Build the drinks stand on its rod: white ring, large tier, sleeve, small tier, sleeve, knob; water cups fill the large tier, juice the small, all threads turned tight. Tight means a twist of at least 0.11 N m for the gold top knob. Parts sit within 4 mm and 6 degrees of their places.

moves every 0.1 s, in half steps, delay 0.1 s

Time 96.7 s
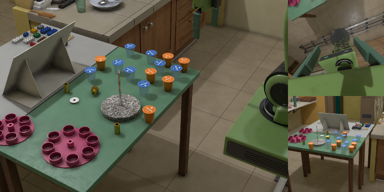C535 R553666588500600500563500578104e609513542

hold
R500502500
R500510500e500510500
R500520500e501522499
R500528500e503532497
R500536500e501538499
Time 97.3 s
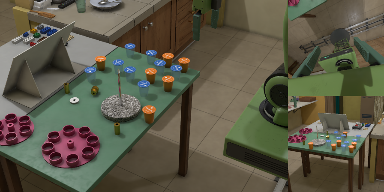C535 R553668588501600500563500578104e609515542

R500546500e497542503
R500554500e490544510
R500552500e491542508
R500544500e497542503
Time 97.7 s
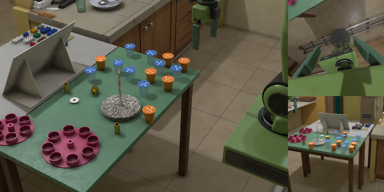C535 R553678588501600500563500578104e608524543

R500538500e503540497
R500538500e503542497
R500542500e500542500
R500540500e501542499
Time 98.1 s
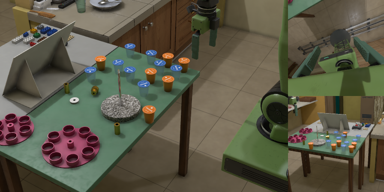C535 R553687588500600500563500578104e608533543

R500542500e500542500
R500540500e501542499
R500542500e500542500
R500540500e501542499
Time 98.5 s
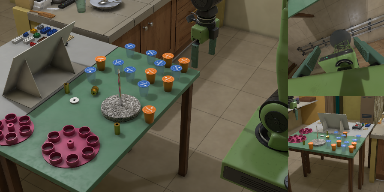C535 R553696588501600500563500578104e608542543

R500542500e500542500
R500542500e499542501
R500540500e501542499
R500542500e500542500
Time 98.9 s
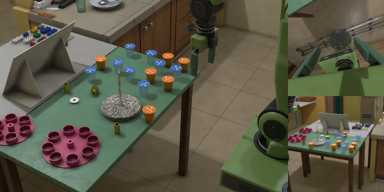C535 R553705588500600500563500578104e608551543

R500542500e500542500
R499542501e500542500
R500540500e501542499
R500540500e501542499
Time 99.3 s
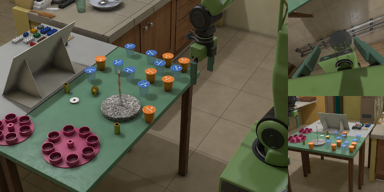C535 R553714589500600500563500578104e608560543

R500542500e500542500
R500540500e501542499
R500534500e507540493
R500524500e510534490
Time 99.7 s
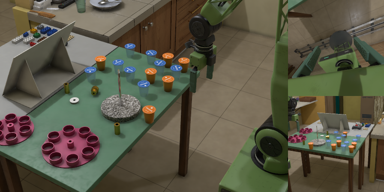C535 R553723588501600500563500578104e608569543

R500512500e506520495
hold
hold
R487508504499496499500
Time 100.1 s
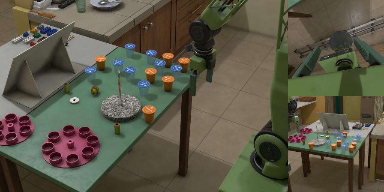C535 R553726589500600500563500578104e610573541

R468514510497492497500
R443524520495486494500
R424530527493478490500
R408536533492476488500
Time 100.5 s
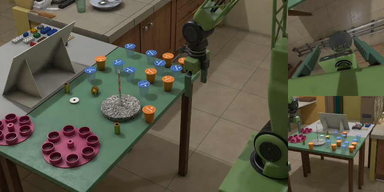C535 R547728591503600498558500581104e601574548

R404536535493474487500
R404536537493474487500
R404538537493474487500
R405538539493474487500
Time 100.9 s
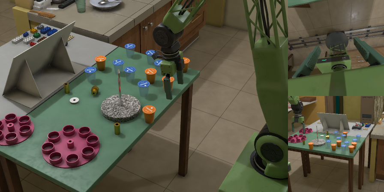C535 R527736598514599494542500591104e576581563

R405536536495474486500
R404536537498474486500
R405536539498474486500
R405536539498474486500
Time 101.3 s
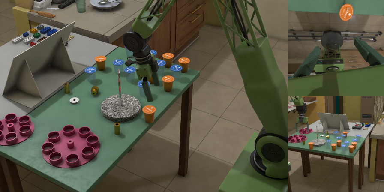C535 R506743606526596494523500597104e551591574

R404538540498474486500
R405536542501474486500
R406536543501474486500
R406536546501474486500
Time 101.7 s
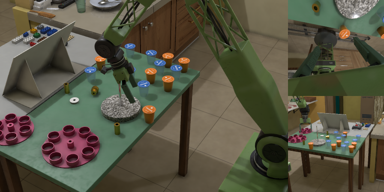C535 R486751615537593498504500600104e529605581

R407538550502474485500
R410536553503472486500
R411536557503472486460
R413534562503474486460
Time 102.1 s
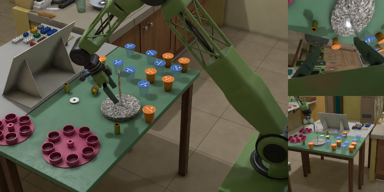C535 R466759626547588507484501599104e509621586

R411536566506474486460
R417534569506474486465
R417534572506472486500
R416536575508472488500
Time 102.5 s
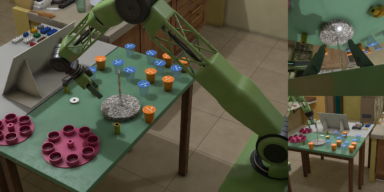C535 R447766639554582519466501594064e493639591

R418536573510474488500
R421538571510474488500
R427538565509476489500
R440536553506480492500
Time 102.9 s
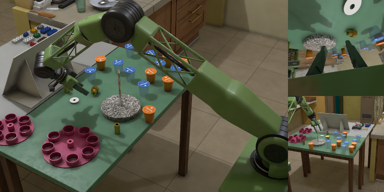C535 R429774655557575534448501586055e480660595

R455534542506484495500
R472528526506490497500
R487520512
R496508504
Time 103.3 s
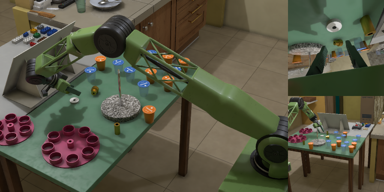C535 R419781664556571543439501579055e473675598

R499502501500498500500
hold
hold
R500512500
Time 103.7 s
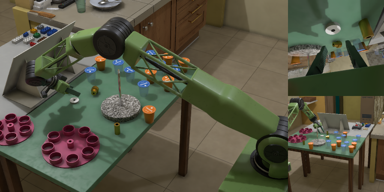C535 R418782664556571543438500579055e472676598

R499524501
R497540503
R497548500
R497542500
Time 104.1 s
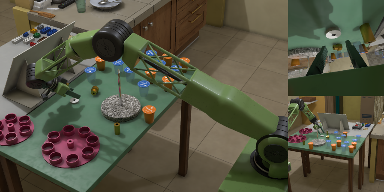C535 R418787664556571543438500579055e471679598

R500528500
R500512500
hold
R500500500500500500475
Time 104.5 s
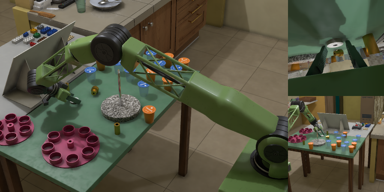C535 R418793664556571544438500579055e470683599

hold
hold
hold
hold
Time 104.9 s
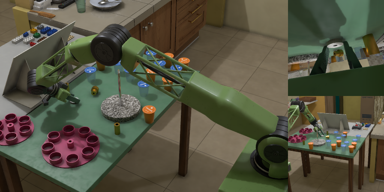C535 R418793664556571544438500579043e470683599

hold
hold
hold
R500486500
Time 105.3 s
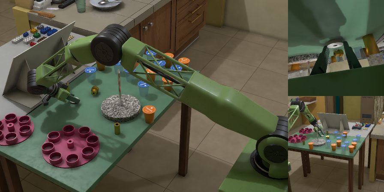C535 R418793664556571544438500579042e470683599

R504468499
R519442494
R536424489
R552412485
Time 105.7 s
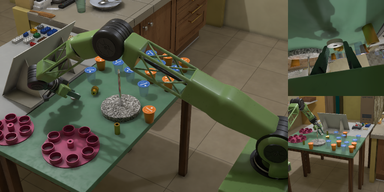C535 R420785663556571544438500579042e472677598

R562414481
R567418479
R570418479
R572420477
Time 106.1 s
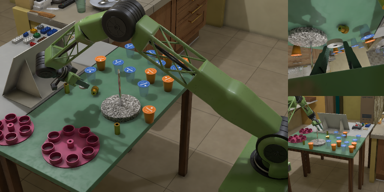C535 R434766659555571544438500578042e482656594

R573422479
R573422479
R573422479
R574422477
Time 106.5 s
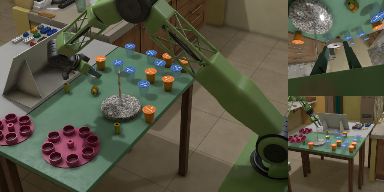C535 R449750655555571544438500578042e495636590

R576424479
R574430477
R570442479
R560468482
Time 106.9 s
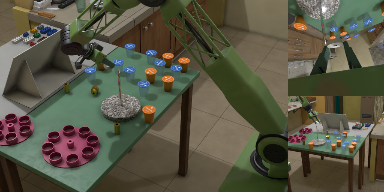C535 R465734650555571544438500579042e510619584

R547492486
R527510491
R512514495
hold
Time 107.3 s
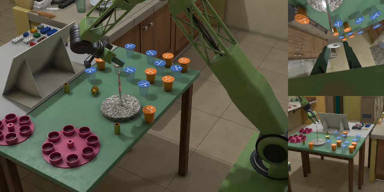C535 R474733647556571544438500579042e518613582

R500504500
R500500500
hold
hold
R500502500
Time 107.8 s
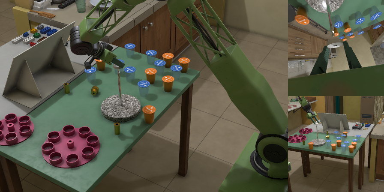C535 R474734647556571543438500579042e517613582

R499506501
R500510500
R500510500
R501510501
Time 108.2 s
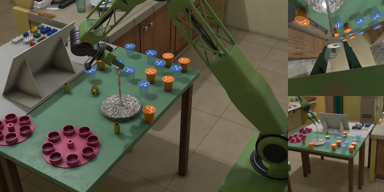C535 R474735647556571544438500579042e517614583

R501512501
R500512500
R500510500
R500510500
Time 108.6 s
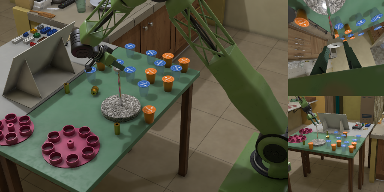C535 R474738647556571544438500579042e516615583

R500512500
R500512500
R500510500
R500510500
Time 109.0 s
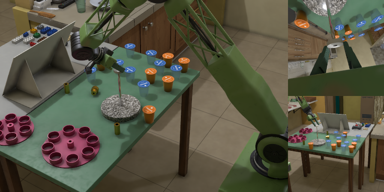C535 R474740647556571543438500579042e514616584

R500510500
R500510500
R500510500
R500510500
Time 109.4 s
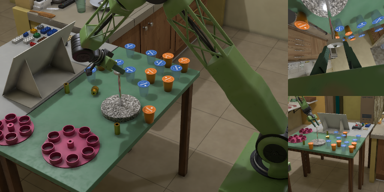C535 R474742647556571544438500579042e513617584

R500506500
R500502500
R500502500
hold
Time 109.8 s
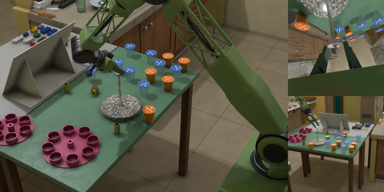C535 R474743647556571544438500579042e513617585

hold
R500512500
R500526500
R500548500
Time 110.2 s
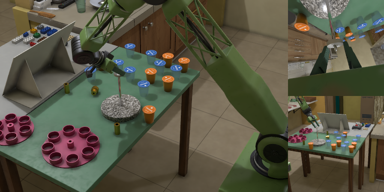C535 R474745647556571544438500579042e512618585

R500566500
R500578500
R500580500
R500580500
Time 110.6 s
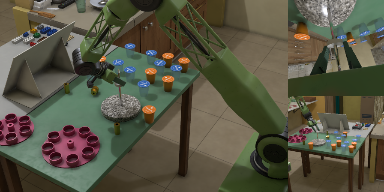C535 R474760647556570544438500579042e506625588

R500582500
R500578500
R499574499
R499564499
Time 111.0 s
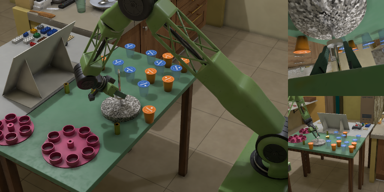C535 R474777647556570543439500579042e498635592

R500550500
R500534500
R500520500500500500510
R500510500
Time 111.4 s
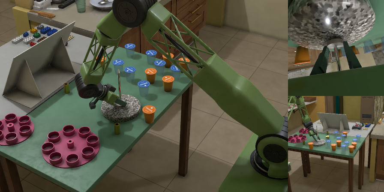C535 R474786647556570544438500579042e492642594

hold
hold
hold
hold
R492490494
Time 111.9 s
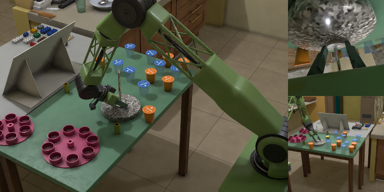C535 R474787647556570544438500579052e492643594

R482478487
R473466476
R467460470500502500500
R459464456500508500500
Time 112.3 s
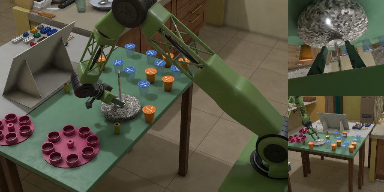C535 R470782644556570544438500579052e492641591

R453476443500516500500
R445488426500522500500
R441492416500528500490
R440496409500530500500
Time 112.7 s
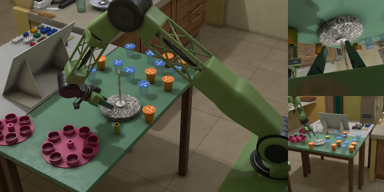C535 R459777630561571536449500586052e489641584

R440500409500532500500
R440500409500532500500
R440498409500532500500
R440500409499532499500
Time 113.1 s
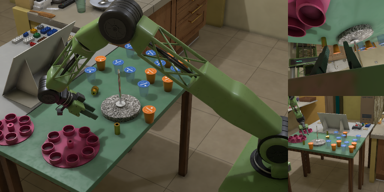C535 R446776610567571522470499595042e481648575

R437502408497532500500
R441506413499530501500
R445510420500528500500
R456514435500524500500
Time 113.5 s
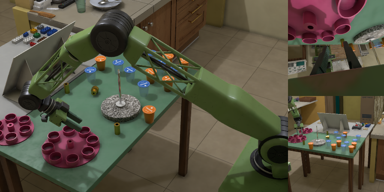C535 R433777591570571506492500600042e474655569

R465520451500518500500
R480516470500510500500
R491516487500506500500
R499510496
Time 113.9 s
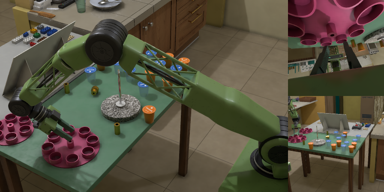C535 R426780582571571499503499600042e469662565

hold
R500500500
hold
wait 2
R500510500
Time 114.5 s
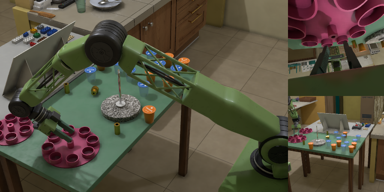C535 R426781582571571498504499600042e469663565

R500524500
R500542500
R500550503
R500542503
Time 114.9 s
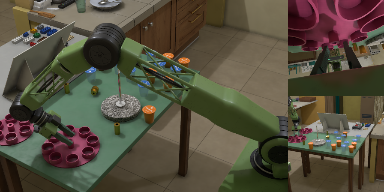C535 R426787582571571498504499600042e467666565

R500526500
R501512499499500501500
R500506500
hold
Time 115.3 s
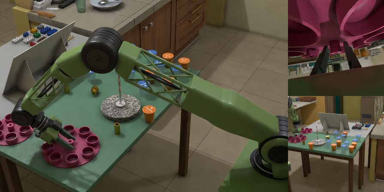C535 R426792582571571497504500600042e465670566

R500498500500500500473
R500500500
hold
hold
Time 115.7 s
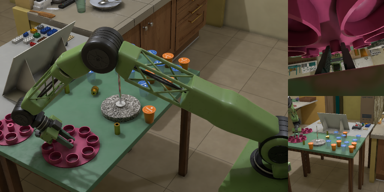C535 R426792582571571497504500600027e465670566

hold
hold
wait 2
R500486500
R500468500
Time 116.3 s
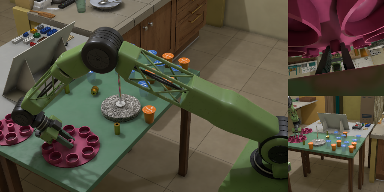C535 R426792582571571497504500600026e465670566

R500436500
R497412500
R500396500
R503394503
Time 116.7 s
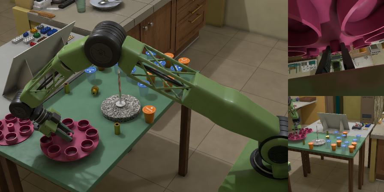C535 R426780582570571497504500600026e469662565

R508392512
R513394520499498499500
R524402532499496499500
R535410544501496499500
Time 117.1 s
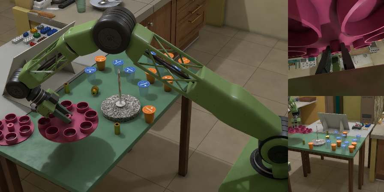C535 R428757584570571497503500600026e477649565

R546424558501496499500
R553436569500494500500
R557450576500494500500
R561460580501494499500
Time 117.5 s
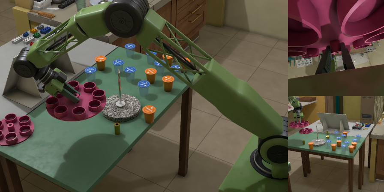C535 R437741596570571500500500600026e488637570

R562468584501494499500
R563470583500494500500
R565470582500492500500
R563472583500492500500
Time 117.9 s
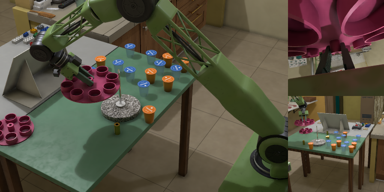C535 R451734614570571503495500600026e498628578

R563474586500494500500
R563474586500494500500
R561484580501492499500
R555496574501492499500
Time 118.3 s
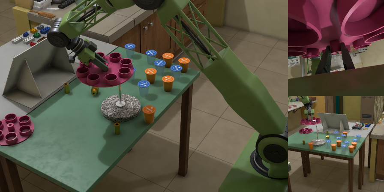C535 R465728632570571506491501600026e509622586

R544512560
R531522542500498500500
R515524522500498500500
R505520506
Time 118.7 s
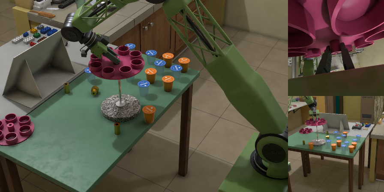C535 R475730645570571509487500599026e514620593

R500510500
hold
hold
hold
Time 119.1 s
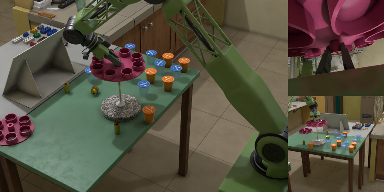C535 R475733646570571510486500599025e513621593

R500500500
R501502499
R501506499
R500508500
R500510500
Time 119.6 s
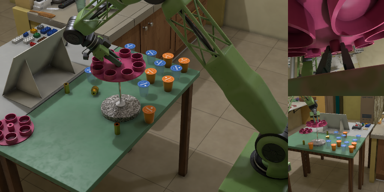C535 R475733645570571509486500599025e513621594

R501510499
R501510499
R500510500
R500508500
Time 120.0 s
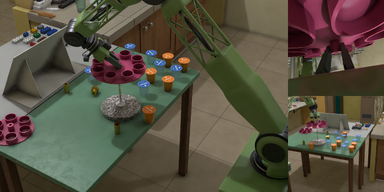C535 R476736645570571510486500599025e512622594

R500508500
R500508500
R500510500
R500510500
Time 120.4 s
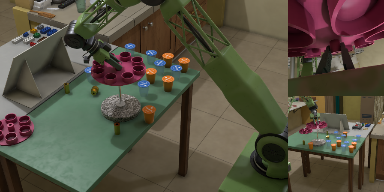C535 R476738645570571509486500599025e511623594

R500510500
R500508500
R500508500
R499508499
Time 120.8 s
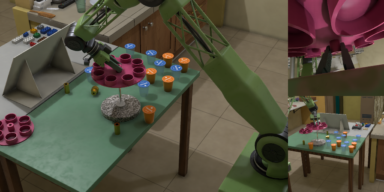C535 R476740645570571509486500599025e510624595

R499506499
R500502500
hold
hold
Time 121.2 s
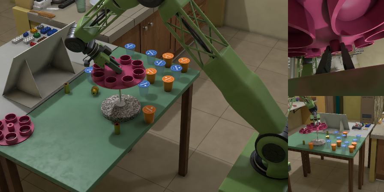C535 R476742645570571510486500599025e510625595

hold
R500514500
R500532500
R500558500
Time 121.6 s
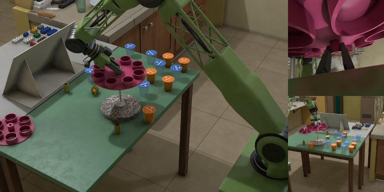C535 R476744645570571510486500599025e509625596

R499576499
R499586499
R500588500
R499588501
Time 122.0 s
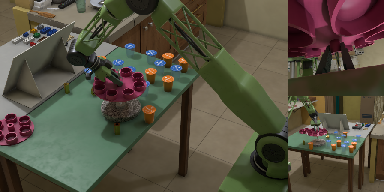C535 R476761645570571509486500599025e503633599

R500586500
R500574500
R500560500
R500542500
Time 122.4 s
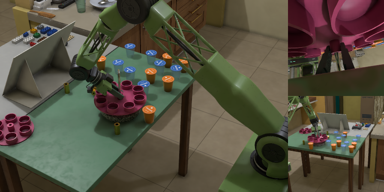C535 R476778645570571509486500599025e496643603

R500526500500500500516
hold
hold
hold
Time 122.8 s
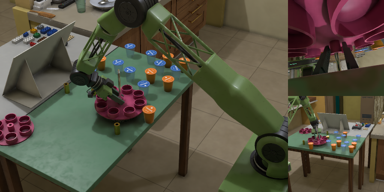C535 R476783646570571509486500599041e493648605

hold
R500502500
hold
hold
hold
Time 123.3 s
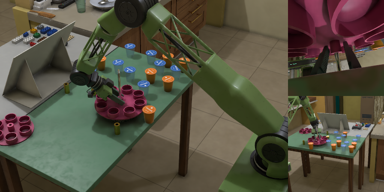C535 R476783645570571509486500599042e493648605

R490488498
R476474495
R458456490
R447446481
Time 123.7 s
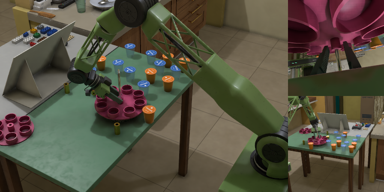C535 R472779645570571509486500599042e493647603

R459452450
R483466423500500500496
R507484404
R522500395
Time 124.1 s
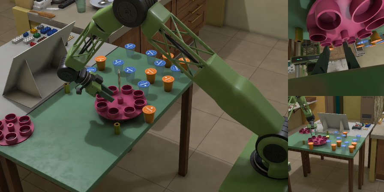C535 R465770633570571510486500599038e493642595

R528510395
R529516402
R527522420
R521524440
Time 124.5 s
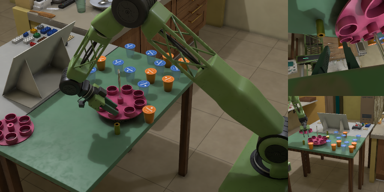C535 R471773611570571510486500599038e492636582

R511522465
R503520483
hold
R501504499500500500500
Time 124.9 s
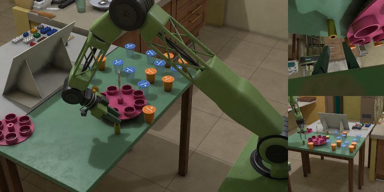C535 R474778604570571510486500599038e490637578

hold
hold
R500512500
R500526500
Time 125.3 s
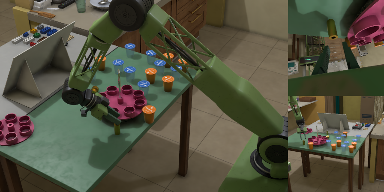C535 R474778604570571510486500599038e490637578

R500546500
R500556500
R500548500
R500530500
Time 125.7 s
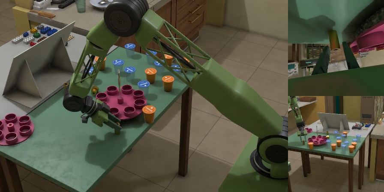C535 R474788604570570510486500599038e486643579

R500512500
hold
R500500500
R500500500500500500474
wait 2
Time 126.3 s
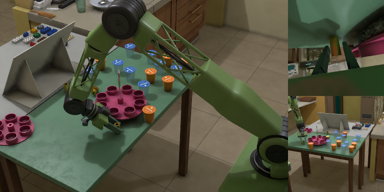C535 R474790604570571510486500599038e484646580

hold
hold
hold
hold
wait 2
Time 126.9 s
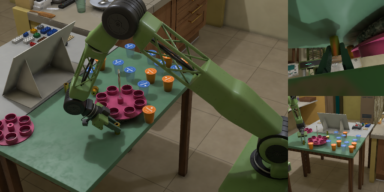C535 R474790604570571510486500599024e484646580

hold
hold
hold
R500486500
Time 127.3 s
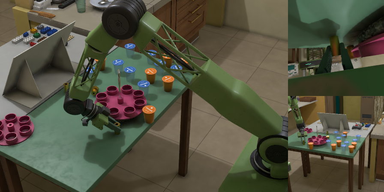C535 R474790604570571510486500599023e484646580

R500466500
R500436500
R501412501
R501396507500498500500
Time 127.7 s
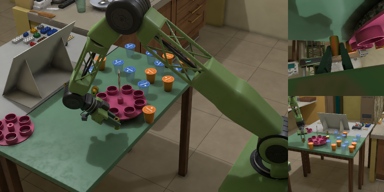C535 R474781604570571510486500599023e487641579

R501392516500496500500
R502394528499494499500
R503396541500490497500
R501404557501486499500
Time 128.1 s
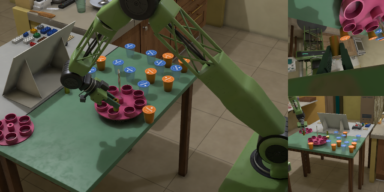C535 R474758609569571512483501598023e499627576

R500412568501484499500
R503424582500480500500
R504434592500478500500
R503442595501478499500
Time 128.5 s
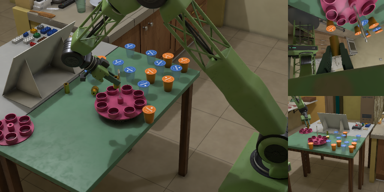C535 R474740624567571520470501595023e510618578

R501452592501478499500
R503464579501480499500
R502478564501484499500
R500498541501488499500
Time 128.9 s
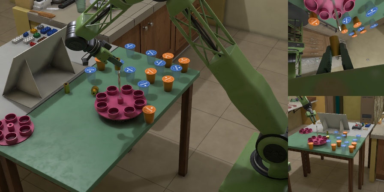C535 R475730643564571530457501590023e516614583

R499508523
R498508510501498501500
hold
hold
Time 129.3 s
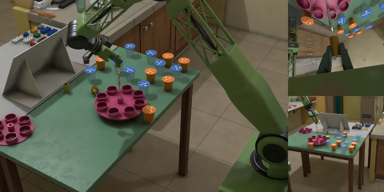C535 R475731647563571533453500588022e516615585

hold
R501502499
R501506499
R500508500
R500510500
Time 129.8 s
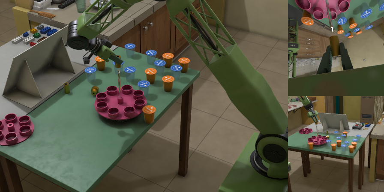C535 R475732647562571533453500588022e516615585

R500510500
R500512500
R500512500
R500510500
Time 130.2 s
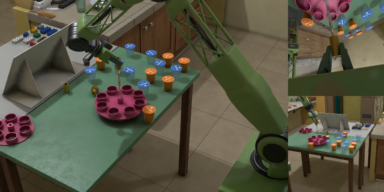C535 R475734647563571533453500588022e515616586

R500510500
R500510500
R500510500
R500510500
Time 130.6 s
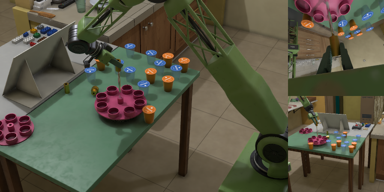C535 R475736647563571533453500588022e514617587

R500512500
R500510500
R500510500
R500510500
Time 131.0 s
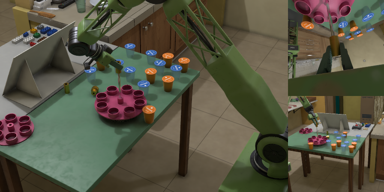C535 R475738647563571533453500588022e513618587

R500510500
R500508500
hold
hold
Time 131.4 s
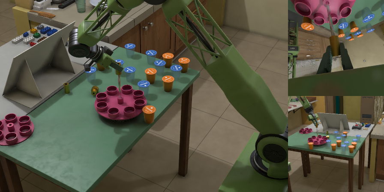C535 R475740647563571533453500588022e512619587

hold
R500514500
R500534500
R500560500
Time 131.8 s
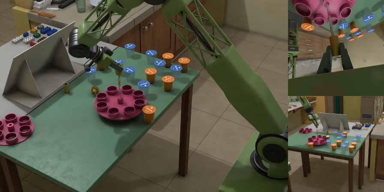C535 R475742647562571533453500588022e512619588

R500578500
R500590500
R500590500
R500578500
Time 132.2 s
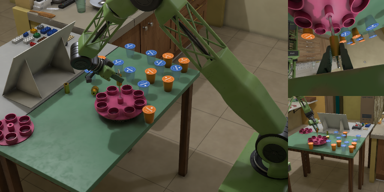C535 R475757647563570533453500588022e505627591

R499564499
R499544499
R500528500500498500516
hold
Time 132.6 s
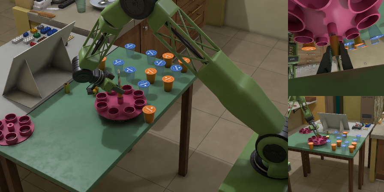C535 R475771647563571533453500588022e498635594

R500502500
hold
hold
hold
R490490495
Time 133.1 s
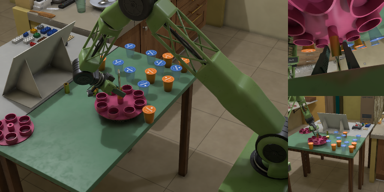C535 R475773647563570534453500588038e498636594

R479478489
R464460482499500501500
R452448484497500503500
R439456510495500510500
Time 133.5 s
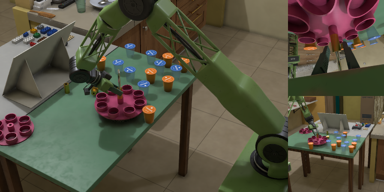C535 R471768645562571533453500588038e498635592

R435474544489500518500
R438492574486502526500
R444502590486500529534
R448512597485500531500
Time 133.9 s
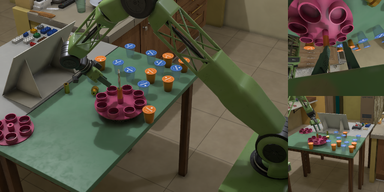C535 R457761652553580528453500588038e500634595

R451518600485500531500
R452516601485500531500
R454518600485500531500
R454518600483500532500
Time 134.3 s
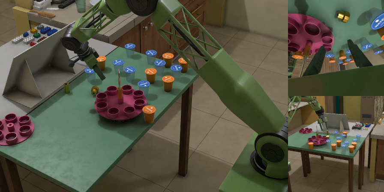C535 R447764673535592518453500588072e503640610

R452518599483498532500
R455522596485498531500
R457524589488500528500
R465524574489502524500
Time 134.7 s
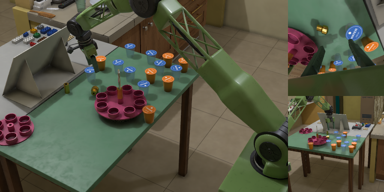C535 R437768693514599506453501588072e506649625

R474526554492500518500
R486524535495500513500
R494520517
R498510507500500503500
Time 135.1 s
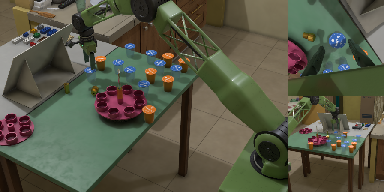C535 R431773705501600500453501588072e507659635

hold
hold
hold
R500512500
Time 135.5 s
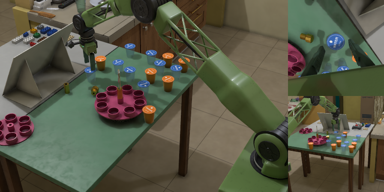C535 R430774706500600500453500588072e507660636

R500526500
R500542500
R500550500
R500544500
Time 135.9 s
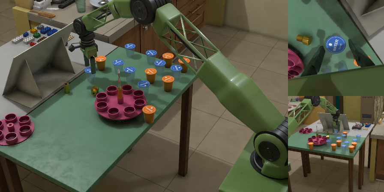C535 R431780706500600500453500588072e506662637

R500528500
R500512500
hold
hold
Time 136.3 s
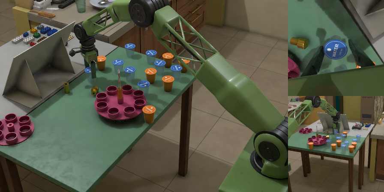C535 R430786706500600500453500588072e504666638

R501498499500500500481
hold
R500500500
hold
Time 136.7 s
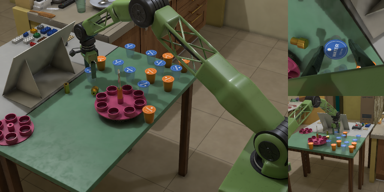C535 R431785706500600500453500588072e505665638

hold
hold
hold
hold
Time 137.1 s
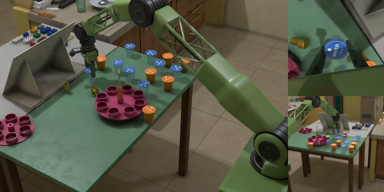C535 R430786706500600500453500588058e504666638

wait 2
R500486500
R502468496
R508442479
R517426460
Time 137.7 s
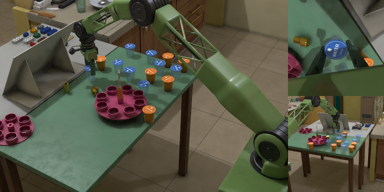C535 R431781706500600500453500588058e505664638

R526426437
R533442418
R536460407
R539468401
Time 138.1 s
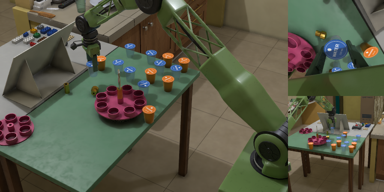C535 R437768691500600500453500588058e511647628

R542476401
R542480398
R541482397
R541482400
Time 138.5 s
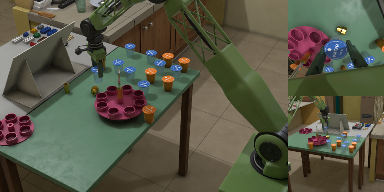C535 R445763669500600500453500588058e517630615

R541482400
R541484400
R542484398
R542488398
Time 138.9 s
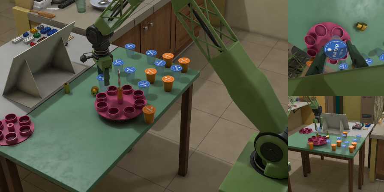C535 R454760648500600500453500588058e522618602

R539496404
R536506412
R528520430
R520528451
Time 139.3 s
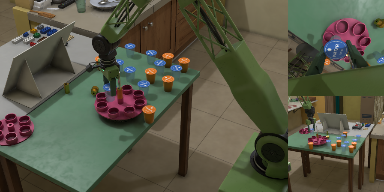C535 R463760628500600500453500588058e527609590

R509530475
R503520489
R500510497
R500502500
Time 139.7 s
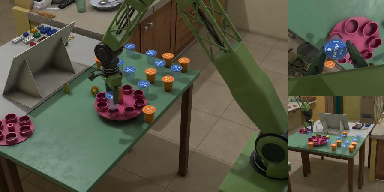C535 R464765623500600500453500588058e525610588

hold
hold
R500512500
R500526500
R500538500
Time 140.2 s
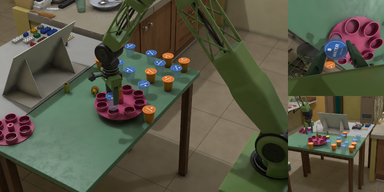C535 R464767623500600500453500588058e524610588

R501540501
R501534501
R500522500500500500514
R501510499
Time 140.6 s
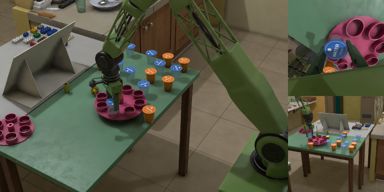C535 R465775623500600500453500588058e520615591

hold
hold
hold
hold
R500486500
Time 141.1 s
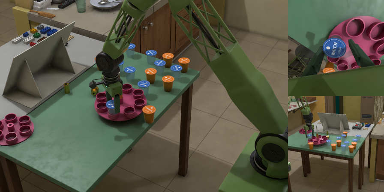C535 R465775623500600500453500588072e519615592

R500472500
R507460502
R520458504
R549466509
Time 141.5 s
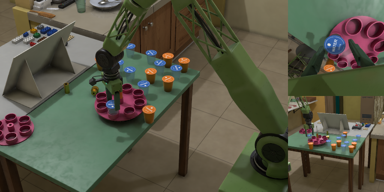C535 R465770623500600500453500588072e522612590

R577480516
R592490526
R596494533
R586496554
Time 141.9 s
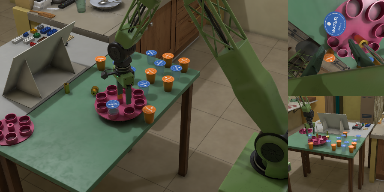C535 R480765626500600500453500588072e533606591

R569498575
R546500591
R529498599
R516500605
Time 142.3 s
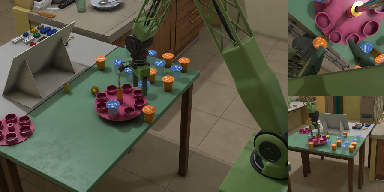C535 R495765641500600500453500588072e542605600

R510504605
R505512599
R504522586
R502534567
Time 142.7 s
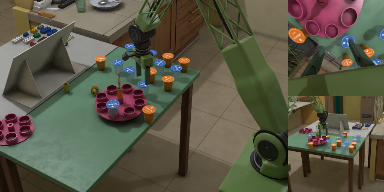C535 R497765663500600499453501588072e544610613

R503538544
R501532521
R501522507
hold
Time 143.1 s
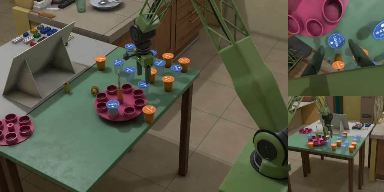C535 R498773673500600499453501588072e542617622

R500502500
hold
hold
R500512500
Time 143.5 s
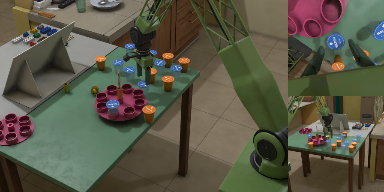C535 R498774674500600500453500588072e542617622

R500524500
R500542500
R500550500
R499544501
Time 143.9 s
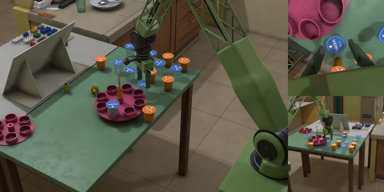C535 R498780674500600500453500588072e540620625

R499526501
R499512499
hold
hold
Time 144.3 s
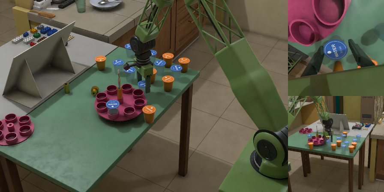C535 R497786674500600500453500588072e537624628

R501498501501500501481
hold
R500500500500500500500
hold
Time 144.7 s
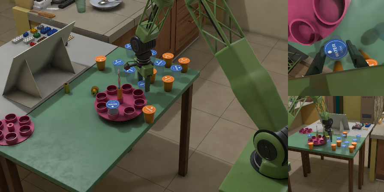C535 R498785674500600500453500588059e537624628

hold
R500500500
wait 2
R500486500500502500500
R500470500500508500500
R500442500500518500500
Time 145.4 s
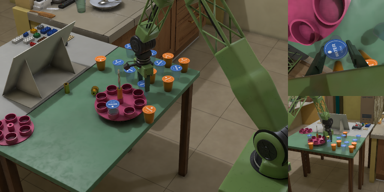C535 R498785674500600500453500588058e538623627

R500420500500526500500
R500402500500532500500
R500396500500534500500
R500398500500534500500
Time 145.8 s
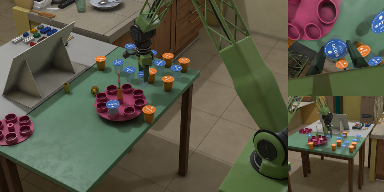C535 R498769674500600500470499595058e544614620

R499398499500536500500
R494410497499536499500
R489422497499536499500
R485442495500536500500
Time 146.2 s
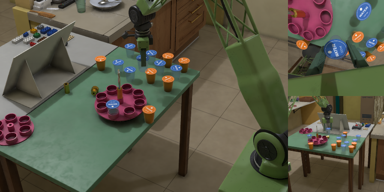C535 R497747673500600500496500600058e552605610

R478460493500536500500
R468488489500536500500
R458516487500536500500
R451546485500534500500
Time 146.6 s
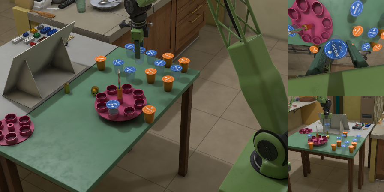C535 R492739672500600500523500597058e552602606

R447568481499532501500
R451580483499528501500
R461578487501524501500
R473568492501516501500
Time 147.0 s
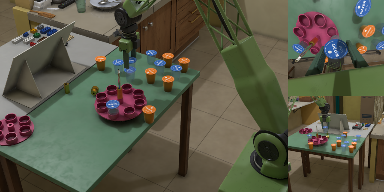C535 R482752668500600500546500589058e542609609

R486556494500508500500
R494536497500504500500
R496522498
R499508499
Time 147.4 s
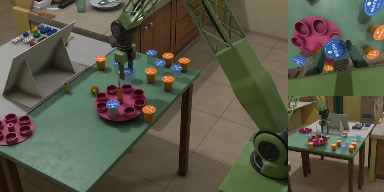C535 R478764667500600500553500585058e535616613

R500502500
hold
hold
R500512500
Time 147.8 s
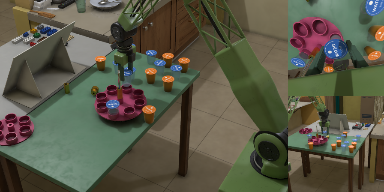C535 R478765667500600500553500585058e534616614

R500524497
R500538497
R500540497
R500534500
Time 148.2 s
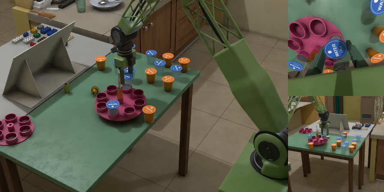C535 R478771667500600500553500585058e532619615

R501522499500500500513
R501508499
hold
hold
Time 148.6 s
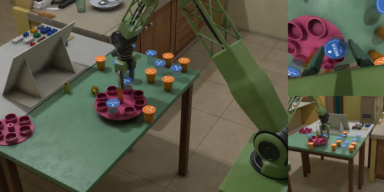C535 R478775666500600500553500585072e530621617

hold
hold
R500486500
R500470503
R501448513
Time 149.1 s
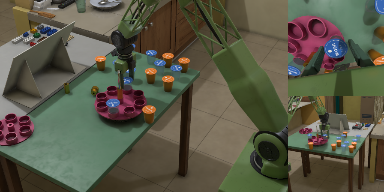C535 R478773666500600500553500585072e530621617

R502440526
R505452558
R505474591
R507496608
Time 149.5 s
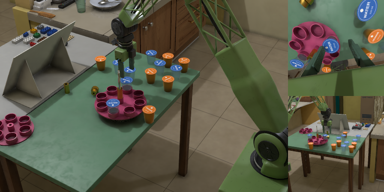C535 R478763676500600500553500585072e535617616

R506506606
R506520601
R506534589
R505542567
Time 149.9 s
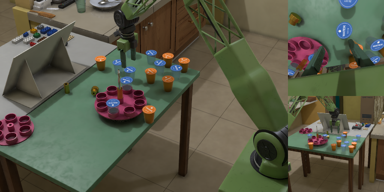C535 R480765698500600500553500585072e536625629

R501544543
R501536521
R500524508
hold
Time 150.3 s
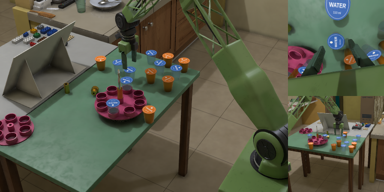C535 R480773706500600500553500585072e535634638

hold
hold
R500512500
R500526500
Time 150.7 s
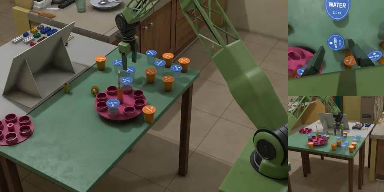C535 R480774706500600500553500585072e534634638

R500542500
R500548500
R500542500
R501530499
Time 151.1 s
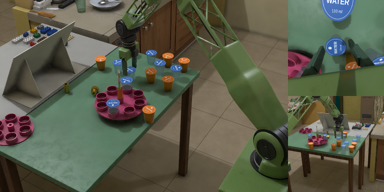C535 R480783706500600500553500585072e532639641

hold
hold
R500500500
R500500500500500500482
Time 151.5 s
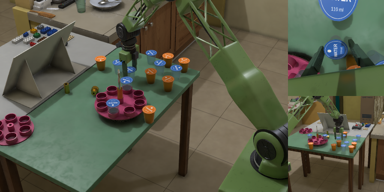C535 R480785706500600500553500585072e531641642

hold
hold
hold
hold
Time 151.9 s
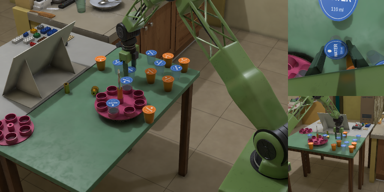C535 R480785706500600500553500585059e531641642

hold
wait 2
R500484500
R496466496
R487440480
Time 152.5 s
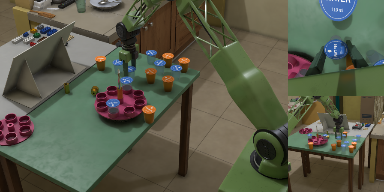C535 R480783706500600500553500585058e532640641

R475426461
R461426438
R449442422
R441460413
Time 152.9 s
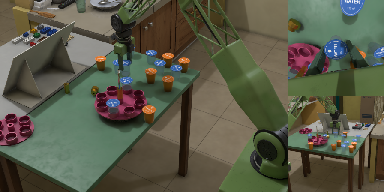C535 R474769696500600500553500585058e532631632

R440470409
R438476407
R439480404
R443480403
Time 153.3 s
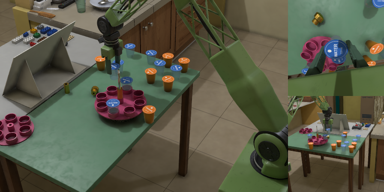C535 R461763676500600500553499585058e527625619

R449478400
R459478397
R470482394
R487486395
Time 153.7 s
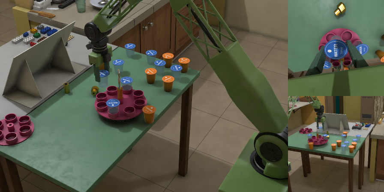C535 R451759654500600501553499585058e522620605

R502498402
R506520427
R506538454
R504540480
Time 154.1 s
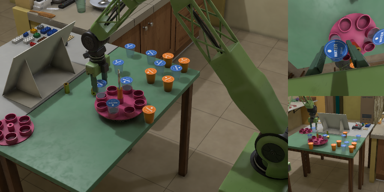C535 R450760636500600501553499585058e521615594

R502524493
R500510497
hold
hold
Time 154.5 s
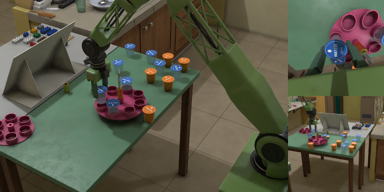C535 R451765634500600500553500585058e518617594

hold
R501510501
R503524500
R500538500
R499540499
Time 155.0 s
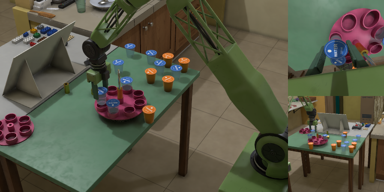C535 R451768634500600500553500585058e517618595

R500532500
R500520500500500500513
R500510500
hold
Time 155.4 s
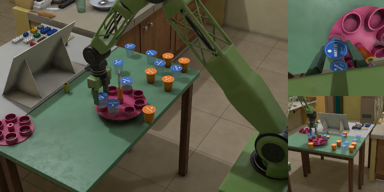C535 R451775634500600500553500585060e514622596

hold
hold
hold
R501484499
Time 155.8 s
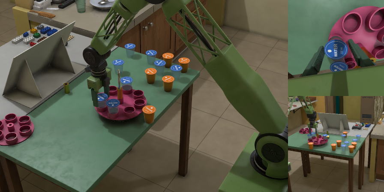C535 R451775634500600500553500585071e513622597

R501468501
R502448514
R503442533
R510450564
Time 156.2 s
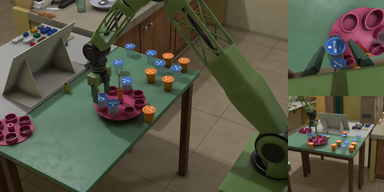C535 R451769635500600500553500585071e516619595

R515470593
R516488608
R517496610
R517502612
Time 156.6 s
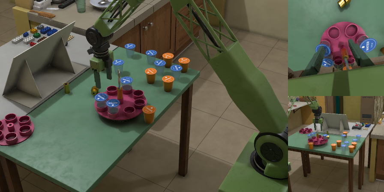C535 R454761653500600500553500585071e522619603

R517504612501500501500
R517504610
R517506610
R517506612
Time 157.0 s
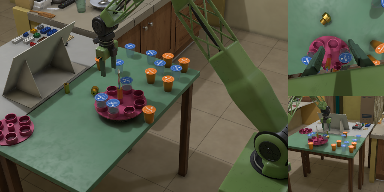C535 R457762676500600500553500585071e524625617

R517506612
R516508611
R516512608
R517520604
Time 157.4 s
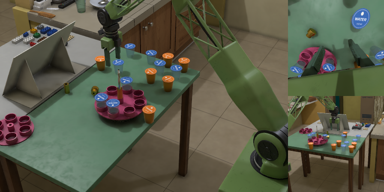C535 R461763700500600500553500585071e527635631

R515526595
R510536573
R508540550
R505534526
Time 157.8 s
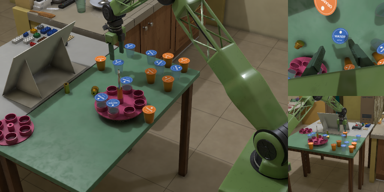C535 R464768720500600500553500585071e527646644

R501524510
R500510503
hold
hold
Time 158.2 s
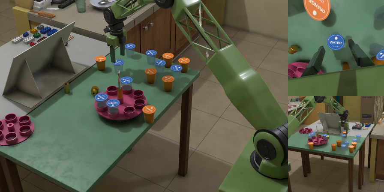C535 R465774724500600500553500585071e527650647

hold
R500512500
R500526500
R500542500
R500550500
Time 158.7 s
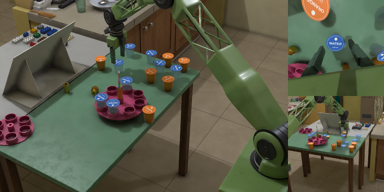C535 R465776724500600500553500585071e526652648

R500542500
R500526500
R501510499
R500506500
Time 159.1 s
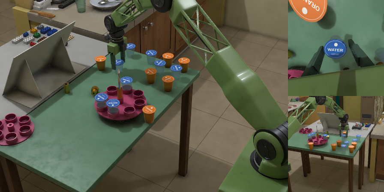C535 R465785724500600500553500585071e525656650

hold
R500500500500500500482
hold
hold
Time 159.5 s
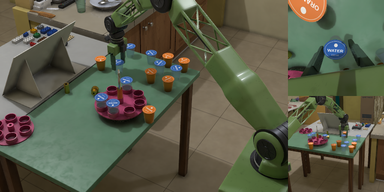C535 R465785724500600500553500585069e524656650

hold
hold
hold
R500486500
R503472494
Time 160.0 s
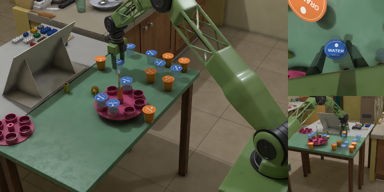C535 R465785724500600500553500585059e524656650

R515452478
R529440457
R541436438
R547444427
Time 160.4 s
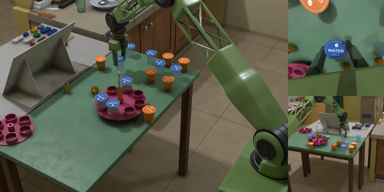C535 R468777719500600500553500585059e528647645

R551454420
R553458419
R553462419
R553464416
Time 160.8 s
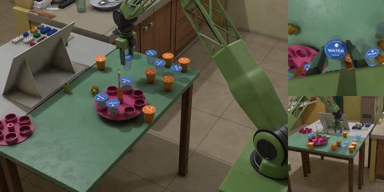C535 R479766703499600501553500585059e536630634

R550464413
R544462413
R539462410
R529464408
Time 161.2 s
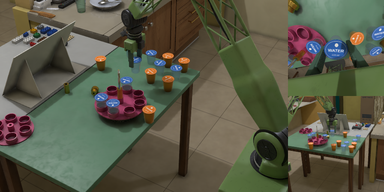C535 R489759684499600501553500585059e544615621

R514470406
R499480408
R493508422
R491536443
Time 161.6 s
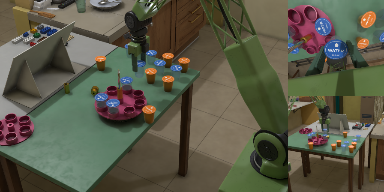C535 R493753664500600501553500585059e548605607

R493554469
R498552486
R500538494
R499522499
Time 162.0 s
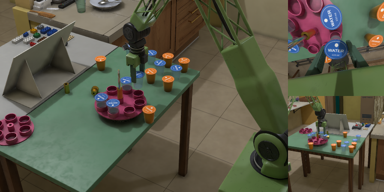C535 R492762656500600500553500585059e543608607

R500510500
hold
hold
hold
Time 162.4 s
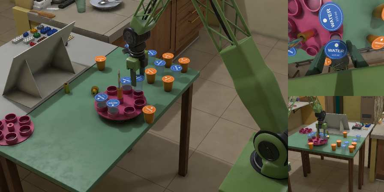C535 R491765656500600500553500585059e541609608

R500510500
R500524497
R500538497
R500540500
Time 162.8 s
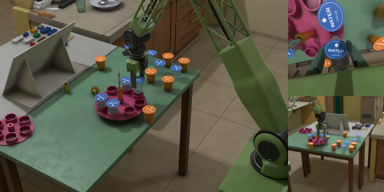C535 R491769656500600500553500585059e540610609

R500532500
R500522500500500500513
hold
hold
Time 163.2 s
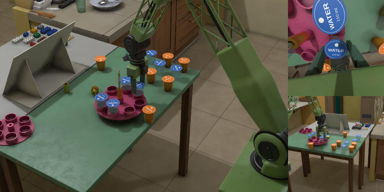C535 R492775656500600500553500585064e537614612

R500500500
hold
hold
hold
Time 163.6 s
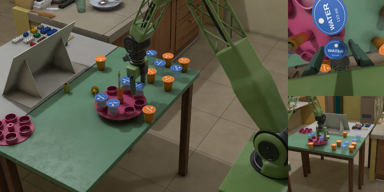C535 R491775656500600500553500585072e536614613

R500486500
R500472500
R495454507
R488446519
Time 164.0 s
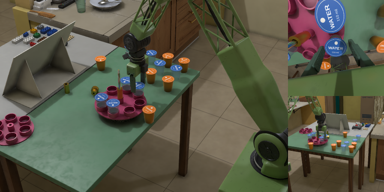C535 R491771656500600500553500585072e538613611

R476454544500502500500
R461472569
R450492587499504499500
R447502590500504500500
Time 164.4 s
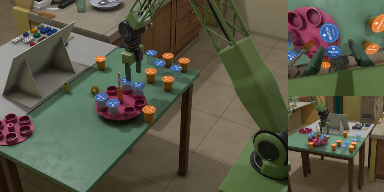C535 R485763667500600500554500584072e540612612

R447508590501504501500
R448512589501504501500
R450514590
R448516591500504500500
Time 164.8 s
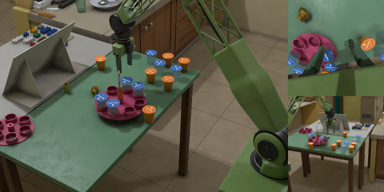C535 R474764686500600500557500582072e534622623

R447514590
R448516589501504501500
R452520583
R456522576501504501500
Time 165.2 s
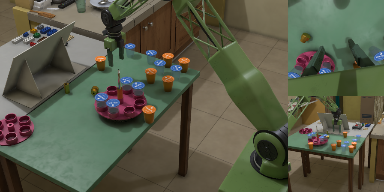C535 R463767706500600499559500581072e527637634

R464524561
R476524544
R486520526
R492516512
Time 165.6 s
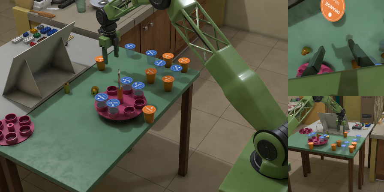C535 R456772717500600499560501580072e522650643

R496508504
hold
hold
hold
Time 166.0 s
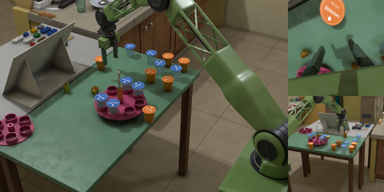C535 R455774719500600500560500580072e521652644

hold
B500494501
B500485503
B500473505
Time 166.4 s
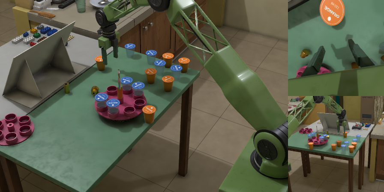C535 R456774719500600500560500580072e522652644

B500463506
B500455507
B499448509
B498442510
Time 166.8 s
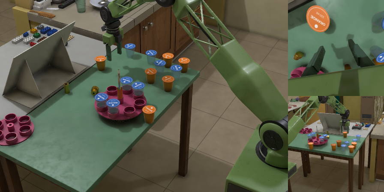C535 R461774730500600500558500581072e527652655

B498438511
B498437511
B498437511
B497440510
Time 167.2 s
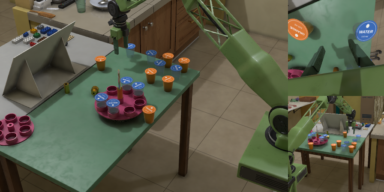C535 R469774747500600500556500583072e538652673

B497444510
B497451509
B497459507
B497468505
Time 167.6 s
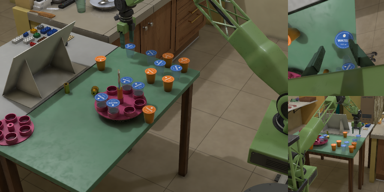C535 R476774761500600500553500585072e547652690

B498478504
B499489502
hold
hold
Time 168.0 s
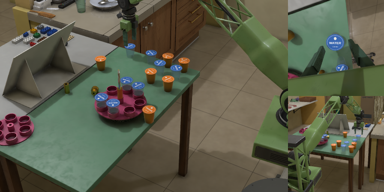C535 R479774766500600500552500585072e551652698

hold
hold
R500502500
R500512500
R500524500
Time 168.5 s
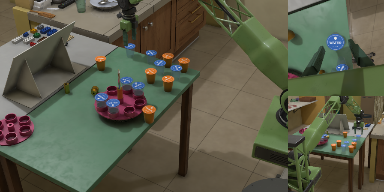C535 R479774766500600500552500585072e551652698

R499540499
R499548499
R499542499
R499528499
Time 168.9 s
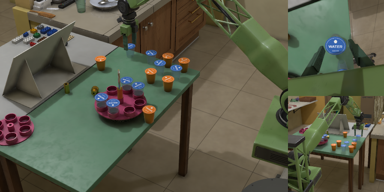C535 R479782766500600500552500585072e550656699

R500514500
R500504500
hold
R500498500500500500482
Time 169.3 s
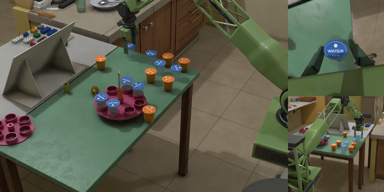C535 R479786766500600500552500585072e549658700

R500500500
hold
hold
hold
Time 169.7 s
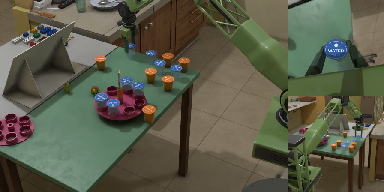C535 R479785766500600500552500585059e549658700

hold
hold
hold
R499500499
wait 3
R500484497
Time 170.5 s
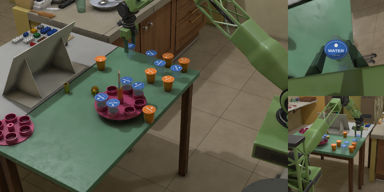C535 R478785766500600500552500585058e548658700

R502468490
R504450466
R508444438
R510444414
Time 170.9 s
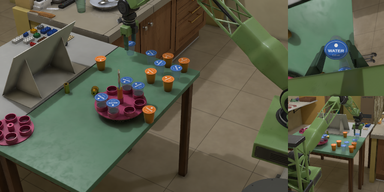C535 R479778761499600500552500585058e550653697

R515454402
R514466394
R515468393
R514472392
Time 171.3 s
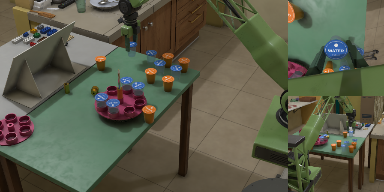C535 R482769739499600500552500585058e553637683

R513472393
R514472392
R514472392
R514474392
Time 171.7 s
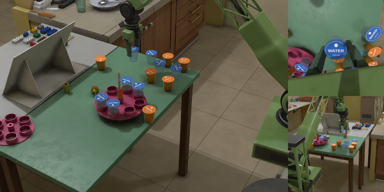C535 R485763716499600500552500585058e556625669

R513474393
R515472393
R515472393
R513472393
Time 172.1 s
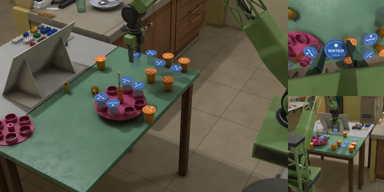C535 R488758693499600500552500585058e560615654

R510474393
R508474391
R503474391
R497474391499502499500
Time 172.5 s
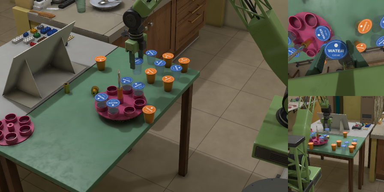C535 R490752670499600500552500585058e564607640

R493474392
R486472393500500500500
R479476394
R474492396
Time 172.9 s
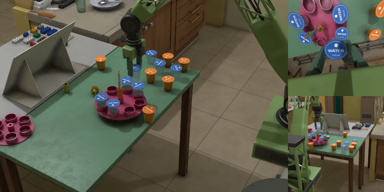C535 R488746646500600501553500585058e566602626

R473514403
R476544421
R484570444
R491576470
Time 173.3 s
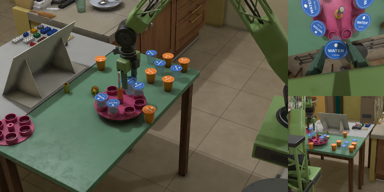C535 R483752627500600501553500585058e561603615

R496562487
R499542496
R500526500
R500510500
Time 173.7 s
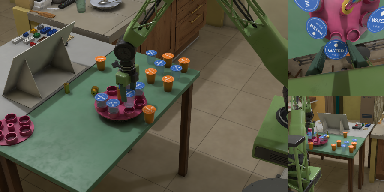C535 R482764625500600500553500585058e552609614

R500502500
hold
hold
R500512500
R501526501
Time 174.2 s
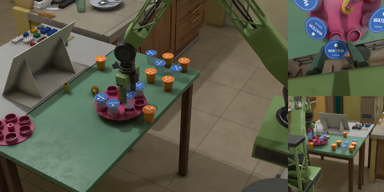C535 R482765625500600500553500585058e551610614

R500538500
R501540499
R500532500
R500520500500500500513
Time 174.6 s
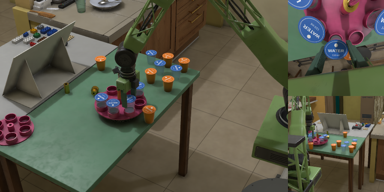C535 R482772624500600500553500585058e547614615

R500510500
hold
hold
hold
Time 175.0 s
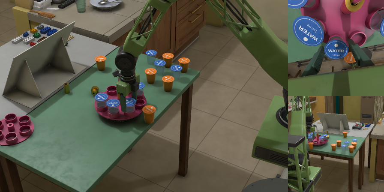C535 R482775625500600500553500585072e545616615

hold
R500484500
R501466501
R510444507500502500500
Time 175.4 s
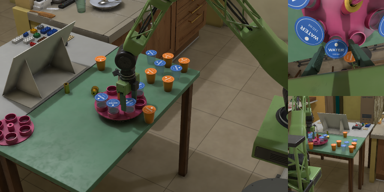C535 R482773625500600500553500585072e546615615

R519436521500506500500
R544448544500514500500
R563474568500522500500
R569496583499526499500
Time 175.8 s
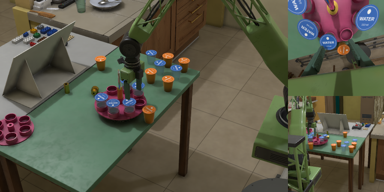C535 R489762631500600500559500581072e556607617

R563504592500526500500
R553510598500526500500
R546510602501526499500
R538510606501528499500
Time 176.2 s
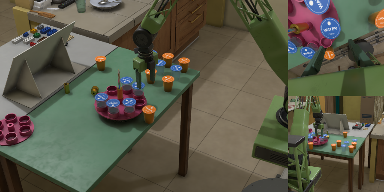C535 R501763651499600500574501568072e563604629

R533510606500528500500
R527510609500526500500
R525510610501526499500
R525510610501526499500
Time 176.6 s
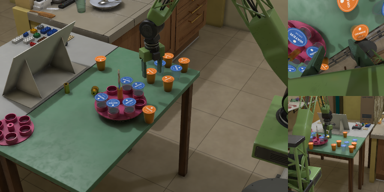C535 R508765674500600500586501551072e566606643

R524508608500528500500
R523510610500528500500
R523512610501526499500
R523514604503526500500
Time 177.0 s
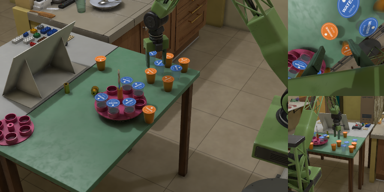C535 R513767698500600499595500533072e569610658

R522516597503524500500
R518520581500520500500
R512522563500514500500
R509522536500510500500
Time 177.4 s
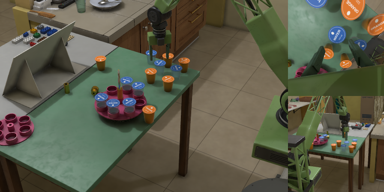C535 R518771717500600499599500517072e571615671

R504518519
hold
hold
hold
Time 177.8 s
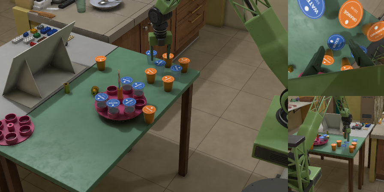C535 R518774721500600499599500514072e570618675

R500502500
hold
hold
R500510500
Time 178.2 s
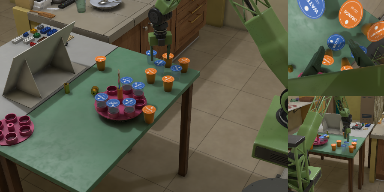C535 R518774721500600499599500514072e570618675

R500524500
R501542499
R500550497
R499542499
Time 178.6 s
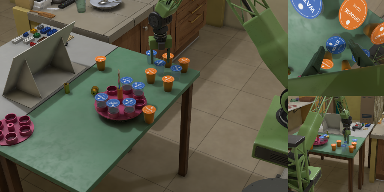C535 R519780721500600499599500514072e568621677

R500528500
hold
R500504500
R501500499503500500482
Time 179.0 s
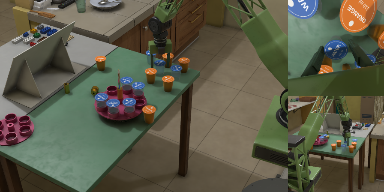C535 R518785721500600499599500514072e565625680

hold
R500498500500500500500
hold
R500500500
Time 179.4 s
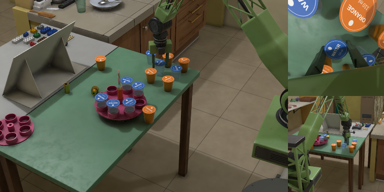C535 R518785721500600500599500514059e565624679

hold
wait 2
R499486499
R499470499
R492442497500504500500
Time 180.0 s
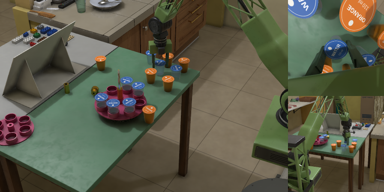C535 R518785721500600500599500514058e565624679

R479422492500508500500
R460414483500512500500
R442422475500518500500
R425442469500524500500
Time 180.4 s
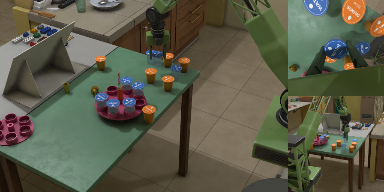C535 R514769719500600500600500509058e569616672

R414458463500528500500
R405476460500528500500
R404486458500530500500
R404492458499530501500
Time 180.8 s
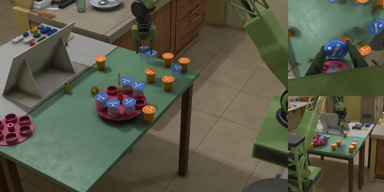C535 R496760711501600500599499489058e563616663

R405492457499530501500
R408492451500532500500
R410492444501532501500
R419492433501532501500
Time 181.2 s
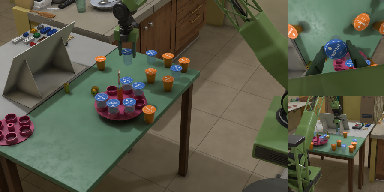C535 R476758702501600500594499466058e553621657

R432492424499532501500
R454492412499528501500
R474494404501526501500
R490504403500522500500
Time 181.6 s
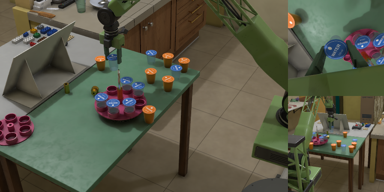C535 R461756685500600500584500446058e545624648

R501518412500518500500
R502532438500512500500
R503538462500508500500
R501534483497504500500
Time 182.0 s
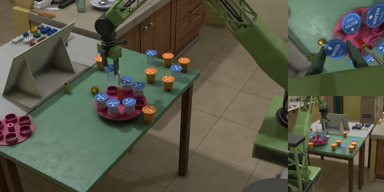C535 R460760667500600501576501434058e543622638

R500522494
R500508500
hold
hold
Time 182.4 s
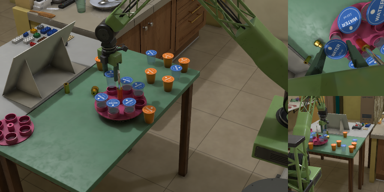C535 R460765665500600500574500433058e541624638

R500512500
R500526500
R499536501
R500540500
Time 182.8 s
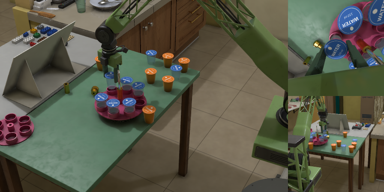C535 R460768665500600500574500433058e540625638

R500534500
R500522500500500500513
R501508499
hold
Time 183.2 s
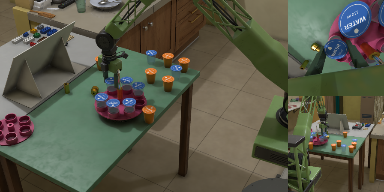C535 R460775665500600500574500433063e536629639

R500500500
hold
hold
hold
R500486500
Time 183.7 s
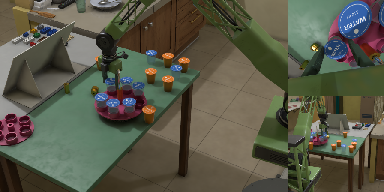C535 R460775665500600500574500433071e536629639

R501470501
R505444506
R509428516
R524430541500498500500
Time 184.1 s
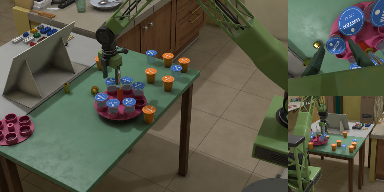C535 R461767666500600500574500433071e540626638

R537450567500496500500
R548476584500494500500
R550492590501494499500
R552506591501494499500
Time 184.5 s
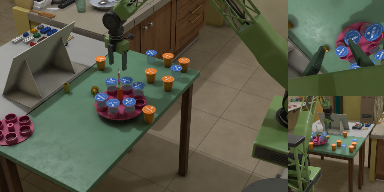C535 R469757681500600500577500436071e549619644

R552514591500496500500
R553516590500496500500
R553516590500494500500
R552516591500494500500
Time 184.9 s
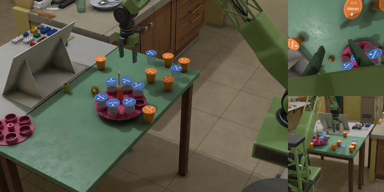C535 R480760700500600500579500439071e554620656

R552518591501494499500
R552516591501494499500
R550516590500494500500
R552518591500496500500
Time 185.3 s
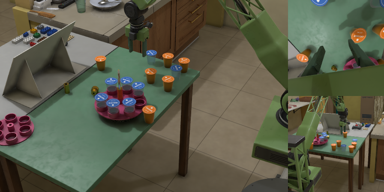C535 R492764720500600500582500442071e559622668

R552520588501496501500
R549522583501494501500
R545522575
R536526562501496499500
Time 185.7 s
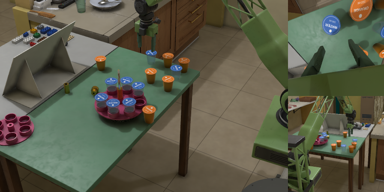C535 R502768738499600500584500445071e564625680

R527526546
R515522527
R508516514
hold
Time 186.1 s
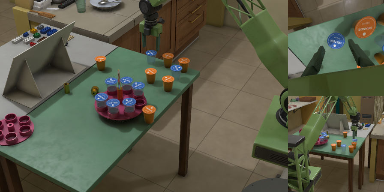C535 R507773747500600500585500447071e566629688

R500504500
hold
hold
R500512500
R501524499
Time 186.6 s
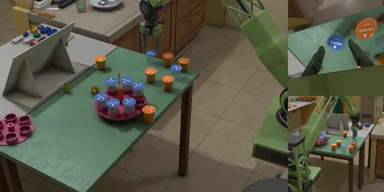C535 R508774747500600500584500447071e566630688

R500542497
R499548499500498500500
R499542501
R500528500
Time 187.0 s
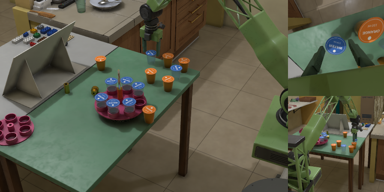C535 R507782747500600500585500447071e563634691

R501512499
hold
hold
R500500500500500500482
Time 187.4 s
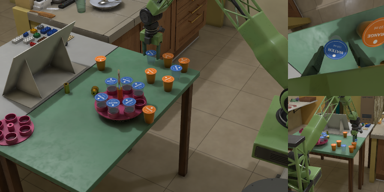C535 R508785747500600500585500447071e562636692

hold
hold
hold
hold
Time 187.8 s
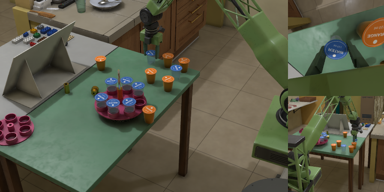C535 R508785747500600500585500447059e562636692

hold
R497488497
R492474491
R476462471
R458458449
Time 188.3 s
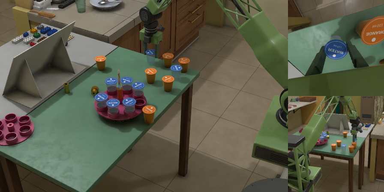C535 R507783746500600500585500447058e563635691

R445456431
R438456424
R435462421
R434464420
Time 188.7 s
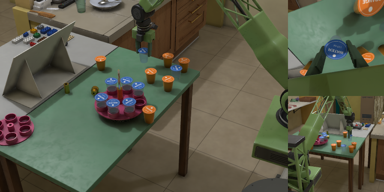C535 R496774732500600501585500447058e559629680

R434462420
R434462420
R435466418
R435466418
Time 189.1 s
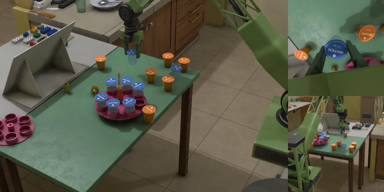C535 R482766715500600501585500447058e553626667

R434464420
R437464420
R438464418
R441462416
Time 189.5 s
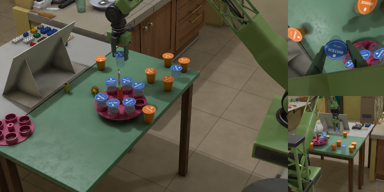C535 R468759698500600501585500447058e548624655

R445464412
R451464409
R458464405
R467468402
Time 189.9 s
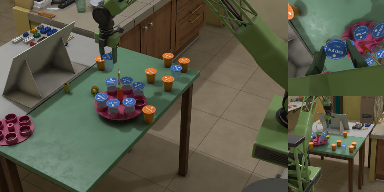C535 R456751679500600501585500447058e545623643

R475484403
R481506409
R487542430
R492568453
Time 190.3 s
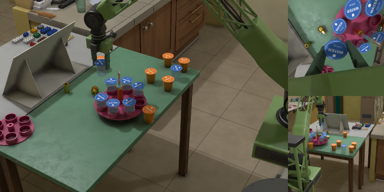C535 R450748658500600501585500447058e543621631

R497574476
R499562487
R500540497
R500526500
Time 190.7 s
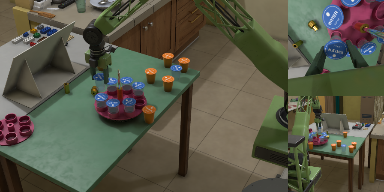C535 R449761652500600500585500447058e536626629

R501510499
hold
hold
hold
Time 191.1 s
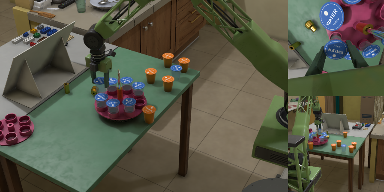C535 R449765651500600500585500447058e535628629

R499512501
R499526501
R500538500
R501540499
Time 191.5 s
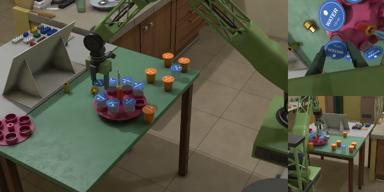C535 R449769652500600500585500447058e534629630

R500534500
R500524500500500500513
hold
R500502500
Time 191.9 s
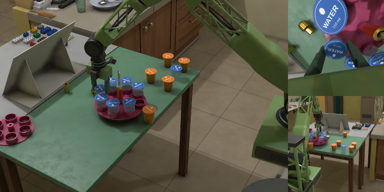C535 R449775651500600500585500447066e530633630

hold
hold
hold
R500486500
R501470501
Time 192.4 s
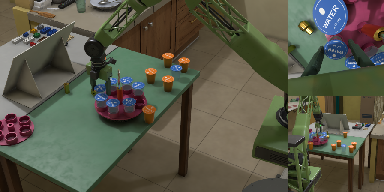C535 R449775652500600500585500447071e530633630

R505458506
R512458519
R529468544
R547480568
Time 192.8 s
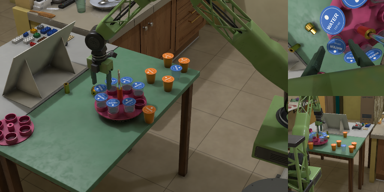C535 R451767654500600500585500447071e534629631

R561492580
R569496580
R578498572
R584498567
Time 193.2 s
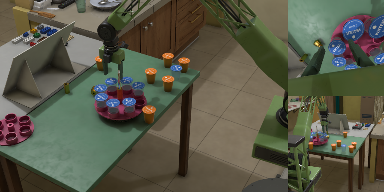C535 R464765671500600500585500447071e542624640

R590498559
R593498556
R596496550
R596500548
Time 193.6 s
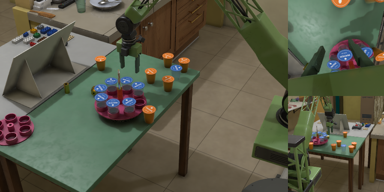C535 R484765683500600500585500447071e553617648

R599498545
R599498545
R597498543
R597500543
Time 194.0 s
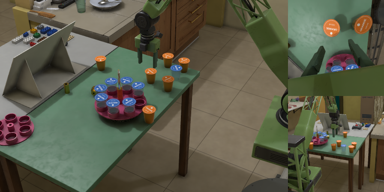C535 R505764693499600500585501447071e565611654

R599502545
R596504545
R590514542
R582522539
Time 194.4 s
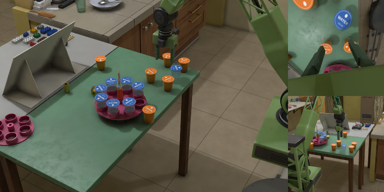C535 R526765703499600500585501447071e576607661

R563530529
R542534519
R522532509
R510522505
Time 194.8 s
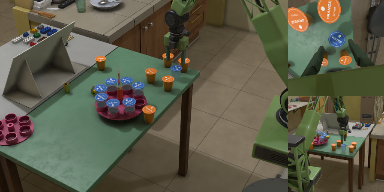C535 R538772708500600500585500447071e580608668

R503512500
hold
hold
hold
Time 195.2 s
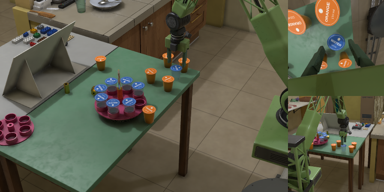C535 R539774708500600500585500447071e579609670

R500510500
R500524500
R500542500
R499550499
R500542497
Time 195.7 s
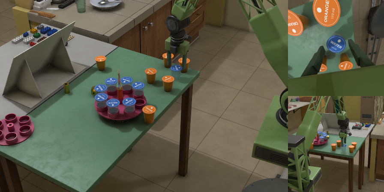C535 R539779708500600500585500447071e577612673

R501526499
R503512500
hold
hold
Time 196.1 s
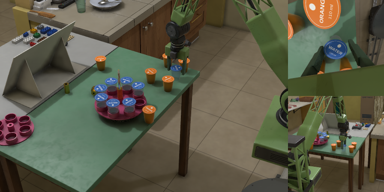C535 R539785708500600500585500447071e573616676

R499498499500502500482
hold
R500500500
hold
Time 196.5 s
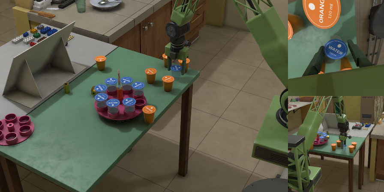C535 R539785708500600500585500447062e573616676

hold
hold
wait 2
R500484500
R499464499
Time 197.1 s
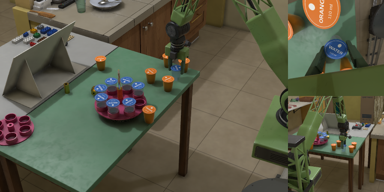C535 R539785708500600500584500447058e573616676

R496434487
R493416471
R488414446
R482428424
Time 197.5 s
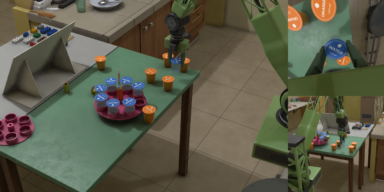C535 R538770704500600501584500446058e579608668

R477452404
R476470394
R473486391
R473494389
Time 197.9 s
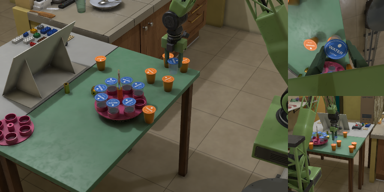C535 R533761683500600501584500446058e582599651

R472498390
R469498390
R459498394
R447498399
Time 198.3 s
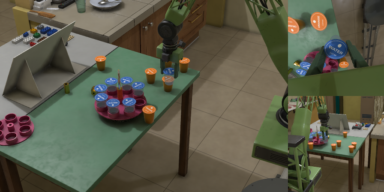C535 R526760659500600501584500446058e578597636

R431500414
R416498427
R406500451
R402504471
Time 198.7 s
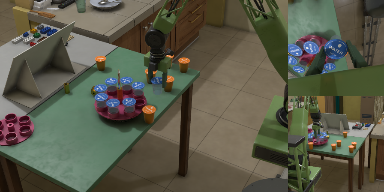C535 R511760642500600501584500446058e571599625

R414512484
R435520489
R462520494
R483518499
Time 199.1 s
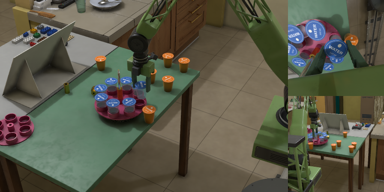C535 R494763638500600500585500447058e560605622

R496510501
hold
hold
hold
R497512500
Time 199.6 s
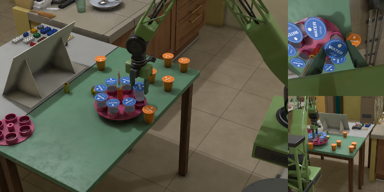C535 R493765638500600500585500447058e557607622

R497524500
R500536500
R500540500
R500534500
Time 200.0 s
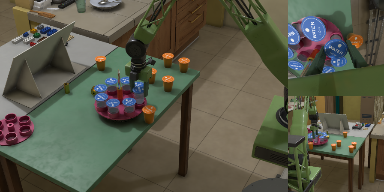C535 R493770638500600500585500447058e554609623

R500522500500498500514
R501508499
R500504500
hold
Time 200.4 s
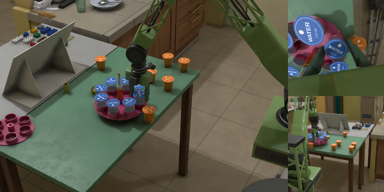C535 R493775638500600500585500447072e550612624

hold
hold
R500484500
R499468499
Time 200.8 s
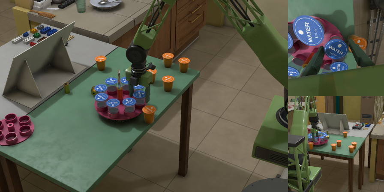C535 R493775638500600500585500447072e550612624

R493450493499502501500
R480442481496502501500
R456452456493504504500
R435474435490506507500
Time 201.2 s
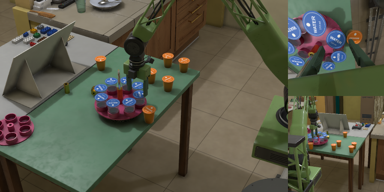C535 R490764635499600498584500446072e556608622

R419496425488506508500
R417504425487506509500
R409512429487506509500
R403514437487506509500
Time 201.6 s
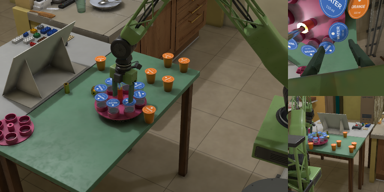C535 R473763620493599490582500442072e551610615

R399514449485508511500
R393514460484508512500
R389514472484508512500
R388514479487508512500
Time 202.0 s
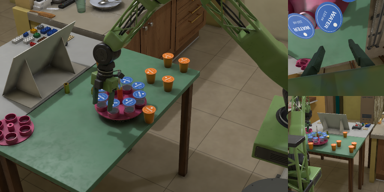C535 R451765609485597481578499438072e541619612

R386514489487508512500
R387514496485508514500
R385514500485508514500
R385512500487508515500
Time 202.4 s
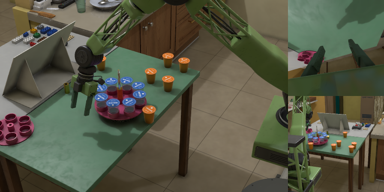C535 R427768607477593472575499434072e529631614

R385514500488508514500
R385514500488508514470
R385514500487508515500
R384514501487508515500
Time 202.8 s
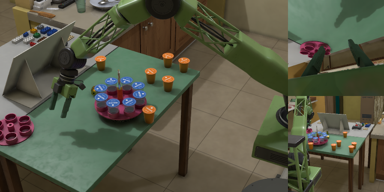C535 R403771607467588466571500430066e518645616

R384512501488508514500
R385512500488508514500
R385514500487510515500
R387516501488510517500
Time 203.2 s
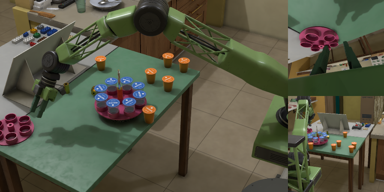C535 R378773606457581460567499426042e507663618

R391518503490508515500
R399520503491508514500
R418524503491506511500
R438524500493504510500
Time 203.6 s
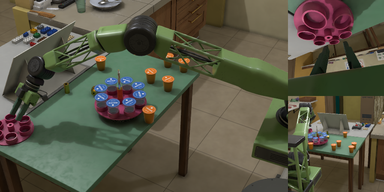C535 R356777607448574457563499422042e497685619

R462520503495504507500
R480518502
R493508501500502503500
hold
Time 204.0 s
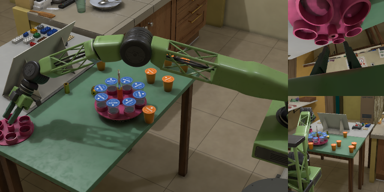C535 R349781607445571456562499421042e493697620

hold
hold
hold
R500502500
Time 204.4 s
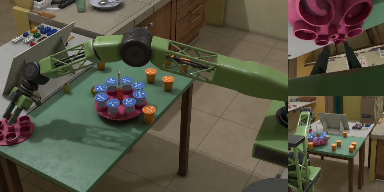C535 R349781607444571457561500421042e492698620

hold
hold
hold
R500512500
R500524500
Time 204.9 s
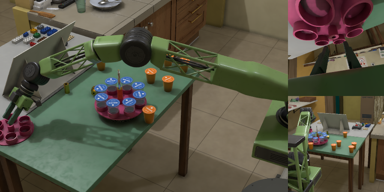C535 R349781607444571457561500421042e492698620

R500540500
R500548500
R499544499
R499528499
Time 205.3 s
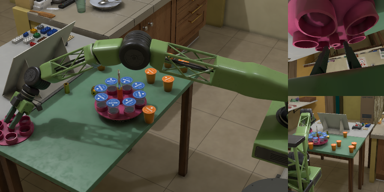C535 R349788607444571457562500421042e491702620

R500510500
hold
hold
R501498499500500500473
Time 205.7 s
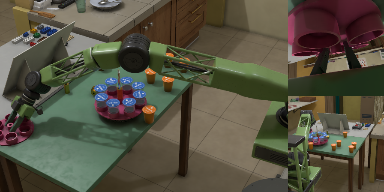C535 R349792607444571457562500421042e491705620

hold
hold
hold
hold
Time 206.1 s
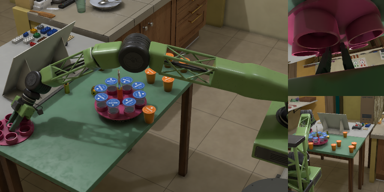C535 R349792607444571457562500421025e491704620

hold
hold
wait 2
R501488501
R510474505
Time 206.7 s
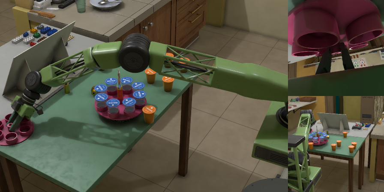C535 R349792607444571456562500421025e491704620

R534454510
R557442518
R577436524
R587440529
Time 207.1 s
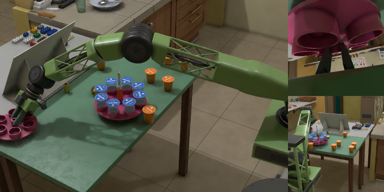C535 R356784608444570457561500421025e495690621

R591442528
R592444526
R592446526
R592444529
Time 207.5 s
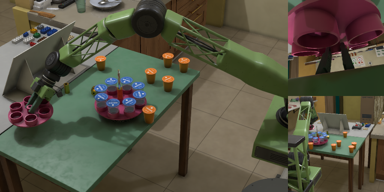C535 R375772614444570457561500421025e506665625

R592444529
R591446528
R591446528
R591446528
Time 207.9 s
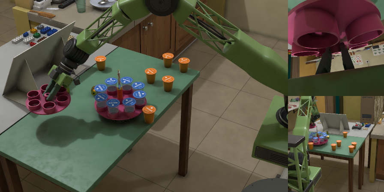C535 R394760620444570457561500421025e520645628

R592444526
R592444529
R592444529
R591446528
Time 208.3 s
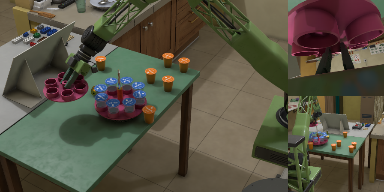C535 R414748626444571457561500421025e534629631

R591446528
R591446528
R591444528
R589446529
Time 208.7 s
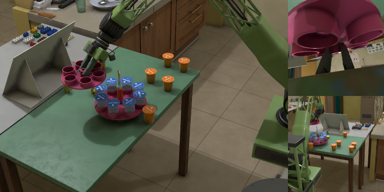C535 R433737632444571457561500421025e550615633

R592448529
R594456530
R592472529
R585494527
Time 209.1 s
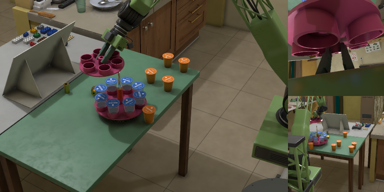C535 R453726638444571457561500421025e567603634

R562522519
R535540511
R513540505
R506526503
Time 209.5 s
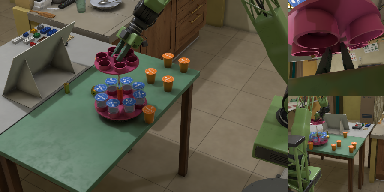C535 R467729642444571457561500421025e573600637

R503510500
hold
hold
hold
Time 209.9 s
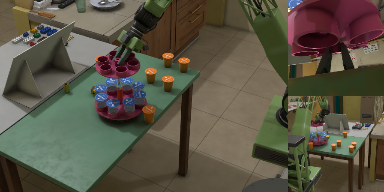C535 R467733642444571457562500421025e571601638

hold
R500500500
R500504500
R500506500
R500508500
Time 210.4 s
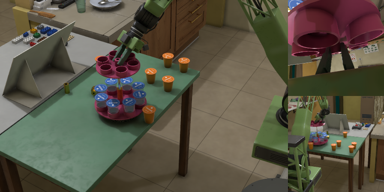C535 R467733642444571457562500421025e571601638

R500510500
R500510500
R501510501
R503510500
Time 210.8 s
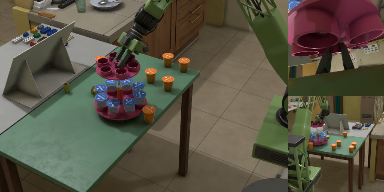C535 R467735642444571457562500421025e570602638

R500510500
R500508500
R500508500
R500510500
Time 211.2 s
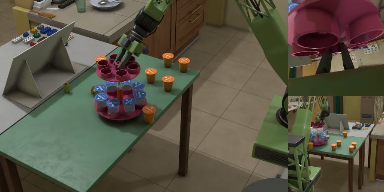C535 R467738642444571457562500421025e569603639

R500510500
R500510500
R500508500
R500510500
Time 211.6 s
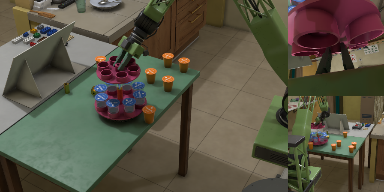C535 R467740642444571457561500421025e567604640

R500510500
R500508500
hold
hold
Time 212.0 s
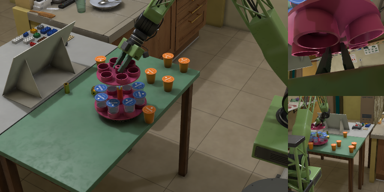C535 R467742642444571457561500421025e566605640

hold
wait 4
R503512500
R503528500
R500552500
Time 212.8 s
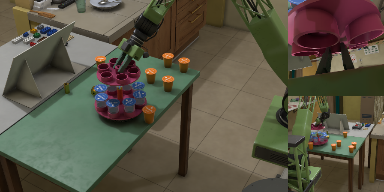C535 R468743642444571457562500421025e565606641

R500566500
R500568500
R500556500
R500538500
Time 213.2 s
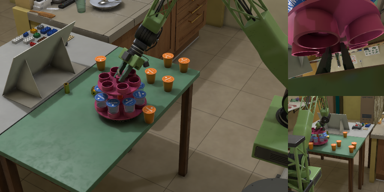C535 R467756642444571456562500421025e557612644

R500524500500500500517
hold
R500504500
hold
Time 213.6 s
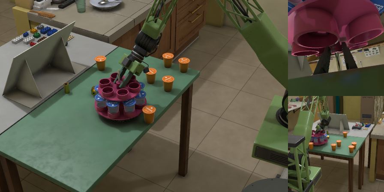C535 R467762642444571456562500421039e553616646

R500500500
hold
hold
hold
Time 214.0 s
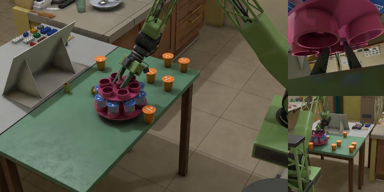C535 R467762642444571456562500421042e553616646

R508490506
R518478513
R529464522
R530458532
R509462548
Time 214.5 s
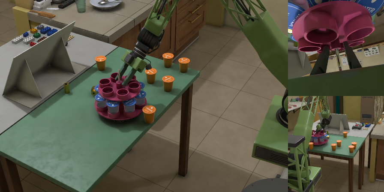C535 R471758645444571456562500421042e558613647

R478478561
R445494570
R427498571
R411502560
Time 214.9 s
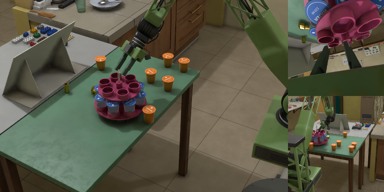C535 R467752657444571456562500421042e561613652

R403504549
R397502538
R393502531500500503495
R392502524
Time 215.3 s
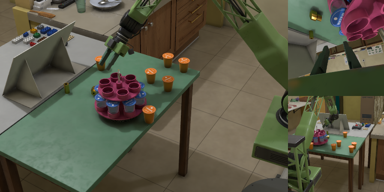C535 R447752668445571456562499421042e551623658

R392502521
R390506520
R392514521
R396530520
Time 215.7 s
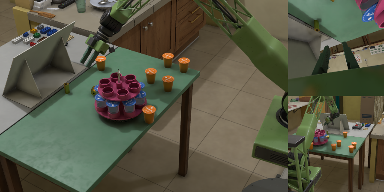C535 R424753674445571456562500422037e539636660

R403544516
R420566511
R443576509
R467574506
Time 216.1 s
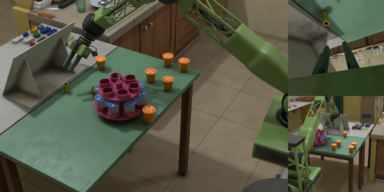C535 R404762677445571456562500422037e526654663

R483562502
R493542501
R497528500
hold
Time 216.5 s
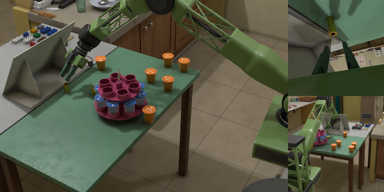C535 R400776678444570456562500422037e520665665

hold
hold
R500514500
R500530500
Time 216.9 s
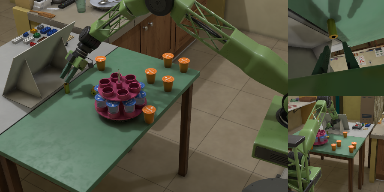C535 R400777678444570456562500421037e519665665

R500548500
R500554500
R500548500
R500532500
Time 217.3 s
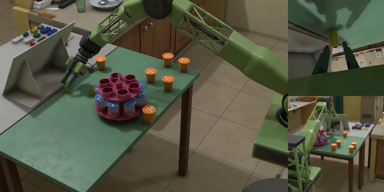C535 R400786678444570456562500422037e517671666

R500512500
hold
R500500500
R500500500501500499474
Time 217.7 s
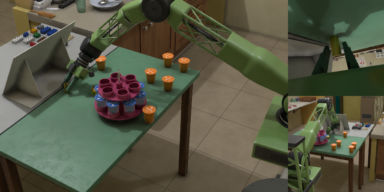C535 R400790678444570456562500421037e516673667

hold
R500500500500500500500
hold
hold
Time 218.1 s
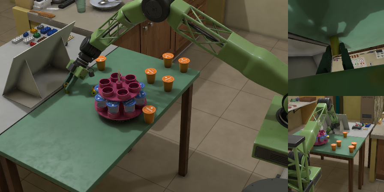C535 R400790678444571456562500421024e516673666

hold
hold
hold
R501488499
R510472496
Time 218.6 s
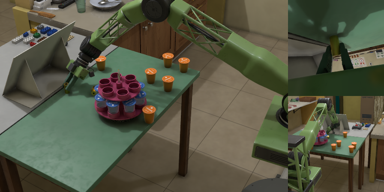C535 R400790678444571456562500421023e516673667

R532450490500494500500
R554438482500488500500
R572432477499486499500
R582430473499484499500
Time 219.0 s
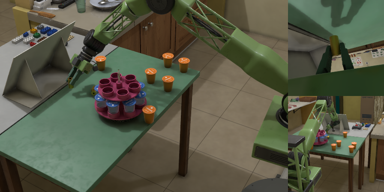C535 R408779676446570454566501425024e521664665

R585430474499482499500
R586432472499482499500
R586434469500482497500
R586434469501482499500
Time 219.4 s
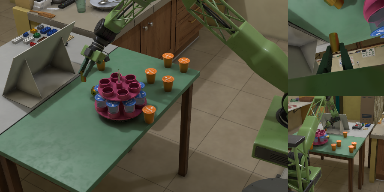C535 R426765670452570447574500433022e532646663

R587432471500480500500
R587432471499480499500
R583432466499482499500
R581432461499482499500
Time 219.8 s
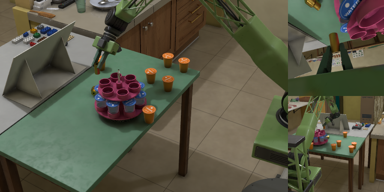C535 R444750663460571442582501443022e544631659

R578432455499482499500
R574434448499482499500
R565438437499482499500
R552448435500484500500
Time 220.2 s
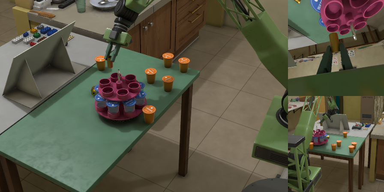C535 R460736653467571437589500454022e556617653

R540464441500486500500
R533478450499488499500
R520498468
R509510483
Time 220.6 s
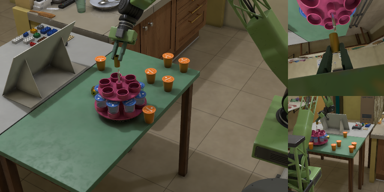C535 R468729642473570434592500462022e563609645

hold
hold
hold
hold
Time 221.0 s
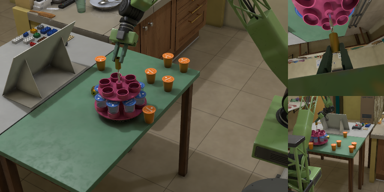C535 R469731640473570434593500462022e563609644

hold
R501504501
R501508501
R500510500
R500510500
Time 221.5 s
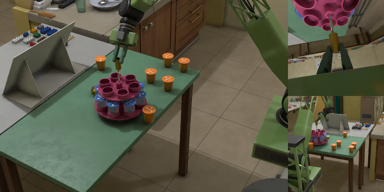C535 R469732641473570434593500462022e562609645

R500510500
R501510501
R500510500
R500510500
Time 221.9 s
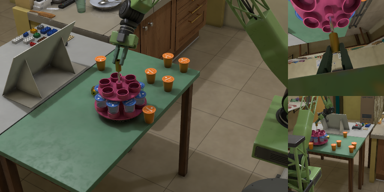C535 R469734641473570434593500462022e561610645

R500512500
R500512500
R500512500
R500510500
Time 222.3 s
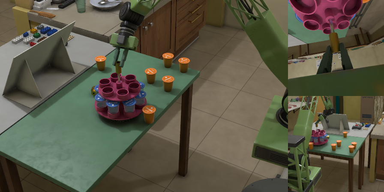C535 R469737641473570434593500462022e560611646

R500508500
R500506500
hold
hold
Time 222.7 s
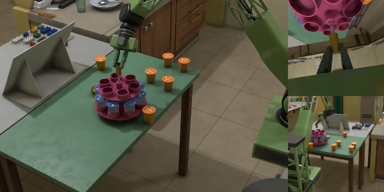C535 R469738641473570434593500462022e559612646

R500500500
hold
R500502500
R500514500
R500528500
R500540500
R500544500
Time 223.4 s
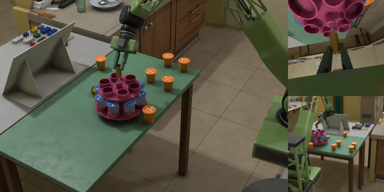C535 R469741641473570434593500462022e558613647

R500538500503498500500
R500526500501498499516
R500510500500500500500
hold
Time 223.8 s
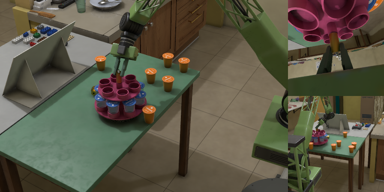C535 R469749640474571434593500463023e554617649

hold
hold
hold
R505488512
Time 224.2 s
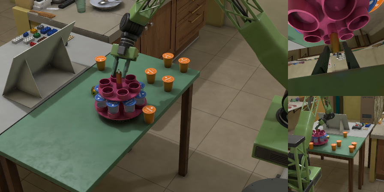C535 R469749641474571434593500463038e553617649

R509476522
R514464533
R511464539
R493482545500496500500
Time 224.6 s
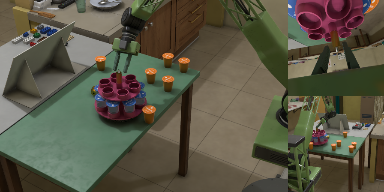C535 R471744646474571434593500463038e557615650

R468506548500492500500
R443532553500488500500
R430542557500484500500
R423554558500482500500
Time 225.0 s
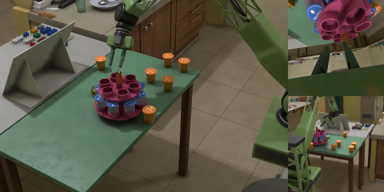C535 R463746657478571433595500469038e553621656

R424558557500484500500
R427562554500486500500
R429568550500486500500
R439578543499488501500
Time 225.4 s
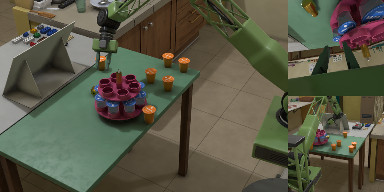C535 R447759669487571431598499481038e537641666

R451582535500490503513
R468576524501494501500
R481564512
R493544504
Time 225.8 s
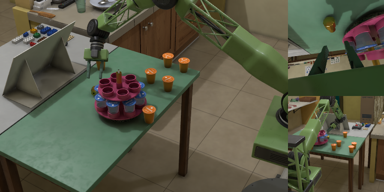C535 R438775675492571430599500488051e526662673

R497528503
hold
R500504500
hold
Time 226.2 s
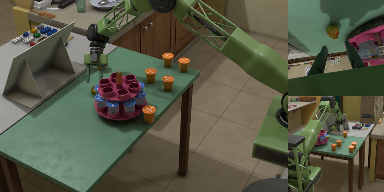C535 R437780676492571430599500488051e523667674

hold
R500512500500498500500
R500528500
R500550500500498500500
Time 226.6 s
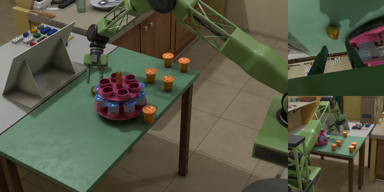C535 R437782676492571430599500489051e523667674

R500558500500498500500
R500552500
R500534500
R500514500
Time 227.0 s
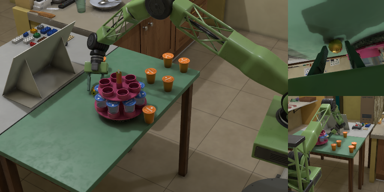C535 R437793676493571430599500490051e520675676

hold
hold
R500498500500500500473
hold
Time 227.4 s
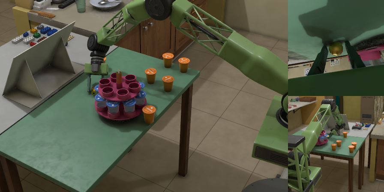C535 R437794676493571430599500490051e520676676

hold
hold
hold
hold
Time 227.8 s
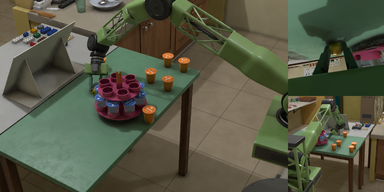C535 R437794676493571430599500490034e520676676

hold
hold
R500488500503498500500
R501476501506496500500
R503466503511492500500
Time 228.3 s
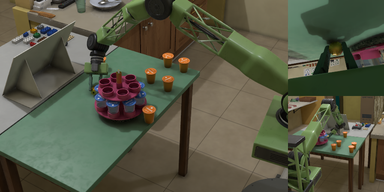C535 R437792676493572431600500491034e520675676

R503464503516490499500
R504462502518490499500
R504462502518490499500
R506464500518488499500
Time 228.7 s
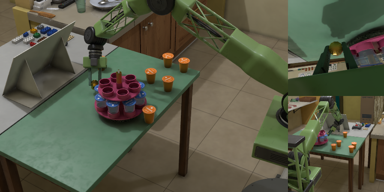C535 R438784677498579439600501497034e521668672

R506464500518488499500
R507464499518490499500
R509464497518490499500
R510466496520490501500
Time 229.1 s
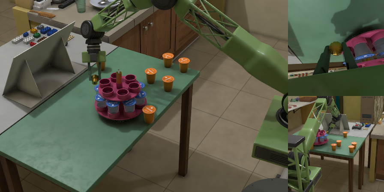C535 R440777677503587450600500505034e524659666

R510466496520488501500
R513466493518488502500
R512466492518490502500
R513468491518490502500
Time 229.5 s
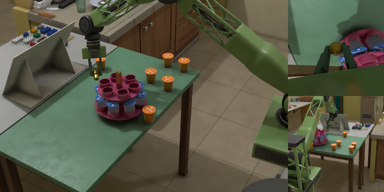C535 R442770675505593463599500514034e527650659

R513468491518490502500
R515468489518488502500
R515468486518488505500
R516470485518490505500
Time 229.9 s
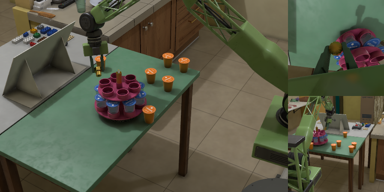C535 R445763673505597476598500522034e531641652

R519470485518490505500
R518470484518490505500
R518470484518490505500
R518468484518490505500
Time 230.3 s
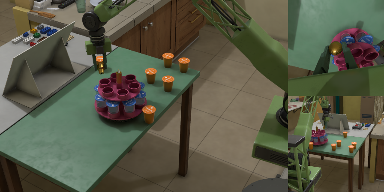C535 R449756670503599490596500529034e536631644

R518470484518488505500
R518470484518488505500
R518470484517490506500
R518468484517490506500
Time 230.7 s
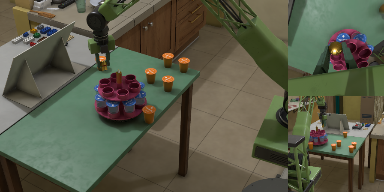C535 R452750667499600503593500537034e543622636

R516468482517490506500
R516470482517490506500
R516468482515490508500
R516468482517490509500
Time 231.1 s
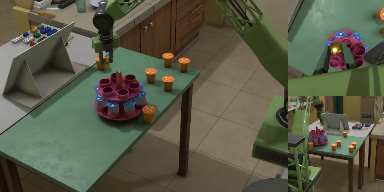C535 R456743663493599515590500544034e550614629

R516468485517488509500
R516468482517488509500
R515468481515490508500
R515466481517490509500
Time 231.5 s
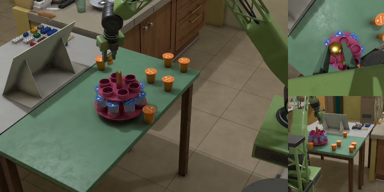C535 R459737659485595526586500551034e557607622

R515466484517490509500
R516468482515490510500
R515470484515490510500
R513472482515490510500
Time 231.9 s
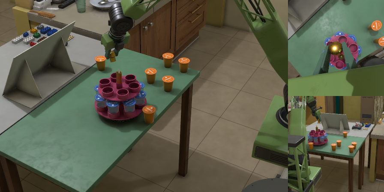C535 R463730655476590535582500558034e565600616

R515474481515490510500
R515480484514490512500
R512482486514490512500
R509490486514488512500
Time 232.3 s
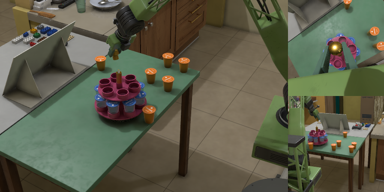C535 R466724652465584542577500564034e573596612

R509496483514488512500
R509502486514490512500
R506510489514490512500
R503522492511490512500
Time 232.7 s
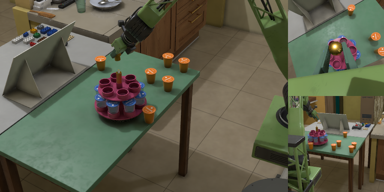C535 R468724649455575547572500570034e576593609

R503528494510492510500
R500530497508494509500
R499524499505494506500
R499514499503496503500
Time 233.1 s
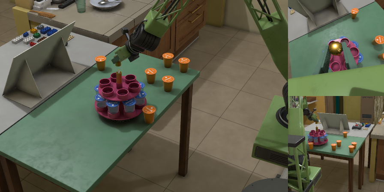C535 R468730647447569549568500574034e573595608

hold
hold
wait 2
R501504501
R501506501
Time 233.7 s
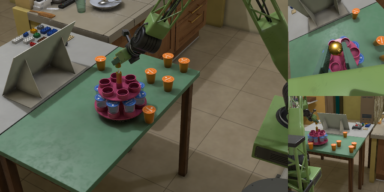C535 R468731647446568549567500574034e572596608

R500508500
R500508500
R500510500
R500510500
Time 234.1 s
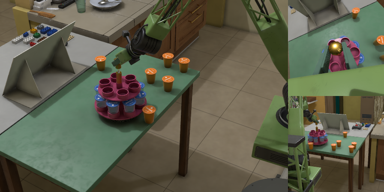C535 R468733647446568549567500574034e570597608

R500510500
R500510500
R500508500
R499508499
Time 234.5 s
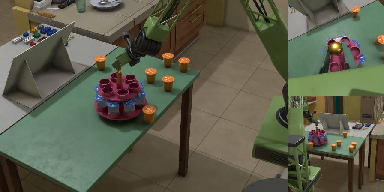C535 R468735648446568549567500574034e569598608

R500510500
R500510500
R500508500
R500506500
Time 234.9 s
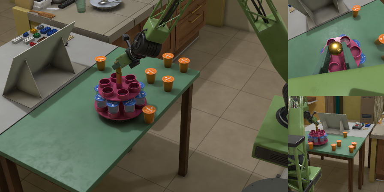C535 R468737648446568549567500574034e567599609

R500504500
hold
hold
R500500500501500501513
hold
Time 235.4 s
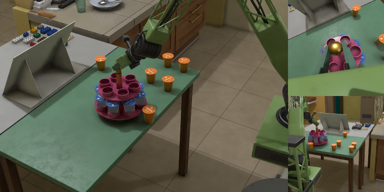C535 R468738647446568549567499574034e567599609

hold
hold
R500500500499500499500
R500502500496500496500
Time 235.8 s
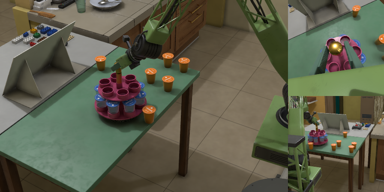C535 R468738647445567550567499574047e566599608

R500502500493500493500
R501502499489500488500
R504502499486502485500
R504502499486500485500
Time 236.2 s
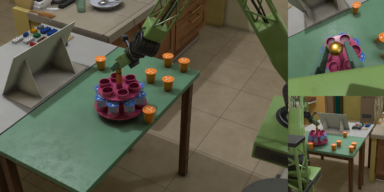C535 R468738647449573546567499574047e567598609

R501502499486500485500
R501500499488500487500
R500500497489500488500
R501502499489500488500
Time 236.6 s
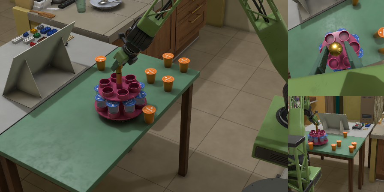C535 R469738647457582539567500574047e569598611

R501502499488500487500
R503502497486500485500
R503500497488500487500
R503502500486500485500
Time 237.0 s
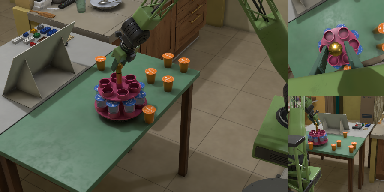C535 R469738647466588532567500574047e568598613

R501502499484500482500
R504504496481500479500
R505502493478500477500
R504502496477500475500
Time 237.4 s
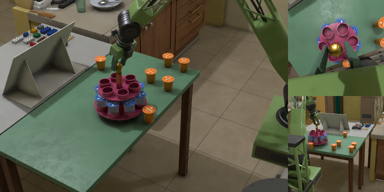C535 R470739646477595521567500574047e567600616

R503502497477500475500
R504500496478498477500
R503500494484498482500
R503500497489500488500
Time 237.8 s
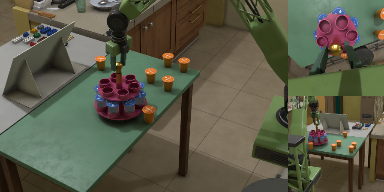C535 R471739645495600505567500574047e562604621

hold
hold
hold
hold
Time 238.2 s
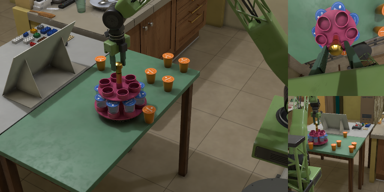C535 R471739645500600500567500574047e560605622

R499500501500466500500
R500500500499432499500
R500500500499420499500
R500500500500418500500
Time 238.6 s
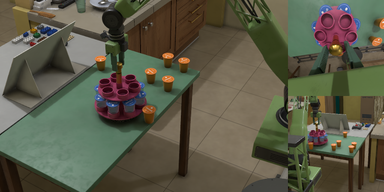C535 R471739645500600500540500592047e560605623

R500500500501418501500
R500500500500418500500
R500500500500434500500
R500500500500466500500
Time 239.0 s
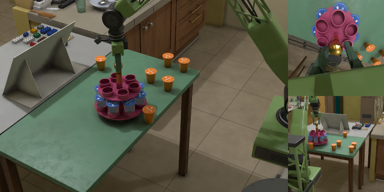C535 R471739645500600500481500598047e559605623

hold
hold
R500500500500500500484
hold
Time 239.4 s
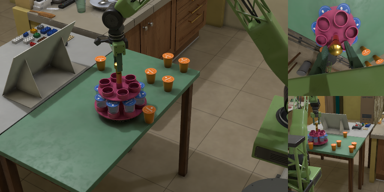C535 R471739645500600500473500596047e560605623

hold
hold
hold
hold
R499500501500516500500
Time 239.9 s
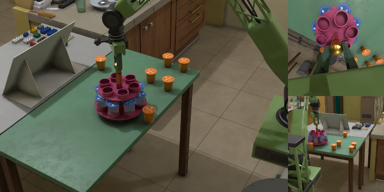C535 R471739645500600500473500596034e560605622

R499502501500548500500
R499502501500574500500
R499502501500584500500
R499502501500586500500
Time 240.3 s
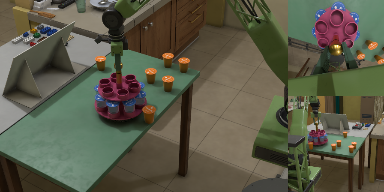C535 R471739645500600500503500600034e559605623

R499502501500586500500
R499502501500586500500
R499504501500584500500
R499504501500584500500
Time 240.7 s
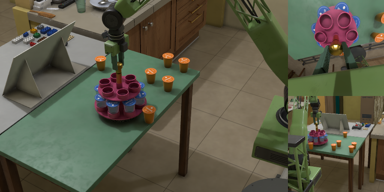C535 R471739645500600500561500579034e559605623

R499504501500586500500
R499502501500586500500
R499502501501586499500
R499502501501584499500
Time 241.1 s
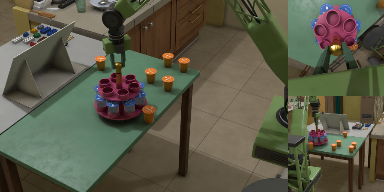C535 R471739645500600499596500528034e559605623

R499502501500584500500
R499502501500586500500
R499502501500586500500
R499502501500586500500
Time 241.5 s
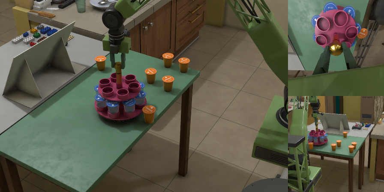C535 R471739645500600499594500466034e559605623

R499502501501584499500
R499502501500584500500
R499502501500586500500
R499502501500586500500
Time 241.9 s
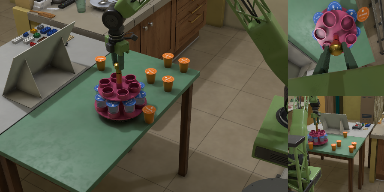C535 R471739645500600500557500418034e559605623

R499502501500582500510
R499502501500556500509
R500502500500524500500
hold
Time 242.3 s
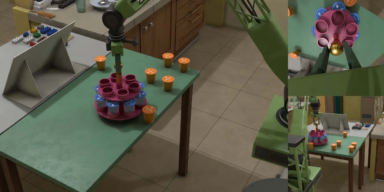C535 R471739645500600500506500400044e559605623

hold
hold
R500500500500466500500
R500500500500434500500
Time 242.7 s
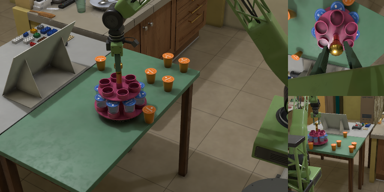C535 R471739645500600500503500400043e559605623

R500500500500420500500
R500500500500418500500
R500500500500418500500
R500500500500420500500
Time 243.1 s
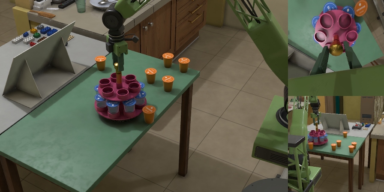C535 R471739645500600500555500416043e559605623

R500500500500420500500
R500500500500420500500
R500500500500418500500
R500500500500418500500
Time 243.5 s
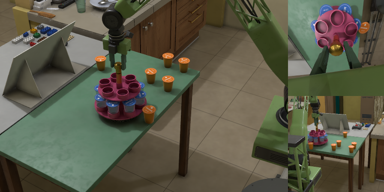C535 R471739645500600500592500462043e559605623

R500500500500420500500
R500500500500420500500
R500500500500418500500
R500500500500418500500
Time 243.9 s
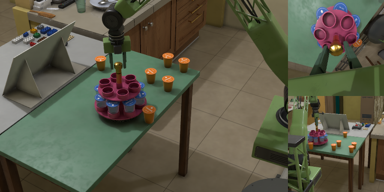C535 R471739645500600500598500521043e559605623

R500500500500420500500
R500500500500420500500
R500500500500420500500
R500500500500420500500
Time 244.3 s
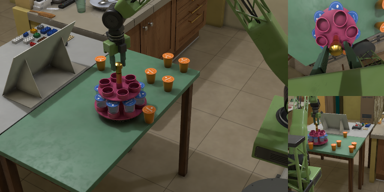C535 R471739645500600500568500573043e559605622

R500500500500418500500
R500500500500418500500
R500500500500420500500
R500500500500420500500
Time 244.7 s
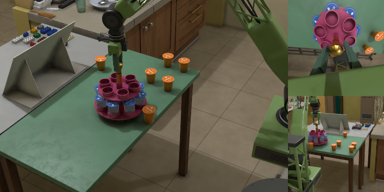C535 R471739645500600500514500599043e559605623

R500500500500418500500
R500502500500418500500
R500502500500420500500
R500500500500420500500
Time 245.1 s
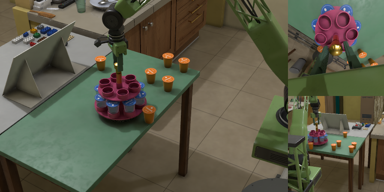C535 R471739645500600500455500589043e559605623

R500498500500418500500
R500500500500418500500
R500500500500420500500
R500500500500420500500
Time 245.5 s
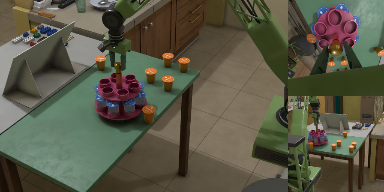C535 R471739645500600500412500548043e559605623

R500500500501420501500
R500500500500420500500
R500500500500418500500
R499500501500418500500
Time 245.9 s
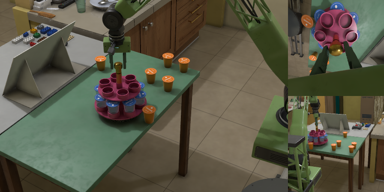C535 R471739645500600500401500490043e559605623

R500500500500420500500
R500500500500420500500
R500500500500418500500
R500500500500428500500
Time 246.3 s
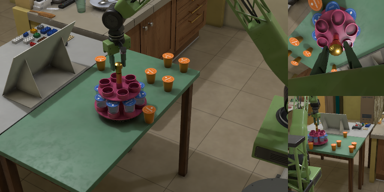C535 R471740645500600500424500435043e559605623

R500500500500460500500
R500500500500488500500
hold
R500500500500500500487
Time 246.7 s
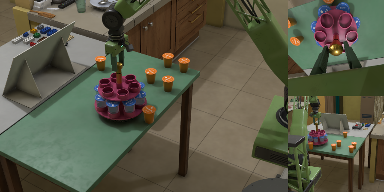C535 R471739645500600500450500413043e559606623

hold
hold
hold
R500500500500510500500
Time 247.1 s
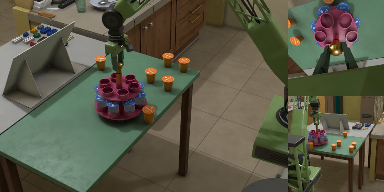C535 R471740645500600500450500413034e559606623

R500500500500540500500
R500500500500568500500
R500500500500580500500
R500500500500582500500
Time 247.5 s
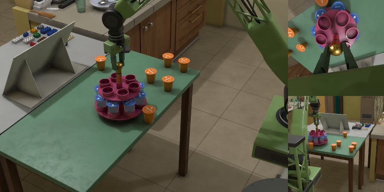C535 R471740645500600500428500430034e559606623

R500500500500582500500
R500500500500580500500
R500500500500580500500
R500500500500582500500
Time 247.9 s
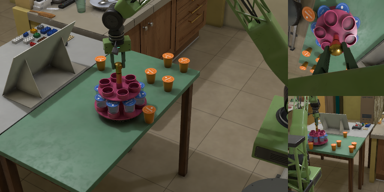C535 R471740645500600500401500483034e559606623

R500500500500582500500
R500500500500580500500
R500500500500580500500
R499500501500582500500
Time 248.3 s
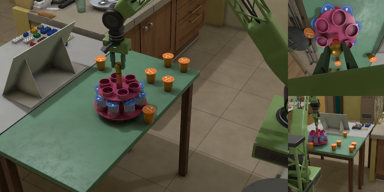C535 R471740645500600500409500543034e559605623

R499500501500582500500
R499500501500580500500
R497500500500580500500
R497500500500582500500
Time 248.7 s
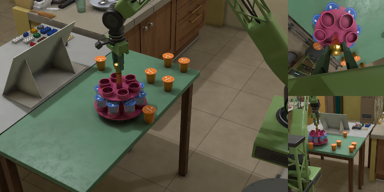C535 R471740645500600500450500586034e559605623

R499500501500582500500
R499500501501580501500
R499500501501580501500
R499500501500582500500
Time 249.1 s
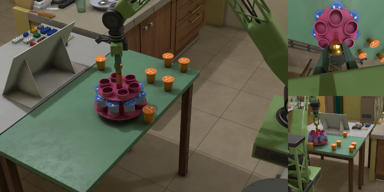C535 R471740645500600500508500600034e559605622

R499500501500582500500
R499500501500580500500
R499500501500580500500
R499500501500582500500
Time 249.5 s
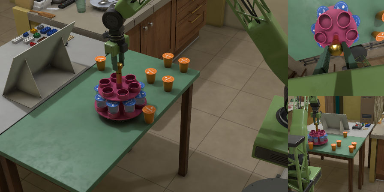C535 R471740645500600500563500577034e559606623

R499500501501582501500
R500500503501580499500
R500500503500580500500
R500500503500582500500
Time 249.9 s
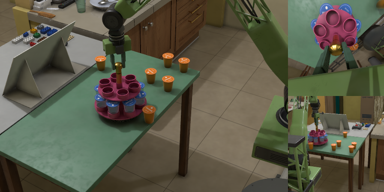C535 R471740645500600500596500528034e559606623

R500500503501582499500
R500500503501580499500
R500500503501580499500
R500500503501580499500
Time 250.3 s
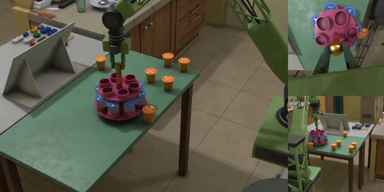C535 R471740645500600499595500468034e559606623

R500500503501582499500
R500500503500582500500
R500500503500580500500
R501500501500580500500
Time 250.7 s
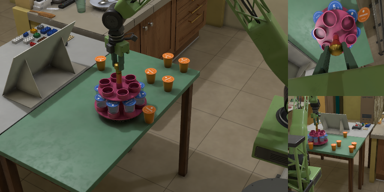C535 R471740645500600500559500419034e559606623

R501500501501582499500
R501500501501566499510
R501500501500534500509
hold
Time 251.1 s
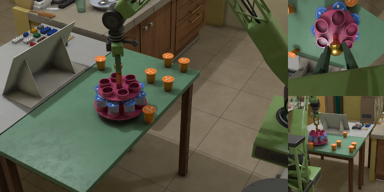C535 R471740645500600500507500400035e559606623

hold
hold
hold
R500500500500466500500
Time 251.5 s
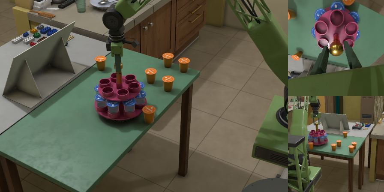C535 R471740645500600500503500400043e559605623

R500500500500432500500
R500500500500420500500
R500500500500420500500
R500500500500418500500
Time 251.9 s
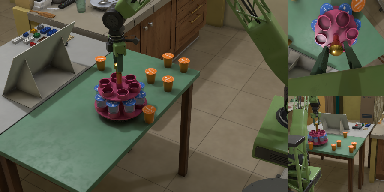C535 R471740645500600500541500409043e559605623

R500500500500418500500
R500500500500420500500
R500500500500420500500
R500500500500418500500
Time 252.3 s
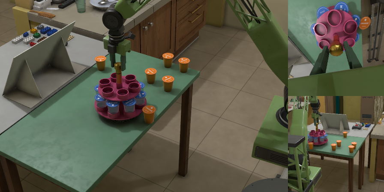C535 R471740645500600500586500449043e559606623

R500500500500418500500
R500500500500420500500
R500500500500420500500
R500500500500420500500
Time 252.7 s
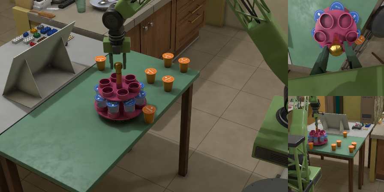C535 R471740645500600500600500507043e559606623

R500500500500418500500
R500500500500418500500
R500500500500420500500
R500500500500420500500
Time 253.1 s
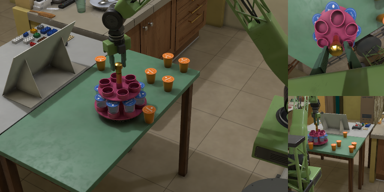C535 R471740645500600500578500562043e559606623

R500500500500418500500
R500500500500418500500
R500500500500420500500
R500500500500420500500
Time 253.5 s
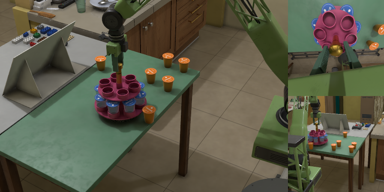C535 R471740645500600500529500596043e559606623

R500500500500420500500
R500500500500418500500
R500500500501418501500
R500500500501420501500
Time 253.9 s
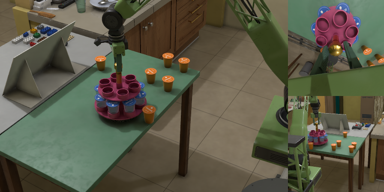C535 R471740645500600500469500595043e559606623

R500500500500420500500
R499500501500420500500
R500500500500418500500
R501498499500418500500
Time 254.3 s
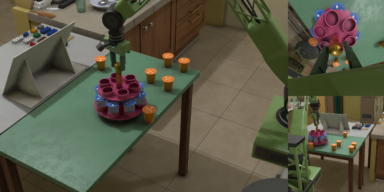C535 R471740645500600500421500561043e559606623

R500500500500420500500
R500500500500420500500
R500500500500418500500
R500500500500418500500
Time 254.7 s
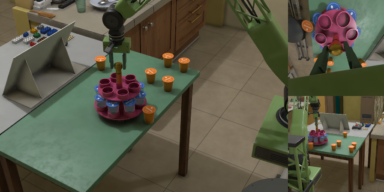C535 R471740645500600500400500505043e559605623

R500500500500420500500
R500500500500420500500
R500500500500420500500
R500500500500418500500
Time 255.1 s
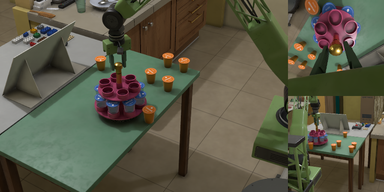C535 R471740645500600500415500447043e559606623

R500500500500428500500
R500500500500460500500
R500500500500488500500
hold
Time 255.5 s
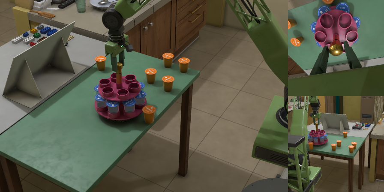C535 R471740645500600500449500414043e559606623

R500500500500500500487
hold
hold
hold
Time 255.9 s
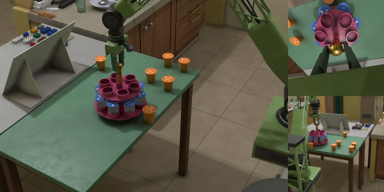C535 R471740645500600500450500413036e559606623

hold
hold
R500500500500510500500
R500500500500540500500
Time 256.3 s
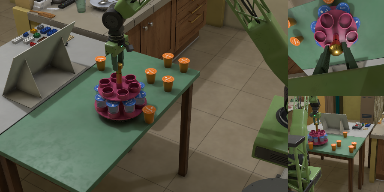C535 R471740645500600500449500414034e559606623

R500500500500568500500
R500500500500580500500
R500500500500582500500
R500500500500582500500
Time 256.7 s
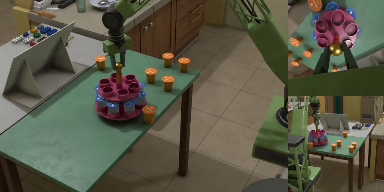C535 R471740645500600500414500448034e559606623

R500500500500580500500
R500500500500580500500
R500500500500582500500
R500500500500582500500
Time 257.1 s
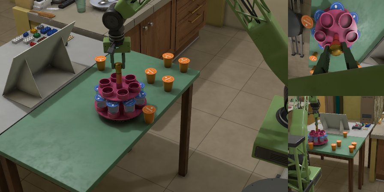C535 R471740645500600500400500506034e559606623

R500500500500580500500
R499500501500580500500
R499500501500582500500
R499500501500582500500
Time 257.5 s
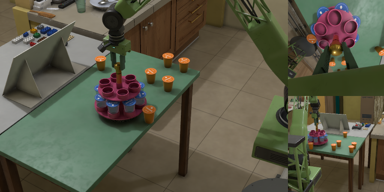C535 R471740645500600500421500562034e559606623

R499500501500580500500
R499500501500580500500
R499500501500582500500
R499500501500582500500
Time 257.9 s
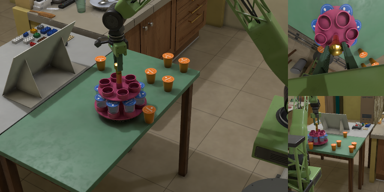C535 R471740645500600500471500596034e559606623

R499500501500580500500
R499500501500580500500
R499500501500582500500
R499500501500582500500
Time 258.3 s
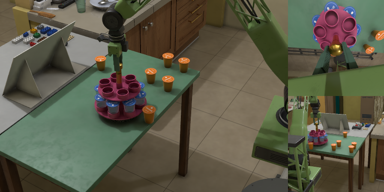C535 R471740645500600500530500595034e559606623

R499500501500580500500
R499500501500580500500
R499500501500582500500
R500500503500582500500
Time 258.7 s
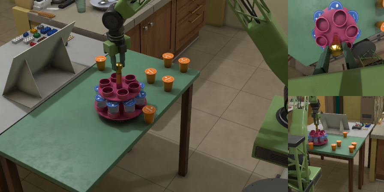C535 R471740645500600500579500561034e559606623

R500500503500580500500
R500500503501580499500
R500500503501582499500
R500500503501582499500
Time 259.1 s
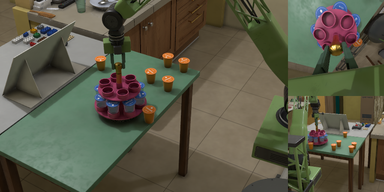C535 R471740645500600499600500505034e559606623

R500500503501580499500
R500500503501580499500
R500500503500582500500
R500500503500582500500
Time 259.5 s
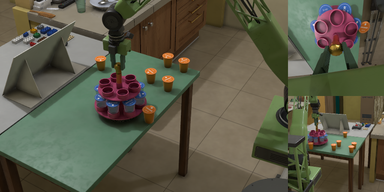C535 R471740645500600500585500447034e559606623

R500500503500580500500
R500500503501580499500
R501500501501582499500
R501500501500582500500
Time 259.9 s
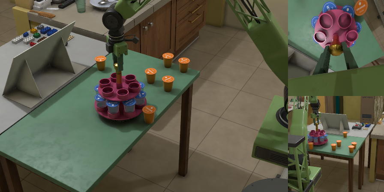C535 R471740645500600500540500408034e559606623

R501500501500566500510
R501500501500534500509
hold
hold
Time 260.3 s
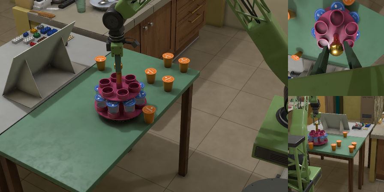C535 R471740645500600500503500400043e559606623

hold
hold
R500500500500466500500
R500500500500432500500
R500500500500420500500
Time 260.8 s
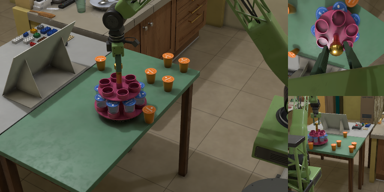C535 R471740645500600500520500402043e559606623

R500500500500420500500
R500500500500418500500
R500500500500418500500
R500500500500420500500
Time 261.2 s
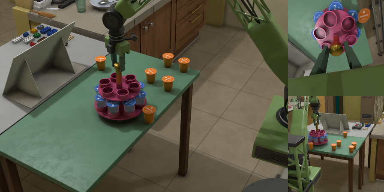C535 R471740645500600500572500431043e559606623

R500500500500420500500
R500500500500418500500
R500500500500418500500
R500500500500420500500
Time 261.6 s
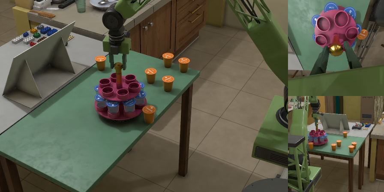C535 R471740645500600500599500484043e559606623

R500500500500420500500
R500500500500418500500
R500500500500418500500
R500500500500420500500
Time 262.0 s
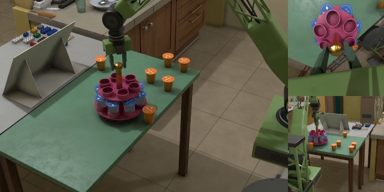C535 R471740645500600500590500543043e559606623

R500500500500420500500
R500500500500420500500
R500500500500418500500
R500500500500418500500
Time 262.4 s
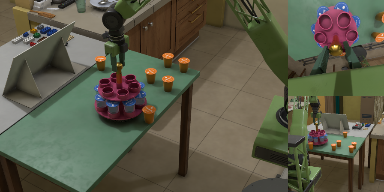C535 R471740645500600500550500587043e559606623

R500500500500420500500
R500500500500420500500
R500500500500420500500
R500500500500418500500
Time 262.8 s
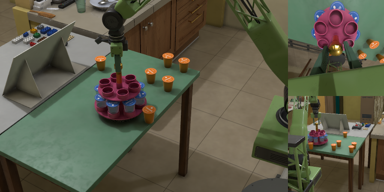C535 R471740645500600500492500600043e559606623

R500500500500418500500
R500500500500420500500
R500500500500420500500
R500500500500418500500
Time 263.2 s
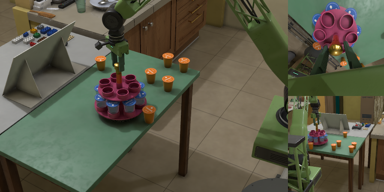C535 R471740645500600500436500577043e559606623

R500500500500418500500
R500500500500420500500
R500500500500420500500
R500500500500420500500
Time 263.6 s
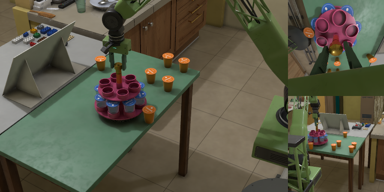C535 R471740645500600500404500527043e559606623

R500500500500418500500
R500500500500418500500
R500500500500420500500
R500500500499420501500
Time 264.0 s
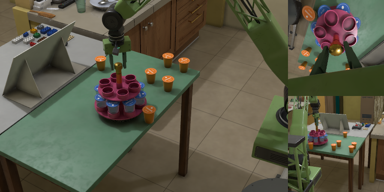C535 R471740645500600500406500467043e559606623

R500500500499420501500
R500500500500418500500
R500500500500428500500
R500500500500460500500
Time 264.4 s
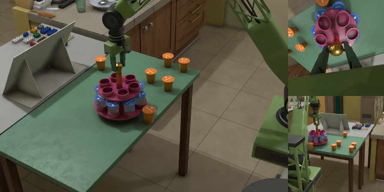C535 R471740645500600500441500420043e559606623

hold
R499500499500498500500
R500500500500500500487
hold
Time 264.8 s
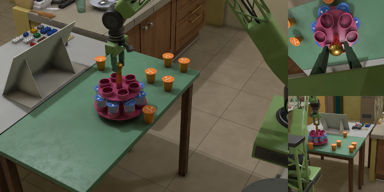C535 R471740645500600500450500413043e559606623

hold
hold
R500498500500510500500
R500498500500540500500
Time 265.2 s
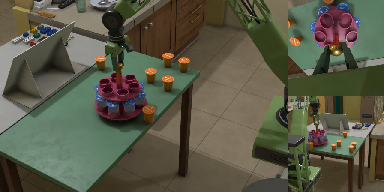C535 R471740645500600500449500414034e559606623

R500498500500568500500
R500498500500580500500
R499498501500582500500
R499498501500580500500
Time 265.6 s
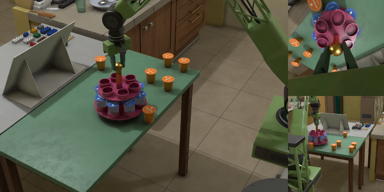C535 R471740645500600500414500448034e559606623

R499498501500580500500
R500498500500582500500
R500498500500582500500
R499498501500580500500
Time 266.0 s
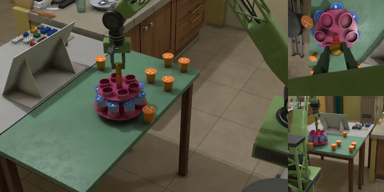C535 R471740645500600500400500507034e559606623

R499498501501580499500
R499498501501582499500
R499498501500582500500
R499498501500580500500
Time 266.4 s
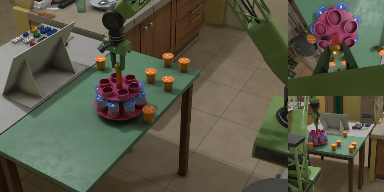C535 R471740645500600500422500562034e559606623

R499498501500580500500
R499498501500582500500
R499498501500582500500
R499498501500580500500
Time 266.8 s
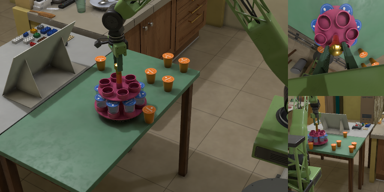C535 R471740645500600500471500596034e559606623

R499498501501580501500
R499498501501582501500
R499498501500582500500
R499498501500580500500
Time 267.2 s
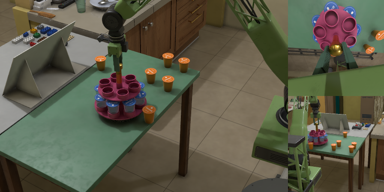C535 R471740645500600500531500595034e559606623

R499498501501580501500
R499498501501582501500
R499498501500582500500
R499498501500582500500
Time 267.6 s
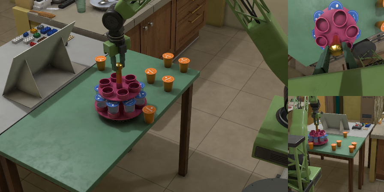C535 R471740645500600500579500561034e559606623

R500498503500580500500
R500498503500580500500
R499498501501582499500
R499498501501582499500
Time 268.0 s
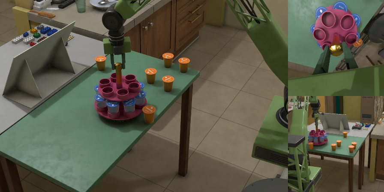C535 R471740645500600499600500505034e559606623

R500498503500580500500
R500498503500580500500
R500498503501582499500
R500498503501582499500
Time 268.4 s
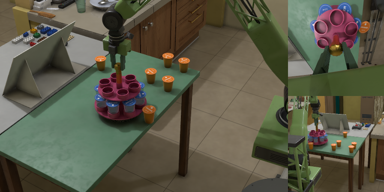C535 R471740645500600499585500447034e559606623

R499498501500580500500
R499498501500580500500
R500498503500582500500
R500498503500582500500
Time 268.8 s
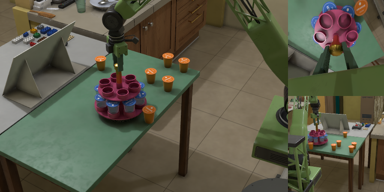C535 R471740645500600500540500408034e559606623

R501498501500566500510
R500498500500534500509
hold
hold
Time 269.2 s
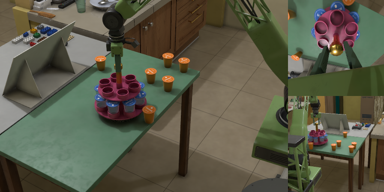C535 R471740645500600500503500400043e559606623

hold
hold
R500500500500466500500
R500500500500432500500
R500500500500420500500
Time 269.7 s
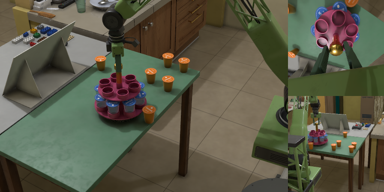C535 R471740645500600500520500402043e559606623

R500500500500420500500
R500500500500418500500
R500500500500418500500
R500500500500420500500
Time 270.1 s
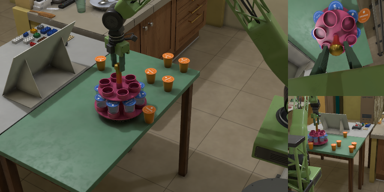C535 R471740645500600500572500431043e559606623

R500500500500420500500
R500500500500418500500
R500500500500418500500
R501500501500420500500
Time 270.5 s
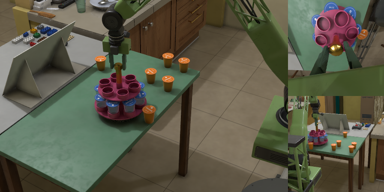C535 R471740645500600500599500484043e559606623

R501500501500420500500
R500500500500418500500
R499500499500418500500
R500500500500420500500
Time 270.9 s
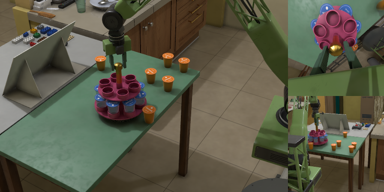C535 R471740645500600500590500543043e559606623

R500500500500420500500
R500500500500420500500
R500500500500418500500
R500500500500418500500
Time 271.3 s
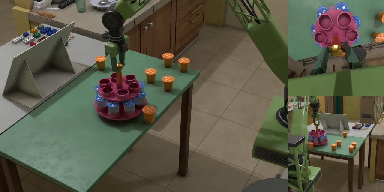C535 R471740645500600500550500587043e559606623

R500500500500420500500
R500500500500420500500
R500500500500420500500
R500500500500418500500
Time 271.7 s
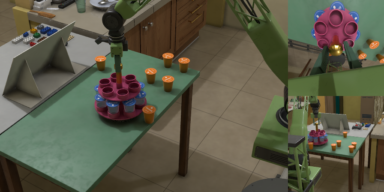C535 R471740645500600500492500600043e559606623

R500500500500418500500
R500500500500420500500
R500500500500420500500
R500500500500418500500
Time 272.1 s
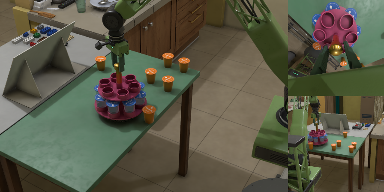C535 R471740645500600500436500577043e559606623

R500500500500418500500
R500500500500420500500
R500500500500420500500
R500500500500420500500
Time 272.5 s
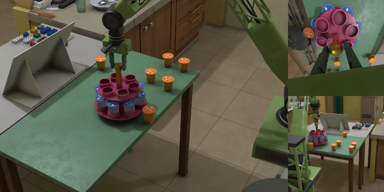C535 R471740645500600500404500527043e559606623

R500500500500420500500
R500500500500418500500
R500500500500418500500
R500500500500420500500
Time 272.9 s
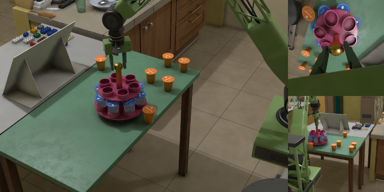C535 R471740645500600500406500467043e559606623

R500500500500420500500
R500500500500418500500
R500500500500428500500
R500500500500460500500
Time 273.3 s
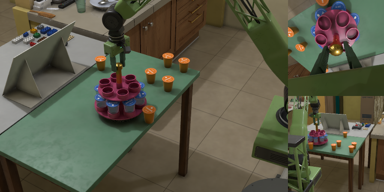C535 R471740645500600500440500420043e559606623

hold
hold
R500500500499500501484
hold
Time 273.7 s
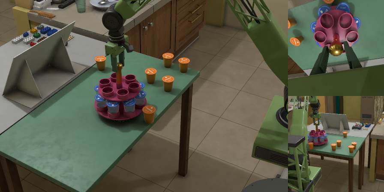C535 R471740645500600500450500414043e559606623

R500500500500500500500
hold
hold
hold
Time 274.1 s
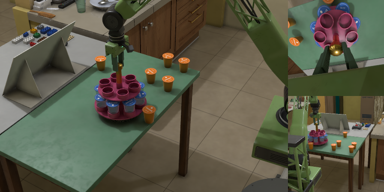C535 R471740645500600499450499414034e559606623

R499498501500510500500
R499498501500542500500
R499500501500570500500
R499500501500582500500
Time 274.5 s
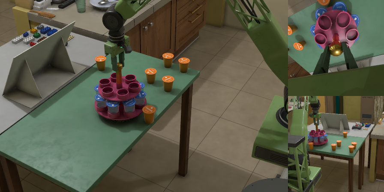C535 R471740645500600499433499425034e559606623

R499498501501584499500
R499498501501584499500
R499498501500584500500
R499498501500584500500
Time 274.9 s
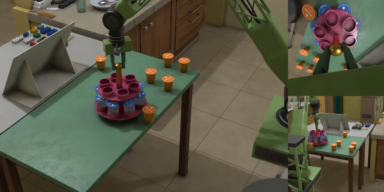C535 R471741645499600500403499478034e559606623

R499498501501584499500
R499500501500584500500
R499500501500584500500
R499498501500584500500
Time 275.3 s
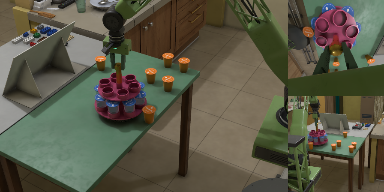C535 R471741645499600500408499538034e559606623

R499498501500584500500
R499498501500584500500
R499498501500584500500
R499498501500584500500
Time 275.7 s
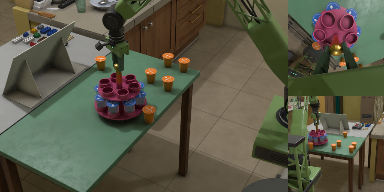C535 R471741645500600500447499585034e559606622

R499498501500584500500
R499498501500584500500
R499498501500584500500
R499498501500584500500
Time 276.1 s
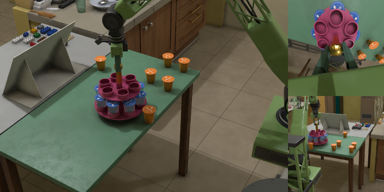C535 R471741645500600501506499600034e559606622

R499498501500584500500
R499498501500584500500
R499498501500584500500
R499498501500584500500
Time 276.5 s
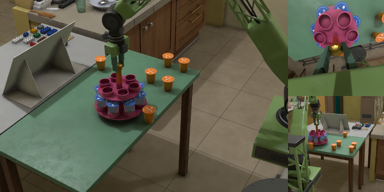C535 R471741645501600500562499578034e559606623

R499498501500584500500
R499498501500584500500
R499498501500584500500
R499498501501584501500
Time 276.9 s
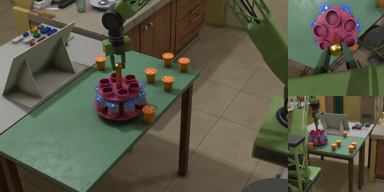C535 R471741645501600500596499528034e558606623

R499498501501584501500
R499498501500584500500
R499498501500584500500
R499498501500584500500
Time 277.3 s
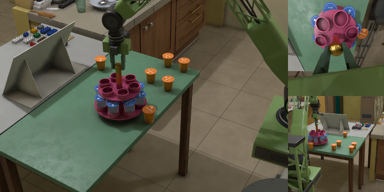C535 R471741645501600500594499466034e558606623

R499498501500584500500
R499498501500574500500
R499498501500562500500
R499498501500554500500
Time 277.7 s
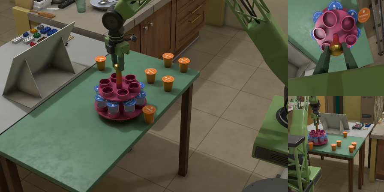C535 R471741645500600499562499421034e559606623

R499498501500552500500
R499498501500538500500
R499498501500518500500
hold
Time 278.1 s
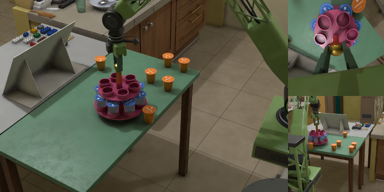C535 R471741645500600499536499407034e559606623

hold
R500500500500500500500
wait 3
R500500500500500500516
hold
hold
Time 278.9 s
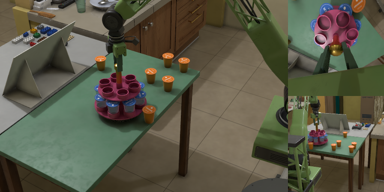C535 R471741645500600499535499406037e559606623

hold
hold
hold
R500484500500502500500
R500470500
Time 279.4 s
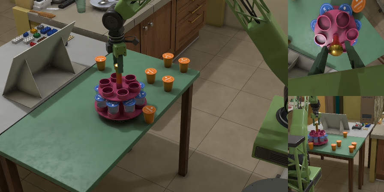C535 R471741645500600499535499406050e559606623

R500462500500500500500
R500464500500494500500
R501466499500482500500
R506468497500472500500
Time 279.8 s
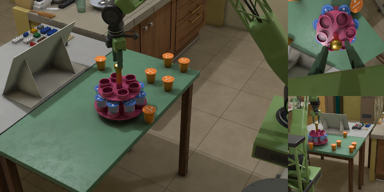C535 R471734645500600499536499407050e562603622

R509476495500466500500
R513480491500462500500
R516484488500462500500
R520488487500462500500
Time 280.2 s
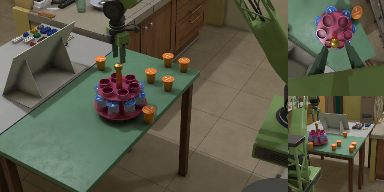C535 R473728643500600500557500418050e566601621

R526494484500462500500
R530498483500462500500
R530504480500462500500
R532506479500462500500
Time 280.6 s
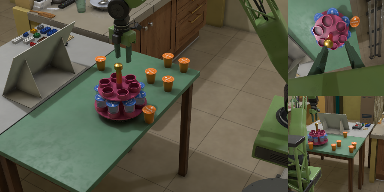C535 R478726640500600500578500438050e570598618

R533506477500462500500
R535506479500462500500
R535506479500462500500
R533506477500462500500
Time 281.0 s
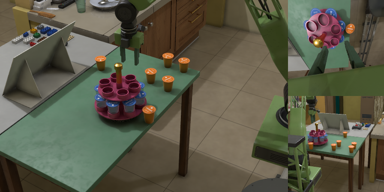C535 R485728636500600500593500463050e575595616

R533506477499462499500
R535508479500464497500
R535508479501464499500
R533508477500462500500
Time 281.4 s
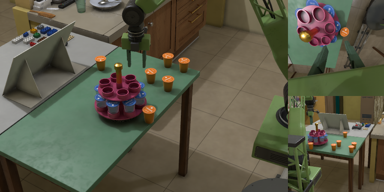C535 R492729631500600500599500490050e579592614

R529514481500462500500
R528522483500462500500
R523530484500462500500
R520536487499462499522
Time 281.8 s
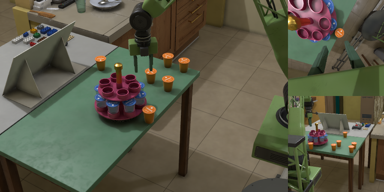C535 R499733626500600500598500518050e582591611

R516548491499462499500
R513554493500462500500
R509560495500462500500
R504568496500462500500
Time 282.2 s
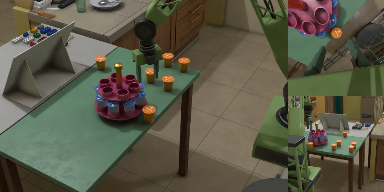C535 R503742624500600500589500546071e578593611

R503576497500464500500
R501578499500464500500
R500578500500464500500
R500572500500466500500
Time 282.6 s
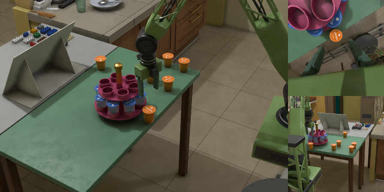C535 R503758624501600500573500568072e567599613

R500560500500472500500
R500548500500478500500
R500532500500484500500
R500520500500490500500
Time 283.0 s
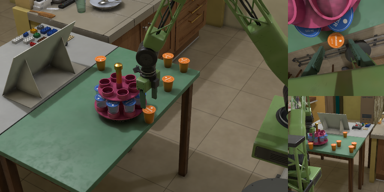C535 R503771624501600500557499582072e557606615

hold
hold
hold
hold
hold
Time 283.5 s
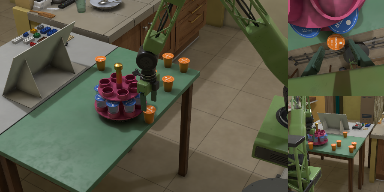C535 R503774624501600500553499585072e555608615

R500512500
R500526500
R500542500
R501548501
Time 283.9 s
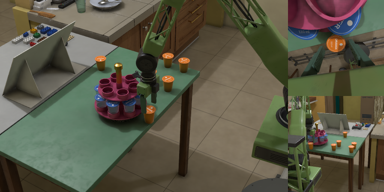C535 R503778624501600500553499585072e552609615

R501542501
R500528500
R500512500500500503500
R500504500
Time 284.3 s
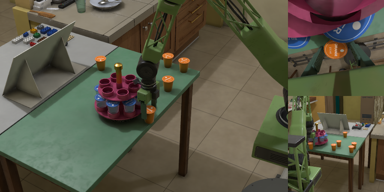C535 R503785624501600500553500585072e546615616

R500500500500500500500
R500500500500500500481
R500500500
hold
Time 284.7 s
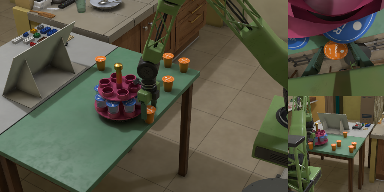C535 R503786624500600500553500585065e546615617

hold
hold
hold
R500484500
R500464500
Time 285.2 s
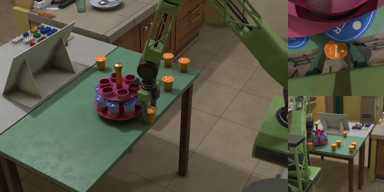C535 R503785624500600500553500585058e546615617

R500432500
R499406501
R500390500
R496388498
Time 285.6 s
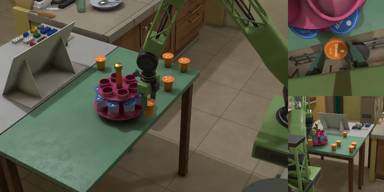C535 R503772624499600500553500585058e556606615

R485388498499498499500
R472392496499494499500
R451404494500488500500
R428422490501484499500
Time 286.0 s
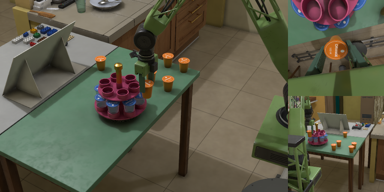C535 R500748623500600500551500586058e573596612

R407448491500480500500
R393474493500478500500
R387488501500478500500
R389494513501476501500
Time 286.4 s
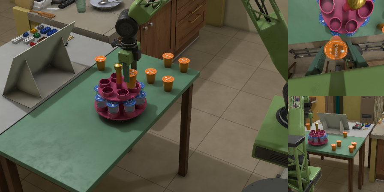C535 R482736622501600500539500592058e569598610

R408498536500478503500
R430508554499482501500
R456528552499488501500
R476546533501494501500
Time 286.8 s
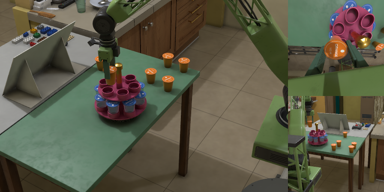C535 R462735628501600500524500597058e556607614

R491540514
R497526506
R501512501
hold
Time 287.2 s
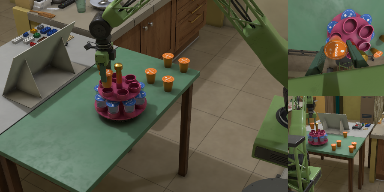C535 R459743633500600500521500598058e550611617

hold
hold
R500512500
R500524500
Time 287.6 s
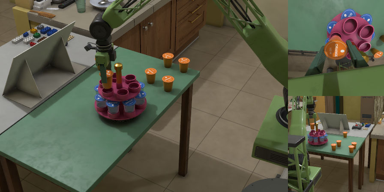C535 R459744633500600500521500598058e550612617

R500538500
R500540500
R499532499
R500522500500500500510
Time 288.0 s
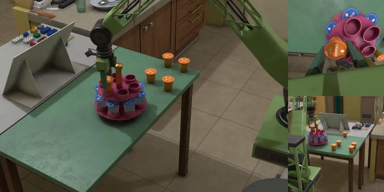C535 R459752633500600500521500598058e546614617

R500510500500500500508
hold
hold
hold
hold
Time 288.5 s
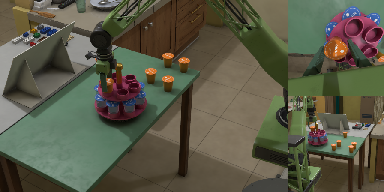C535 R458754633500600500521500598067e545616617

R500486500
R500470500
R497450506
R489442518500502500500
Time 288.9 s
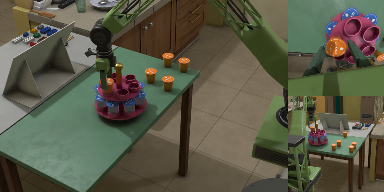C535 R459750633500600500521500598067e546614617

R471458543500504500500
R456484568500506500500
R449512583499508499500
R454522589500510500500
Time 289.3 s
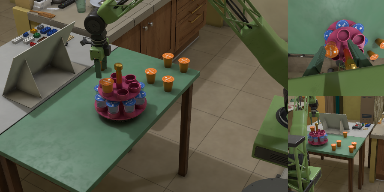C535 R452743644500600500524500597067e547615621

R462530595500510500500
R471532598500510500500
R479530601501510501500
R485530601501510501500
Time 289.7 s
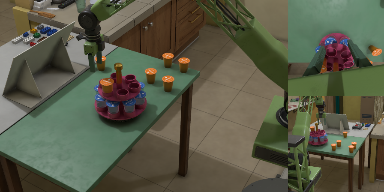C535 R444749664501600500532500595067e539625633

R492530603501510501500
R495532603500510500505
R496530602500510500500
R495530603501510501500
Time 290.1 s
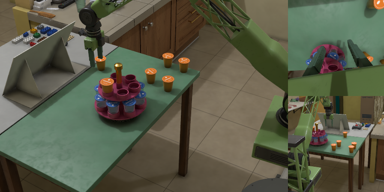C535 R442755686501600499539500592070e535633646

R497530603501510501500
R499530602501510501500
R496532602500510500500
R496532602500510500500
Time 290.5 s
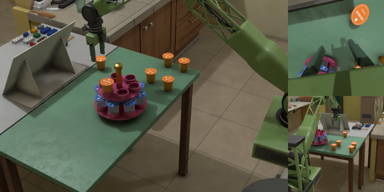C535 R442762708500600500545500589072e533643660

R496534596501510501500
R498534586501508501500
R497534568501506501500
R498534551500506500500
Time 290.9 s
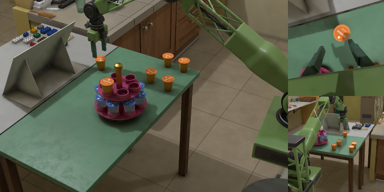C535 R441769728500600500551500586072e531655673

R500524530
R501518516
hold
R499504501
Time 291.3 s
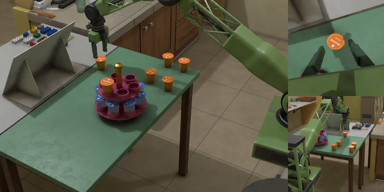C535 R441774734500600499553500585072e529661678

hold
hold
R500510497
R499524499
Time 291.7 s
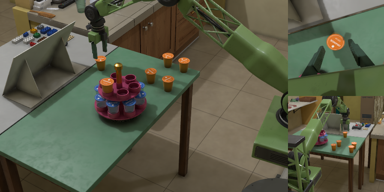C535 R441774734500600500553500585072e529661678

R499542499
R499550501
R500540500
R500528500
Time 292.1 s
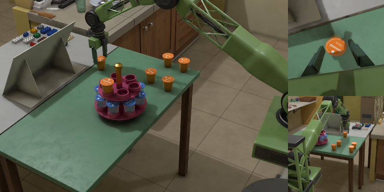C535 R441783734500600500553500585072e527665679

R500512500
hold
hold
R500500500500500500482
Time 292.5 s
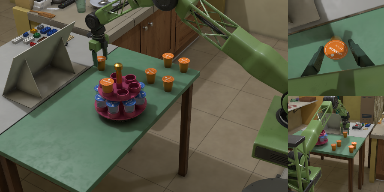C535 R441785734500600500553500585072e527667680

hold
hold
hold
hold
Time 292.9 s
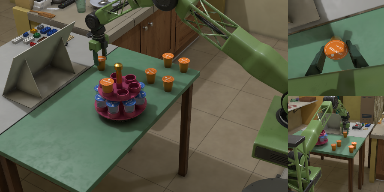C535 R441785734500600500553500585059e527667680

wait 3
R501484499
R502466493
R504442475
R507430455
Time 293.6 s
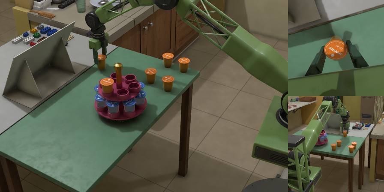C535 R441782733500600500553500585058e528665679

R512422437
R514426424
R515432416
R516434411
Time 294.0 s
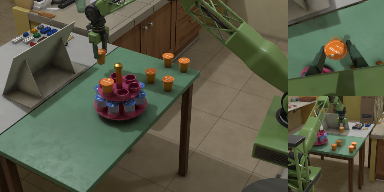C535 R443767720500600500553500585058e532650669

R518438410
R518438410
R516438411
R515438410
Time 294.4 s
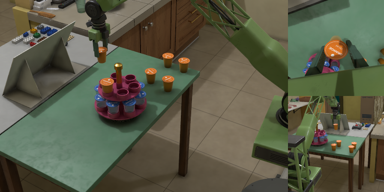C535 R447753701500600500553500585058e538635656

R516440409
R518438410
R516438411
R516440411
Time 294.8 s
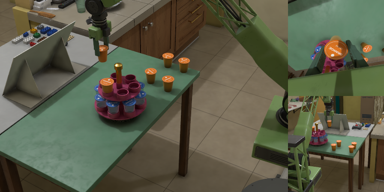C535 R450740682500600500553500585058e545623644

R519440412500500500500
R522438412
R526438413
R530440415
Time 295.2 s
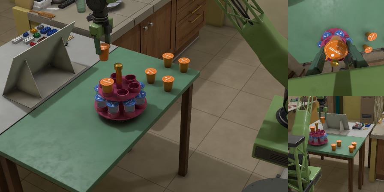C535 R454727663499600500553500585058e553612631

R537438417
R543440420
R551444423
R555456427
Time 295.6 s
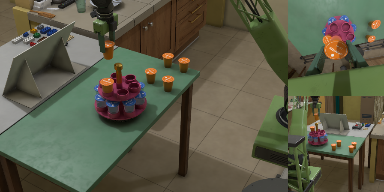C535 R462715645499600500553500585058e564602620

R552492435
R543532449
R527572467
R518594481
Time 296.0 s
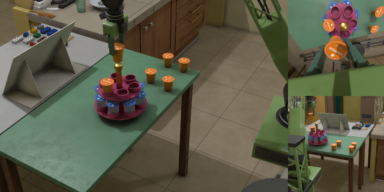C535 R473713631500600500553500585058e573595613

R506604492
R503596497
R501578499
R500562500
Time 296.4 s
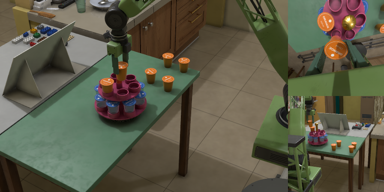C535 R475733628500600500553500585058e565600613

R500540500
R500524500
R501510499
hold
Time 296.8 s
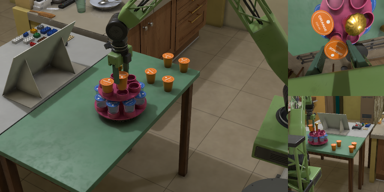C535 R475743628500600500553500585058e560604614

hold
hold
R500512503
R500526503
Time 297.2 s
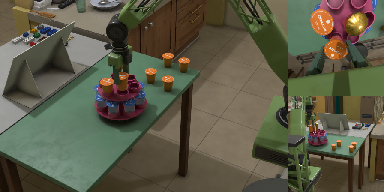C535 R475744628500600500553500585058e560604614

R500538500
R501540499
R500534500
R500522500500500500510
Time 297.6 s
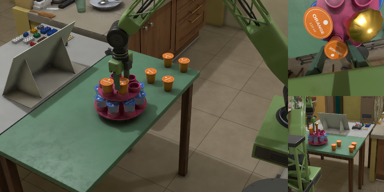C535 R475752628500600500553500585058e556607615

R500510500500500500508
hold
hold
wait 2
R500486500
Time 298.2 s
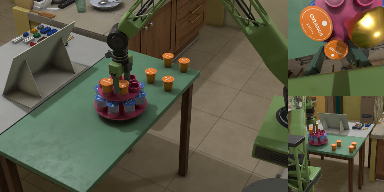C535 R475754629500600500553500585066e554608615

R501468501
R508446506
R518438513
R543458531
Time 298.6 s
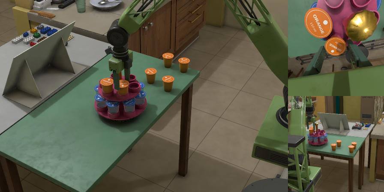C535 R476748629500600500553500585066e558605615

R563490551
R568514571
R562524582
R552532591
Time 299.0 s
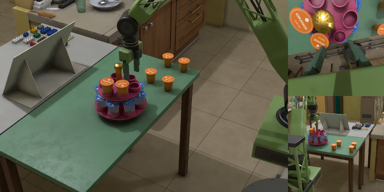C535 R487744639500600500553500585066e567600620

R542534595501500499505
R534534599
R529532602
R526532604
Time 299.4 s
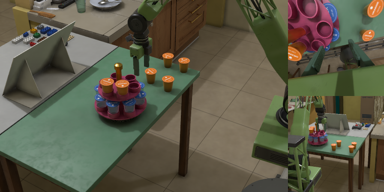C535 R497751659500600500553500585071e568601632

R523534604
R523536601
R523538599
R519544591
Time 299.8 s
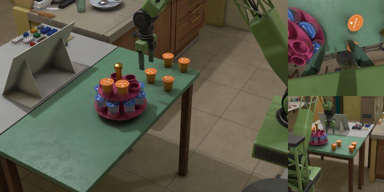C535 R502758681500600500553500585071e567606646

R518550581
R513552561
R510548540
R505536520
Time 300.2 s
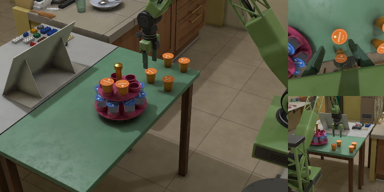C535 R506768699500600500553500585071e564614660

R501524507
R499510501
R500502500
hold
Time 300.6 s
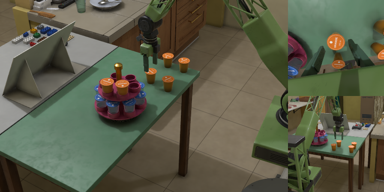C535 R506774701500600500553500585071e562617663

hold
R500512500
R500524500
R500542500
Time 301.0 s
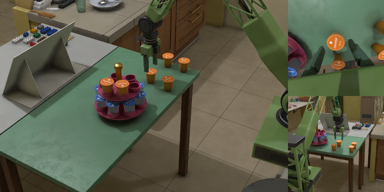C535 R506775701500600500553500585071e562617663

R500550500
R499544501
R500526500
R501512499
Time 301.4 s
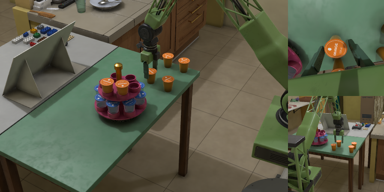C535 R506784701500600500553500585071e557623666

R500504500
hold
R500498500500500500482
hold
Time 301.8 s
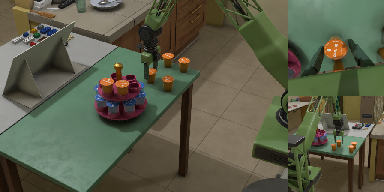C535 R506785701500600500553500585071e556624667

hold
hold
hold
hold
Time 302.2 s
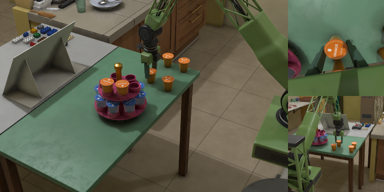C535 R506785701500600500553500585058e556624667

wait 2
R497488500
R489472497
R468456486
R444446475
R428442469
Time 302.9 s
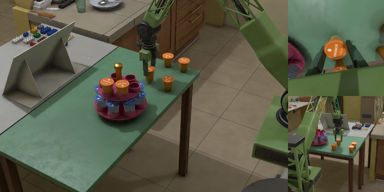C535 R503780700500600500553500585058e557621664

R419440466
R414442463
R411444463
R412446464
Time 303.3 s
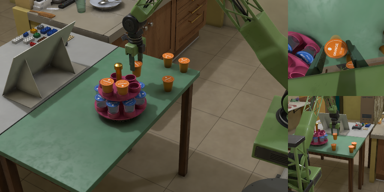C535 R486767693501600500553499585058e554619655

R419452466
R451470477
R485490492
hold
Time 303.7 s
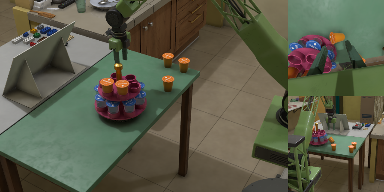C535 R471758686501600500553499585053e550620648

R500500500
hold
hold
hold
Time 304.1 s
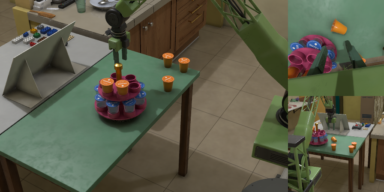C535 R471757686500600500553500585053e550620648

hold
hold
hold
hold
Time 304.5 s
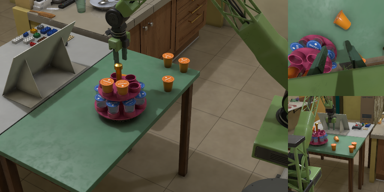C535 R471757686500600500553500585053e550620648

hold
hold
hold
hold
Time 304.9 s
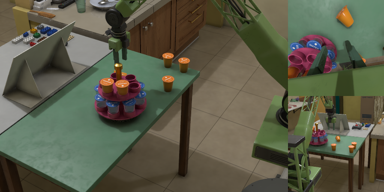C535 R471757686500600500553500585053e550620648

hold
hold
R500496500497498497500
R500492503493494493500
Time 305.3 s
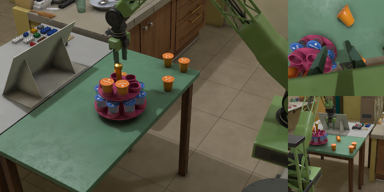C535 R471758686500600500553500585053e550620648

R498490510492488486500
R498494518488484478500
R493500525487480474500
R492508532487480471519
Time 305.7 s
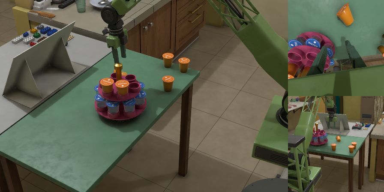C535 R470755688510599495546500589053e547624651

R490510536488480470500
R490514542488478470500
R490518542491478470500
R490522539493478469500
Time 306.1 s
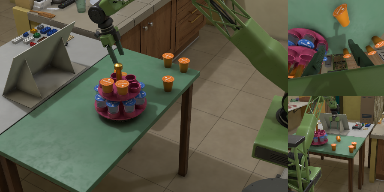C535 R468757696532594489532500595072e536638658

R492530535493478469500
R495538532494480470500
R496544528497480470500
R499548523498480472500
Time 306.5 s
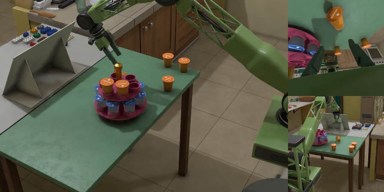C535 R467763703553584491517500599072e524656664

R501550516500484476500
R504542510499488482500
R501532504499492487500
R501522501500494492500
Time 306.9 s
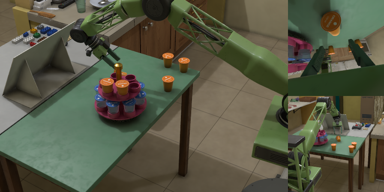C535 R467772707568573497505500600072e516672665

hold
hold
hold
R500502500
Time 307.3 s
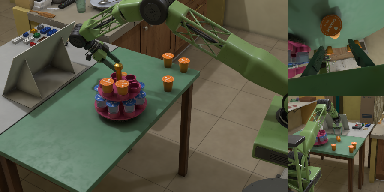C535 R467775707571571499502500600072e514676665

hold
hold
R501502501
hold
hold
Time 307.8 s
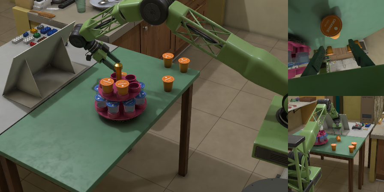C535 R467775707571571499502500600072e514676665

hold
R496514501
R491530503
R490554501
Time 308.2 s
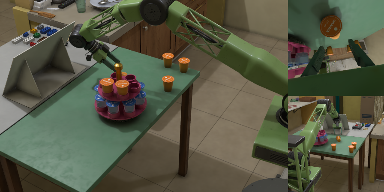C535 R467776708570571499502500600072e514677665

R494564500
R497558500
R499538501
R500516500
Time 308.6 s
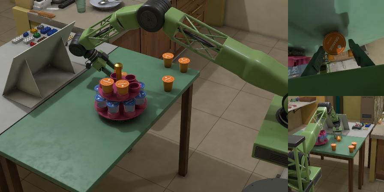C535 R465789708571571499502500600072e510685666

hold
hold
R500498500500500500479
R500500500
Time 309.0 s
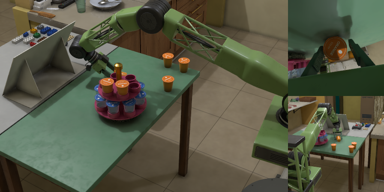C535 R465791708571571499502500600072e510686667

hold
hold
hold
hold
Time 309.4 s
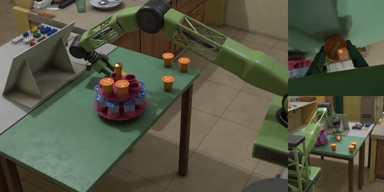C535 R465791708571571499502500600058e510686667

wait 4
R500498500
hold
hold
hold
R499488501499498501500
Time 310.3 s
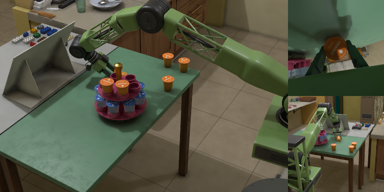C535 R465790708571571499502500600058e510686667

R499474501500494506500
R497456503500484511500
R494442505498476518500
R491432505498470524500
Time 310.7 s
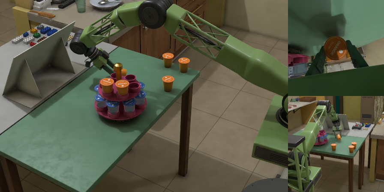C535 R465784708566575504494500600058e512680665

R490430504498468524500
R486436497496468523500
R482442492493470522500
R476446486492470524500
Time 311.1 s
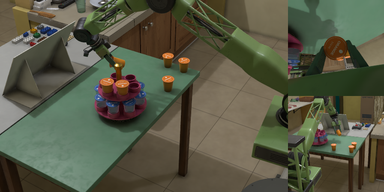C535 R462770708550585515471500596058e520660659

R468450480491468522500
R463458472489468521500
R457464466488470522500
R453468459486470521500
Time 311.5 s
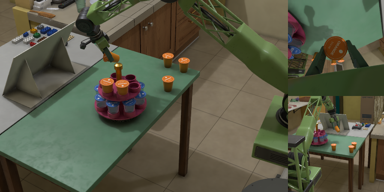C535 R455760704531593518449500586058e527646653

R448472456486468521500
R445478450485468519500
R445478447482470519500
R443478444481470518500
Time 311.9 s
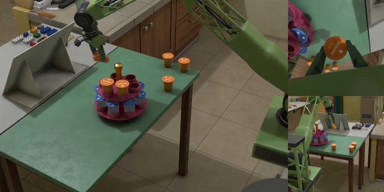C535 R444755693514598513431500572058e530640648

R443480444481468515500
R446480444481468515500
R448480444478468515500
R458478446477470513500
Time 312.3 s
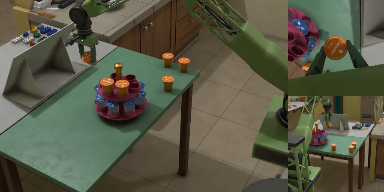C535 R432750681501600501416500554058e530638645

R468482445477470510500
R482482446477468510500
R495482447476468509500
R512482451476468506500
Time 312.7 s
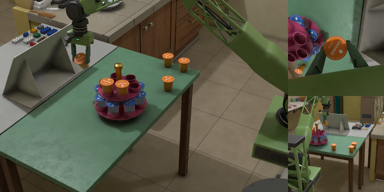C535 R426746670494599484405500533058e530639644

R523484454476468506500
R539484453474468505500
R551484455474470502500
R562484459475470499500
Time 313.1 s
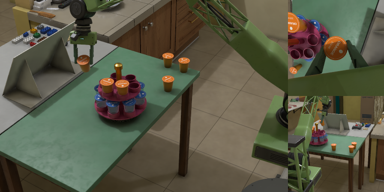C535 R432743660496594466400499510058e532636644

R568486462473468498500
R569492463475468496500
R568494464477470496500
R559498470480476496500
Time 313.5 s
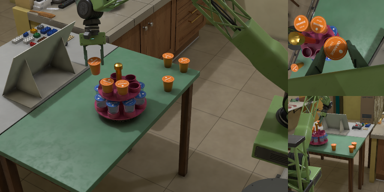C535 R446740651506587450401499487058e536631645

R548506478485480495500
R530514486490486495500
R514516492494494497500
R506510497497498497500
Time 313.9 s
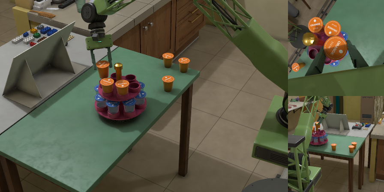C535 R454742647514581444403500474058e537631646

hold
hold
hold
R500508500
R501516499
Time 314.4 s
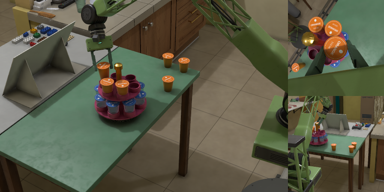C535 R455743647516581443403500474058e537632646

R500524500
R500528500
R500530500
R501528499
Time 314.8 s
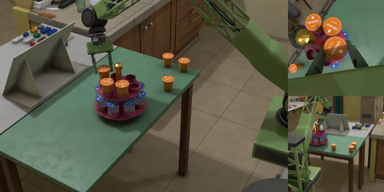C535 R455748647516581443403500474058e535634647

R500522500
R500516500500500500511
R500508500
hold
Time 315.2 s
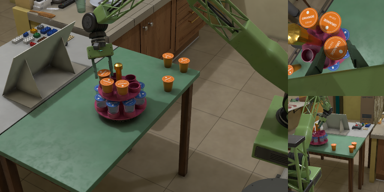C535 R455753647516581443403500474060e533636647

hold
hold
hold
R497488508
R496472520
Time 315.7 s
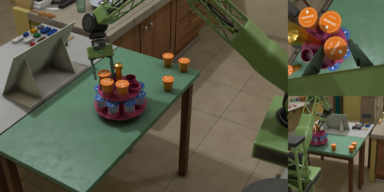C535 R455753647516581443403500474069e533636647

R496454539501500501500
R501446557503500503500
R520462574508502503500
R544490582514504503500
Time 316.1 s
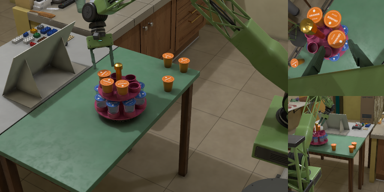C535 R455743656514582445403500474069e536634650

R565516576520504504500
R580532563521504505500
R590538547524504505500
R596538539524504505503
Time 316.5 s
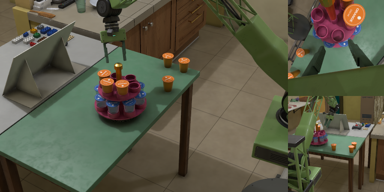C535 R469747671510589456403500478069e546626655

R598538529524504505500
R600540525525504504500
R603538520525504504500
R603536517524504502500
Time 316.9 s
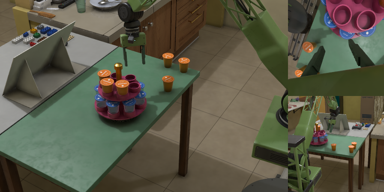C535 R491756678505596472402500481072e558616654

R601536518524504502500
R598538515523504504500
R596538515523504504500
R587540515521504502500
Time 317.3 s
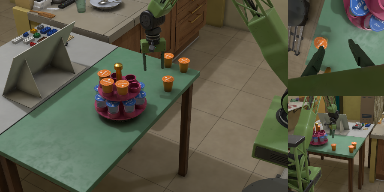C535 R512764681501599488401499484072e568608653

R569538513517502501500
R552534509511502500500
R531526504507502499500
R515520502
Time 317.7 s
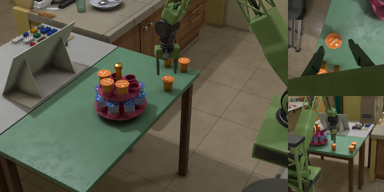C535 R526772683500600499401500486072e571607654

R504512502503500500500
hold
hold
hold
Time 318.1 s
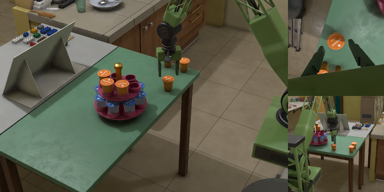C535 R527774684500600500401500486072e571607655

R500510500
R500524500
R500542500
R500550500
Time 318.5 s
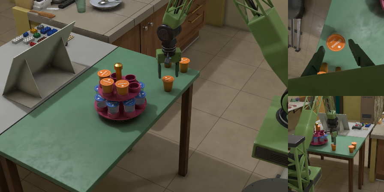C535 R527777684500600500401500486072e569609656

R500542500
R500528500
R500512500
hold
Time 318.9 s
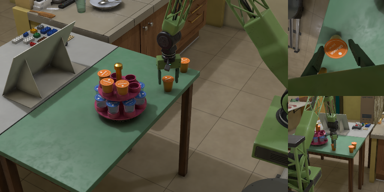C535 R527785684500600500401500486072e563614660

hold
R500500500500500500481
hold
hold
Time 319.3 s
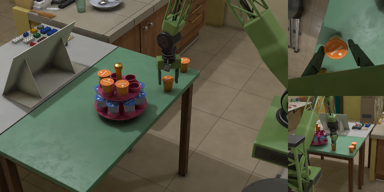C535 R527785684500600500401500486066e563615660

hold
hold
hold
R500486500500502500500
R499468499500508500500
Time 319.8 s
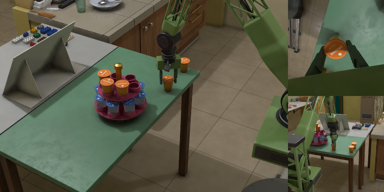C535 R527785684500600500401500486058e563615660

R497438497500518500500
R493418493500528500500
R489408485500534500500
R480412478500536500500
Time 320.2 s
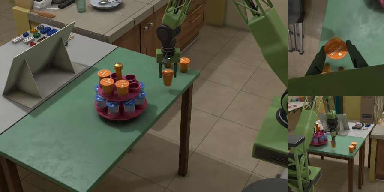C535 R526774683500600500400500499058e570607654

R470420471499536499500
R463428460499536499500
R454440450500538500500
R447448443500538500500
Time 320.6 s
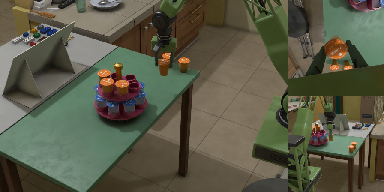C535 R521756677501600500403501526058e578599643

R437458435499536501500
R433466428499536501500
R431472425500536500500
R429476424500536500500
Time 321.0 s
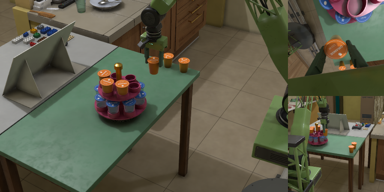C535 R508747663500600500414500551058e577596633

R432480427499534501500
R436484431499532501500
R447492443499526501500
R461500455500520500500
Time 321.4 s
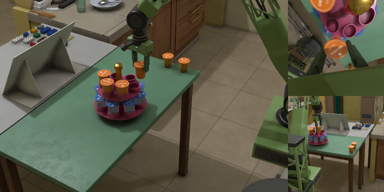C535 R493742647500600500430500572058e572598624

R476508474500512500500
R486512488500506500500
R496508496
hold
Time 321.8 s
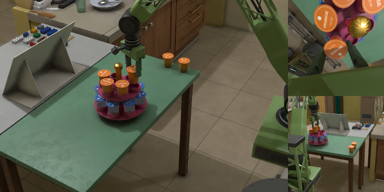C535 R487744641501600500438500578058e567600620

R500500500
hold
R500502500
R500510500
R500524500
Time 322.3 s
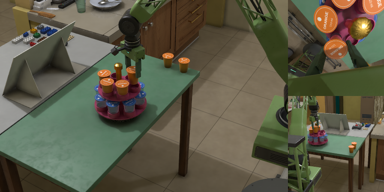C535 R487744640500600500438500578058e567600620

R501536501
R501542501
R500534500
R500522500500502500510
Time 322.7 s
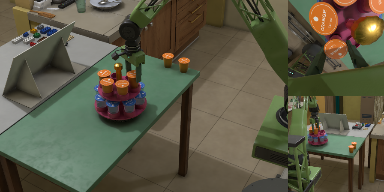C535 R487751641500600500438500578058e563603622

R500508500500502500508
R500502500500500500500
hold
hold
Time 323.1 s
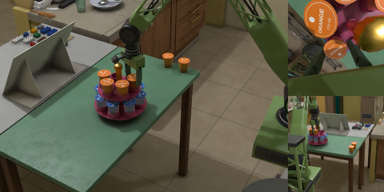C535 R487754641500600500439500579066e561604622

hold
R500486500
R501468501
R507452510500498500500
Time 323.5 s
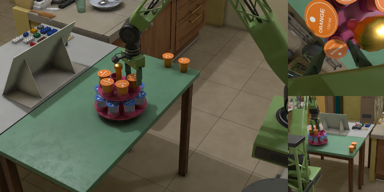C535 R487753641500600500438500579066e562604622

R516452523500494500500
R535474549500488500500
R551500576500482500500
R557520589500480500500
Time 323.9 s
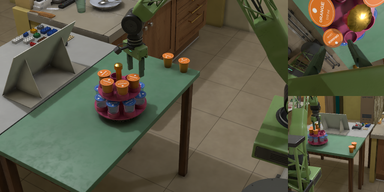C535 R491744646500600500435500576066e569599623

R560532589500480500500
R560538589500480500500
R560540589500480500506
R559540587500478500500
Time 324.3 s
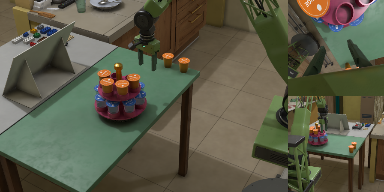C535 R504750665500600500424500565066e573600635

R560540586501478499500
R559540587501480499500
R560542586500480500500
R560542589500480500500
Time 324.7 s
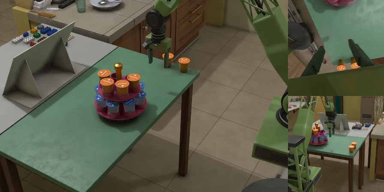C535 R517759684500600499415500552072e575603648

R559540587503480500500
R556538584503480500500
R554536578501482499500
R546530567500484500500
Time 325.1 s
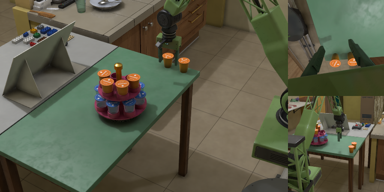C535 R529768702500600500408500539072e577607663

R535524552500488500500
R524516535501492499500
R515510522
R507504510500498500500
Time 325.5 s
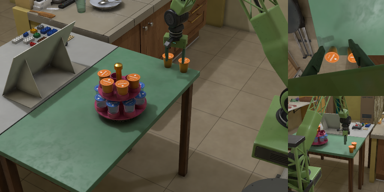C535 R537773714500600499405500530072e580611673

hold
hold
hold
hold
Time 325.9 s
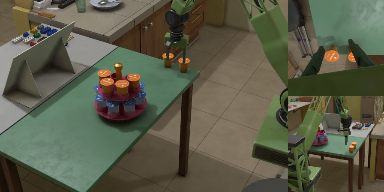C535 R538774715500600499404500529072e580611674

B500500499
B500501489
B500501474
B501502465
B500502469
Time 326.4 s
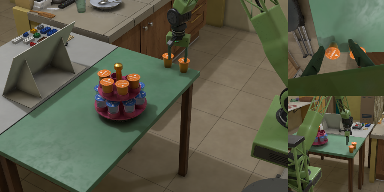C535 R542774719500600500405500532072e583611677

B500501484
hold
hold
hold
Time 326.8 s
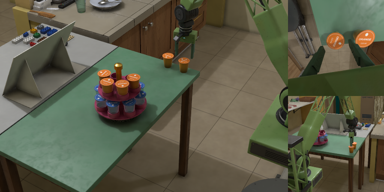C535 R549774726500600499407500538072e587611682

hold
R500502500
hold
hold
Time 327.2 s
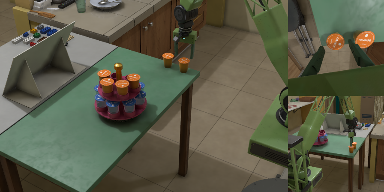C535 R549774726500600499407500537072e587611681

R500510500
R500524500
R500542500
R501550499
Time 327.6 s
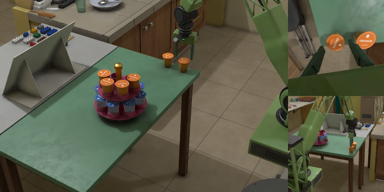C535 R549776726500600499407500538072e586613683

R501542499
R501528499
R501512499
R500504500
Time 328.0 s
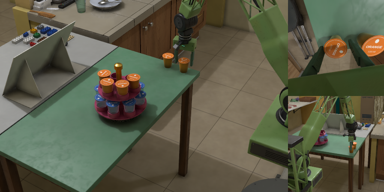C535 R550785726500600499407500538072e582618687

hold
R500500500503500500481
hold
R500500500500500500500
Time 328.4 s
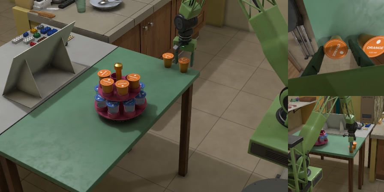C535 R550785726500600500407500537072e582618688

hold
hold
hold
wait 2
R497488497
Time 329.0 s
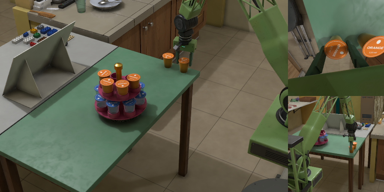C535 R550785726500600500407500537058e582618688

R493474493
R475458476
R458450457
R444448440
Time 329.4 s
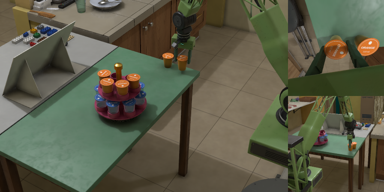C535 R546779722500600500407500538058e583615683

R437450435
R435452432
R433452431
R433452431
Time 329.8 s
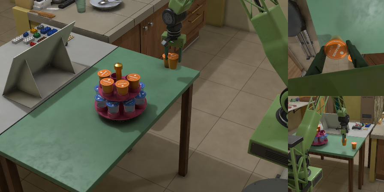C535 R533768708500600500407500537058e579608669

R432454429
R433452431
R433452431
R432454432
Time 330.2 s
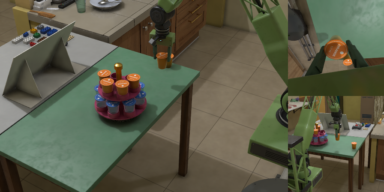C535 R518758693500600500407500537058e576604655

R432454429
R433454431
R433454431
R432456429
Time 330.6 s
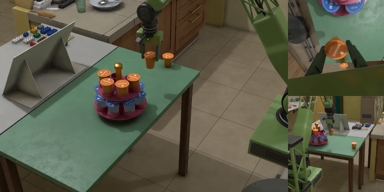C535 R504748679500600500407500537058e574601643

R432458429
R435466432
R439476437
R450498449
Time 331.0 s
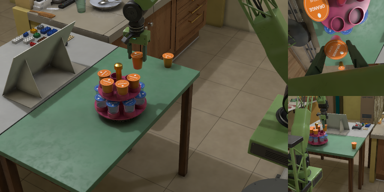C535 R489740664500600500407500537058e571600633

R463516463
R478522479
R492518491
hold
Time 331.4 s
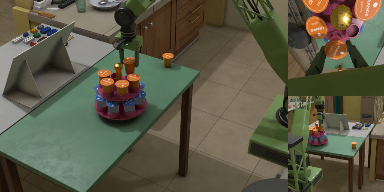C535 R483743657500600500407500537058e565603629

R500504500
hold
hold
R501510501
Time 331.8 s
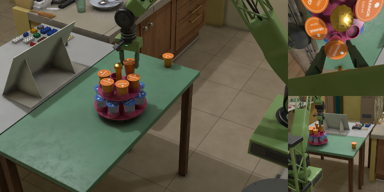C535 R483744657500600500407500537058e564604630

R501524501
R500538500
R501540499
R500534500
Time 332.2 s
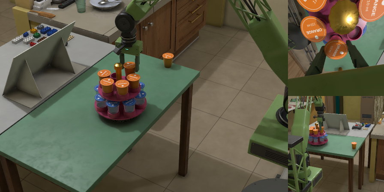C535 R483750657500600500407500537058e562605631

R500522500500500500510
R500510500500500500508
hold
hold
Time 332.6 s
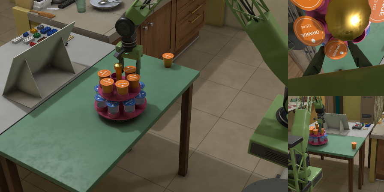C535 R483754657500600500407500537067e559608631

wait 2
R500486500
R501470501
R505454509500502500500
R512450519500506500500
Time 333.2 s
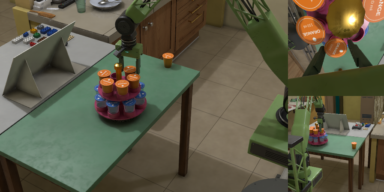C535 R483751657500600500407500537067e560606631

R527466546500512500500
R540488572500518500500
R549510588500520500500
R552520588500522500500
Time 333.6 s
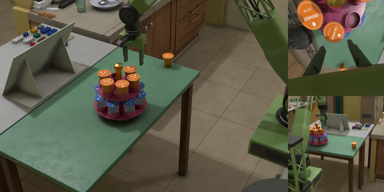C535 R488744666500600500411500545067e567603635

R552528588500522500500
R550532590500522500500
R550532590500522500500
R550534590501522499505
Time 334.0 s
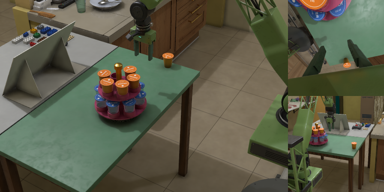C535 R499749685500600500419500559067e571604646

R552534588501522499500
R552532588500522500500
R550532590500520500500
R550532590501520499500
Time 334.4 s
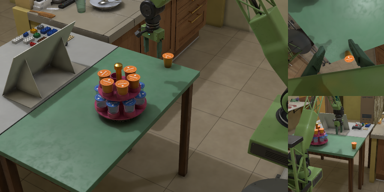C535 R510757705500600499430500572072e573608659

R549534588501522499500
R550534587500522500500
R549536583500520500500
R542538575503518500500
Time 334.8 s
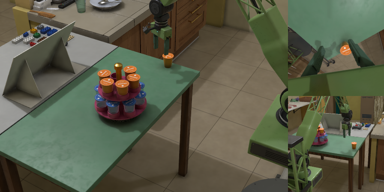C535 R521764723500600499442501582072e576613673

R533534559503514500500
R525532545500510500500
R515526527500508500500
R507520513
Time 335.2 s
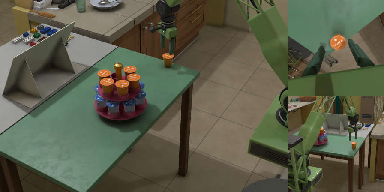C535 R529771737500600500451500587072e578618684

R503510503
hold
hold
hold
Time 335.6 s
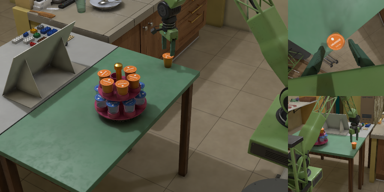C535 R530774739500600500453500588072e578620686

R500512500
R500524500
R500542500
R500548500
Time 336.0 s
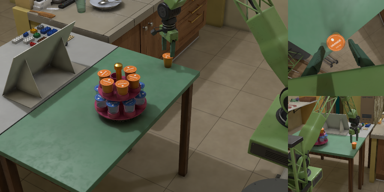C535 R530776739500600500453500588072e577621687

R499544501
R499528501
R499512499
hold
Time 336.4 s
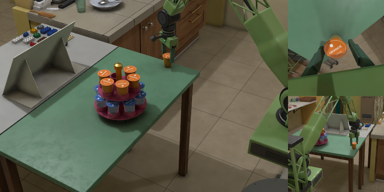C535 R529785739500600500453500588072e573626691

R500500500
R501500501500500500482
R500500500
hold
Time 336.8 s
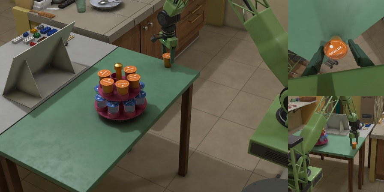C535 R529785739500600500453500588068e573626691

hold
hold
hold
R500484500
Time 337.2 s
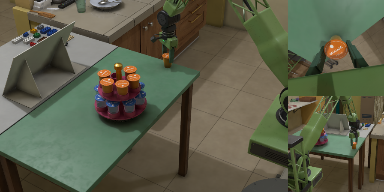C535 R529785738500600500453500588058e573626691

R496468496
R478448479500502500500
R456438462
R440436444500504500500
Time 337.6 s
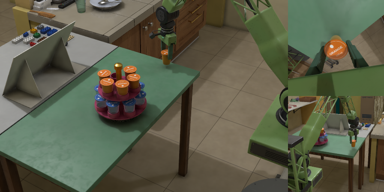C535 R526778736500600500454500589058e574623687

R432446438500506500500
R425456433
R423460432500504500500
R425460431500506500500
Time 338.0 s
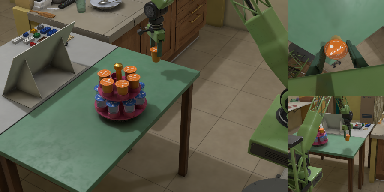C535 R511767722500600500457500590058e570617674

R425462431500506500500
R422462430499504501500
R422464430499504501500
R426462429500506500500
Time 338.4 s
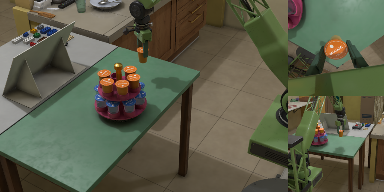C535 R495758707500600500460500592058e564615662

R428464428500506500500
R429462424500504500500
R435462421499504501500
R441462416499506501500
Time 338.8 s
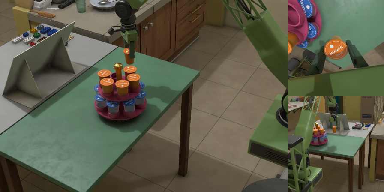C535 R479750691500600500464500593058e559614651

R448464412500506500500
R460466409500504500500
R471472413500504500500
R479484427499504501500
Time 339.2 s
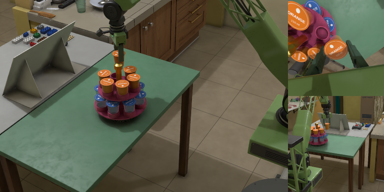C535 R469743672500600500467500594058e556612640

R482500440
R491510464
R496512484
R499510496
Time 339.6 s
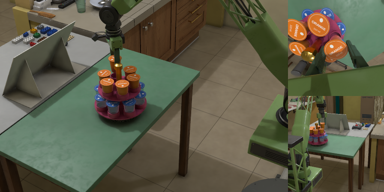C535 R466743662500600500469500595058e555611633

hold
hold
hold
R500512500
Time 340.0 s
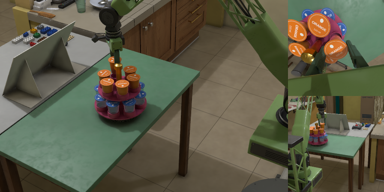C535 R466744661500600500469500595058e554611633

R501526499500502500500
R500538500
R501540501
R501532501
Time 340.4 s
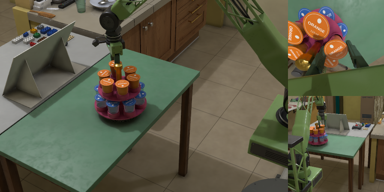C535 R466750661500600500470500595058e552613633

R501522499500500500510
R501510499500500500508
R500504500
hold
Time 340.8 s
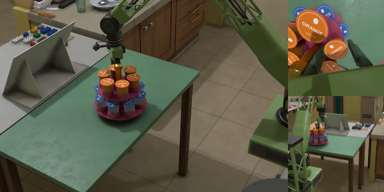C535 R467754661500600500469500595066e550615634

hold
hold
hold
R500486500
R500468500
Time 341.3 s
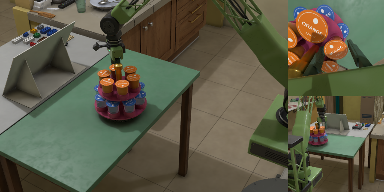C535 R467754661500600500469500595066e550615634

R500440500
R500418500
R504402499
R509398497
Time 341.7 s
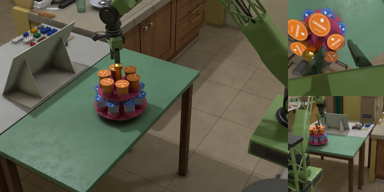C535 R467740661500600500469500595066e555611632

R516396494
R526400490501500499524
R542416486
R554436482
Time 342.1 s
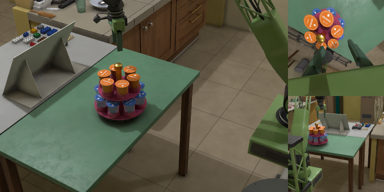C535 R471718660500600500470500595074e566602628

R556462481
R549486482
R530506488
R514512495
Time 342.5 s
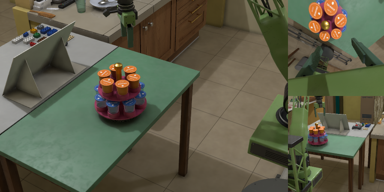C535 R482712656500600501469499595090e578594624

hold
hold
hold
hold
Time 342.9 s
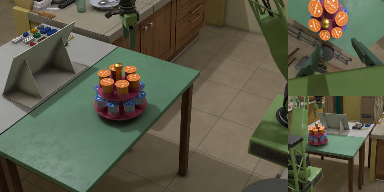C535 R483713655500600500469500595090e579594624

hold
hold
hold
hold
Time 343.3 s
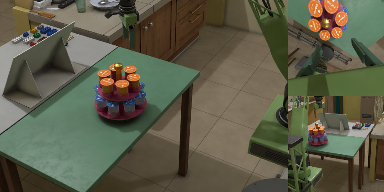C535 R483713655500600500469500595090e579594624

hold
hold
hold
hold
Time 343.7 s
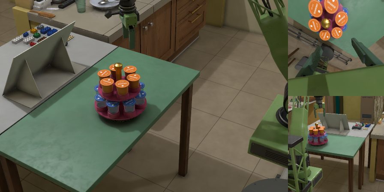C535 R483713655500600500469500595090e579594624

done
